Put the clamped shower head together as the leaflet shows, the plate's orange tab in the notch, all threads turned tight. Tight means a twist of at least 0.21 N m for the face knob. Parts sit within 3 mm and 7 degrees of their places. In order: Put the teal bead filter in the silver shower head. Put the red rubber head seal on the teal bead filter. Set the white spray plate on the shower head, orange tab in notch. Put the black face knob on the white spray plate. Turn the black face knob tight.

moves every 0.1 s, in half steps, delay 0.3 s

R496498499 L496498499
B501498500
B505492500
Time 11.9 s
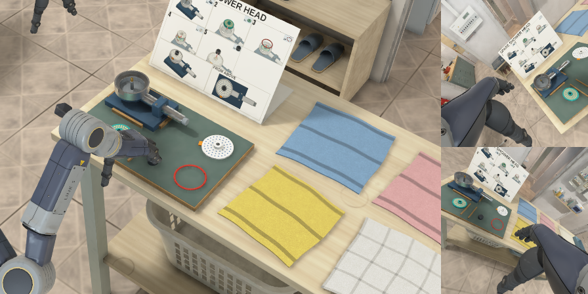C547 R468789501500600500569500573096t515488623i521606624m504606625r487607622l472604602e427789429 L414773605500600500431500427096t515512623i521394624m504394625r487393622l472396602e369774539

B510484500
B515476500
B520469500
B524462500
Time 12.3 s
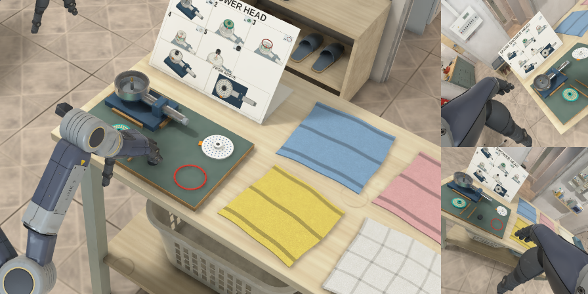C547 R470788501500600500569500573096t515488623i521606624m504606625r487607622l472604602e429789428 L416772605500600500431500427096t515512623i521394624m504394625r487393622l472396602e370774539

R501500498 B527456501
B530451501
L497498498 B533447500
B535444500
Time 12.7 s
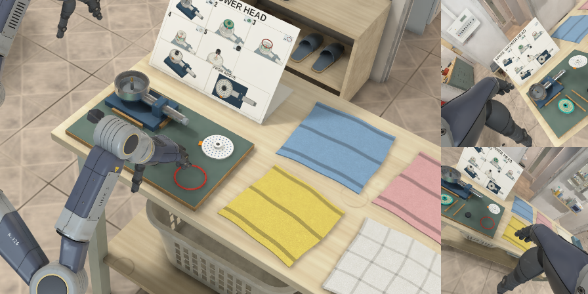C547 R488789497500600500569500573096t515488623i521606624m504606625r487607622l472604602e444789426 L434773601500600500431500427096t515512623i521394624m504394625r487393622l472396602e385774536

B536442501
B537442501
B537442500
B535443500
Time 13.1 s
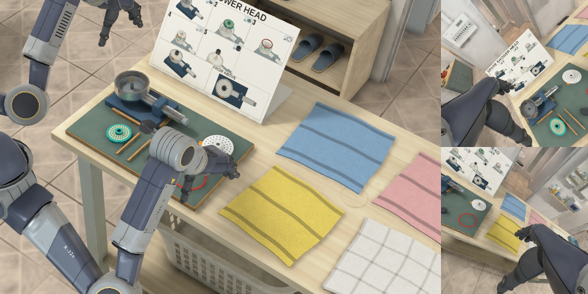C547 R515789492500600500569500573096t515488623i521606624m504606625r487607622l472604602e470789420 L461772596500600500431500427096t515512623i521394624m504394625r487393622l472396602e412774531

B533446501
B531450501
B529454500
B526460500
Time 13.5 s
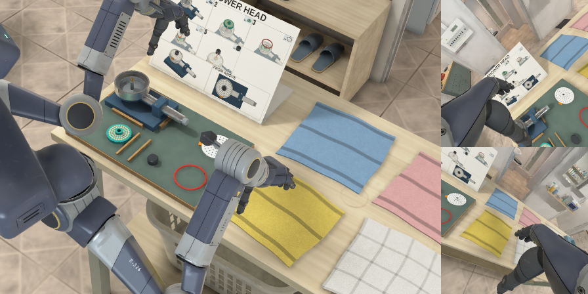C547 R547789486500600500568500573096t515488623i521606624m504606625r487607622l472604602e506789413 L493773590499600500432500427096t515512623i521394624m504394625r487393622l472396602e448774523

B521466500
B516473500
B512481500
B508489500
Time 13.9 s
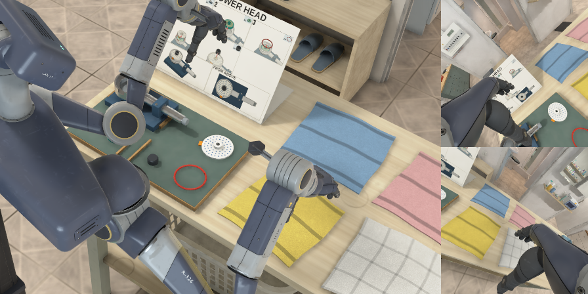C547 R567789482499600500568500573096t515488623i521606624m504606625r487607622l472604602e523789410 L512773586499600500432500427096t515512623i521394624m504394625r487393622l472396602e464774520

hold
hold
hold
hold
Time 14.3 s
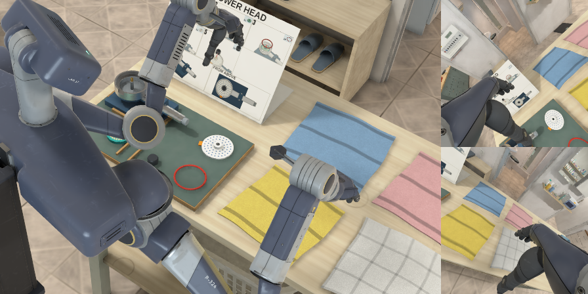C547 R575789480500600500568500573096t515488623i521606624m504606625r487607622l472604602e534789408 L520772584499600500432500427096t515512623i521394624m504394625r487393622l472396602e475774518

hold
hold
hold
hold
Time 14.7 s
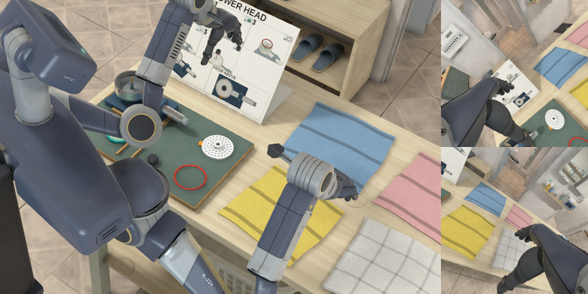C547 R574789481500600500568500573096t515488623i521606624m504606625r487607622l472604602e534789408 L519772585500600500432500427096t515512623i521394624m504394625r487393622l472396602e475774518

hold
hold
hold
Lr500504501
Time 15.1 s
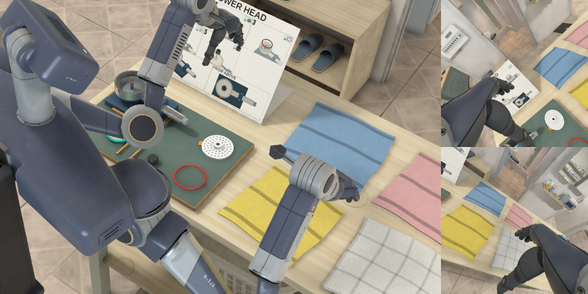C547 R574789481500600500568500573096t515488623i521606624m504606625r487607622l472604602e534789408 L520772584500600500432500427096t515512623i521394624m504394625r487393622l472396602e475774518

Li501500500m501500500r500524499l501512505
Li502500500m502500500r501557481l504543504
Li502500500r502558455l507562480
Lr503536451l505548456
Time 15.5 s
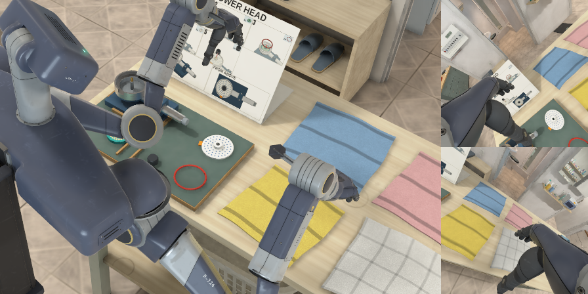C547 R574789481500600500568500573096t515488623i521606624m504606625r487607622l472604602e534789408 L520773584500600500432500427096t515512623i521394624m504394625r488396622l472396603e475774518

Lr501510469l502520458
Ll500501479
Lr500500495l501500494
L494502501t500495501i500509501m500506500r500499496l501499497
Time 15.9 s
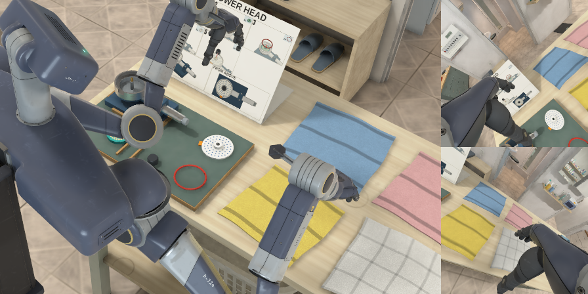C547 R574789481500600500568500573096t515488623i521606624m504606625r487607622l472604602e534789408 L520772584500600500432500427096t515512623i523394624m506394625r490460575l478462574e475774518

L487508501t500488501i500515501m500512500
L476520500500498500500t500488501i501513500m500512500l500499498
L462536502t500487500i501511500m500512500
L449550503500498500500t500488500i500512500m500512500
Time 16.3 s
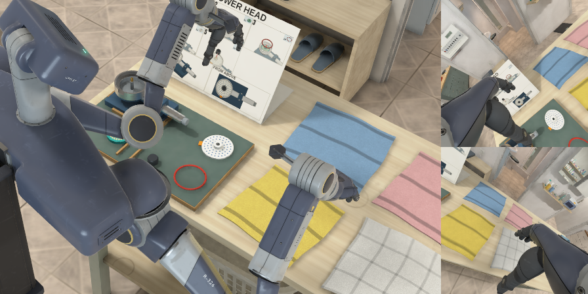C547 R574789481500600500568500573096t515488623i521606624m504606625r487607622l472604602e534789408 L520773585500600500432500427095t515509624i523401625m506398625r490460567l479461561e475774518

L437562507500496500500t500487500i500513500m500512500
L428572505500494500500t500488500i500512500m500512500
L425576506t500489500i500505500m500512500e471564482
L425576506500496500500t500492500i500504500m500505500
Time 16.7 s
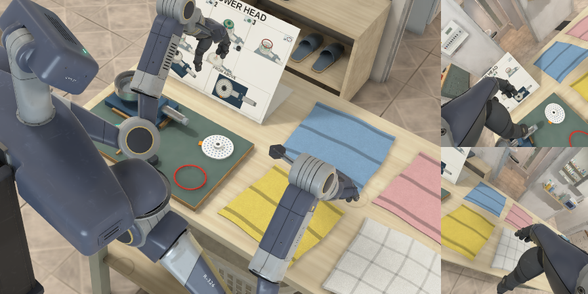C547 R574789481500600500568500573096t515488623i521606624m504606625r487607622l472604602e534789408 L511782585500600500433500426061t515492624i524418625m506414625r490460566l479461560e473782516

L424574508500494500500t500498500m500504500
L424576508500494500500t500501500i500501500m500501500
L425576506t500494499i499504499m500505499r500500499l500500499
L425576506499496502500t500499500i500501500m501500500r501500500l501500500e453556487
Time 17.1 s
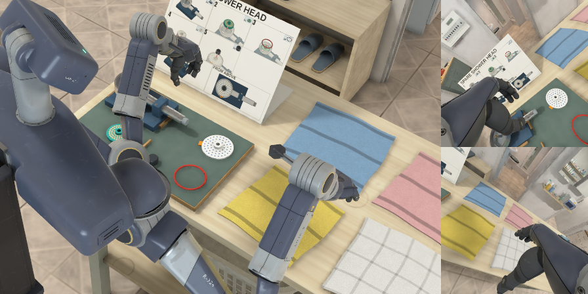C547 R574789481500600500568500573096t515488623i521606624m504606625r487607622l472604602e534789408 L493801587500600501436501423038t515480624i524427625m506426625r490460566l479461560e464800512

L425576506499494502500t500493499i500503500m500503499r500500499l501500499e449552486
L425576506500494500500t500501500i500499500m500499500r500500501l500500501e439554486
L425576506i500499500e432554486
L425576506500496500500
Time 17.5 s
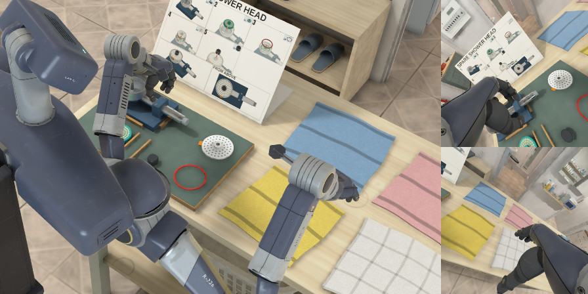C547 R574789481500600500568500573096t515488623i521606624m504606625r487607622l472604602e534789408 L479815588500600500438500421034t515477624i523429625m506429625r490460566l479461559e456810510

L428574505500494500500
L433568504
L448560505498496499500e434528486
L466552503e453514484
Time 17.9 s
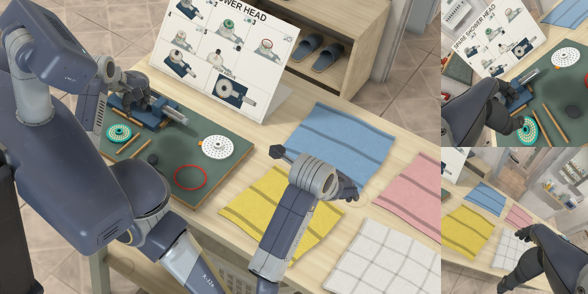C547 R574789481500600500568500573096t515488623i521606624m504606625r487607622l472604602e534789408 L462834589500600500442500419034t515478624i524429625m506428625r490460566l478461560e436825506

L483540500500498500500e470508484
L493526500e484504489
L496514499e493502495
hold
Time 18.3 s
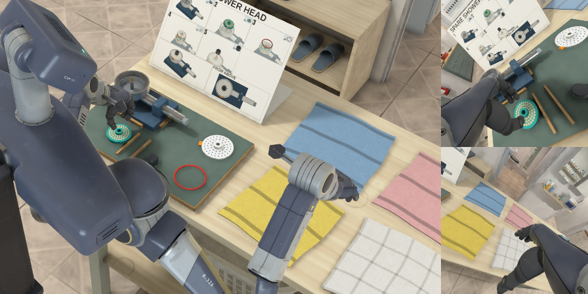C547 R574789481500600500568500573096t515488623i521606624m504606625r487607622l472604602e534789408 L454846590501600500443501418034t515478624i524429625m506428625r490460567l478461560e425829503

hold
hold
hold
hold
L496498499
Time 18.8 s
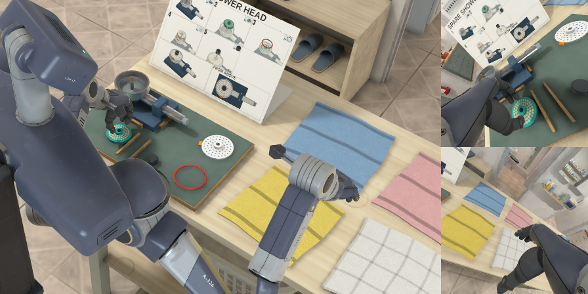C547 R574789481500600500568500573096t515488623i521606624m504606625r487607622l472604602e534789408 L454847590501600500444501417034t515478624i524429625m506428625r490460567l478461560e424829502

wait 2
L496506499
L497512500
L498518499
L497520500
L497518500
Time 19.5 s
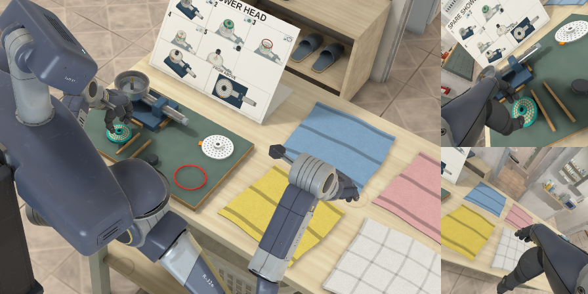C547 R574789481500600500568500573096t515488623i521606624m504606625r487607622l472604602e534789408 L454848590501600500443501418034t515478624i524429625m506428625r490460567l478461560e423829501

L497514500
L498508499
hold
hold
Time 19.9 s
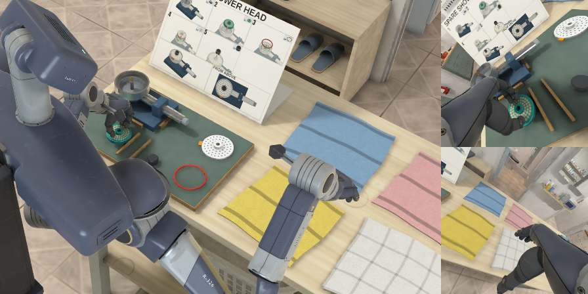C547 R574789481500600500568500573096t515488623i521606624m504606625r487607622l472604602e534789408 L454852590501600500444501417034t515478624i524429625m506428625r490460567l478461560e423829500

Lt500496500i500504500m500504500
hold
L497502500500498500500i500504500m500504500
Lt500497500i500504500m500504500
Lt500497500i500504500m500504500
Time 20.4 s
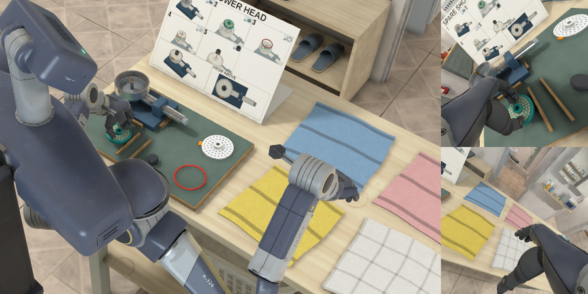C547 R574789481500600500568500573096t515488623i521606624m504606625r487607622l472604602e534789408 L454852590501600500443500418032t515477624i524431625m506430625r490460567l478461560e423829500

Li500504500m500504500
Lt500496500i500505500m500504500
Lt500496500i500499500m500499500
Lt500496500i500499500
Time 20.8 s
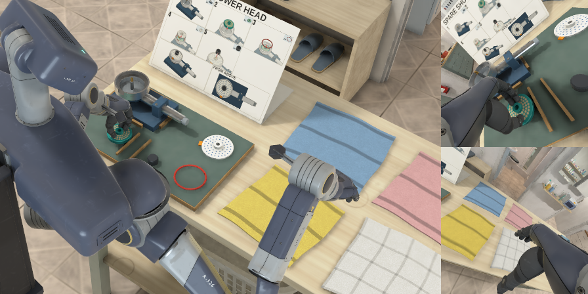C547 R574789481500600500568500573096t515488623i521606624m504606625r487607622l472604602e534789408 L454852590500600500444500417024t515474624i524435625m506435625r490460567l478461560e423829500

Lt500496500
Lt500495500
Lt500495500
Lt500494500
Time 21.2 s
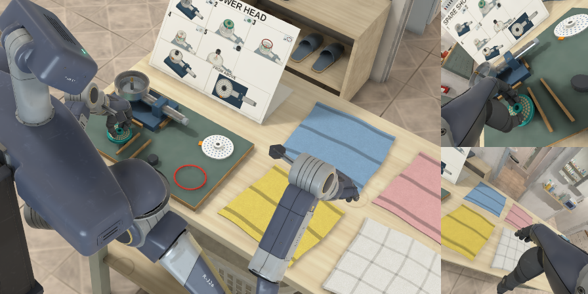C547 R574789481500600500568500573096t515488623i521606624m504606625r487607622l472604602e534789408 L454852590500600500444500417021t515472624i524436625m506435625r490460567l478461560e423829500

Lt500494500
Lt500494500
Lt500497499i500502500m500501500r500500499
Lt501493498i499505499m500504499r500500498l501500498
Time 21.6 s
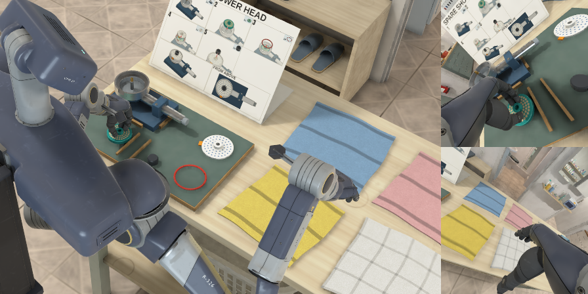C547 R574789481500600500568500573096t515488623i521606624m504606625r487607622l472604602e534789408 L454852590500600500444500417019t515468625i524435626m506434625r490460567l478461560e423829500

Lr500500497
Lt501493498i499505499m500505499r500500497l501500497
Lr500500497
Lr500500497l500500498
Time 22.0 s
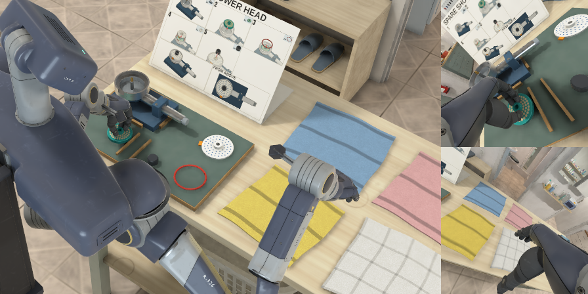C547 R574789481500600500568500573096t515488623i521606624m504606625r487607622l472604602e534789408 L454852590500600500444500417016t515466625i524436626m506434625r490460565l479461559e423829500

Lr500500497l500500498
hold
L497498500r500499498l500499498
L497490500
L497480500
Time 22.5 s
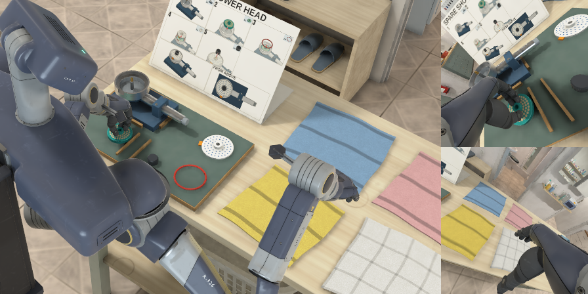C547 R574789481500600500568500573096t515488623i521606624m504606625r487607622l472604602e534789408 L454852590501600500444500417016t515466625i524436626m506435626r490460560l479461555e423829500

L497474500t500495499i500503499m500502499r500499499
L498464506r500499500
L499450512
L501434520t500494498l500500501
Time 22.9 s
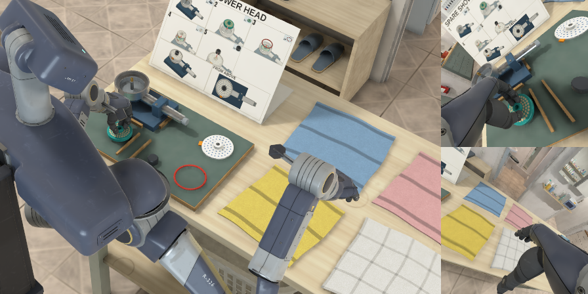C547 R574789481500600500568500573096t515488623i521606624m504606625r487607622l472604602e534789408 L454850590500600500444500417015t515466625i524436626m506435626r490459559l478460554e423829501

L502418528
L503410534e606452565
L504414537e598444566
L503430544
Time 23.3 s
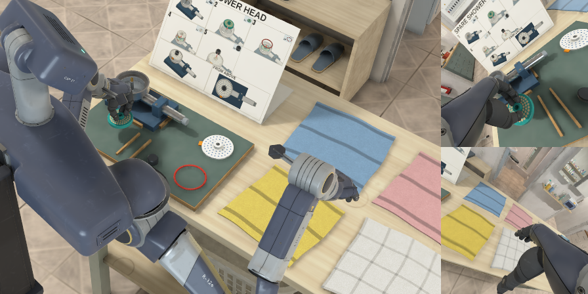C547 R574789481500600500568500573096t515488623i521606624m504606625r487607622l472604602e534789408 L455838593500600500444500417016t515466625i524437626m506435625r490459559l478460554e429829508

L504454554
L506480568
L510502583
L511518581
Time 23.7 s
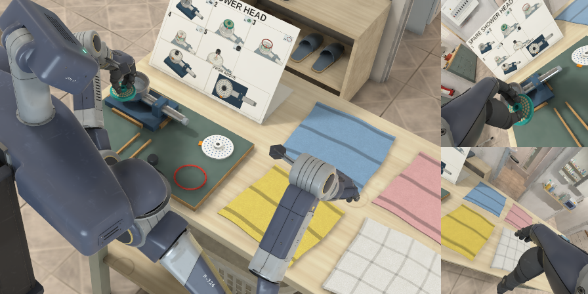C547 R575789481500600500568500573096t515488623i521606624m504606625r487607622l472604602e534789408 L456820604500600500444500417016t514466625i524437626m506435625r490458559l478460555e451816526

L509528567t501494498i499503499m500504498
L506530543t501493498l501500499
L502526521i499504499e499502502
L500520507m500503499r499500499
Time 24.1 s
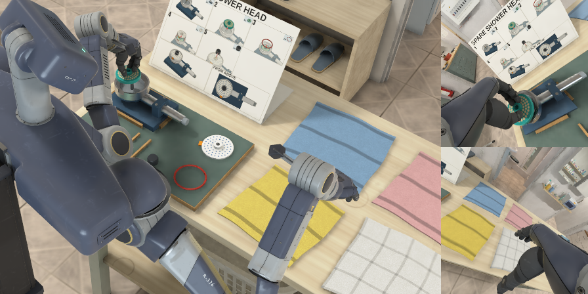C547 R574789481500600500568500573096t515488623i521606624m504606625r487607622l472604602e534789408 L459823621500600499444499417016t514466624i524437625m506435625r490458559l478460555e453811538

Lt501495499i500502500m500502500
Lr499500500
Lr500500501l500500501
Li499503499m500503499
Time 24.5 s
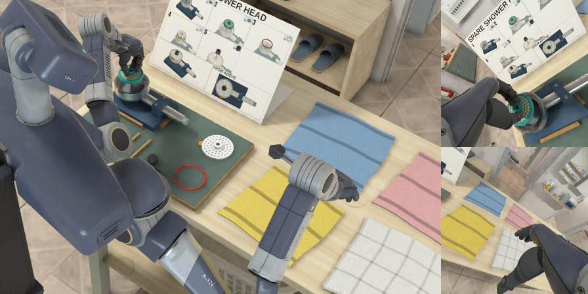C547 R574789481500600500568500573096t515488623i521606624m504606625r487607622l472604602e534789408 L459827624500600500444500417015t515466624i524437625m506435625r490459559l479460554e453812538

L497504500
L498512499
L498520499
L498524499
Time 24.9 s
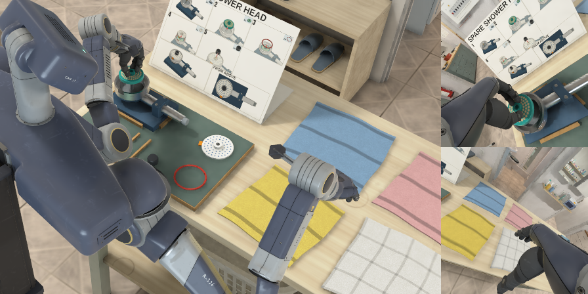C547 R574789481500600500568500573096t515488623i521606624m504606625r487607622l472604602e534789408 L460827624500600500444500417016t515467625i524437626m506435625r490459560l478460554e453812538

L498526499501500498500
L498526499
L497524500
L497524500
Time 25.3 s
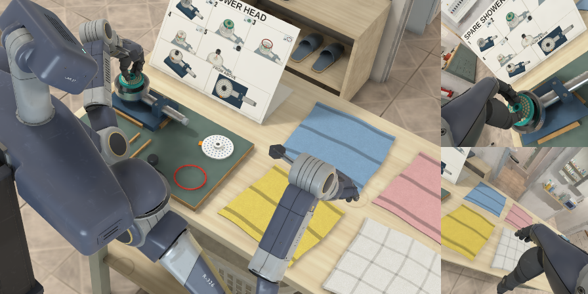C547 R574789481500600500568500573096t515488623i521606624m504606625r487607622l472604602e534789408 L460832624500600500444500417016t515467625i524437626m506435625r490459560l478460555e452814536

L497522500
L496518499
L497510500
L498504499
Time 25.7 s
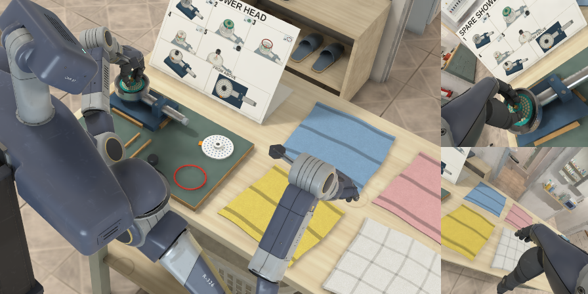C547 R574789481500600500568500573096t515488623i521606624m504606625r487607622l472604602e534789408 L460838624501600500444501417016t515467625i524437626m506435625r490459560l478460555e449817534

hold
hold
hold
Lt500497499i500501499m500501499
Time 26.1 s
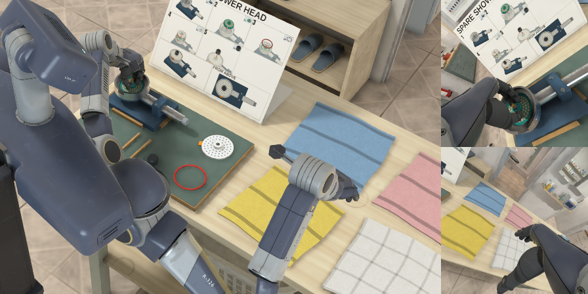C547 R574789481500600500568500573096t515488623i521606624m504606625r487607622l472604602e534789408 L460839624501600501444501417016t515467625i524436626m506435625r490459560l478460555e448817533

Lt500501500i500501500m500501500
Lt500502500i500499500m500499500
Lt500503500i500497500m500497500
Lt500504500i500496500m500496500
Lt500509500i500494500m500494500r500500502l500500501
Lt500510500i500497500m500497500l500500502
Lt500509500m501500500r500500502
Lm500501500r500500502l500500502
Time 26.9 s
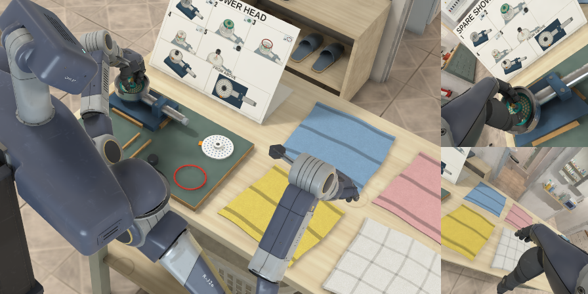C547 R574789481500600500568500573096t515488623i521606624m504606625r487607622l472604602e534789408 L460839624501600501444501417023t515470624i524433626m506431625r490459560l478460555e448817533

Lm500501500r500500502
L497494500r500500502
L496486499r500500502l501500501
L496472499t501499500
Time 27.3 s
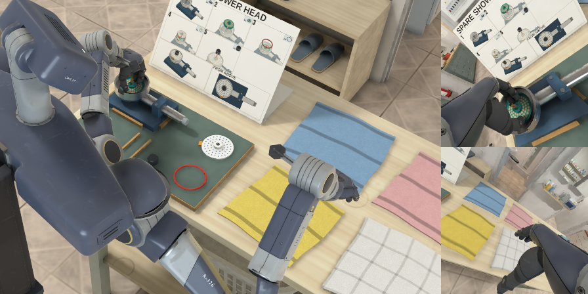C547 R574789481500600500568500573096t515488623i521606624m504606625r487607622l472604602e534789408 L460839624501600501444501417033t515478624i524430626m506430625r490459563l478460557e448818533

L497456500t500497500r500501501e520478514
L497454500t500497500r500501501l500501501e523474516
L497462500
L497476500
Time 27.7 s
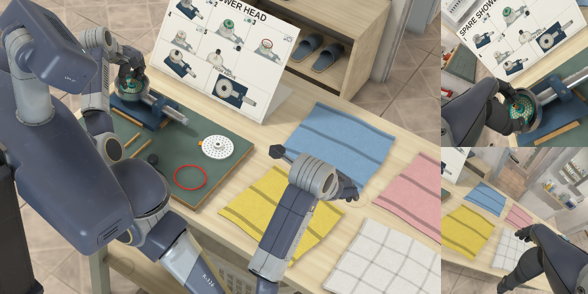C547 R574789481500600500568500573096t515488623i521606624m504606625r487607622l472604602e534789408 L460835624501600501444501417034t515479624i524430626m506430625r490459565l479460558e449817534

L497488500
hold
hold
hold
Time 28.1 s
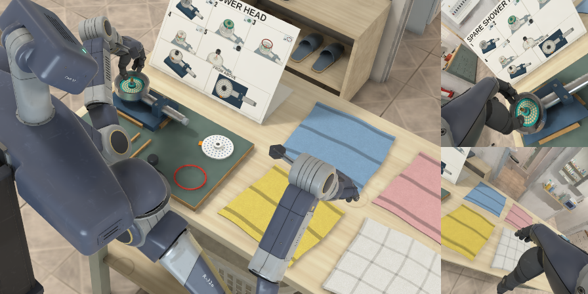C547 R574789481500600500568500573096t515488623i521606624m504606625r487607622l472604602e534789408 L460828624501600501444501417032t515477624i524430626m506430625r490460566l478461559e453812537

Lt500501500i500498500m500501500
Lt500508502i499489502m499509494
Lt500521502i497478502m499522478
Lt500529499i495471499m499522463
Lt500526497i495478497m499515460
Li496486496m501505474
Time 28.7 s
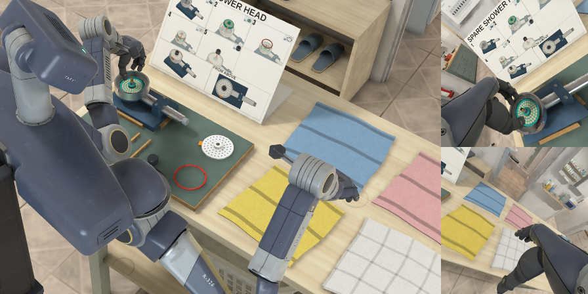C547 R574789481500600500568500573096t515488623i521606624m504606625r487607622l472604602e534789408 L460828624501600501444501417037t515482626i523422627m506437621r490460566l478461559e453812537

Li495495498m501502491
Li497498499m501500496
hold
hold
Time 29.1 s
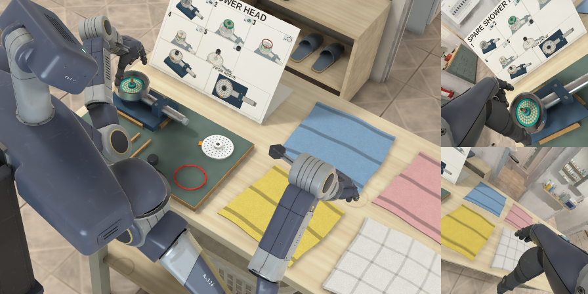C547 R574789481500600500568500573096t515488623i521606624m504606625r487607622l472604602e534789408 L460828624501600501444501417070t515511623i518395624m506457577r490460566l478461559e453812537

L502502490t500488501i499508501
L509506477t500484501i499511502
L514510463t500486498i500512501
L519512452500498500500t500490493
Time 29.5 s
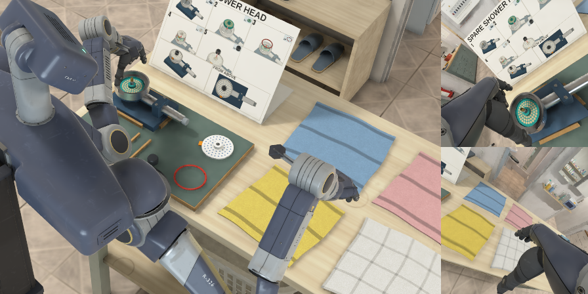C547 R574789481500600500568500573096t515488623i521606624m504606625r487607622l472604602e534789408 L460828624501600501444501417071t515511623i515395624m507457575r490460566l478461559e453812537

L522514447t501488485i500503498
L524514446t501490485i500506489
L522514447501498498500t501489490i500510484e479518446
L524516448t501486496i501510484
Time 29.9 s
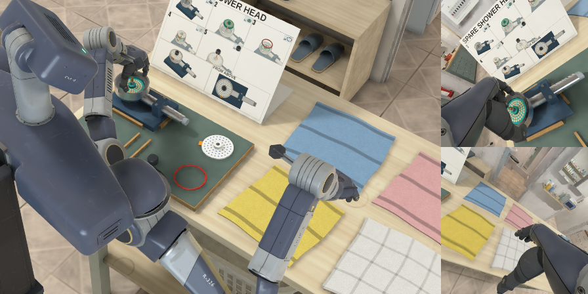C547 R574789481500600500568500573096t515488623i521606624m504606625r487607622l472604602e534789408 L464830615501600501445501417044t515492620i515410626m507457575r490460566l478461559e451816529

L525516447t501488498i501510491
L524514446500498500500t501490499i502510497
L524514446t500500499i501511500
L522514447t501499500
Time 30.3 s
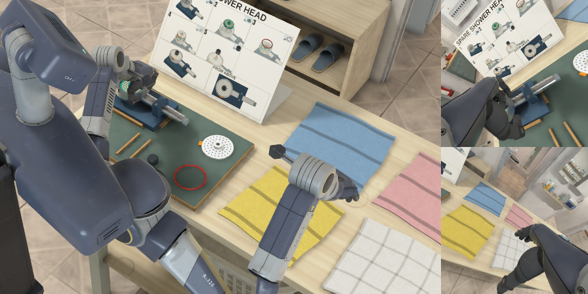C547 R574789481500600500568500573096t515488623i521606624m504606625r487607622l472604602e534789408 L470834603501600502446502416021t517476607i516423609m507457575r490460566l478461559e445821517

L522514447500500500500t501498500i501505500e466512464
L522514447501498498500t500501500i500504499e466510464
L524514446t499500500i500503500e463510469
L525514447t499502500i500501500
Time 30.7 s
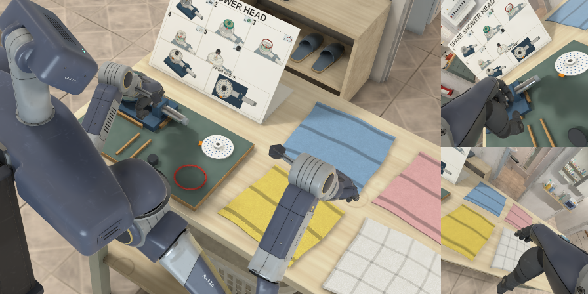C547 R574789481500600500568500573096t515488623i521606624m504606625r487607622l472604602e534789408 L476837592501600502446503416010t518471606i517434608m507457574r490460566l478461559e437825508

L522516447500498500500t500498499i500503499m500500498r500500498l501500499
L522516447t501500500i500501500m499500500r500500501l501500500
L524514446t501497499i501503499m500500499r500500499l500500499
L525514447t500499501i500499501m500500501r500500501l500500501
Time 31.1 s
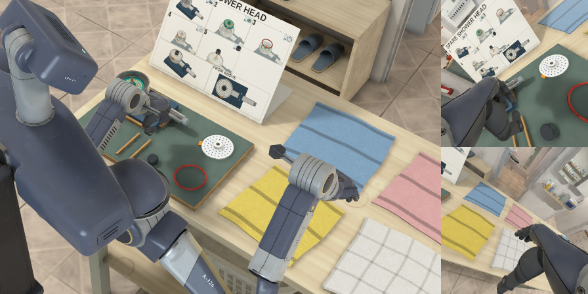C547 R574789481500600500568500573096t515488623i521606624m504606625r487607622l472604602e534789408 L482840580502600503448504415009t517471606i518437608m507457574r490460566l478461559e429827502

L525514447500498500500i500499500
L524514446e481498482
L524514446501498498500e484498481
L522514447e482504497
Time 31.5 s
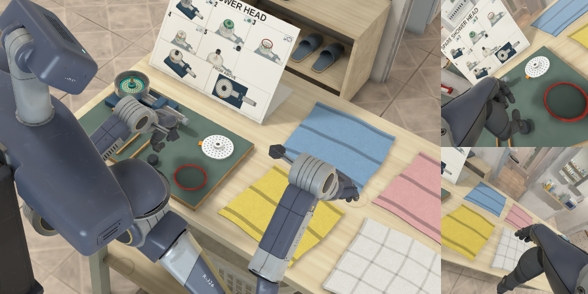C547 R574789481500600500568500573096t515488623i521606624m504606625r487607622l472604602e534789408 L488844567502600504449504414006t518469606i518438608m506457574r490460566l479461559e420829498

L524514446e481510516
L522514447500498500500e484510523
L521522453e487510522
L516528460e488508521
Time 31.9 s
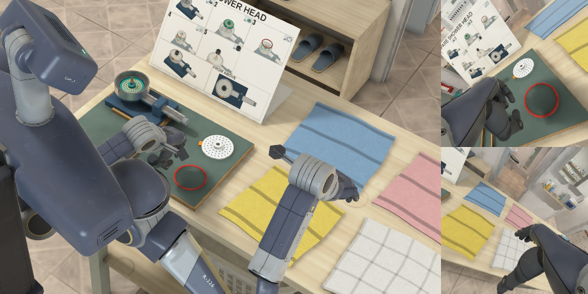C547 R574789481500600500568500573096t515488623i521606624m504606625r487607622l472604602e534789408 L493847557503600504450505414007t518469607i518438608m506457574r490460566l479461559e417829496

L511528474e489508519
L502524490
L497516498
hold
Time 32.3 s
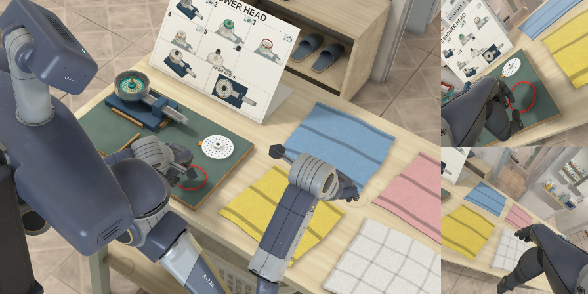C547 R574789481500600500568500573096t515488623i521606624m504606625r487607622l472604602e534789408 L498853547503600505450505413007t518469607i518438608m506457574r490460566l479461559e413832502

L498500499501498498500
hold
L498498499
hold
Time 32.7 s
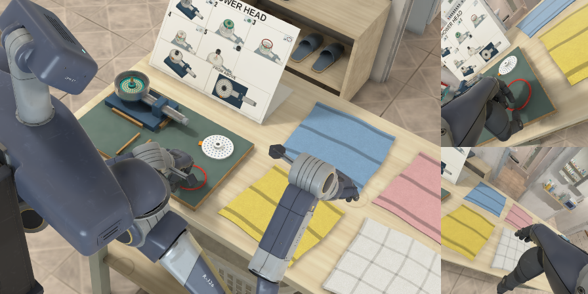C547 R574789481500600500568500573096t515488623i521606624m504606625r487607622l472604602e534789408 L498855546503600505451506413007t518469607i518438608m506457574r490460566l479461559e411832503

L497504500
L497510500e496504512
L497516500e495504518
L497518500e494504515
L498518499
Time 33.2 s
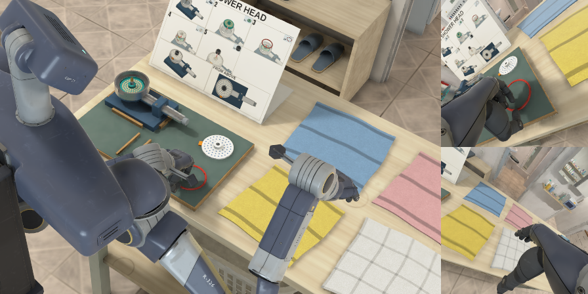C547 R574789481500600500568500573096t515488623i521606624m504606625r487607622l472604602e534789408 L498855546503600505451506413007t518469607i518438608m506457574r490460566l479461559e411832503

L498514499
hold
L497502500
Lt500496500i500504500
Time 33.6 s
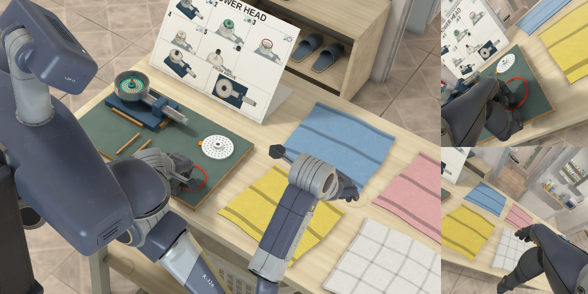C547 R574789481500600500568500573096t515488623i521606624m504606625r487607622l472604602e534789408 L499859546503600505451506413007t518469607i518438608m506457574r490460566l479461559e410833507

Lt500495500
Li500505500
Li500505500
Li500505500
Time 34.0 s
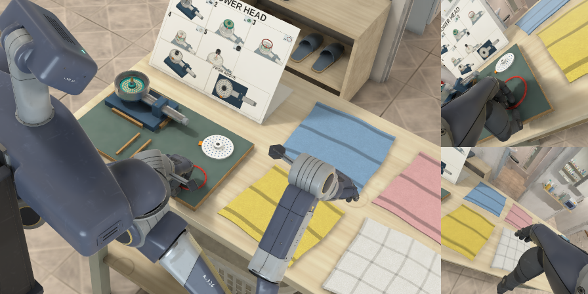C547 R574789481500600500568500573096t515488623i521606624m504606625r487607622l472604602e534789408 L499860546503600505451506413005t517468606i518439608m506457574r490460566l479461559e409833507

Lt500499500i500505500
Lt500498500i500504500
Lt500497500i500500501
Lt500500499i500501499m500500499
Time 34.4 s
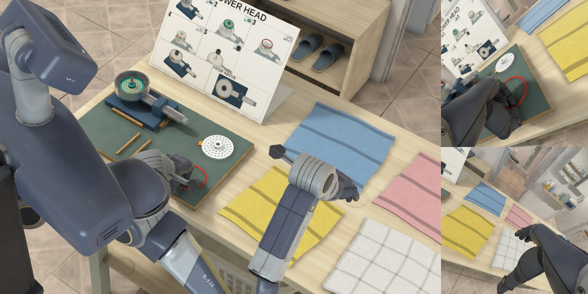C547 R574789481500600500568500573096t515488623i521606624m504606625r487607622l472604602e534789408 L499860546503600505451506413000t517463606i519445608m506457574r490460566l479461559e409834507

Li500502499m500500497r500500497l500500498
L497502500t501499499i501504498
Lm500500497r500500497l501500497
Li500502500m500500497r500499498
Lt500498500r500499498l500499498
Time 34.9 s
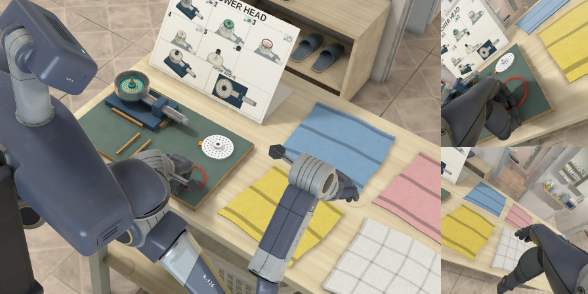C547 R574789481500600500568500573096t515488623i521606624m504606625r487607622l472604602e534789408 L499860546503600505451506413000t517463606i519447608m507457573r490460565l479461559e409834507

Li500502499
hold
L497498500
L497494500
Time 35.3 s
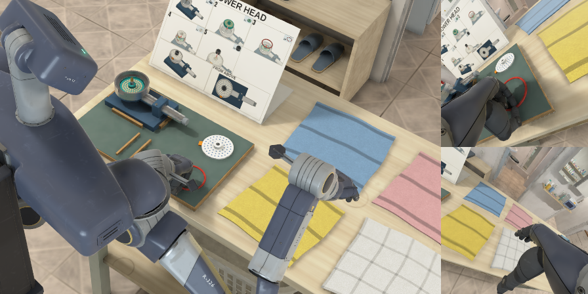C547 R574789481500600500568500573096t515488623i521606624m504606625r487607622l472604602e534789408 L499860546503600505451506413000t518463606i519447608m507457569r490459561l479460556e409834507

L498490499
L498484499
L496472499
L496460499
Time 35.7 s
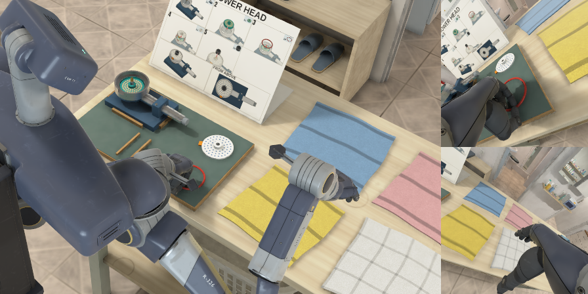C547 R574789481500600500568500573096t515488623i521606624m504606625r487607622l472604602e534789408 L499859546503600505451506413000t518463606i519447608m507457569r490459561l478460555e410833506

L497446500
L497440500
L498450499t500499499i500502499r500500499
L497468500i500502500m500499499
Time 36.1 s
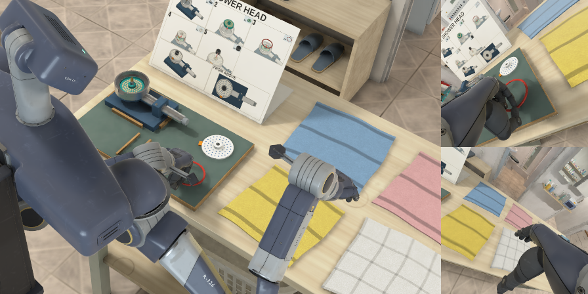C547 R574789481500600500568500573096t515488623i521606624m504606625r487607622l472604602e534789408 L498853546503600505451506413000t518462606i519448607m507457569r490459561l478460555e412833505

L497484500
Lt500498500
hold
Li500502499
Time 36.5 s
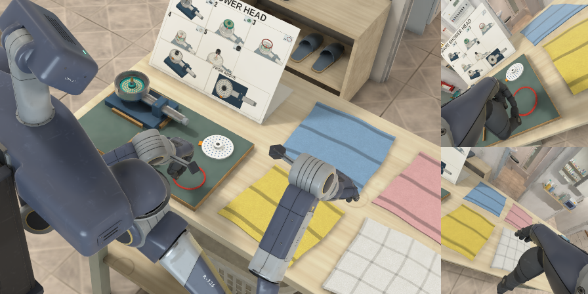C547 R574789481500600500568500573096t515488623i521606624m504606625r487607622l472604602e534789408 L499843546503600505451506413000t518462605i519449607m507456568r490459560l478460555e417831502

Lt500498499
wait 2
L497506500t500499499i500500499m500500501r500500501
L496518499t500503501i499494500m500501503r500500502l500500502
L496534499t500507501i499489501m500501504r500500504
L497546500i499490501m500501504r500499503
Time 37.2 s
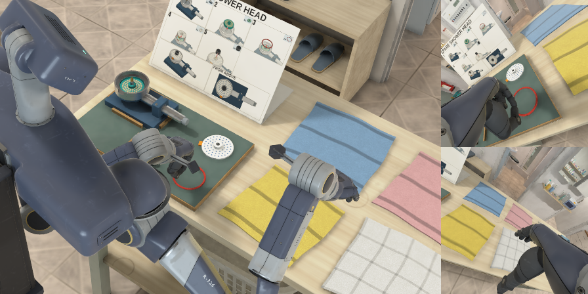C547 R574789481500600500568500573096t515488623i521606624m504606625r487607622l472604602e534789408 L499843546503600505451506413000t517461606i519449607m507456568r490459560l478460555e417831502

L497544500i499494500r500500502l500500502
L497532500t500502500m499499503r500500502
L496518499
Lr500501501l501501501
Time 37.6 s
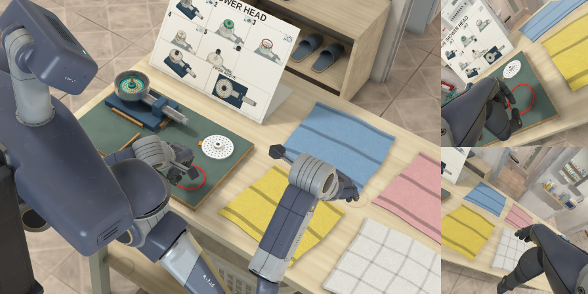C547 R574789481500600500568500573096t515488623i521606624m504606625r487607622l472604602e534789408 L498850546503600505451506413004t517467607i518440608m507457572r490459564l478460557e413832504

L498500499
hold
hold
L497504500
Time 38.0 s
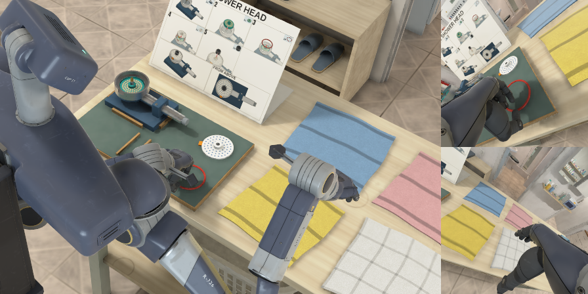C547 R574789481500600500568500573096t515488623i521606624m504606625r487607622l472604602e534789408 L498855546503600505451506413007t517469607i518437608m506456574r490460566l479460559e411833506

L497510500
L496516499
L496518499
L497518500
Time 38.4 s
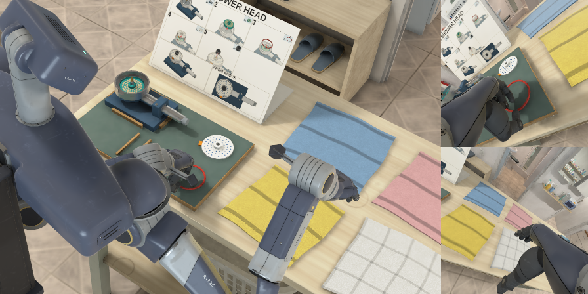C547 R574789481500600500568500573096t515488623i521606624m504606625r487607622l472604602e534789408 L498855546503600505451506413007t517469607i518437608m506456574r490460566l479461559e411833506

L497514500
L498508499
L498504499
L497504500
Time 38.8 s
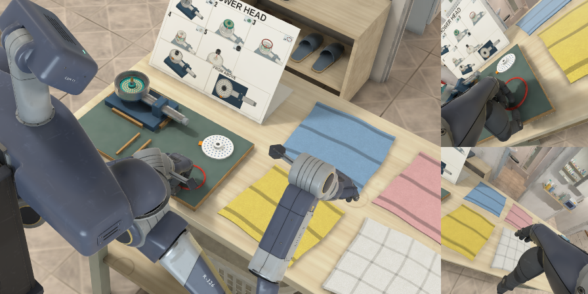C547 R574789481500600500568500573096t515488623i521606624m504606625r487607622l472604602e534789408 L498859546503600505451506413007t517469607i518437608m506456574r490460566l479461559e409834508

Lt501499501i500502500
Lt501496501i501505500
hold
Li500505500
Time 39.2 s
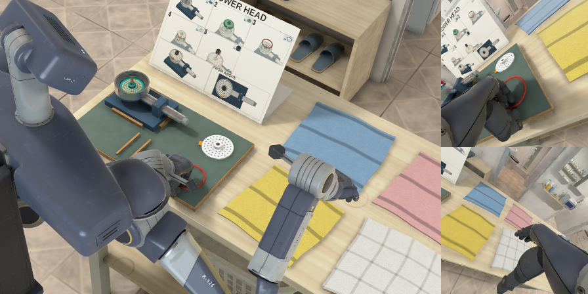C547 R574789481500600500568500573096t515488623i521606624m504606625r487607622l472604602e534789408 L498860546503600505451506413006t517468606i518437608m506456574r490460566l479461559e409834508

Li500505500
Lt500499500i500505500
Lt500498500i501505500
Lt500498501i501504500
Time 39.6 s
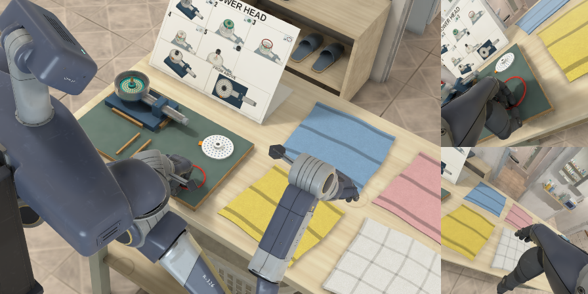C547 R574789481500600500568500573096t515488623i521606624m504606625r487607622l472604602e534789408 L498860546503600505451506413000t518464606i519443608m506456574r490460566l479461559e409834508

Lt500497501
Lt500500499i500501499m500500499r500500499
L496504499499500502500m500500497r500500497l500500498
hold
Lt500499500i500502500m500500497r500500497l500500497
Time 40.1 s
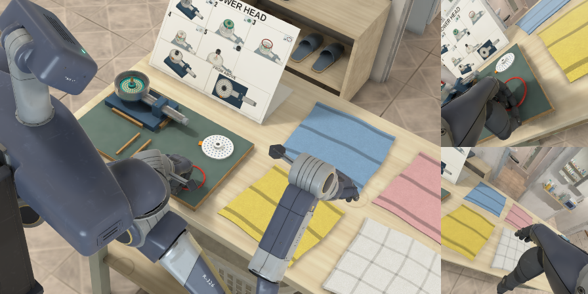C547 R574789481500600500568500573096t515488623i521606624m504606625r487607622l472604602e534789408 L498860546503600505451506413000t518462606i519447608m506456574r490460566l479461559e409834508

Lm500500497r500499498
hold
hold
L497500500
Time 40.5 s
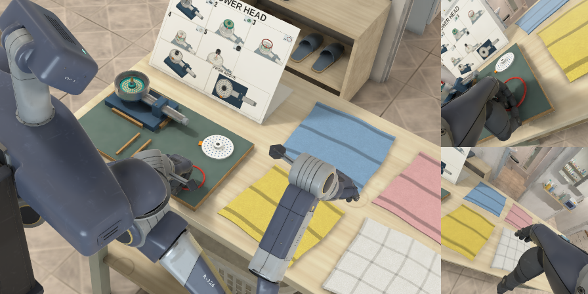C547 R574789481500600500568500573096t515488623i521606624m504606625r487607622l472604602e534789408 L498860546503600505451506413000t518463605i519447607m506456571r490460562l479461557e409834508

L497496500
L496492499
L496488499
L498476499t500498499i500502499m500500499r499500499l500499499
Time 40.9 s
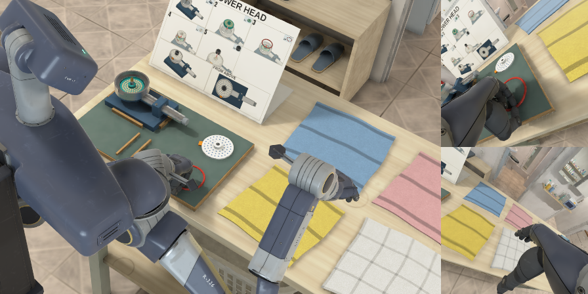C547 R574789481500600500568500573096t515488623i521606624m504606625r487607622l472604602e534789408 L498860546503600505451505413000t518463606i519447608m506456569r490459562l479461556e409834508

L498464499
L497450500
L497438500e531488473
L497444500e530488475
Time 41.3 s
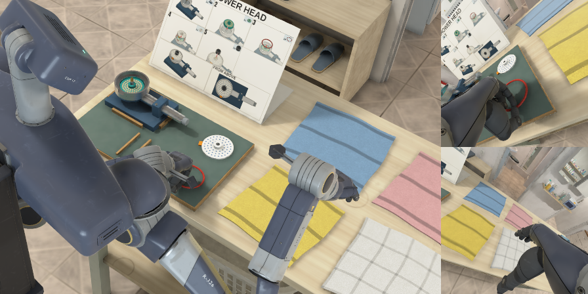C547 R574789481500600500568500573096t515488623i521606624m504606625r487607622l472604602e534789408 L498856546503600504451505413000t517463606i519447608m506456569r490459561l478460555e410833507

L496462499e521492483
L497480500
L497492500
L497498500
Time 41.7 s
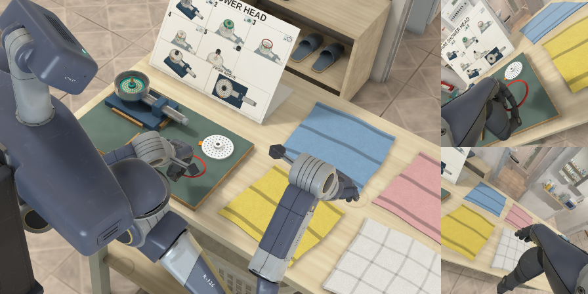C547 R574789481500600500568500573096t515488623i521606624m504606625r487607622l472604602e534789408 L498845546503600505451505413000t517463606i519447608m506456568r490459561l478460555e416831503

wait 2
L497492500
L497482500501500498500
L493476507
L483476520501502498500
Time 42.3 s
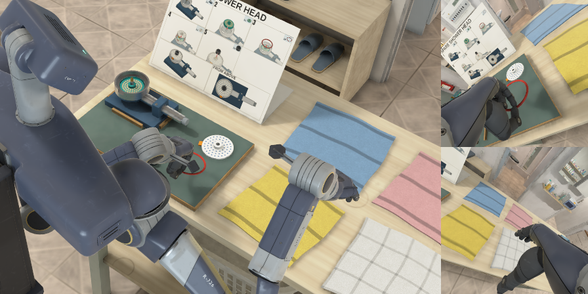C547 R574789481500600500568500573096t515488623i521606624m504606625r487607622l472604602e534789408 L498843546503600504451505413000t517463606i519447608m506456568r490459561l478460555e417831502

L474476538502502497500
L464478551502500497500
L459482559502500497500
L458486563502502497500
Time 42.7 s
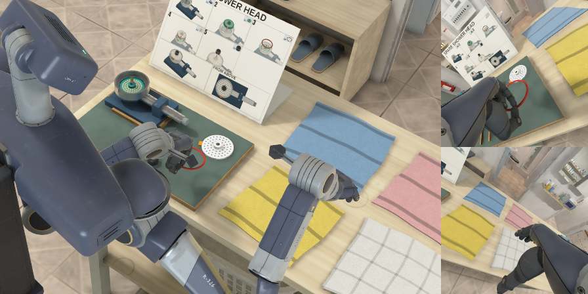C547 R574789481500600500568500573096t515488623i521606624m504606625r487607622l472604602e534789408 L497839548504600505451506413000t517463606i519447608m506456568r490459561l478460555e419831501

L457490565502502497500
L457492565503500495500
L457494565e495504511
L457494565501500496500e501502508
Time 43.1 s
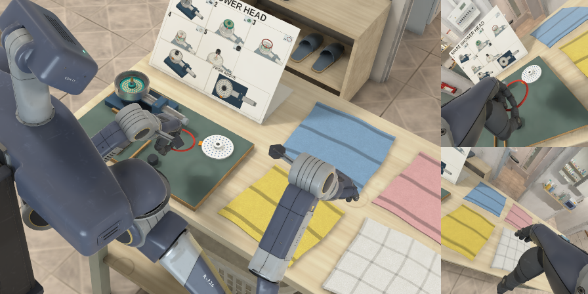C547 R574789481500600500568500573096t515488623i521606624m504606625r487607622l472604602e534789408 L488835562506600507450509414000t517463606i519447608m506456568r490459561l478460555e416832507

L458492563503502495500e503500510
L457494565
L457494565502500497500
L457494565502500494500
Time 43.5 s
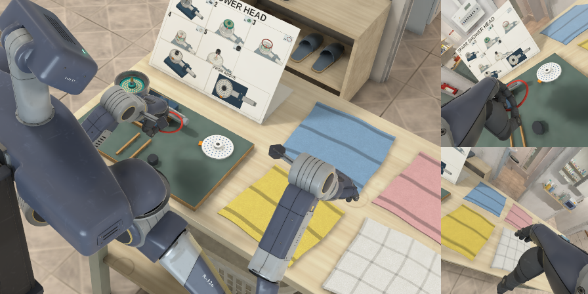C547 R574789481500600500568500573096t515488623i521606624m504606625r487607622l472604602e534789408 L481833575509599508450511414000t517463606i519447608m506456568r490459561l478460555e415833509

L455494564503500495500
L455496564503500495500
L457494565
L457494565502502497500
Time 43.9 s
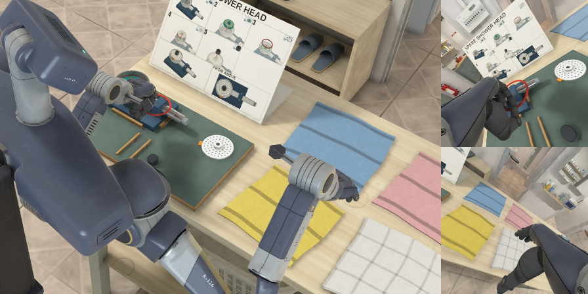C547 R574789481500600500568500573096t515488623i521606624m504606625r487607622l472604602e534789408 L472832589512599510450514415000t517463606i519447608m506456568r490459561l478460555e418833511

L458496563503502495500
L458498563e541484536
L464500555504500498500e536484535
L470504543504500498500
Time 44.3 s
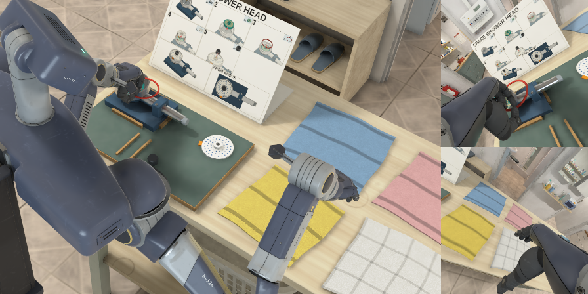C547 R574789481500600500568500573096t515488623i521606624m504606625r487607622l472604602e534789408 L463831603514598511450517415000t517463606i519447608m506456568r490459561l478460555e426831517

L480516525502500497500
L490528510t501498500i501503498
L494532501501500498500
L496528499
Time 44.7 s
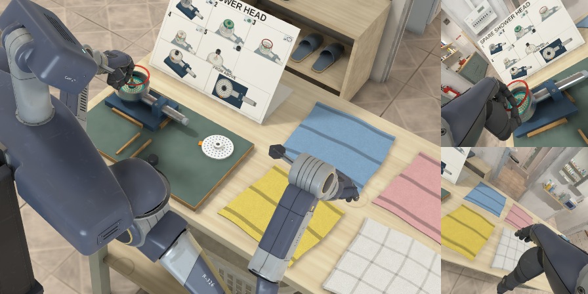C547 R574789481500600500568500573096t515488623i521606624m504606625r487607622l472604602e534789408 L455832616517598513449520416000t517463606i519447608m506456568r490459561l478460555e433828524

L497518500501500498500
hold
hold
L497502500496504502500
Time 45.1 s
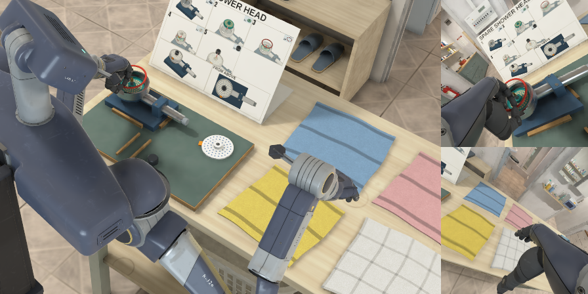C547 R574789481500600500568500573096t515488623i521606624m504606625r487607622l472604602e534789408 L454838617518597514449521416000t518463606i520448608m506456568r490459561l478460555e428830522

L497502500491508506500
L497502500488510506500
L497500500491508506500
L497500500495506504500
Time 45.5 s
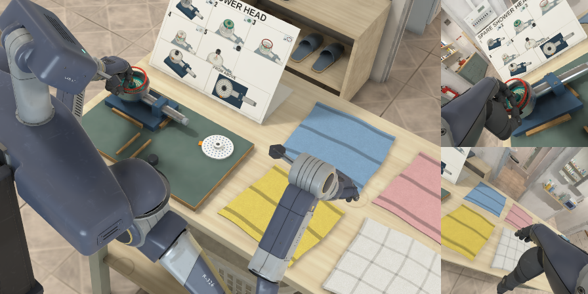C547 R574789481500600500568500573096t515488623i521606624m504606625r487607622l472604602e534789408 L455839617518598513448520417000t518463606i520448608m506456568r490459561l478460555e428830523

hold
hold
L496502499
L496506499
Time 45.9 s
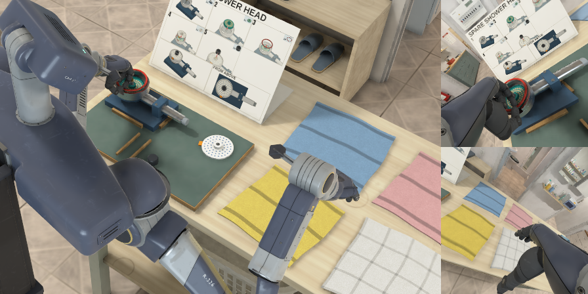C547 R574789481500600500568500573096t515488623i521606624m504606625r487607622l472604602e534789408 L455839617514599505443512419000t518463606i520448608m506456568r490459561l478460555e433828527

L496508499
L497508500
hold
hold
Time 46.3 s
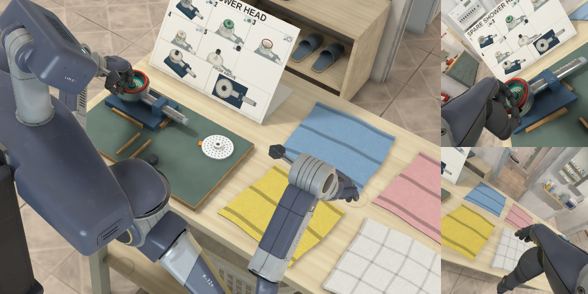C547 R574789481500600500568500573096t515488623i521606624m504606625r487607622l472604602e534789408 L454840617514599505442512419000t518463606i520448608m506456568r490459561l478460555e433828527

hold
Lt500499499i500501499
Lt500500501i500501500
Lt500502500i500498500
Lt500503500i500497500
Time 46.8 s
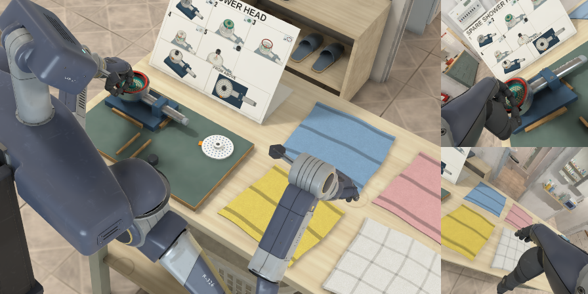C547 R574789481500600500568500573096t515488623i521606624m504606625r487607622l472604602e534789408 L454841617514599505442512419000t518463606i520448608m506456568r490459561l478460555e432828527

Lt500503500i499493500m500500501r500500501l500500501
Lt500501500m500500503r500500502l500500502
Lm500500504r500501503
Lm500500502r500500502
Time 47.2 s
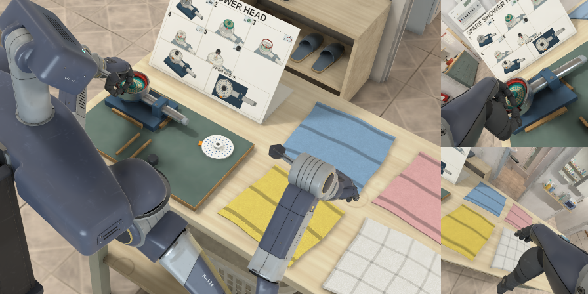C547 R574789481500600500568500573096t515488623i521606624m504606625r487607622l472604602e534789408 L454841617514599505442512419000t518465606i520446608m506456568r490459561l478460555e432828527

L497498500i499497501m500500502r500500502l501500501
L497490500m500500501
L497480500
L497470500l500501501
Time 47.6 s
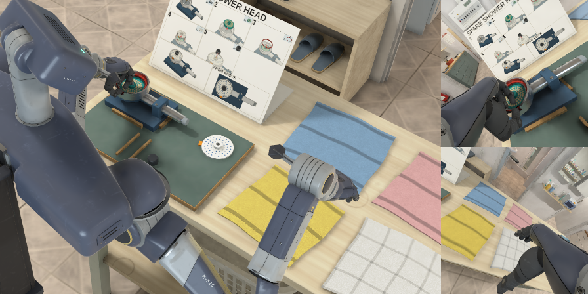C547 R574789481500600500568500573096t515488623i521606624m504606625r487607622l472604602e534789408 L454841617514599505442513419002t518466606i519442607m506456572r490460564l478460557e432828527

L497462500i500501500m500500501r500500501
L498456499e532480520
L496460499m500500501l501500501
L497470498m500500501r500500501
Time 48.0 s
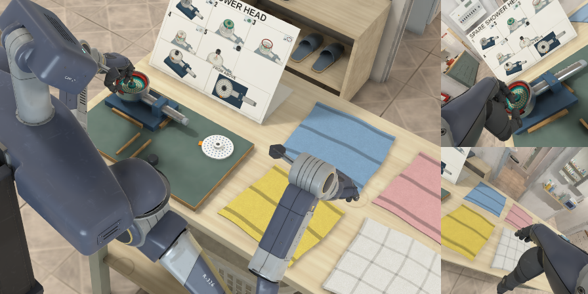C547 R574789481500600500568500573096t515488623i521606624m504606625r487607622l472604602e534789408 L454835617514599505442513419003t518466606i518440608m506456573r490460565l478461558e435827529

L498484499
L497492500
hold
hold
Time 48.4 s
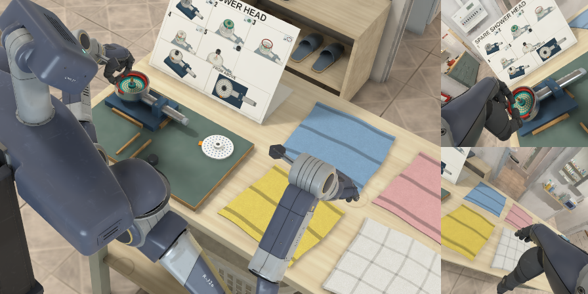C547 R574789481500600500568500573096t515488623i521606624m504606625r487607622l472604602e534789408 L455828617514599505442513419002t518466606i518440608m506457574r490460566l479461559e440824532

hold
Lt500500501i500499502m500500501
Lt500507509i498490511m500499510
Lt500523517i500474517m498486535
Lt499536515i504462512m498464546
Lt498536507i506470504m500446536
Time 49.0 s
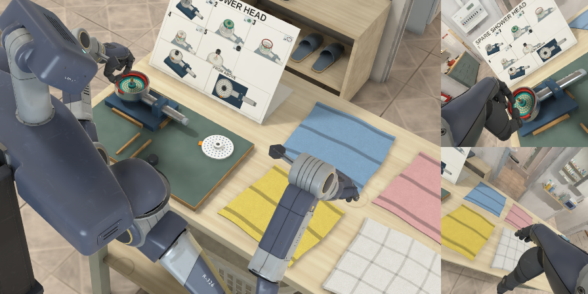C547 R574789481500600500568500573096t515488623i521606624m504606625r487607622l472604602e534789408 L454828617514599505442512419006t518467609i517437613m506457577r490460566l479461559e440824533

Lt498523500i505485499m502457515
Lt498511498i503493498m502472502
hold
hold
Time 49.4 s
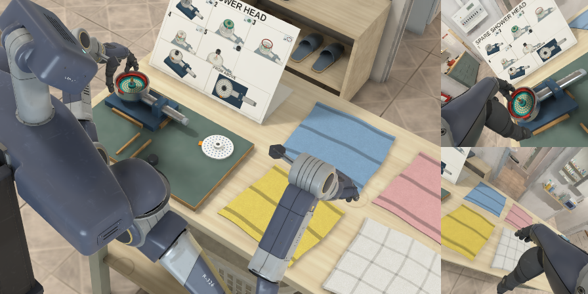C547 R574789481500600500568500573096t515488623i521606624m504606625r487607622l472604602e534789408 L454828617514599505442512419091t516508624i522398625m505406626r490460566l479461559e440824533

Lm500498500
hold
hold
hold
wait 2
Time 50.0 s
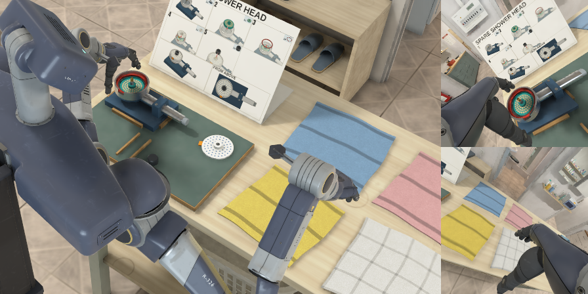C547 R574789481500600500568500573096t515488623i521606624m504606625r487607622l472604602e534789408 L454828617514599505442512419096t515512623i524394624m506394625r490460566l479461559e440824533

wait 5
L506496495t500492501i500506501m500504500
L520490489499502502500t500483501i500517501m500512500
L538484480499504502500t500484501i500516501m500512500
L557480471499508502500t500487500i500513500m500512500
L574480461499510504500t500486500i500513500m500512500
L587484456499510504500t500486500i500513500m500512500e521490473
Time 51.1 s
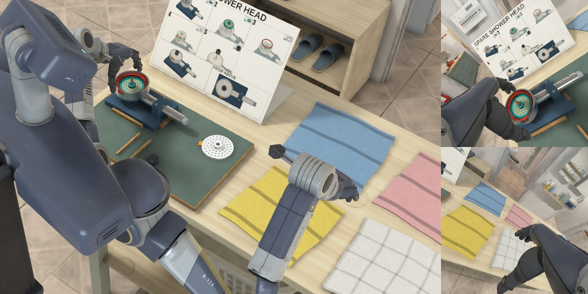C547 R574789481500600500568500573096t515488623i521606624m504606625r487607622l472604602e534789408 L459826614513599504441511420076t515497624i523409625m506404625r490460566l479461559e441823531

L594492453499510504500t500489500i500511500m500512500e519488469
L594496453499512504500t500497500i500505500m500512500e517490473
L592498452499512504500t500498500i500503500m500505500e517490475
L592500452499512504500t500498500m500505500e521486478
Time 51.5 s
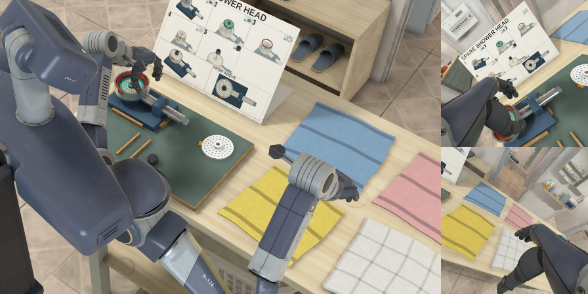C547 R574789481500600500568500573096t515488623i521606624m504606625r487607622l472604602e534789408 L475823607511599503436509424048t515483624i524423625m506417625r490460566l479461559e444822528

L594506453499512504500t500497500i500502500m500501500r500500499l500500499
L593514455499512504500t500499500i500501500m500502500r501500500l500500501
L587530456499512504500t500497500i500502500m500502500r500500499l500500499
L580544459500512503500t500499500i500499500m500501500r500500501l500500501
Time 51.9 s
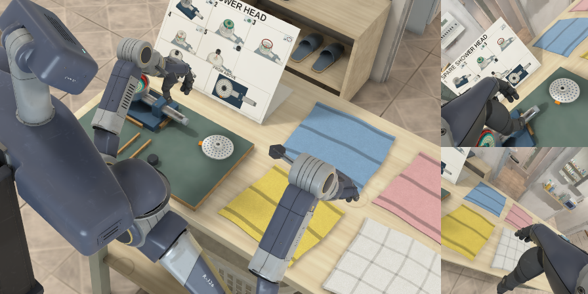C547 R574789481500600500568500573096t515488623i521606624m504606625r487607622l472604602e534789408 L496823596507600502429506430038t515480624i523427625m506426625r490460566l479461559e448819522

L569560465500512503500t500501500i500499500
L555570470499510504500t500501500
L538568480499508502500
L522560489499508502500e493504495
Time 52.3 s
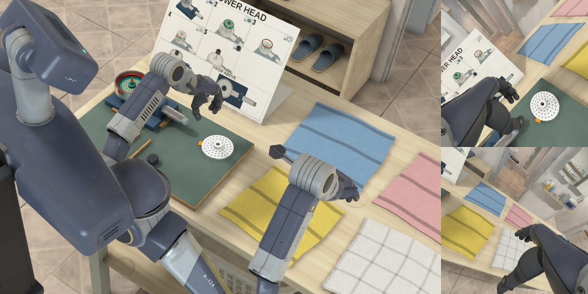C547 R574789481500600500568500573096t515488623i521606624m504606625r487607622l472604602e534789408 L515831587503600501423503437035t515478624i523428625m506428625r490460566l479461559e450817519

L508546496r500500499
L500530497500504500500
L496516499
hold
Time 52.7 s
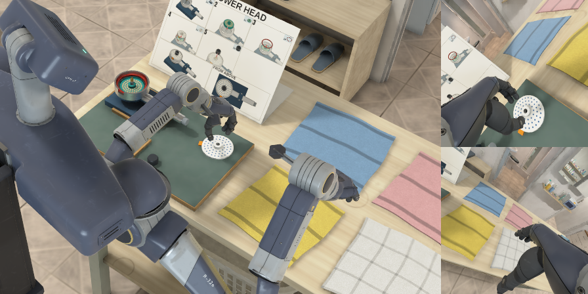C547 R574789481500600500568500573096t515488623i521606624m504606625r487607622l472604602e534789408 L523846583500600500419500442036t515479624i523428625m506428625r490460566l478461560e448818518

hold
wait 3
L497496500
hold
hold
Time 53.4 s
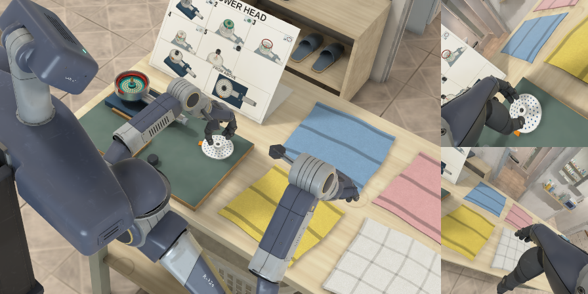C547 R574789481500600500568500573096t515488623i521606624m504606625r487607622l472604602e534789408 L523848583500600500418500443036t515479624i523428625m506428625r490460566l478461560e447819518

hold
L497506500
L497512500
L496518499
L496520499
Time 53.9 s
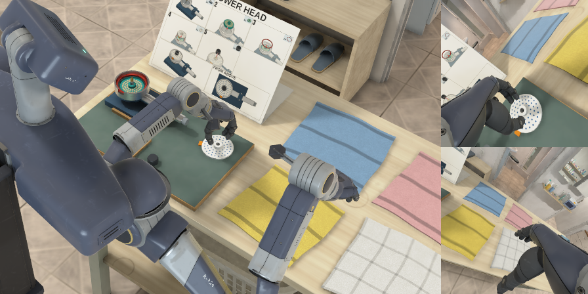C547 R574789481500600500568500573096t515488623i521606624m504606625r487607622l472604602e534789408 L523848583500600500418500443036t515479624i523428625m506428625r490460566l478461560e447819518

L497520500
L497516500
hold
hold
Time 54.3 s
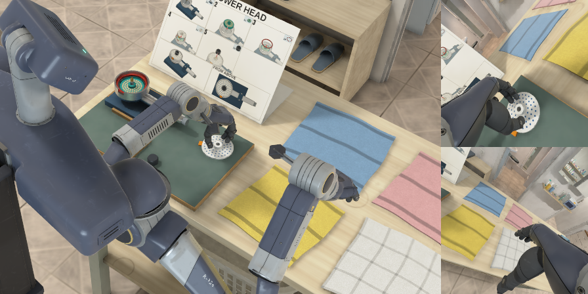C547 R574789481500600500568500573096t515488623i521606624m504606625r487607622l472604602e534789408 L523853583500600500418500443036t515479624i523428625m506428625r490460566l478461560e446820518

Lt500496500i500503500m500504500
Lt500495500i500504500m500505500
Lt500495500i500504500m500505500
Lt500495500i500504500m500505500
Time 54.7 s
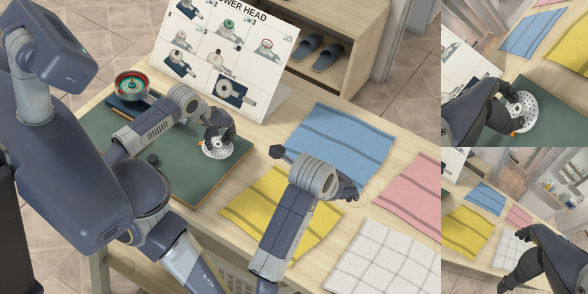C547 R574789481500600500568500573096t515488623i521606624m504606625r487607622l472604602e534789408 L523854583500600500418500443036t515478624i523428625m506428625r490460566l478461560e446821518

Lt500496500i500504500m500505500
Lt500495500i500504500m500505500
Lt500495500i500504500m500505500
Lt500495500i500504500m501500500
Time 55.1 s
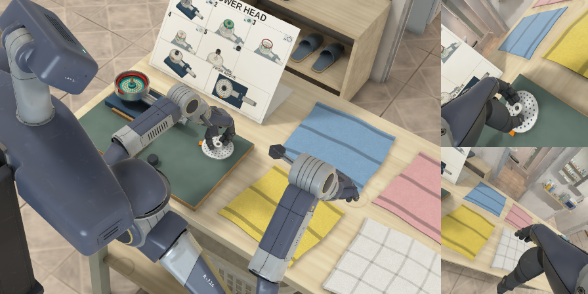C547 R574789481500600500568500573096t515488623i521606624m504606625r487607622l472604602e534789408 L523854583500600500418500443023t515472625i523434625m506436625r490460566l478461560e446821518

Lt500500499i500505500
Lt500495499i500501500m500503499l500500499
Lt501491498i499502499m499506498r500500498l501500497
Lt501492498i500500499m499504499r500500497
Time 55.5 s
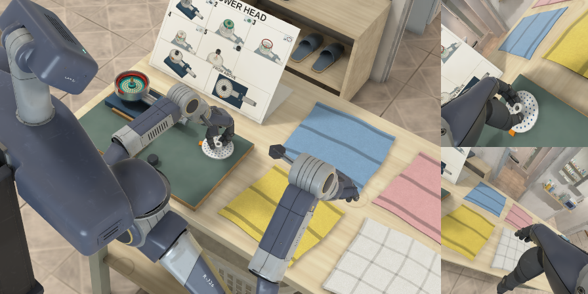C547 R574789481500600500568500573096t515488623i521606624m504606625r487607622l472604602e534789408 L523854583500600500418500443019t515470625i524437626m506437626r490460566l478461560e446821518

Li500501499r500500497l501500497
Lt500494498i500502499r500500497
Ll500500498
hold
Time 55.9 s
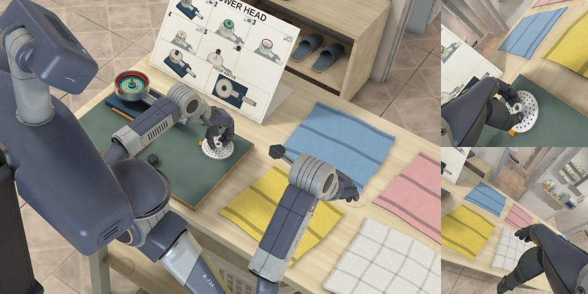C547 R574789481500600500568500573096t515488623i521606624m504606625r487607622l472604602e534789408 L523854583500600500418500443017t515469624i524437625m506438626r490460563l479461557e446821518

Lt500494499m500504499r500499498l500499498
hold
L497492500
L497482500500498500500m500504498r499499499
L497474500501494498500t500493498
L496470499501488498500i499503499
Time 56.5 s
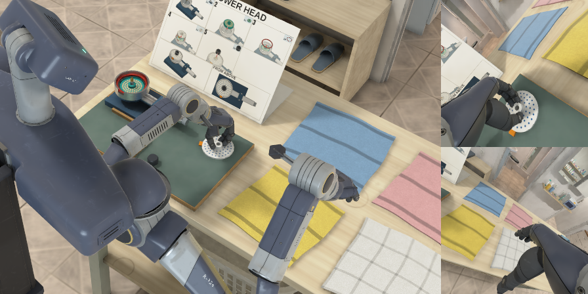C547 R574789481500600500568500573096t515488623i521606624m504606625r487607622l472604602e534789408 L523854583500600500418500443017t515470625i524437625m506438626r490459560l479460554e446820518

L488456504500478500500r500499499l500500499
L480438511500472500500
L470424518500472500500
L457418526499470502500t500492498r500500499l500499499e531474497
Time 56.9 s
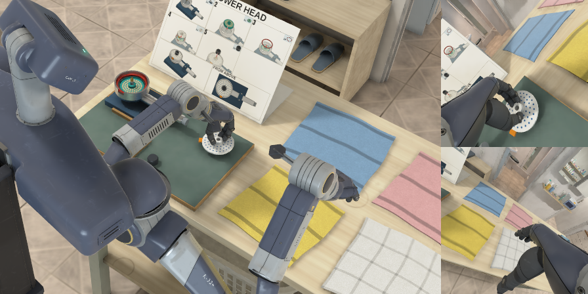C547 R574789481500600500568500573096t515488623i521606624m504606625r487607622l472604602e534789408 L522848584500600500422500437017t515470624i524437625m506438625r490459559l479460554e446820518

L444420534499470502500
L434430542500470500500
L424444549500470500500
L419460553500470500500
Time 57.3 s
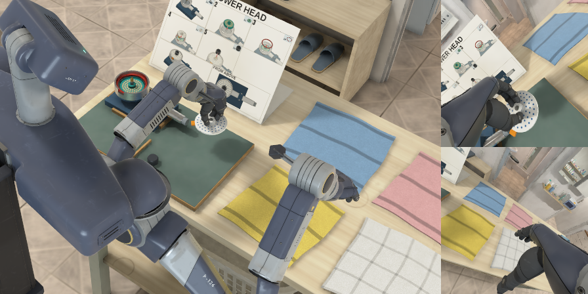C547 R574789481500600500568500573096t515488623i521606624m504606625r487607622l472604602e534789408 L514830589500600500440500420017t515470624i523437625m506438625r490458558l478459552e452815517

L415476555500470500500
L412488556500470500500e503496520
L409496556499470502500
L411498557500470500500
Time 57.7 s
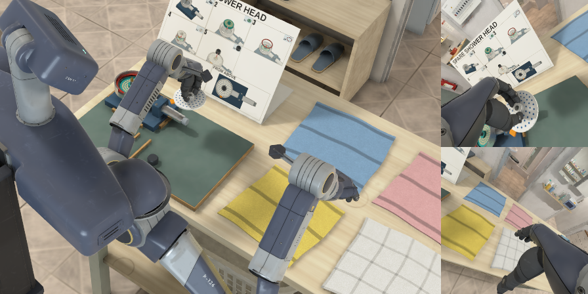C547 R574789481500600500568500573096t515488623i521606624m504606625r487607622l472604602e534789408 L499821599501600500458501409017t515470624i523437625m506438625r490458558l478459552e454813520

L411502557500472500500
L411506557500472500500
L417512552500470500500
L426518546502470501500
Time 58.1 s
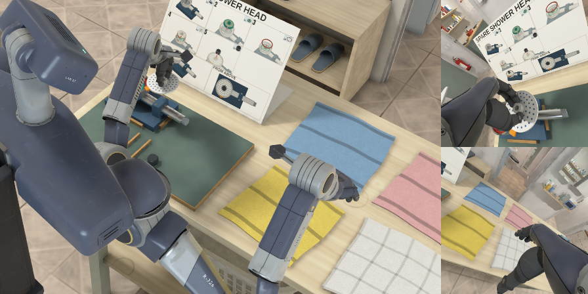C547 R574789481500600500568500573096t515488623i521606624m504606625r487607622l472604602e534789408 L480820611501600500479500402017t515470624i523437625m506438625r490458558l478459552e454813525

L443520536502470501500e498500513
L459520523500470500500
L479520512500476500500
L490520503502482501500
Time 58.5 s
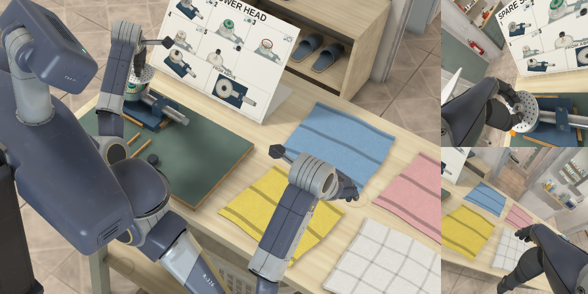C547 R574789481500600500568500573096t515488623i521606624m504606625r487607622l472604602e534789408 L464824622500600500501500400017t515470624i523437625m506438625r490458558l478459552e452814531

L497512500502490501500
L497504500
hold
hold
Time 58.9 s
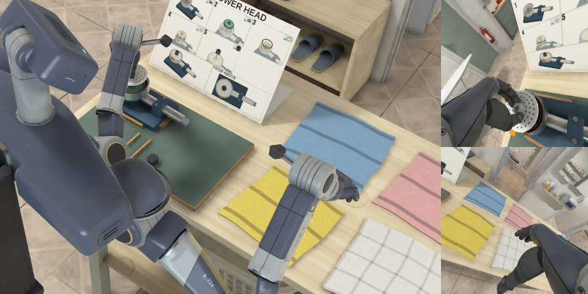C547 R574789481500600500568500573096t515488623i521606624m504606625r487607622l472604602e534789408 L460828624500600501518501402017t515470624i523437625m506438625r490458558l478459552e452815531

hold
hold
L498500499
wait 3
L498506499497500500500
L498514499494502501500
L497520500496502502500
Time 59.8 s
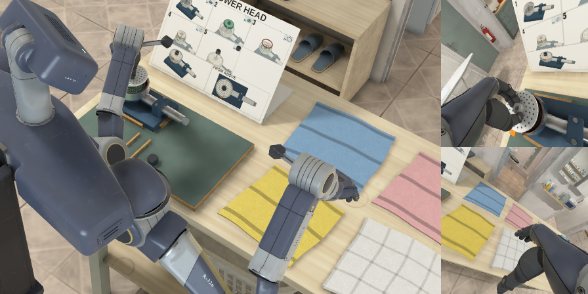C547 R574789481500600500568500573096t515488623i521606624m504606625r487607622l472604602e534789408 L460828624500600501518501402017t515470624i523437625m506438625r490458558l478459552e452815531

L497522500
L496520499
L496518499
L497514500
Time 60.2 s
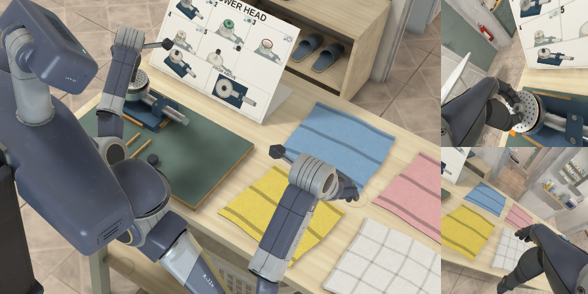C547 R574789481500600500568500573096t515488623i521606624m504606625r487607622l472604602e534789408 L460832624498600498517498402017t515470624i523437625m506438625r490458558l478459552e451815531

L498512499
hold
Lt499492498
hold
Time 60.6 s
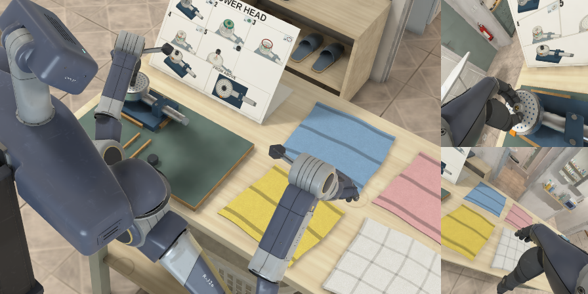C547 R574789481500600500568500573096t515488623i521606624m504606625r487607622l472604602e534789408 L460836624499600498517499402017t515470624i523437625m506438625r490458558l478459552e449817531

hold
Lt500496499i500501500m500502499
Lt501500500i500500501m500501500
Lt500502500i500498500m500499500
Lt500503500i500497500m500497500
Lt500504500i500496500m500496500
Lt500506500i500493500m500492500r500500502l500500502
Lt500507500i500491500m500492500r500500503l501501504
Lt500503500i500491500r500501504l500500503
Lm501496500r500500503l501502503
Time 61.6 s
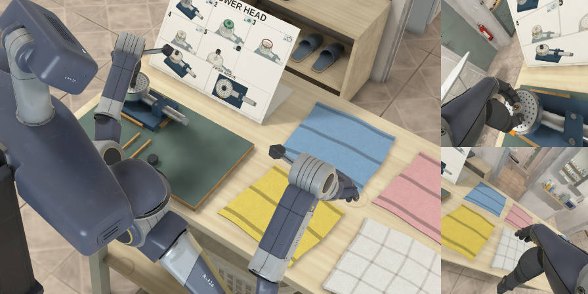C547 R574789481500600500568500573096t515488623i521606624m504606625r487607622l472604602e534789408 L460836624499600498517499402026t515474624i523433625m506433625r490458558l478459553e449817530

Li500496501r500500502l501502503
L497496500r500500502l501501503
L497488500i501498501m500501500r500500502
L496476502i501502500m500503500r500500502
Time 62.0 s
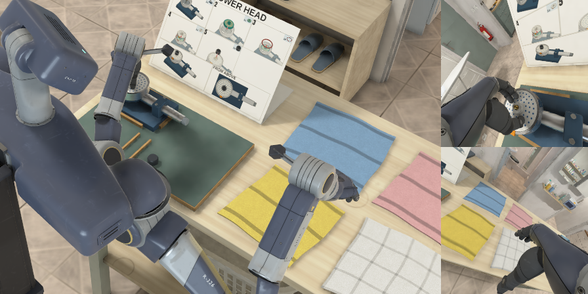C547 R574789481500600500568500573096t515488623i521606624m504606625r487607622l472604602e534789408 L460836624499600498517499402036t515477624i523426625m506427625r490458562l478460557e449817530

L497466500i500505500l500500501
L499466494t500501500m500501500r500501501
L502476484r500501501
L506484470
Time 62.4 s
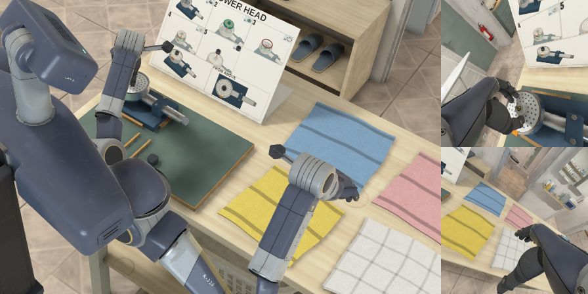C547 R574789481500600500568500573096t515488623i521606624m504606625r487607622l472604602e534789408 L460833624499600498517498402036t515477624i524425626m507428625r490458565l479461559e450816531

L511482454
L519480435501502498500e498506457
L524484417
L527490406500502500500
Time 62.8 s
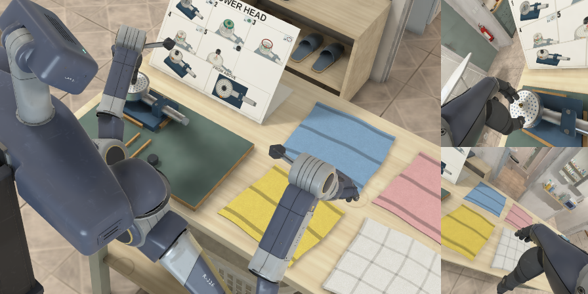C547 R574789481500600500568500573096t515488623i521606624m504606625r487607622l472604602e534789408 L462827618499600498517499402035t515478624i524428626m507428625r490459566l479461560e451816528

L528494405
L528502405498502499500
L528514405498504499500
L526528408
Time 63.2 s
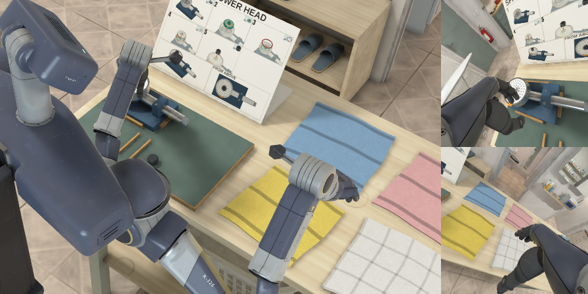C547 R574789480500600500568500573096t515488623i521606624m504606625r487607622l472604602e534789408 L469824599499600500516500401035t515478624i524428626m507428625r490459566l479461560e447819516

L524542414500502500500
L521556425e437526471
L518568437500502500500e438524481
L513568453498502499500
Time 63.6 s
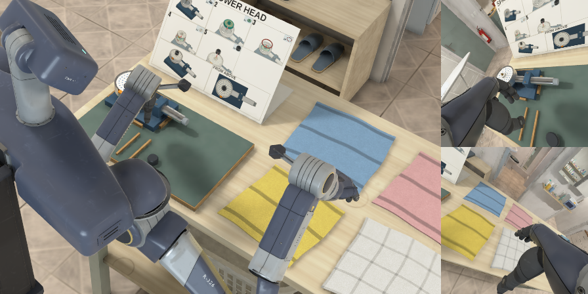C547 R574789481500600500568500573096t515488623i521606624m504606625r487607622l472604602e534789408 L475830579500600500514500401035t515478624i524428626m507428625r490459566l479461560e436825506

L509560470498502499500
L503548485
L499536494
L498520496
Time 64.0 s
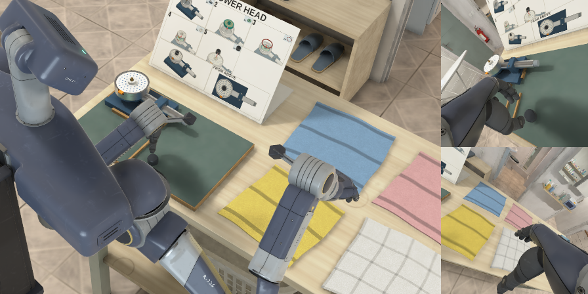C547 R574789481500600500568500573096t515488623i521606624m504606625r487607622l472604602e534789408 L478843569500600500513500401035t515478624i524428626m507428625r490459566l479461560e425830504

L497508498500502500500
hold
L497498500
hold
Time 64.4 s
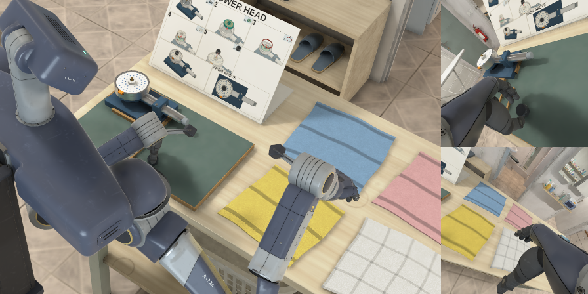C547 R574789481500600500568500573096t515488623i521606624m504606625r487607622l472604602e534789408 L479850567500600500512500401035t515478624i524428626m507428625r490459566l479461560e419832506

L497504500
L497514500
L497522500
L497524500
L497518500
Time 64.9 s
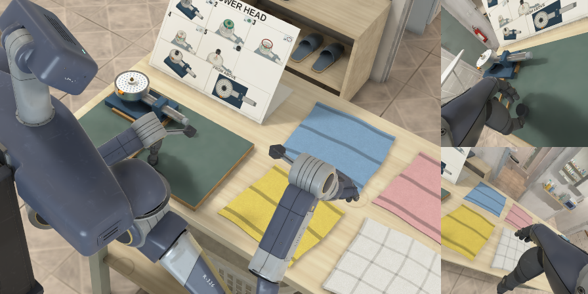C547 R574789481500600500568500573096t515488623i521606624m504606625r487607622l472604602e534789408 L479850567500600500511500401035t515478624i524428626m507428625r490459566l479461560e418832506

L497508500
hold
hold
Lt500495500i500506500m500505500
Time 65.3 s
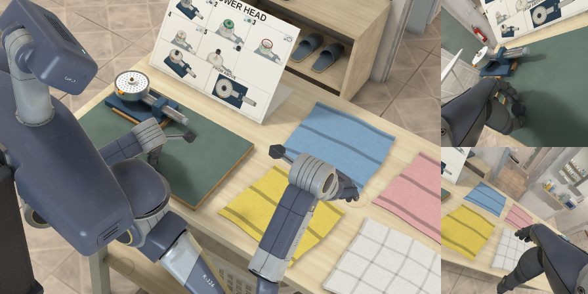C547 R574789481500600500568500573096t515488623i521606624m504606625r487607622l472604602e534789408 L479855567500600500511500401035t515478624i524428626m507428625r490459566l479461560e416833507

hold
Lt500495500i500507500m500505500
Lt500495500i500507500m500505500
Lt500501500i500501499m500505500
Lt500498499i500503499m500501500
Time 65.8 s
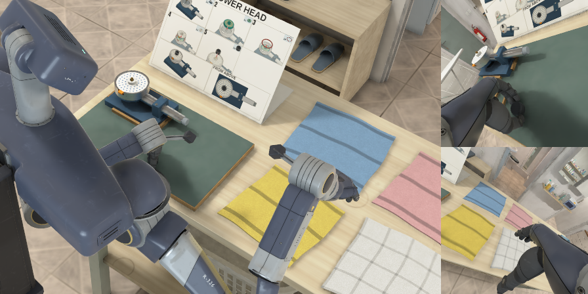C547 R574789481500600500568500573096t515488623i521606624m504606625r487607622l472604602e534789408 L479855567500600500511500401027t515475624i524433626m507432625r490459566l479461560e416833507

Lt501491498i499505499m499501499r500500499l500500499
Lt501485496i499507498m499503498r500500497l501500497
Lt501487497
Li499507498m500505498r500500497l501499497
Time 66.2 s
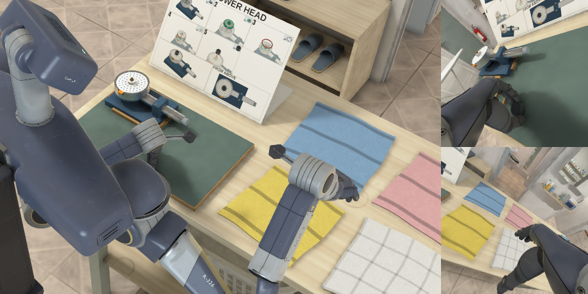C547 R574789481500600500568500573096t515488623i521606624m504606625r487607622l472604602e534789408 L479855567500600500511500401025t515476625i524436626m507436626r490459566l479461560e416833507

Lr500500497
Li499508498l500500498
Lr500500497l500500498
L497494500t501488497l500500498
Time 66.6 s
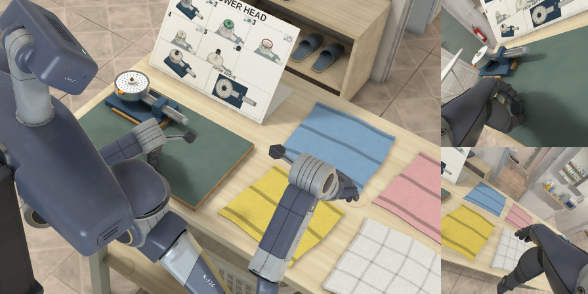C547 R574789481500600500568500573096t515488623i521606624m504606625r487607622l472604602e534789408 L479855567500600500511500401023t515473624i524436626m506435625r490459562l479460556e416833507

L497486500t501487497r500499497l500499498
L498480499500496500500i498508498m500505498l500499498
L498480499500488500500l500499498
L495478504500478500500r500499499
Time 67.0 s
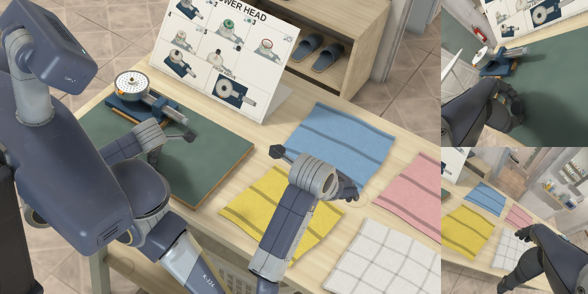C547 R574789481500600500568500573096t515488623i521606624m504606625r487607622l472604602e534789408 L479854568500600500511500401022t515473624i525436626m506435625r490459558l479460553e417832507

L493474510500468500500t502486496l500499499
L492468519501464498500
L489462529501462498500i499509497m500506498r499499499
L485458538500462500500e571464496
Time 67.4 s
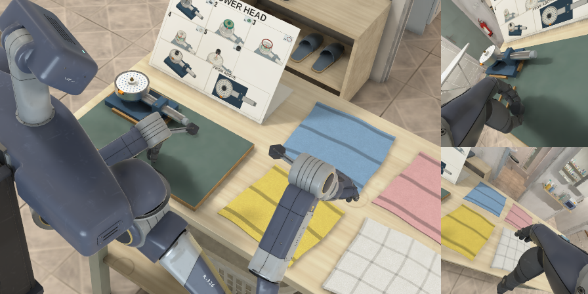C547 R574789481500600500568500573096t515488623i521606624m504606625r487607622l472604602e534789408 L478849568500600500527500404022t515473624i524436626m506435625r490458557l478459551e425830504

L482458546500462500500t502485496
L479460554500462500500
L475464563500462500500
L474470568500462500500e571452528
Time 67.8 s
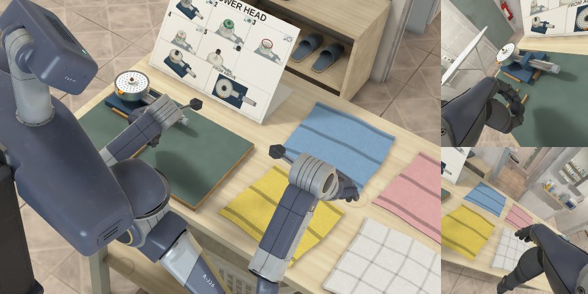C547 R574789481500600500568500573096t515488623i521606624m504606625r487607622l472604602e534789408 L476841575500600500550500413022t515473624i524437626m506436625r490457556l478458551e435825503

L474478568500462500500e566448532
L474482568500462500500e554454548
L473484569502462501500
L475484570503462500500
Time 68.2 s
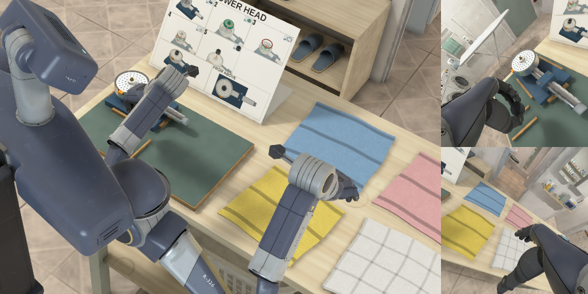C547 R574789481500600500568500573096t515488623i521606624m504606625r487607622l472604602e534789408 L471834591500600500575500434022t515473624i525436626m506436625r490457556l478458551e454813511

L475486570501462498500
L473486569501464498500
L476486566500464500500
L479490558500462500500
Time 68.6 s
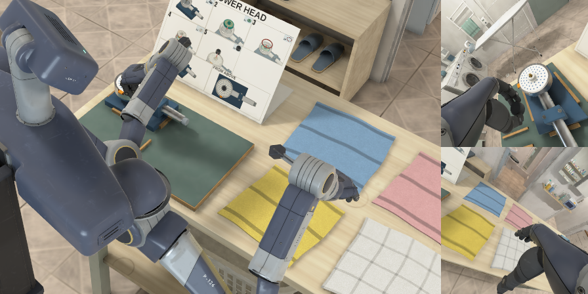C547 R574789481500600500568500573096t515488623i521606624m504606625r487607622l472604602e534789408 L466830606500600500591500459022t515473624i525436626m506436625r490457556l478458551e462804526

L480492549501462498500
L482496539501462498500
L487500530501462498500
L491504520501466498500
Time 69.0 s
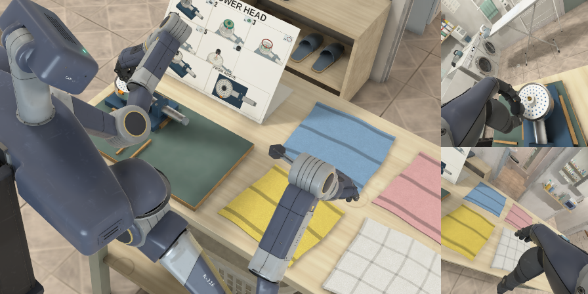C547 R574789481500600500568500573096t515488623i521606624m504606625r487607622l472604602e534789408 L462828618500600500598500482022t515473624i525436626m506436625r490457556l478458551e464797539

L494508513500472500500
L495510507500482500500
hold
hold
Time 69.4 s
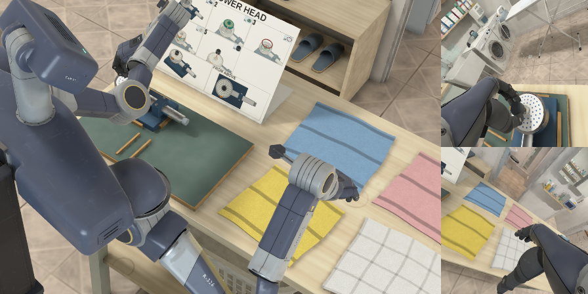C547 R574789481500600500568500573096t515488623i521606624m504606625r487607622l472604602e534789408 L460829624500600500600500509022t515473624i525436626m506436625r490457556l478458551e463789551

hold
L497504498
L496510499
L496512499
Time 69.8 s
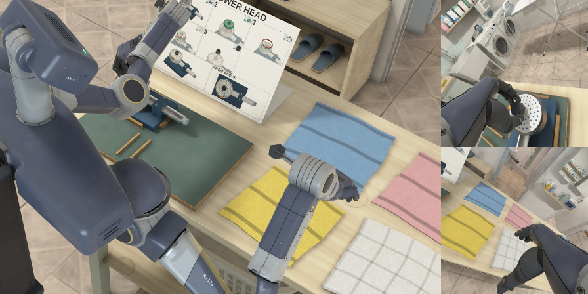C547 R574789481500600500568500573096t515488623i521606624m504606625r487607622l472604602e534789408 L460830625500600501599500515022t515473624i525436626m506436625r490457556l478458551e462788554

L496510499
hold
hold
L497500498500522500500e507508480
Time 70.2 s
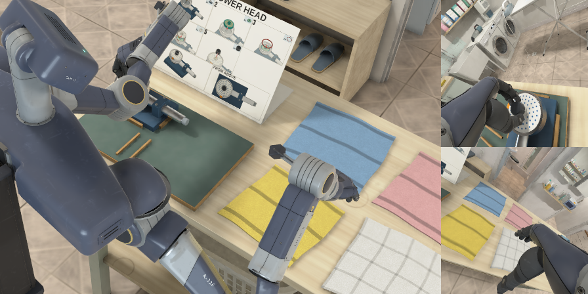C547 R574789481500600500568500573096t515488623i521606624m504606625r487607622l472604602e534789408 L460832625500600501599500515022t515473624i525437625m506436625r490457556l478458551e462789554

L497502498500548500500
L497502498500574500500
L498502499500596500500
L498502499500606500500e482568421
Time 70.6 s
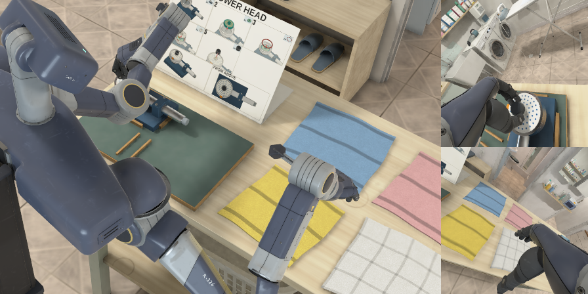C547 R574789481500600500568500573096t515488623i521606624m504606625r487607622l472604602e534789408 L460832624500600500600500498022t516473624i525436625m506436625r490457556l478458551e463792549

L498502499500608500500
L497502498500608500500
L497502498500608500500i497510497
L498502499502608501500
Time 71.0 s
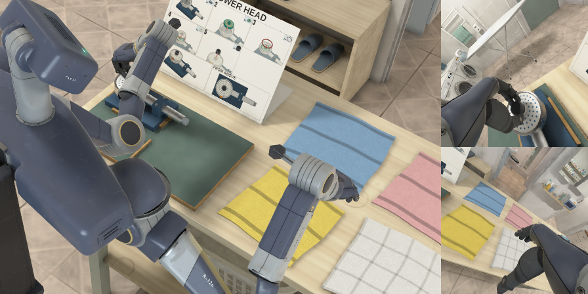C547 R574789481500600500568500573096t515488623i521606624m504606625r487607622l472604602e534789408 L460832624501600500578499438022t517473624i525436626m506436625r490457556l478458551e461803537

L497502498500608500500
L497502498500608500500t499486496
L497502498500610500500e479510544
L497502498501610498500
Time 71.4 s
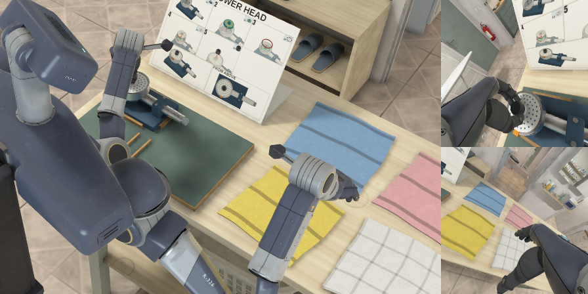C547 R574789481500600500568500573096t515488623i521606624m504606625r487607622l472604602e534789408 L460832625500600500510500400022t517472624i523435626m506436625r490457556l478458551e453814529

L497502498500608497500
L497502498498608499500e486478586
L496502499498610499500
L497502498498610499500
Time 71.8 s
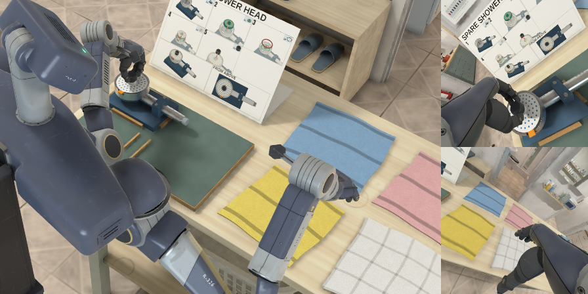C547 R574789481500600500568500573096t515488623i521606624m504606625r487607622l472604602e534789408 L460832624500600501427500431022t516472624i523435626m506435625r490457556l478458551e447816542

L496500499498602499500
L494500498498576499500
L496500499500550500500
L496498499501536498500e463500532
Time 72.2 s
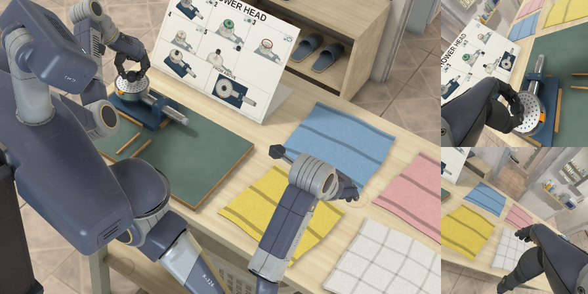C547 R574789481500600500568500573096t515488623i521606624m504606625r487607622l472604602e534789408 L460832624500600501400500495022t515473624i523436625m506436625r490457556l478458551e444811556

L497498500501532498500e428516537
L496500499500532500500t499485497i499510498e418514540
L496500499498532499500e431500539
L497500498498538499500e438486542
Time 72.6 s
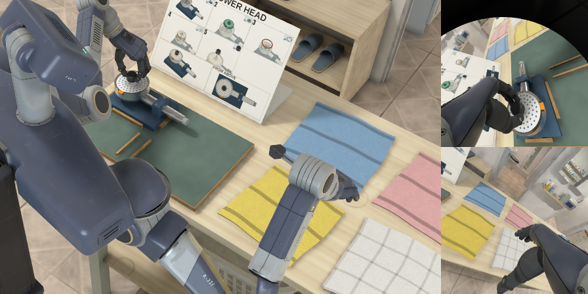C547 R574789481500600500568500573096t515488623i521606624m504606625r487607622l472604602e534789408 L460832625500600501406500535022t516473624i523436625m506436625r490457556l478458551e433809568

L498500499500550500500e440468551
L498502499500560500500t500486496i499508497e445450557
L497502500498562499500t500487496m500504498e459438554
L496502499498558499500t500488497i499507498e477434547
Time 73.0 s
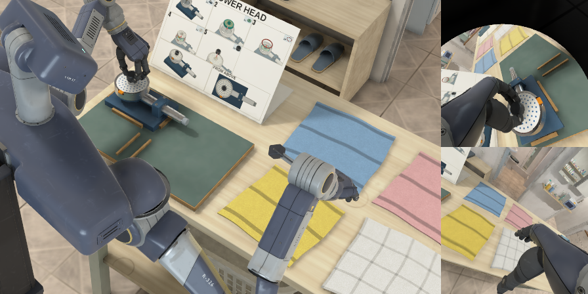C547 R574789481500600500568500573096t515488623i521606624m504606625r487607622l472604602e534789408 L460832624500600501422499562022t514473625i524437626m506436625r490457556l478458551e419807577

L496500499500550500500t501487496e491438538
L497500500500532500500t501485496i499508498m500506498
Lt501490498i499506499m500504499e500480510
Lt500498500i500502500m500502500
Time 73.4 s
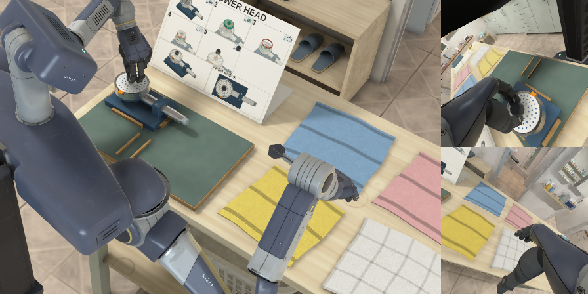C547 R574789481500600500568500573096t515488623i521606624m504606625r487607622l472604602e534789408 L460832624500600500451500587022t514473624i524437626m506435625r490457556l478458551e413797585

L497500498500492500500t500501500i500499500m500499500
L497502498500472500500t500502500i500498500m500498500
L496502499500452500500t500503500i499497500m500497500
L497500500500428500500t500504500i499496500m500496500
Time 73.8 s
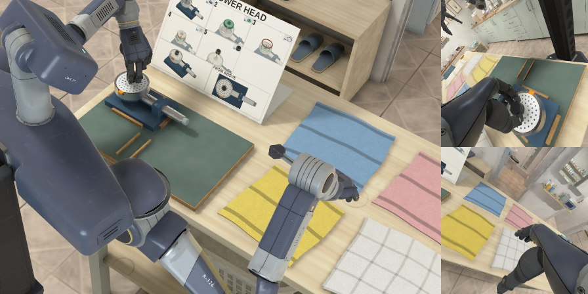C547 R574789481500600500568500573096t515488623i521606624m504606625r487607622l472604602e534789408 L460832624500600500459500591024t514474624i524436626m506435625r490457556l478458551e412791588

L498498499501408498500t500503500
L497498498501398498500t500501500i500497500r500500501l500500501
L497498498500398500500t501500500i500498499r500500503l501502503
L500498497498398499500t501499500r500501504l501502506
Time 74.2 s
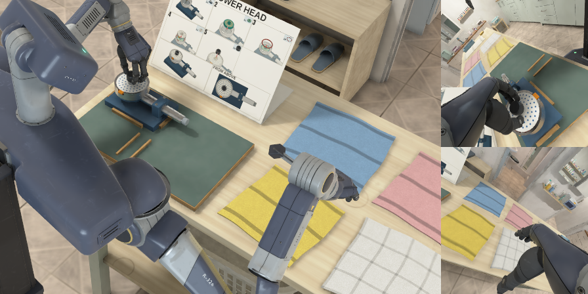C547 R574789481500600500568500573096t515488623i521606624m504606625r487607622l472604602e534789408 L460833625500600500419500558032t514478624i523431626m506430625r490457556l478458551e403804581

L500498497498398499500r500502506l500501503
L498500499500398500500r500502505l501502503
L498500499500400500500r500499503l501501503
L500498497500400500500r500500502l501501503
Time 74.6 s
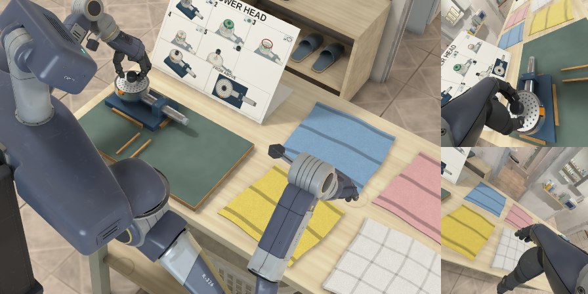C547 R574789481500600500568500573096t515488623i521606624m504606625r487607622l472604602e534789408 L460833624500600500400500494033t514478624i523430625m506430625r490458560l478460555e399816571

L501498498500398500500r500500502e517518468
L501500498500398500500l500500501
L500500500500400500500
L501500498499400502500
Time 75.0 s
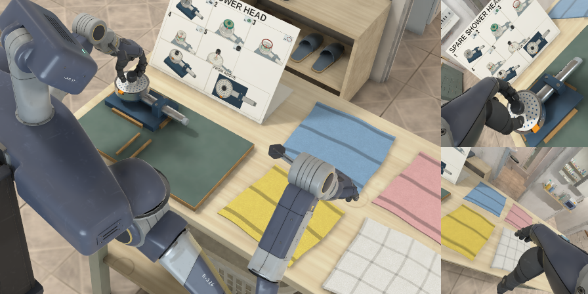C547 R574789481500600500568500573096t515488623i521606624m504606625r487607622l472604602e534789408 L460832624500600500439500421033t514477624i523429625m506430625r490459565l479461559e402826557

L500500497499398502500
L498500499500398503500
L500500500500402503500
L501498498499424502500e551466531
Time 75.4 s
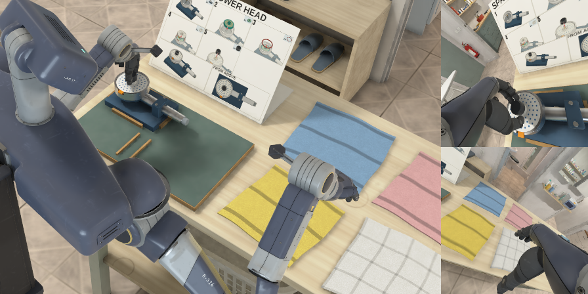C547 R574789481500600500568500573096t515488623i521606624m504606625r487607622l472604602e534789408 L460833624501600500511500401033t514477624i523429625m506430625r490459565l479461559e411825557

L500498497499444502500
L496498499499454502500e548480505
L497498500498456499500e572486477
L498498499498450499500e591480461
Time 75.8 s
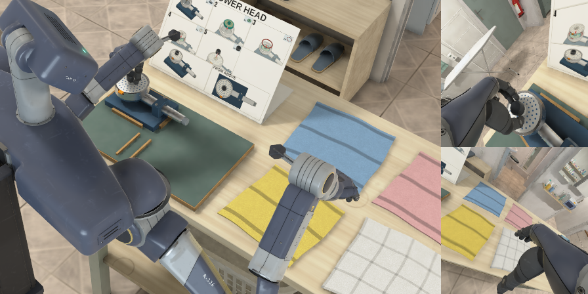C547 R574789481500600500568500573096t515488623i521606624m504606625r487607622l472604602e534789408 L460832624500600501564501423033t514477624i523429625m506430625r490459565l479461559e421819563

L498502499499444502500e598466461
L498502499499440502500e594452471
L498500499500438500500e584440481
L497500498500438500500e575428494
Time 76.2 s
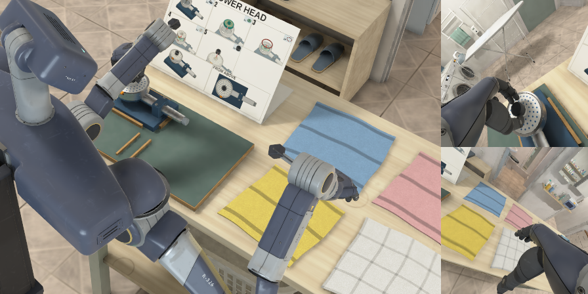C547 R574789481500600500568500573096t515488623i521606624m504606625r487607622l472604602e534789408 L460832625501600500586499448033t514477624i523429625m506430625r490459565l479461559e434816558

L497500498500442500500t501495500i500504500m500505500e560424505
L498500499500454500500e541436512
L498500499500470500500t500495500i500504500m500505500e524454512
Lt500501500i500504500m500504500
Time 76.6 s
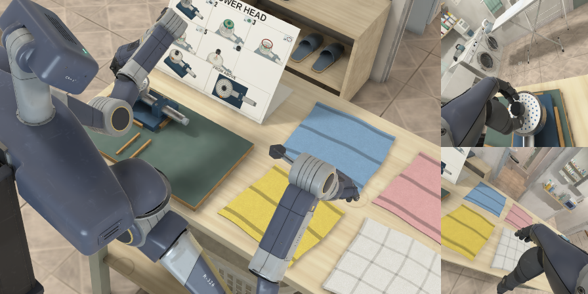C547 R574789481500600500568500573096t515488623i521606624m504606625r487607622l472604602e534789408 L460833624501600500600499492033t514477624i523429625m506430625r490459565l479461559e452804554

L494498501500496500500t501498500i500501500m500501500
Lt502492498i500502499m500503498r500500499l500499499
L497500500t502485497i499504499m500504498r500500497l501500497
L497500500500510500500t503484496i499505499m500505498l501499497
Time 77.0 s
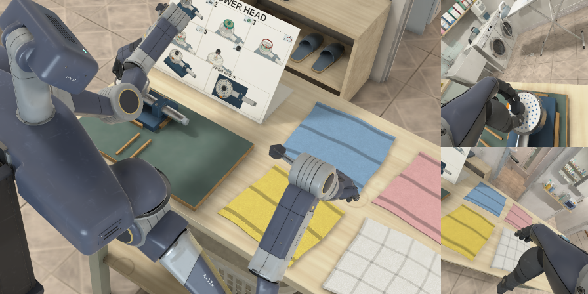C547 R574789481500600500568500573096t515488623i521606624m504606625r487607622l472604602e534789408 L460833624500600500599500511026t514475625i524434625m506435626r490459565l479461559e458795556

L497498500500530500500t503485496i499506498m499506498r500500497e510512472
L496500499500554500500i499507498m499507498r500500497l501499498
L496500499500580500500m500507498l500500498
L494500501502598501500t501486496r500500497l500500498e475572431
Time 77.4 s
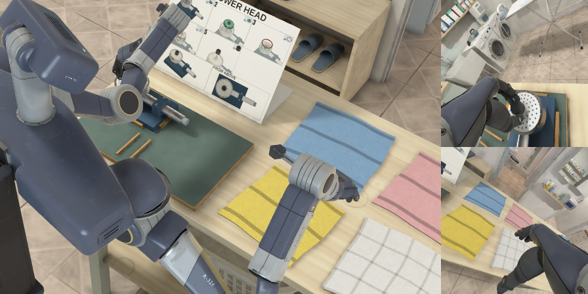C547 R574789481500600500568500573096t515488623i521606624m504606625r487607622l472604602e534789408 L460833624500600500600500501023t515472624i523434625m506435625r490459562l479460556e459796553

L497500500502604501500
L497500500500606500500t500486496r500499497l500499498
L497500500500606500500
L497500500500606500500e444552483
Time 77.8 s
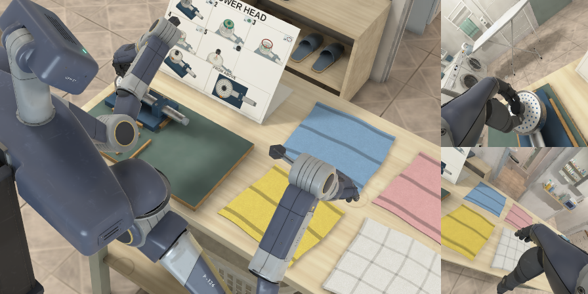C547 R574789480500600500568500573096t515488623i521606624m504606625r487607622l472604602e534789408 L460833624500600500584500446023t516472624i523434625m506436625r490459559l479460554e456806542

L498500499500606500500t499486496r500499498l500499499
L498500499500606500500
L498500499500608500500
L498500499500608500500
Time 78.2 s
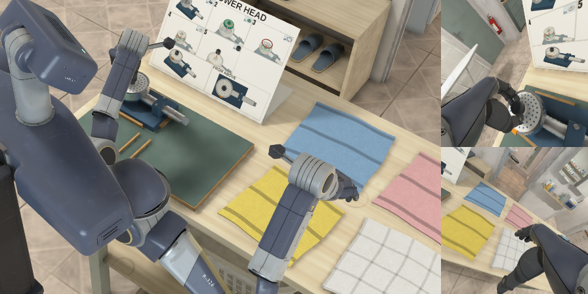C547 R574789481500600500568500573096t515488623i521606624m504606625r487607622l472604602e534789408 L460833624500600500520500402023t516472624i523434625m506436625r490458557l478459552e445819534

L500500497500606497500
L500500497498606499500
L500500497500608500500
L498500496498608499500e495462580
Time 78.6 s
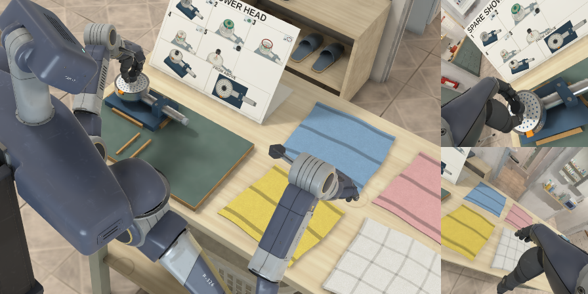C547 R574789481500600500568500573096t515488623i521606624m504606625r487607622l472604602e534789408 L460833625499600500444500417023t515472624i523434625m506435625r490458556l478458551e438823539

L498500496498606499500
L498498496500596500500
L498498496500570500500
L495498497498546499500
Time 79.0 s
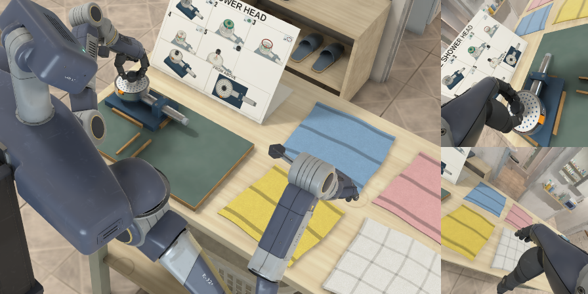C547 R574789481500600500568500573096t515488623i521606624m504606625r487607622l472604602e534789408 L460833625500600500400500492023t513472624i523434625m506435625r490458556l478458551e435815559

L497496498500538500500e478484531
L498498496500536500500e453494535
L498498496500536500500e442494537
L498498496500544500500e439480545
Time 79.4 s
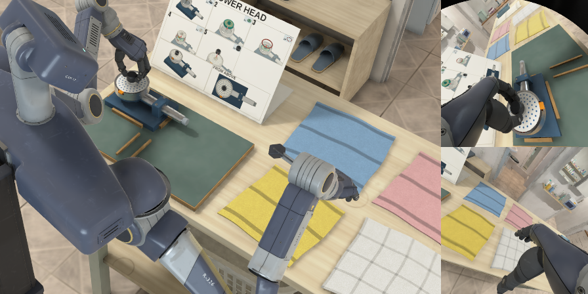C547 R574789481500600500568500573096t515488623i521606624m504606625r487607622l472604602e534789408 L460833625500600500405500531023t513472624i523434625m506435625r490458556l478458551e433811566

L498498496500554500500t503486497m500508497r500499500e438462554
L498498496500560500500e448448556
L498500496500560500500e465438554
L496500495500558500500e481436545
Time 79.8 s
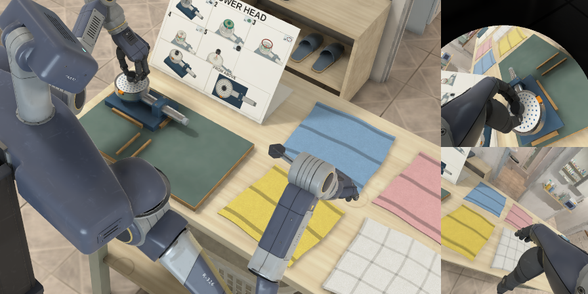C547 R574789481500600500568500573096t515488623i521606624m504606625r487607622l472604602e534789408 L460833625500600501420500560023t513472624i523434625m506435625r490458556l478458551e422808575

L495498497500546500500e493442534
L494498498499526502500
L494500498500510500500t501491498i500503499m500504498e501482508
L495500497502500501500t500499500i500501500m500501500e497494505
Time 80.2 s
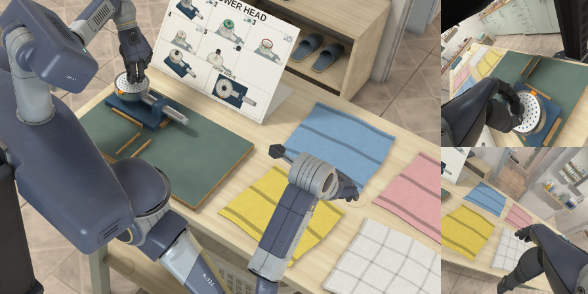C547 R574789481500600500568500573096t515488623i521606624m504606625r487607622l472604602e534789408 L460833625501600500453500588023t514473624i523435625m506436625r490457556l478458551e413796585

L495498497502488501500t500502500i500499500m500499500
L497500498500470500500t501503500i500498500m500498500
L497500500500446500500t501503500i500496500m500497500
L498500499500422500500t501503500m500497500
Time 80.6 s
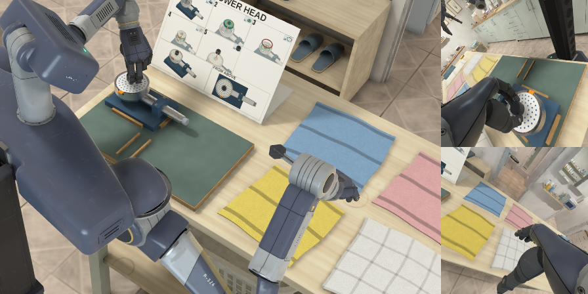C547 R574789481500600500568500573096t515488623i521606624m504606625r487607622l472604602e534789408 L460833624500600500459500591025t513474625i523434625m506435626r490457556l478458551e412792588

L498500499500406500500i500499500m500498499
L500500500500400500500
L501498498500400500500i500499500m500499500r500500503l500500503
L500498497500400500500i500499500
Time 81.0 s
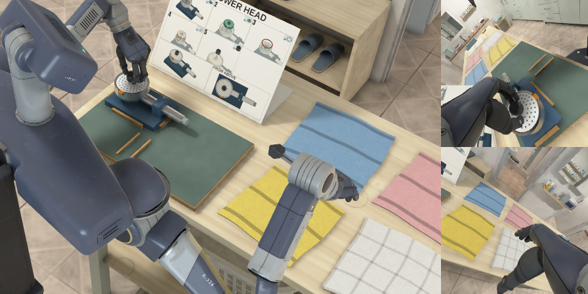C547 R574789481500600500568500573096t515488623i521606624m504606625r487607622l472604602e534789408 L460833624500600500417500556032t514478625i523430625m506430625r490457556l478458551e403805581

L498500499500398500500t501499500r500503506l501502504
L498500499501398498500r500501504l500501503
L498498499501400498500r499500503l501502504
L500498497500400500500i501499500r500500502
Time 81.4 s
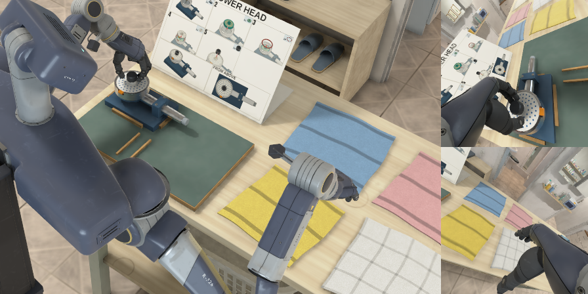C547 R574789481500600500568500573096t515488623i521606624m504606625r487607622l472604602e534789408 L460833625499600500401499483034t514478625i523430625m506429625r490458560l478459555e399820567

L501500498500400500500r500500502l501501503
L501500498500400500500e523508484
L501500498499400502500r500501501l500500501
L498500499499400502500r500501501
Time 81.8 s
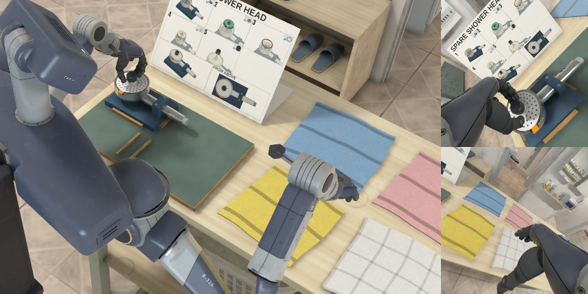C547 R574789481500600500568500573096t515488623i521606624m504606625r487607622l472604602e534789408 L460833624500600500433500426033t515477625i524429625m506429625r490459564l479461558e401826558

L498500499499400502500r500501501
L500500500499400502500
L500500500499408502500
L500498497500428503500
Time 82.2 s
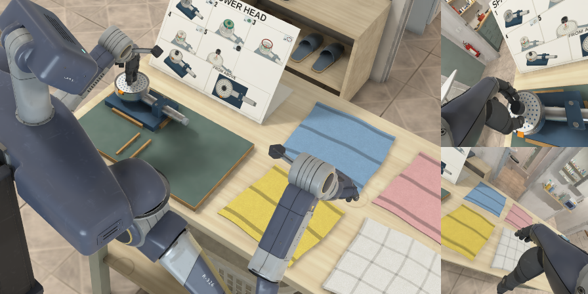C547 R574789481500600500568500573096t515488623i521606624m504606625r487607622l472604602e534789408 L460833624501600500502500400033t515477625i524429625m506429625r490459565l479461560e408826556

L500498497500444503500
L498498499500452500500
L497496500498452499500e566482486
L497498500498450499500e594480461
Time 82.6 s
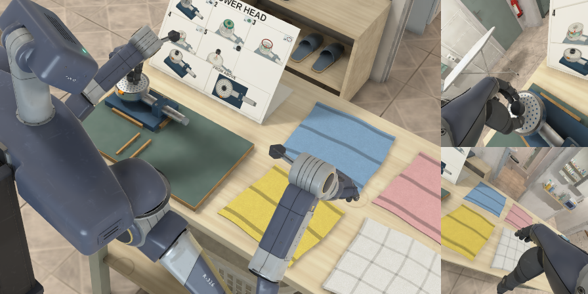C547 R574789481500600500568500573096t515488623i521606624m504606625r487607622l472604602e534789408 L460833624500600501559500420033t515477625i524429625m506429625r490460566l479461560e420821561

L500502497499448502500e595470459
L498502499499446502500e587458471
L498500499500444500500e579446482
L498500499500440500500e575434491
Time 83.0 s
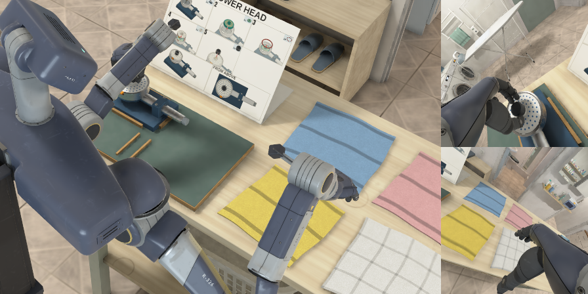C547 R574789481500600500568500573096t515488623i521606624m504606625r487607622l472604602e534789408 L460833625501600500588500452033t515477625i524429625m506429625r490460566l479461560e438815557

L497500498500444500500t500494500i500504500m500505500e562430502
L498500499500458500500e541442507
L498498499500472500500t500498500i500504500m500505500
L496500499t501500499i500504500m500504500e510480507
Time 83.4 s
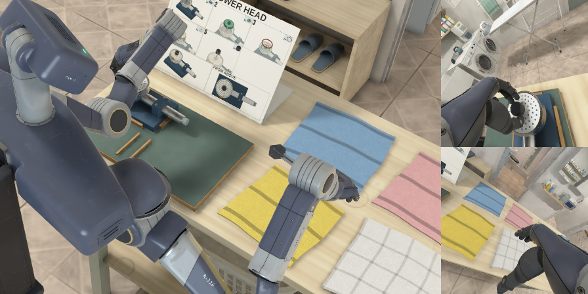C547 R574789481500600500568500573096t515488623i521606624m504606625r487607622l472604602e534789408 L460833624501600500599499489033t515477625i524429625m506430625r490460566l479461560e451805554

Li500504500m500500499
L496500499500500500500t501493499i499501500m500502499
Lt501487498i499501499m500503499r500500498l500500498
Lt501489498m500504499r500500497l501500497
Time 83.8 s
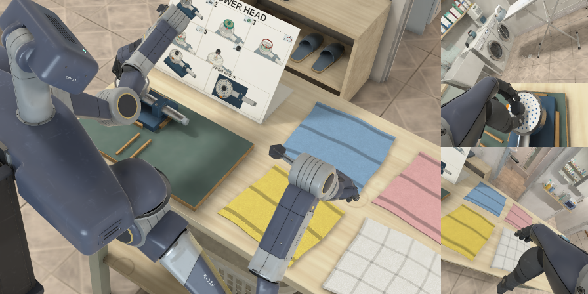C547 R574789481500600500568500573096t515488623i521606624m504606625r487607622l472604602e534789408 L460833624500600500600500506026t514476624i524435625m506435625r490460566l479461560e457797555

L497498500500510500500t501488497i500503499m500504498r500500497
L496498499500530500500t501490497m500505498r500500497l501499497e501520474
L496500499500556500500t500490498r500500497
L494500501500582500500i499504499r500500497l500500498
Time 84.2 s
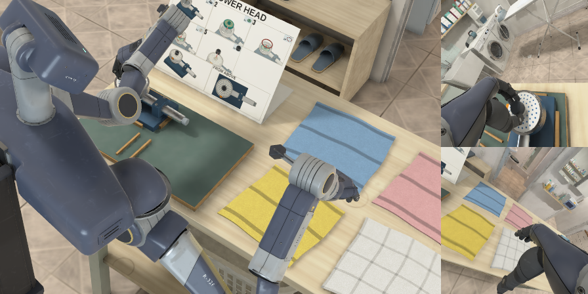C547 R575789481500600500568500573096t515488623i521606624m504606625r487607622l472604602e534789408 L460833624500600500600500503023t515473624i524434625m506435625r490460563l479461557e457797555

L496500499500600500500r500500497l500500498
L496500499500604500500
L497500500502604501500t500487497i499505499m500506498r500499498l500499498
L497500500502606501500t500486496l500499498
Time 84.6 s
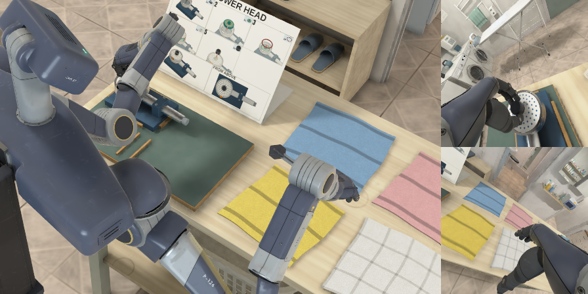C547 R574789480500600500568500573096t515488623i521606624m504606625r487607622l472604602e534789408 L460833624500600500591499458023t515473624i524434625m506435625r490460560l479460555e455806547

L497500500500606500500i499506499m499507498r499499498
L497500500500604500500r499499499l500499499
L497500500500604500500l500499499e467518506
L497500500500604500500m500507497r500498499
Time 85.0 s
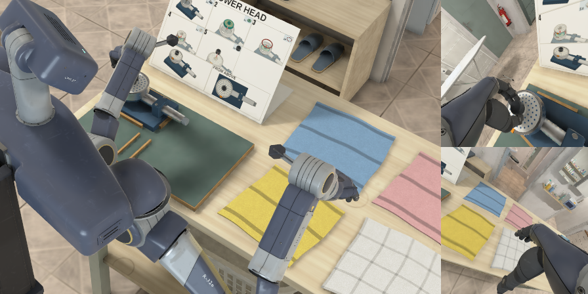C547 R574789481500600500568500573096t515488623i521606624m504606625r487607622l472604602e534789408 L460833624500600500533500406023t515472624i523434625m507435625r490459557l479459552e444820537

L498500499500606500500
L497500498500606497500
L498500499500606497500
L498500499500606500500
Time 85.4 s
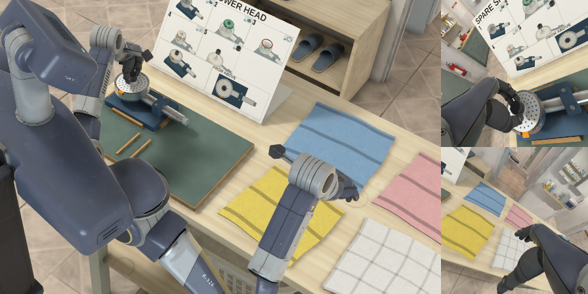C547 R574789481500600500568500573096t515488623i521606624m504606625r487607622l472604602e534789408 L460833624499600500457500410023t515472624i523434625m506435625r490457556l478458551e436824538

L498500499500606500500e499460578
L498500499498606499500
L497498498498594499500
L497498498500572500500
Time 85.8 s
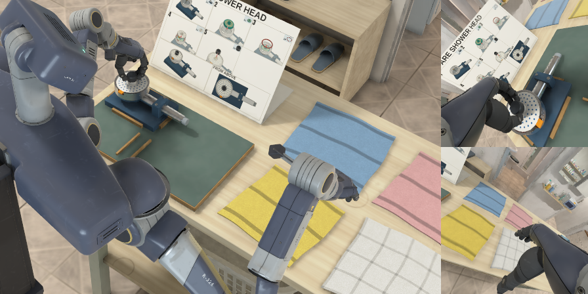C547 R574789481500600500568500573096t515488623i521606624m504606625r487607622l472604602e534789408 L460833625500600500403500477023t514472624i523434625m506435625r490457556l478458551e433818556

L498498496501554498500
L500498497501548498500e460484540
L500498497500550500500e433484551
L497498498500556500500e428470557
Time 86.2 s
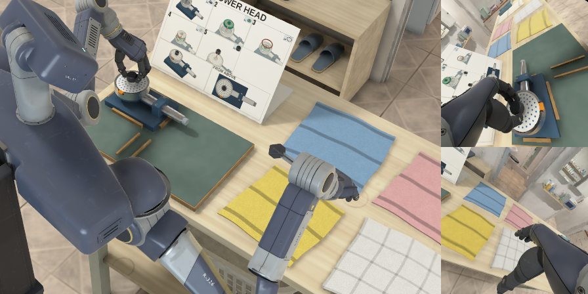C547 R574789481500600500568500573096t515488623i521606624m504606625r487607622l472604602e534789408 L460833625500600500406500534023t514472624i523434625m506435625r490457556l478458551e431810568

L498498496500562500500e439454560
L498498496500564500500e455440557
L497498498500560500500e474434548
L497498498500552500500e490436539
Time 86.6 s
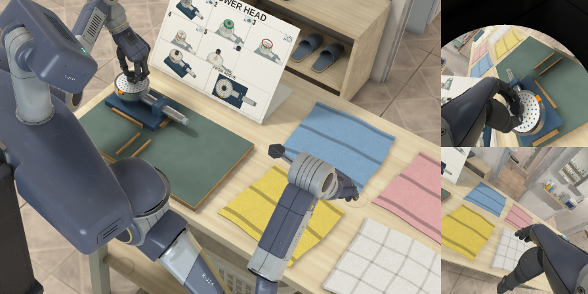C547 R574789481500600500568500573096t515488623i521606624m504606625r487607622l472604602e534789408 L460833625500600500428500570023t514473624i523435625m506436625r490457556l478458551e417804579

L497498498500534497500
L497498498500516497500t501489497i500504499m500505498e500476510
L497498498500504500500t500496499i500501499m500502499
L497498498502494501500t500501500i500499500m500499500
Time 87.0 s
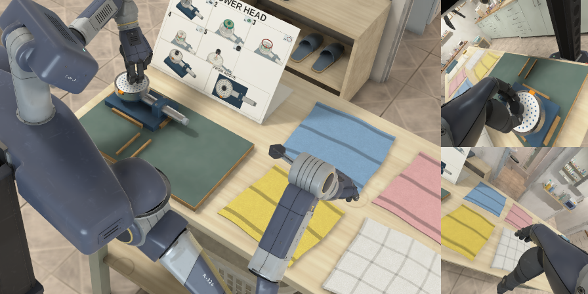C547 R574789481500600500568500573096t515488623i521606624m504606625r487607622l472604602e534789408 L460833625500600500458500591023t513472624i523435625m506435625r490457556l478458551e413793587

L498498496502476501500t501502500i500498500m500499500
L500500497500456500500t501503500i500497500m500498500
L498500499501432498500t501503500i500496500m500497500
L498500499501410498500
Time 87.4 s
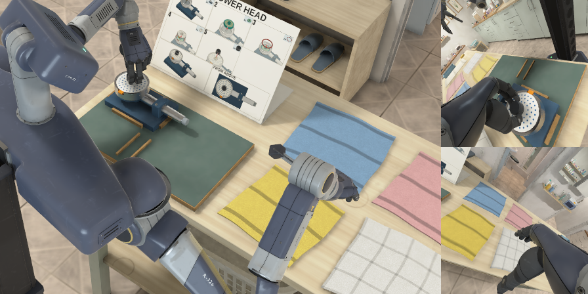C547 R574789481500600500568500573096t515488623i521606624m504606625r487607622l472604602e534789408 L460833624500600500454500589026t512474624i523433625m505433625r490457556l478458551e411793587

L498498499501400498500r500501501l500501501
L500498500500398500500r500501502e465570441
L500498500500400500500t501501500m500499500r500502503l501501504
L500498497498400499500m501499500r500503503l500501503
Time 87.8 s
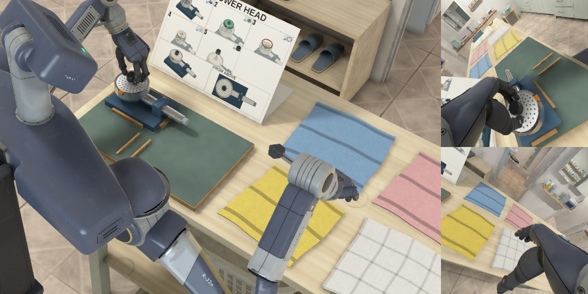C547 R574789481500600500568500573096t515488623i521606624m504606625r487607622l472604602e534789408 L460833624500600501411500545032t513477624i523430625m505430625r490457556l478459551e402808578

L500498497500398497500t501500500r500501506
L498500499500398500500l500500502
L498500499500400500500t501500500
L501498498500400500500r500500502l501500502
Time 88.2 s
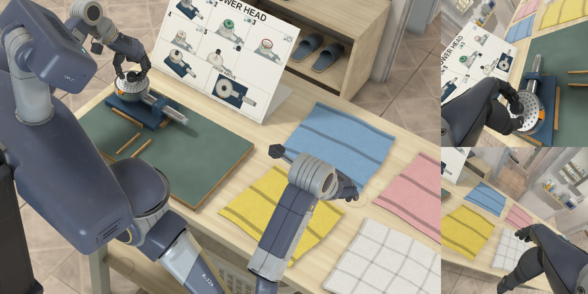C547 R574789481500600500568500573096t515488623i521606624m504606625r487607622l472604602e534789408 L460833624500600500402500481033t514478624i523430625m506430625r490460560l478460554e399818568

L501500498500400500500r500500502
L500500497500400500500r500500502l500500502
L498500499499400502500
L500500500499400502500l500500502
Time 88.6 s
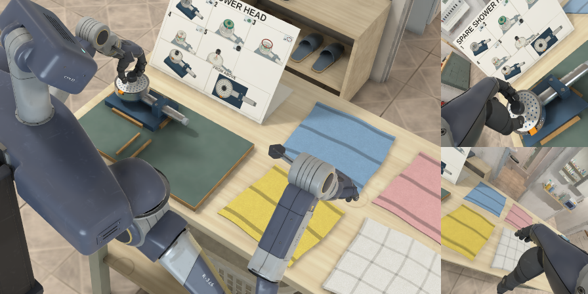C547 R574789481500600500568500573096t515488623i521606624m504606625r487607622l472604602e534789408 L460833624501600500450500413033t515477624i523430625m506429625r490460565l478460557e403827555

L500500500500398503500e553474532
L498500499499400502500
L498498499499418502500l501501501
L500498497499440502500
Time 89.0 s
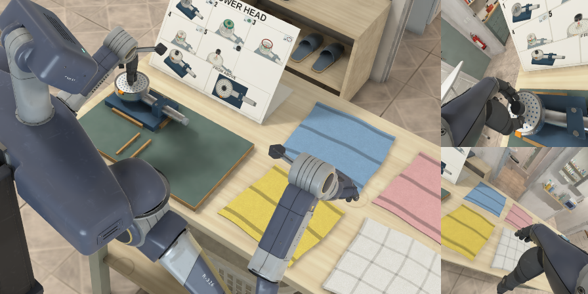C547 R574789481500600500568500573096t515488623i521606624m504606625r487607622l472604602e534789408 L460833624501600500514500401033t515477624i523430625m506429625r490460566l478460559e410826556

L498498499499450502500
L497498500500452500500e562482492
L497498500500450500500e587482466
L500502497499446502500e599472460
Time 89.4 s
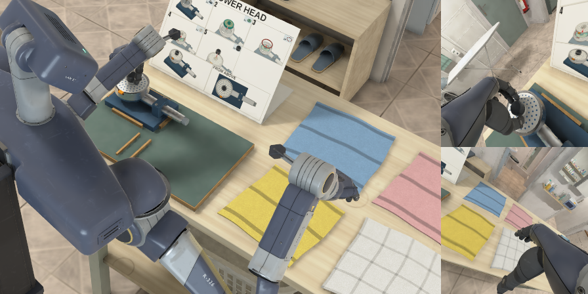C547 R574789481500600500568500573096t515488623i521606624m504606625r487607622l472604602e534789408 L460833624500600501569500427033t515477624i523430625m506429625r490460566l479461560e423819563

L500500497499444502500e593458468
L498500499500442500500e584446481
L497500500500438500500e576432492
L497502498500442500500t500496500i500504500m500505500e566428500
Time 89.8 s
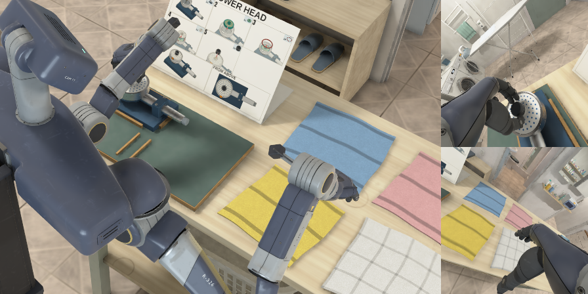C547 R574789481500600500568500573096t515488623i521606624m504606625r487607622l472604602e534789408 L460833625500600500589500455033t515478624i523429625m506429625r490460566l479461560e437815557

L497500498500454500500e547436506
L498498499500468500500t500496500i500504500m500505500
Lt500501500i500504500m500504500
L496500499500496500500t500498500i500501500m500501500
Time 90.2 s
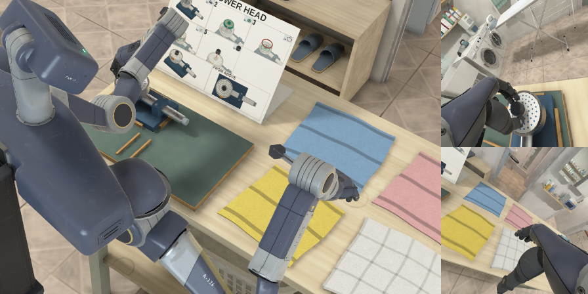C547 R574789481500600500568500573096t515488623i521606624m504606625r487607622l472604602e534789408 L460833624500600500600500497029t515476624i523432625m506432625r490460566l479461560e454802554

Lt501492498i500503499m500503498r500500498l500500498e506492502
Lt502486497i499505498m500505497r500500497
Lm500506498r500500497l501500497
L496498499500508500500t501487497i499507498r500500497
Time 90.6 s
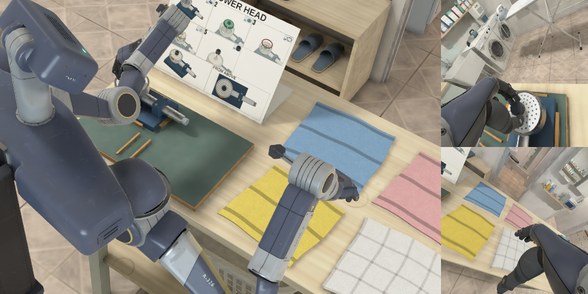C547 R574789481500600500568500573096t515488623i521606624m504606625r487607622l472604602e534789408 L460833624500600500600500508026t515475624i524434625m506435625r490460566l479461560e456797556

L496498499500526500500m499507498r500500497l501499497e507512476
L496500499500550500500r500500497
L496500499500578500500r500500497l500500498
L497500500500598500500m500505498r500500497l500500498
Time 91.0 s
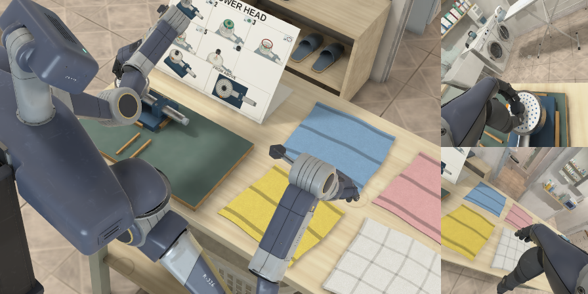C547 R574789481500600500568500573096t515488623i521606624m504606625r487607622l472604602e534789408 L460833624500600500600500499023t515473624i524435625m506436625r490460562l479461556e458798553

L497500500500604500500e462568439
L497500500500604500500r500499498l500499498
L497500500500604500500
L498500499502606501500e439552482
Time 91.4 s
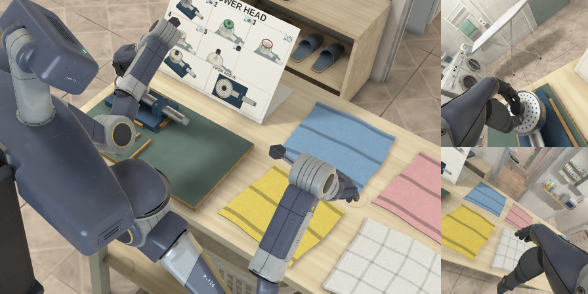C547 R574789481500600500568500573096t515488623i521606624m504606625r487607622l472604602e534789408 L460833624500600500578500437023t516473624i524435625m506436625r490460558l479460553e452812540

L497500498502606501500t499487496r499499499l500499499
L497500498500606500500
L498500499498606499500
L498500499498606499500t499489497m500506498r500498499
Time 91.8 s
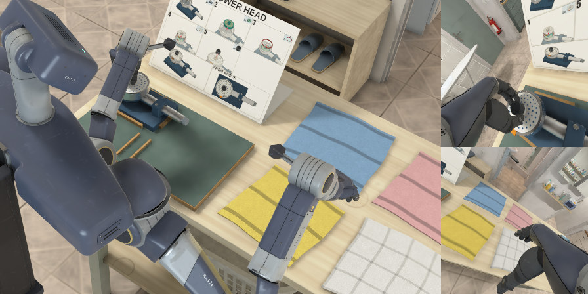C547 R574789481500600500568500573096t515488623i521606624m504606625r487607622l472604602e534789408 L460833624500600500520500402022t516473624i524434625m506436625r490459557l479459552e443820535

L497500498500606500500
L497500498500606500500
L497500498498606499500
L497500498498606499500e499462578
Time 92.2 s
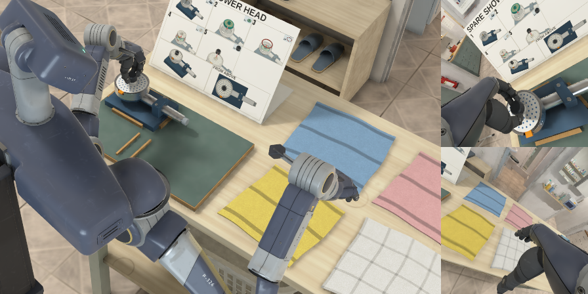C547 R574789481500600500568500573096t515488623i521606624m504606625r487607622l472604602e534789408 L460833625499600500436500423022t515472624i524434625m506435625r490457556l478458551e435824543

L497500498498606499500
L497498498498598499500
L497498498498576499500
L497498498500556500500
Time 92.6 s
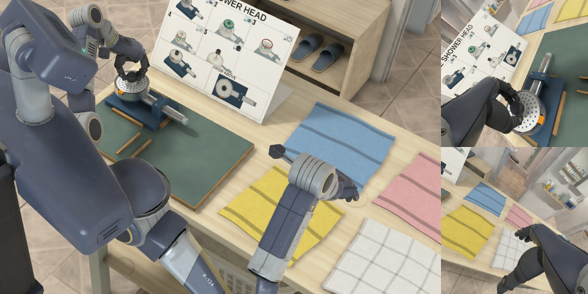C547 R574789481500600500568500573096t515488623i521606624m504606625r487607622l472604602e534789408 L460833625500600501402500482022t515472624i524434625m506435625r490457556l478458551e434819554

L497498498500548500500e472480539
L498498499500546500500e443486546
L498498499500550500500e429478553
L497498498500558500500e433462558
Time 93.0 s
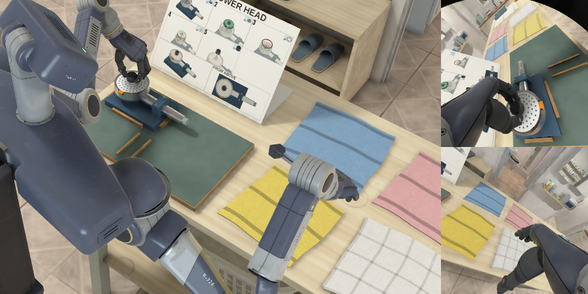C547 R574789481500600500568500573096t515488623i521606624m504606625r487607622l472604602e534789408 L460833625500600501406500535023t514473624i524435625m506436625r490457556l478458551e431811567

L497498498500562500500e448446556
L497498498500560500500e466438552
L497498498498556499500e482434543
L497498498498544499500e494444533
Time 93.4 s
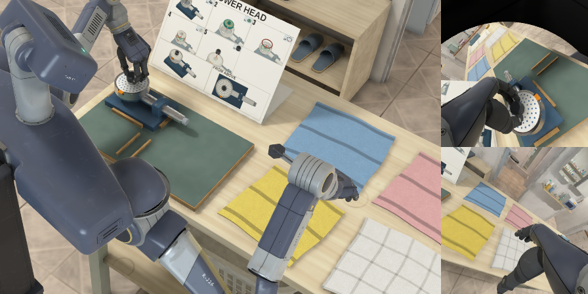C547 R574789481500600500568500573096t515488623i521606624m504606625r487607622l472604602e534789408 L460833625500600501433499574023t514473624i524435625m506436625r490457556l478458551e416803581

L497498498500526500500
Lt500493499i500503500m500503499
L497498498500498500500t500499500i500501500m500501500
L497498498500486500500t500501500i500499500m500499500e487506498
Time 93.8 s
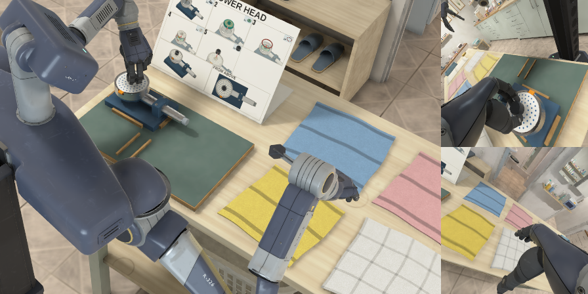C547 R574789481500600500568500573096t515488623i521606624m504606625r487607622l472604602e534789408 L460833624500600500459500591022t514473624i524435625m506436625r490457556l478458551e413792588

L497500498500466500500t501502500i500497500m500498500
L498500499502440501500t501503500i500497500m500497500
L498500499503414500500
L498498499501398498500t500501500
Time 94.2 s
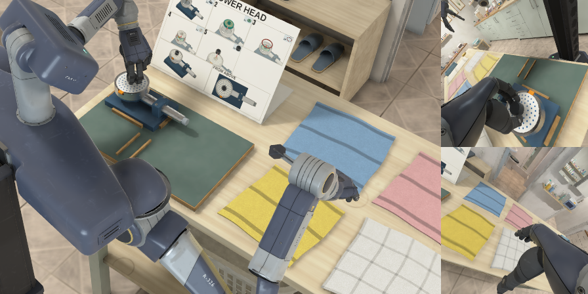C547 R574789481500600500568500573096t515488623i521606624m504606625r487607622l472604602e534789408 L460833624500600500454500589026t513475624i524434625m506434625r490457556l478458551e412793588

L498498499500392497500
L500498500498392499500
L498498499500392500500
L500498497500392500500
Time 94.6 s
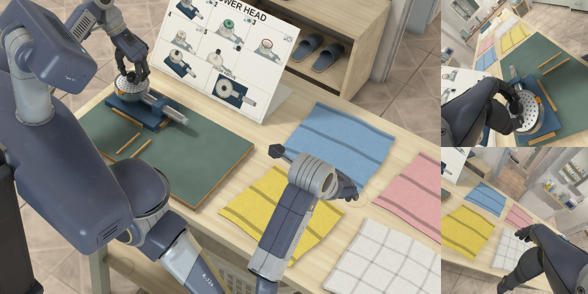C547 R574789481500600500568500573096t515488623i521606624m504606625r487607622l472604602e534789408 L460833624500600500405500532031t514477624i524432625m506431626r490457556l478458551e401812576

L500500497500392500500
L498500499500392500500
L498498499500392500500
L501498498500392500500
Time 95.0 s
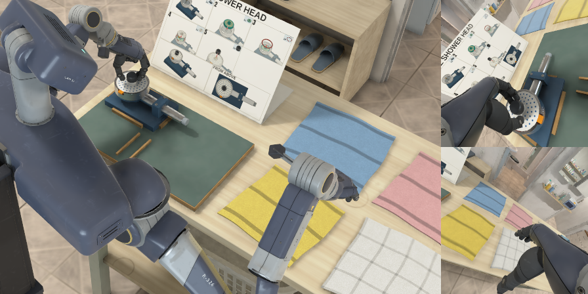C547 R574789481500600500568500573096t515488623i521606624m504606625r487607622l472604602e534789408 L460833624500600500407500462031t514477624i524431625m506431625r490457556l478458551e400822564

L501500498500392500500
L498500499500392500500m500499500r500501501l500500501e541488512
L498500499499392502500t501500500i500499500m500498500r500502503l500500503
L500500500499392502500r500502503l500501503
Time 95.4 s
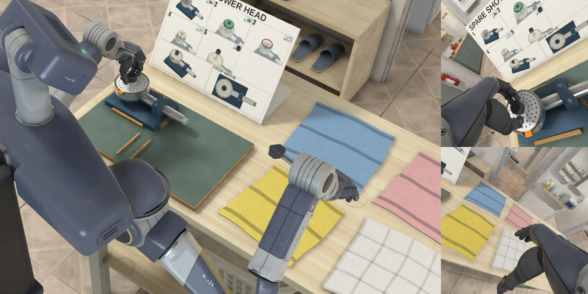C547 R574789481500600500568500573096t515488623i521606624m504606625r487607622l472604602e534789408 L460833624501600500464500407031t514477624i524431625m506431625r490457556l478458551e405827555

L500500500499392502500r500501506l500500503
L498498499499402502500i500499500r500501505l501502504
L500498497499428502500r500501504e570468508
L498498499499448502500r500500502l500500502e581478479
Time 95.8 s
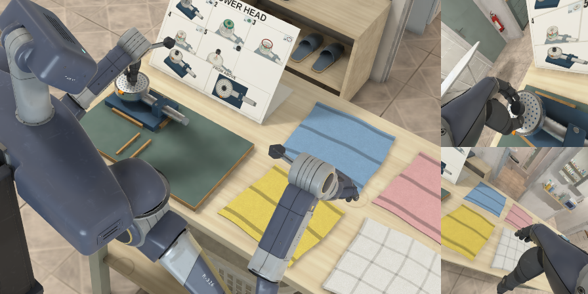C547 R574789481500600500568500573096t515488623i521606624m504606625r487607622l472604602e534789408 L460833625501600500543500410032t514477624i524430625m506430626r490459559l478459554e415824558

L498498499499454502500r500500502l500500502e585478467
L500500497499456502500e578470472
L498500499500450500500e578456476
L496500499500438500500m501501500r500500501e582438484
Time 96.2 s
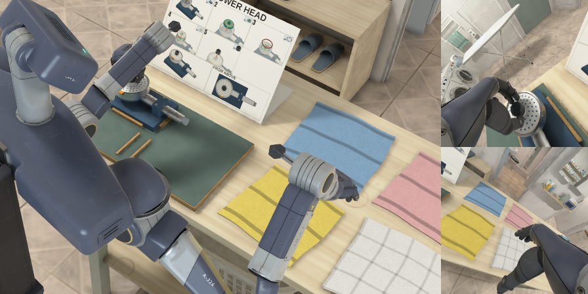C547 R574789481500600500568500573096t515488623i521606624m504606625r487607622l472604602e534789408 L460833625501600501585500447033t514477624i524430625m506429626r490460564l478460558e435816558

L498502499500442500500t501496500i500504500m501505500l500500501e569434495
L500502497500456500500m500505500e548446502
L497500498500474500500t500496500i500504500m500506500
L496498499t500501500i500504500
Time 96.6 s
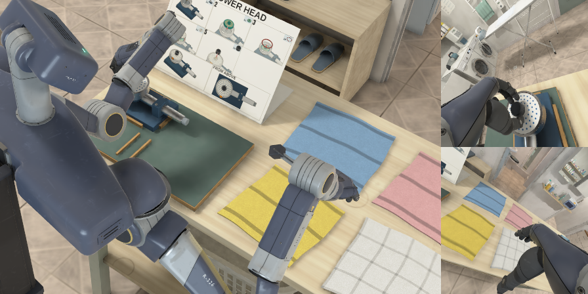C547 R574789481500600500568500573096t515488623i521606624m504606625r487607622l472604602e534789408 L460833624500600500598500481032t514477624i524430625m506430626r490460566l478461559e448808554

Lt500497500i499501500m500502499
Lt501491498i499503499m500503498r500500498l501500498
Lt502485496i499505498m499506497r500500497
L497498500500514500500r500500497l501500497e509500487
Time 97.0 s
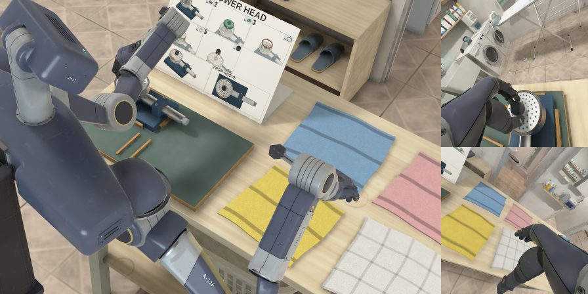C547 R574789481500600500568500573096t515488623i521606624m504606625r487607622l472604602e534789408 L460833624500600500600500497026t515475624i524434626m507435626r490460566l478461560e454801555

L497498500500534500500t502486496i499507498m500507497r500500497e513512465
L496498499500560500500t502487497r500500497l501500498e505530445
L496498499500584500500t501487497m500507498r500500497l500500498
L496500499500598500500r500500497l500500498
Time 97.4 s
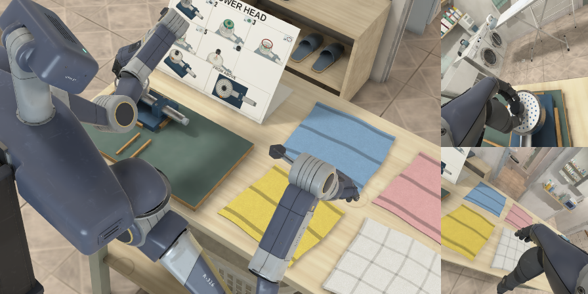C547 R574789481500600500568500573096t515488623i521606624m504606625r487607622l472604602e534789408 L460833624500600500599500490023t515472624i524434625m506435625r490460563l479461557e455801553

L497500500502604501500
L497498500502604501500t500487497r500499497l500499498
L497498500500602500500
L498500499500602500500
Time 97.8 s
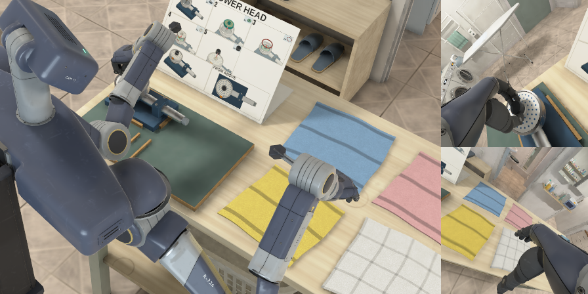C547 R574789481500600500568500573096t515488623i521606624m504606625r487607622l472604602e534789408 L460833624500600500567500425023t516473624i523434625m506436625r490460559l479460554e449815539

L498500499500604500500t499486496r499499499l500499498
L498500499500604500500
L498500499500602500500
L497500498501602498500t499487496r500499499
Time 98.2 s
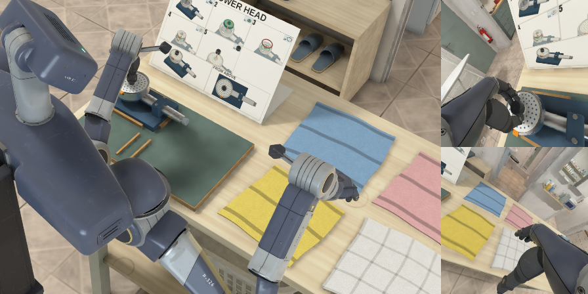C547 R574789481500600500568500573096t515488623i521606624m504606625r487607622l472604602e534789408 L460833624500600500505500400022t516472624i523434625m506436625r490459557l479459553e440822536

L497500498500604497500
L498500499498604499500
L500500497500604500500
L498498496500604500500
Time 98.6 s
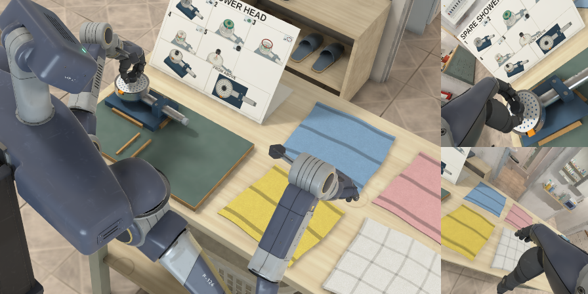C547 R574789481500600500568500573096t515488623i521606624m504606625r487607622l472604602e534789408 L460834625500600501434500424022t515472624i523434625m506435626r490458556l478459551e434824542

L497498498498604499500e495454580
L497498498498588499500
L497498498500566500500
L497498498500552500500
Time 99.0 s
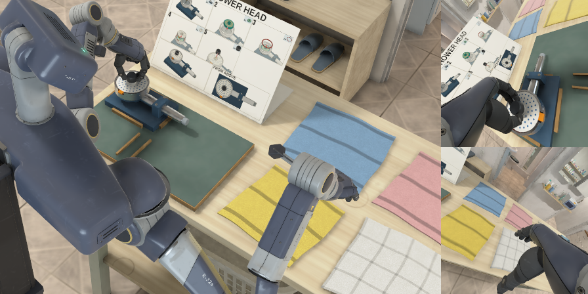C547 R574789481500600500568500573096t515488623i521606624m504606625r487607622l472604602e534789408 L460834625500600501400500493023t514472624i523434625m506435626r490458556l478459551e432818557

L497496498500548500500e458480542
L498496499500550500500e431482549
L497498498500556500500e429468555
L497498498501560498500e443452557
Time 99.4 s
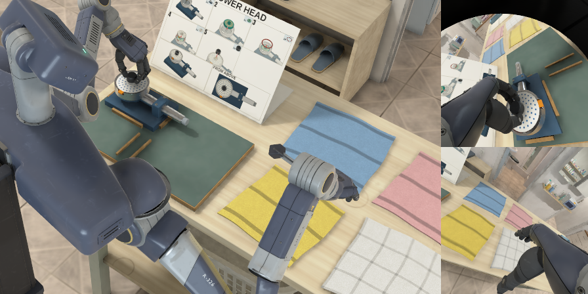C547 R574789481500600500568500573096t515488623i521606624m504606625r487607622l472604602e534789408 L460833625500600500409500541023t514473624i523434625m506436626r490458556l478459551e430810569

L497498498500562500500e459438554
L497498498500558500500e477436547
L497498498500548500500e492440536
L497498498498530499500
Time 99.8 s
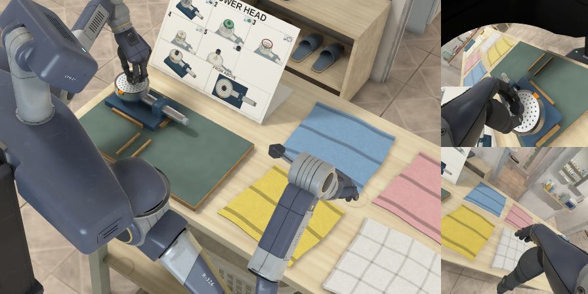C547 R574789481500600500568500573096t515488623i521606624m504606625r487607622l472604602e534789408 L460834625500600500439499580023t514473624i523435625m506436625r490458556l478459551e415800583

Lt501490498i500504499m500505498r500499500e500478510
L497498498t501497500i500501500m500502500r500499500
L497498498503492500500t500501500i500499500m500499500r500501500
L497498498503470500500t500502500i500497500m500498500r500501500
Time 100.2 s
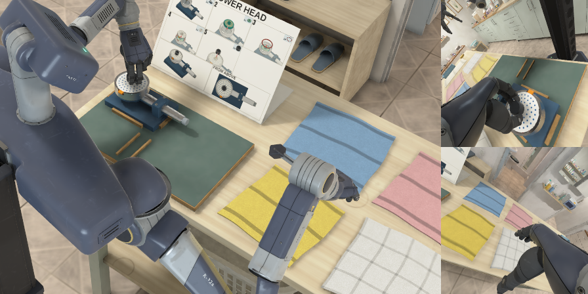C547 R574789481500600500568500573096t515488623i521606624m504606625r487607622l472604602e534789408 L460834625500600499460501592023t513473624i523435625m506436625r490458556l478459551e414793587

L498500499500448500500t501503500i500496500m500497500
L498500499500422500500
L498500499500400500500i500499500m500499499
L498498499501392498500
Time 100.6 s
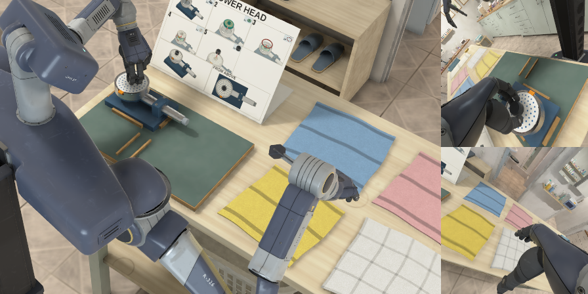C547 R574789481500600500568500573096t515488623i521606624m504606625r487607622l472604602e534789408 L460834624500600500447500585027t513475624i524432625m506433626r490458556l478459551e410795587

L498498499501392498500
L500498497500392500500
L501498498498390499500
L500498500498392499500
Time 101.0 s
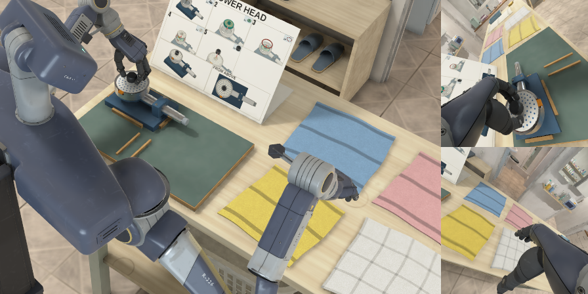C547 R574789481500600500568500573096t515488623i521606624m504606625r487607622l472604602e534789408 L460834625500600501404500528031t514477624i524430625m506431625r490458556l478459551e402811576

L498500499500392500500m500498500r500500502l500501501
L498500499500392500500r500500504l500501503
L500498497500392500500t501500500i500499500r500501503
L501498498502392501500r500503504l501502503e529502491
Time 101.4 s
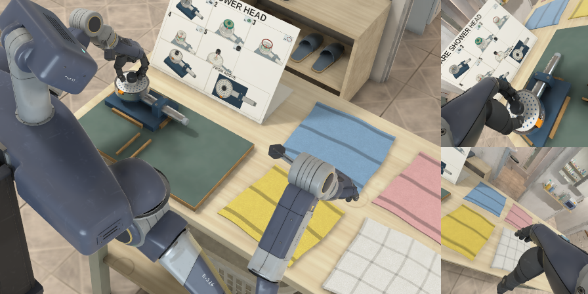C547 R574789481500600500568500573096t515488623i521606624m504606625r487607622l472604602e534789408 L460834625500600500420500440031t514477624i524430625m506431625r490458557l478459551e402825558

L501500498502392501500r500502504l501502503
L500500500500392500500l501502503
L500500500499392502500t500501500r500500502l500500502
L500500500499390502500r500500502l500500502
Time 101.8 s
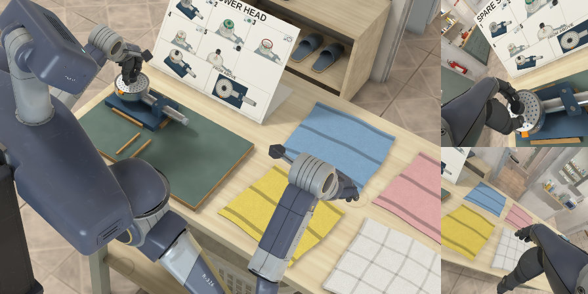C547 R574789481500600500568500573096t515488623i521606624m504606625r487607622l472604602e534789408 L460833624501600500488500401032t515477624i524430625m506429625r490461562l479461555e408827555

L500500497499396502500
L500498497499420502500r500499501e568464518
L498496499499444502500r500499501l500499501e576476490
L498498499497454500500r500499501e582478470
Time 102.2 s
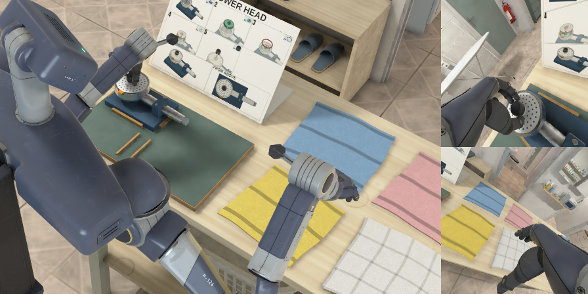C547 R574789481500600500568500573096t515488623i521606624m504606625r487607622l472604602e534789408 L460834625501600501563500423033t514477624i524430625m506429625r490461565l479462558e422820561

L498500496498456499500l500499501e580472470
L498500499500452500500e578460476
L497500500499442502500e582444484
L498500499499440502500t501495500i500504500m501505500e575432494
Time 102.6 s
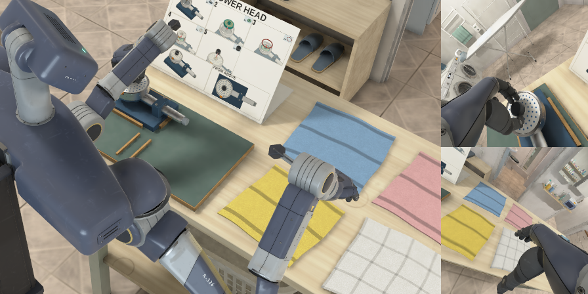C547 R574789481500600500568500573096t515488623i521606624m504606625r487607622l472604602e534789408 L460833625501600500586499449033t514477624i524429625m506429625r490460566l478461559e434816558

L500500497500452500500e553440501
L498500499500468500500i500504500m500505500e532456503
L496500499t500501500i500504500m500505500
L496500499500496500500t501498500i499500500m500501500
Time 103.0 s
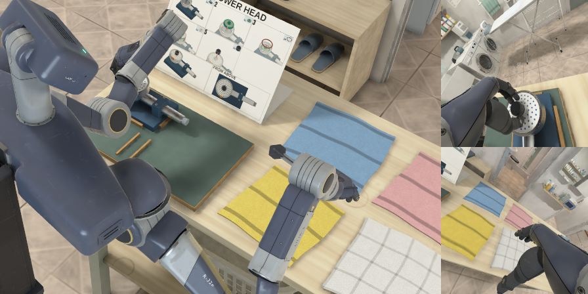C547 R575789481500600500568500573096t515488623i521606624m504606625r487607622l472604602e534789408 L460833624500600500600500492027t515474624i524432625m507433625r490460566l478461559e453803554

Lt501492498i499502499m500502498r500500499l501500499
Lt502486497i499504499m499504498r500500497l501500497
L497498500500510500500t502479494i499508498m499508497
L496498499500530500500t504470489i499514496m499514495r500500497l500500497e507514473
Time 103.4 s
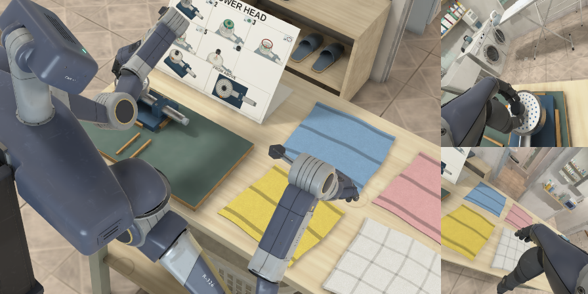C547 R574789481500600500568500573096t515488623i521606624m504606625r487607622l472604602e534789408 L460834624500600500600500499026t515475624i523434625m507435626r490460566l478461559e455800555

L496500499500554500500t504469488i498515495m500514494r500500497e511526446
L496500499500580500500t504469488i498517495m500515494r500500497l501499498
L494500501500600500500t503470488i498516495m500514494r500500497l501499498
L496500502500606500500t503472489i498515495m500513495r500500497l500499498e454566443
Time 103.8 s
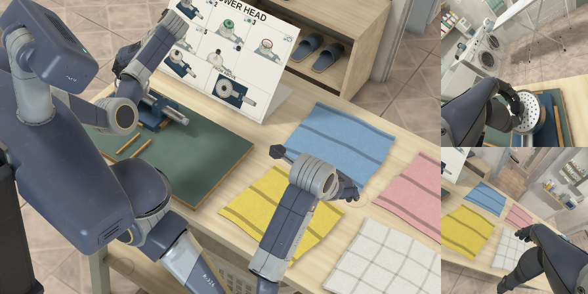C547 R574789481500600500568500573096t515488623i521606624m504606625r487607622l472604602e534789408 L460834624500600500597500477021t515471624i524434625m506436625r490460562l479461556e456804548

L497500500502608501500t502474491i498513496m500511496l500500498
L497500500501608498500t502476492i498512496m500510496r500499498l500500498e438554476
L497500500500608500500t502478493i499511497l500499498
L498500499500606500500t502479493m499509496r499499499
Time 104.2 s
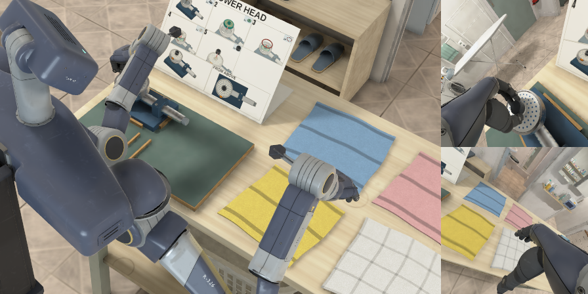C547 R574789481500600500568500573096t515488623i521606624m504606625r487607622l472604602e534789408 L460834624500600500562500422021t515472624i523434625m506436625r490460559l479459553e450814539

L498500499500606500500t502472490i498514496m499513495r499499499
L498500499500608500500t503469487i498517494m499515493
L498500499501608498500t503467487i498518494m500516493r500499499
L500500497501608498500i498519494r500498499
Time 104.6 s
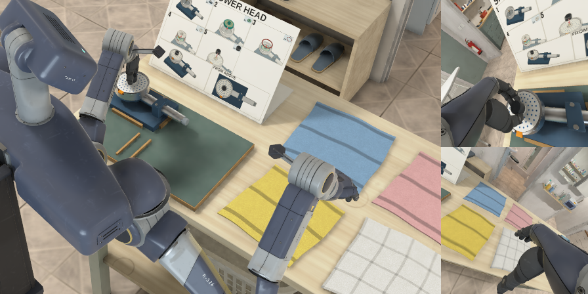C547 R574789481500600500568500573096t515488623i521606624m504606625r487607622l472604602e534789408 L460834624500600500487500401022t515471624i524434625m506436625r490459557l478459551e438824536

L500500497500608500500
L501500496498610499500
L501500496498610499500e499454582
L499500494500608500500t505467486
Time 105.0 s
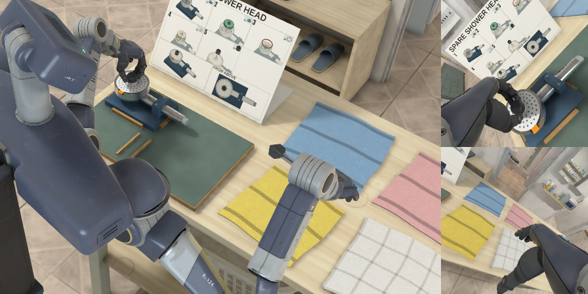C547 R574789481500600500568500573096t515488623i521606624m504606625r487607622l472604602e534789408 L460834625500600501419500441021t514471624i525435625m507436625r490457556l478459551e433823545

L499500494500598500500
L497498493499576502500e480462557
L497498493499556502500e457478548
L497498493500550500500e439482548
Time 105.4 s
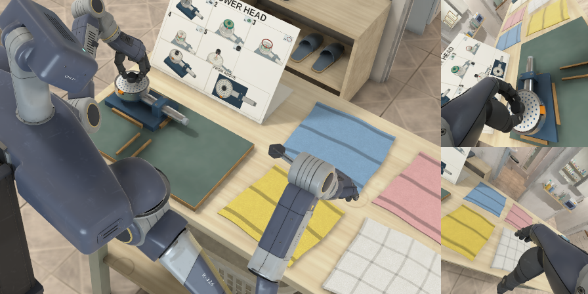C547 R574789481500600500568500573096t515488623i521606624m504606625r487607622l472604602e534789408 L460834625500600501401500517021t515471624i525435626m507436625r490457556l478459551e432815562

L496500492500548500500e441476549
L496500492497546500500e453466545
L494500491497540500500t497467486m499513494e468464539
L493500493499530502500e480470528
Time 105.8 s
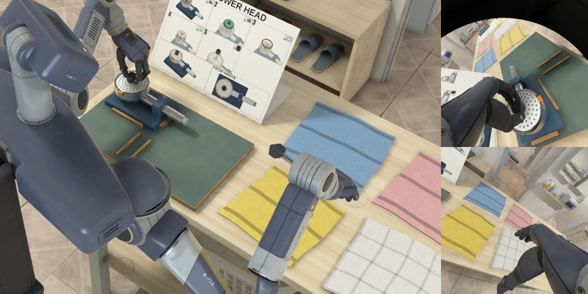C547 R574789481500600500568500573096t515488623i521606624m504606625r487607622l472604602e534789408 L461834625501600502420500560020t520471624i525435626m506438625r490457556l478459551e420808576

L493500493499516502500
Lt494468486
hold
hold
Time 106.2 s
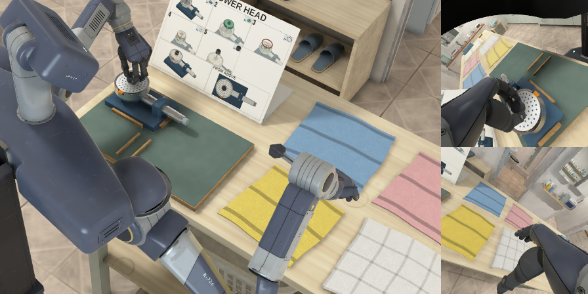C547 R574789481500600500568500573096t515488623i521606624m504606625r487607622l472604602e533789408 L460834625501600501435500576019t521471624i525434626m504438625r490457556l478459551e415802581

L495500494500514503500t493468486i497519493e496484512
L495500494500526503500e493470520
L493500493498526503500t492468486e495468521
L493500493498522503500e498472516
L493500493500514503500t491468486
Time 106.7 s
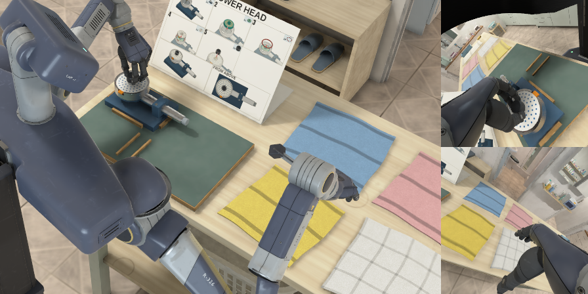C547 R574789481500600500568500573096t515488623i521606624m504606625r487607622l472604602e533789408 L460834625501600501440500580019t521470624i525434626m504438625r490457556l478459551e414799583

hold
hold
Lt496484495i498510497m501507497
Lt501500500i500500501m500501500
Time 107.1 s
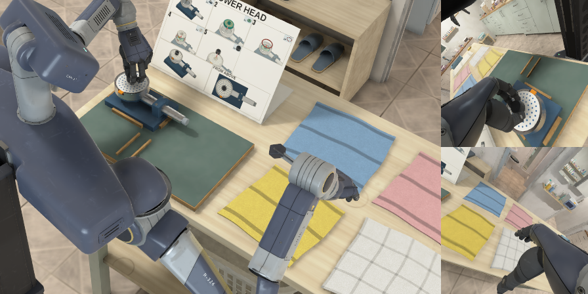C547 R575789481500600500568500573096t515488623i521606624m504606625r487607622l472604602e534789408 L461834625501600500449500586019t520470624i525434626m504438625r490457556l478459551e413796585

Lt500501500i500499500m500499500
L493500495t500502500i500497500m500497500
Lt500503499i500496499m500496499
Lt499505500i500495500m501494500r500501502l500501501
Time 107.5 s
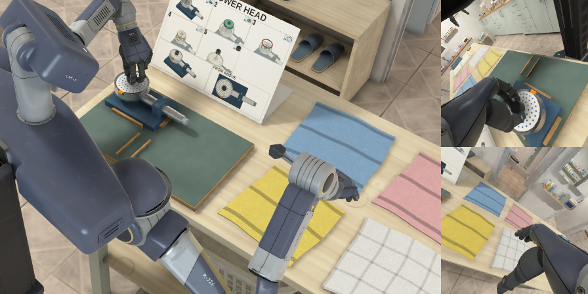C547 R574789481500600500568500573096t515488623i521606624m504606625r487607622l472604602e533789408 L460834625501600501450500586022t521472624i525434626m504438625r490457556l478459551e413797585

Lt497504500m501494500r500502505l501503503
Lt496502500i499499500m502495500r500501504l500502505
Lt496501500m502498500r500503504
Lr500502504l500500502
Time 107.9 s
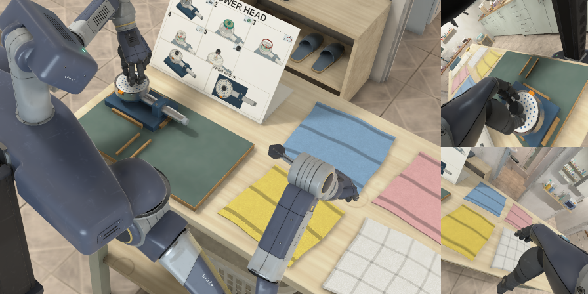C547 R574789481500600500568500573096t515488623i521606624m504606625r487607622l472604602e534789408 L460834624500600500450500587032t520477624i525429626m504431625r490457557l478459552e413796585

Ll501500502
Lm500501500r500500502
Lr500500502l501500502
Ll500500502
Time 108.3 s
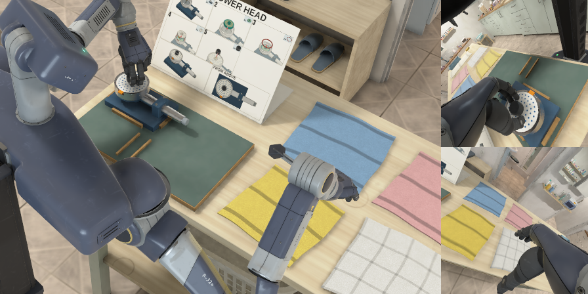C547 R574789481500600500568500573096t515488623i521606624m504606625r487607622l472604602e534789408 L460834625500600500450500587035t516478624i524429626m506428625r490460563l478461556e413796585

hold
L500498497r500499501l500500501
hold
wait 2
L498488499t500502500i500498500m500497500e494488508
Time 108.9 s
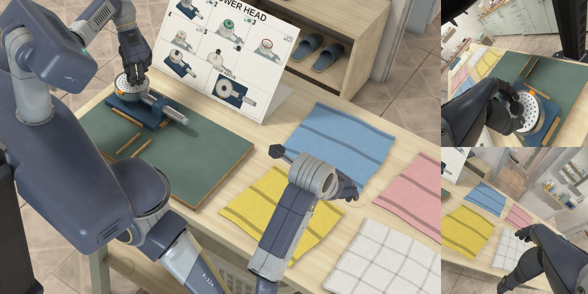C547 R574789481500600500568500573096t515488623i521606624m504606625r487607622l472604602e534789408 L460834624500600500450500587035t515478624i524429626m506429625r490460566l479461559e413796585

L497474498e484482513
L492458497500498500500i500498500e471476516
L486448492500494500500e460474518
L476448486498482499500e448492508
L465452480498470499500e442514496
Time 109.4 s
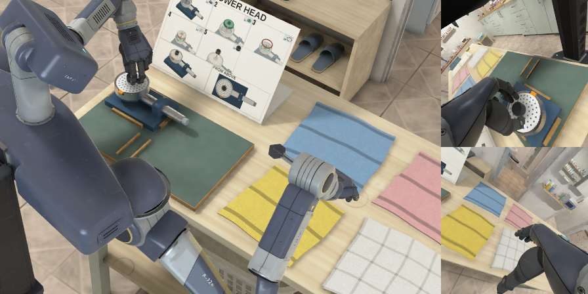C547 R574789481500600500568500573096t515488623i521606624m504606625r487607622l472604602e534789408 L460831624500600501450499587038t515479624i524427626m506427625r490460566l479461559e411795587

L457456477498466499500e438522488
L454456478500464500500e433514487
L454456478500464500500e429504487
L456456476498464499500e426498487
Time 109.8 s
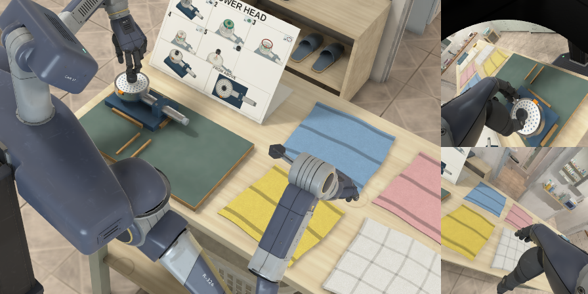C547 R574789481500600500568500573096t515488623i521606624m504606625r487607622l472604602e534789408 L454819621500600501437500578039t515480624i524426626m506426625r490460566l479461559e397795587

L457458475498464499500e427492485
L460460477498468499500e430486485
L468468483498476499500e448486488
L476480488500482500500e467490491
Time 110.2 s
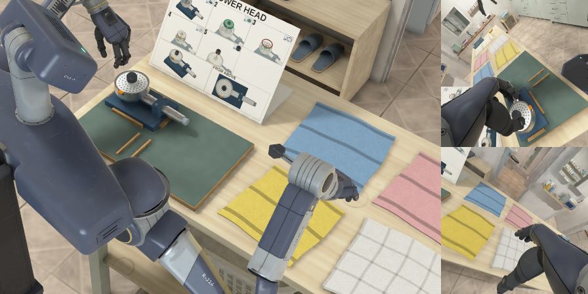C547 R574789481500600500568500573096t515488623i521606624m504606625r487607622l472604602e534789408 L445810616500600501418500558039t515480624i524426626m506426625r490460566l479461559e380795584

L487490494
L497496498
L501498498498500499500
hold
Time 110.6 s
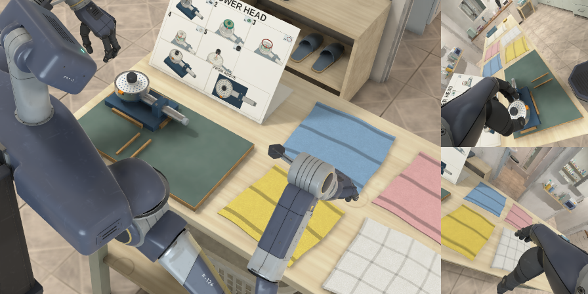C547 R574789481500600500568500573096t515488623i521606624m504606625r487607622l472604602e534789408 L439804613500600501410500544039t515480624i524426626m506426625r490460566l479461559e372793582

hold
hold
hold
hold
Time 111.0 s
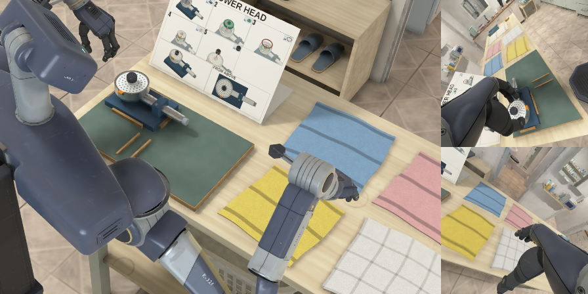C547 R574789481500600500568500573096t515488623i521606624m504606625r487607622l472604602e534789408 L439804613501600500410500543039t515480624i524426626m506426625r490460566l479461559e372793582

hold
hold
hold
hold
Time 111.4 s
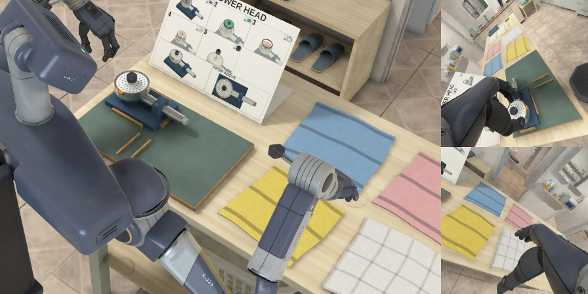C547 R574789481500600500568500573096t515488623i521606624m504606625r487607622l472604602e534789408 L439804613501600500410500543039t515480624i524426626m506426625r490460566l479461559e372793582

hold
hold
hold
hold
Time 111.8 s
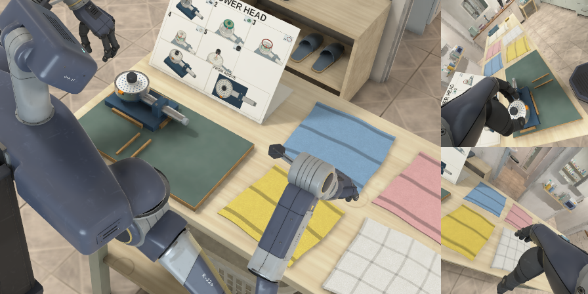C547 R574789481500600500568500573096t515488623i521606624m504606625r487607622l472604602e534789408 L439804613501600500410500543039t515480624i524426626m506426625r490460566l479461559e372793582

done
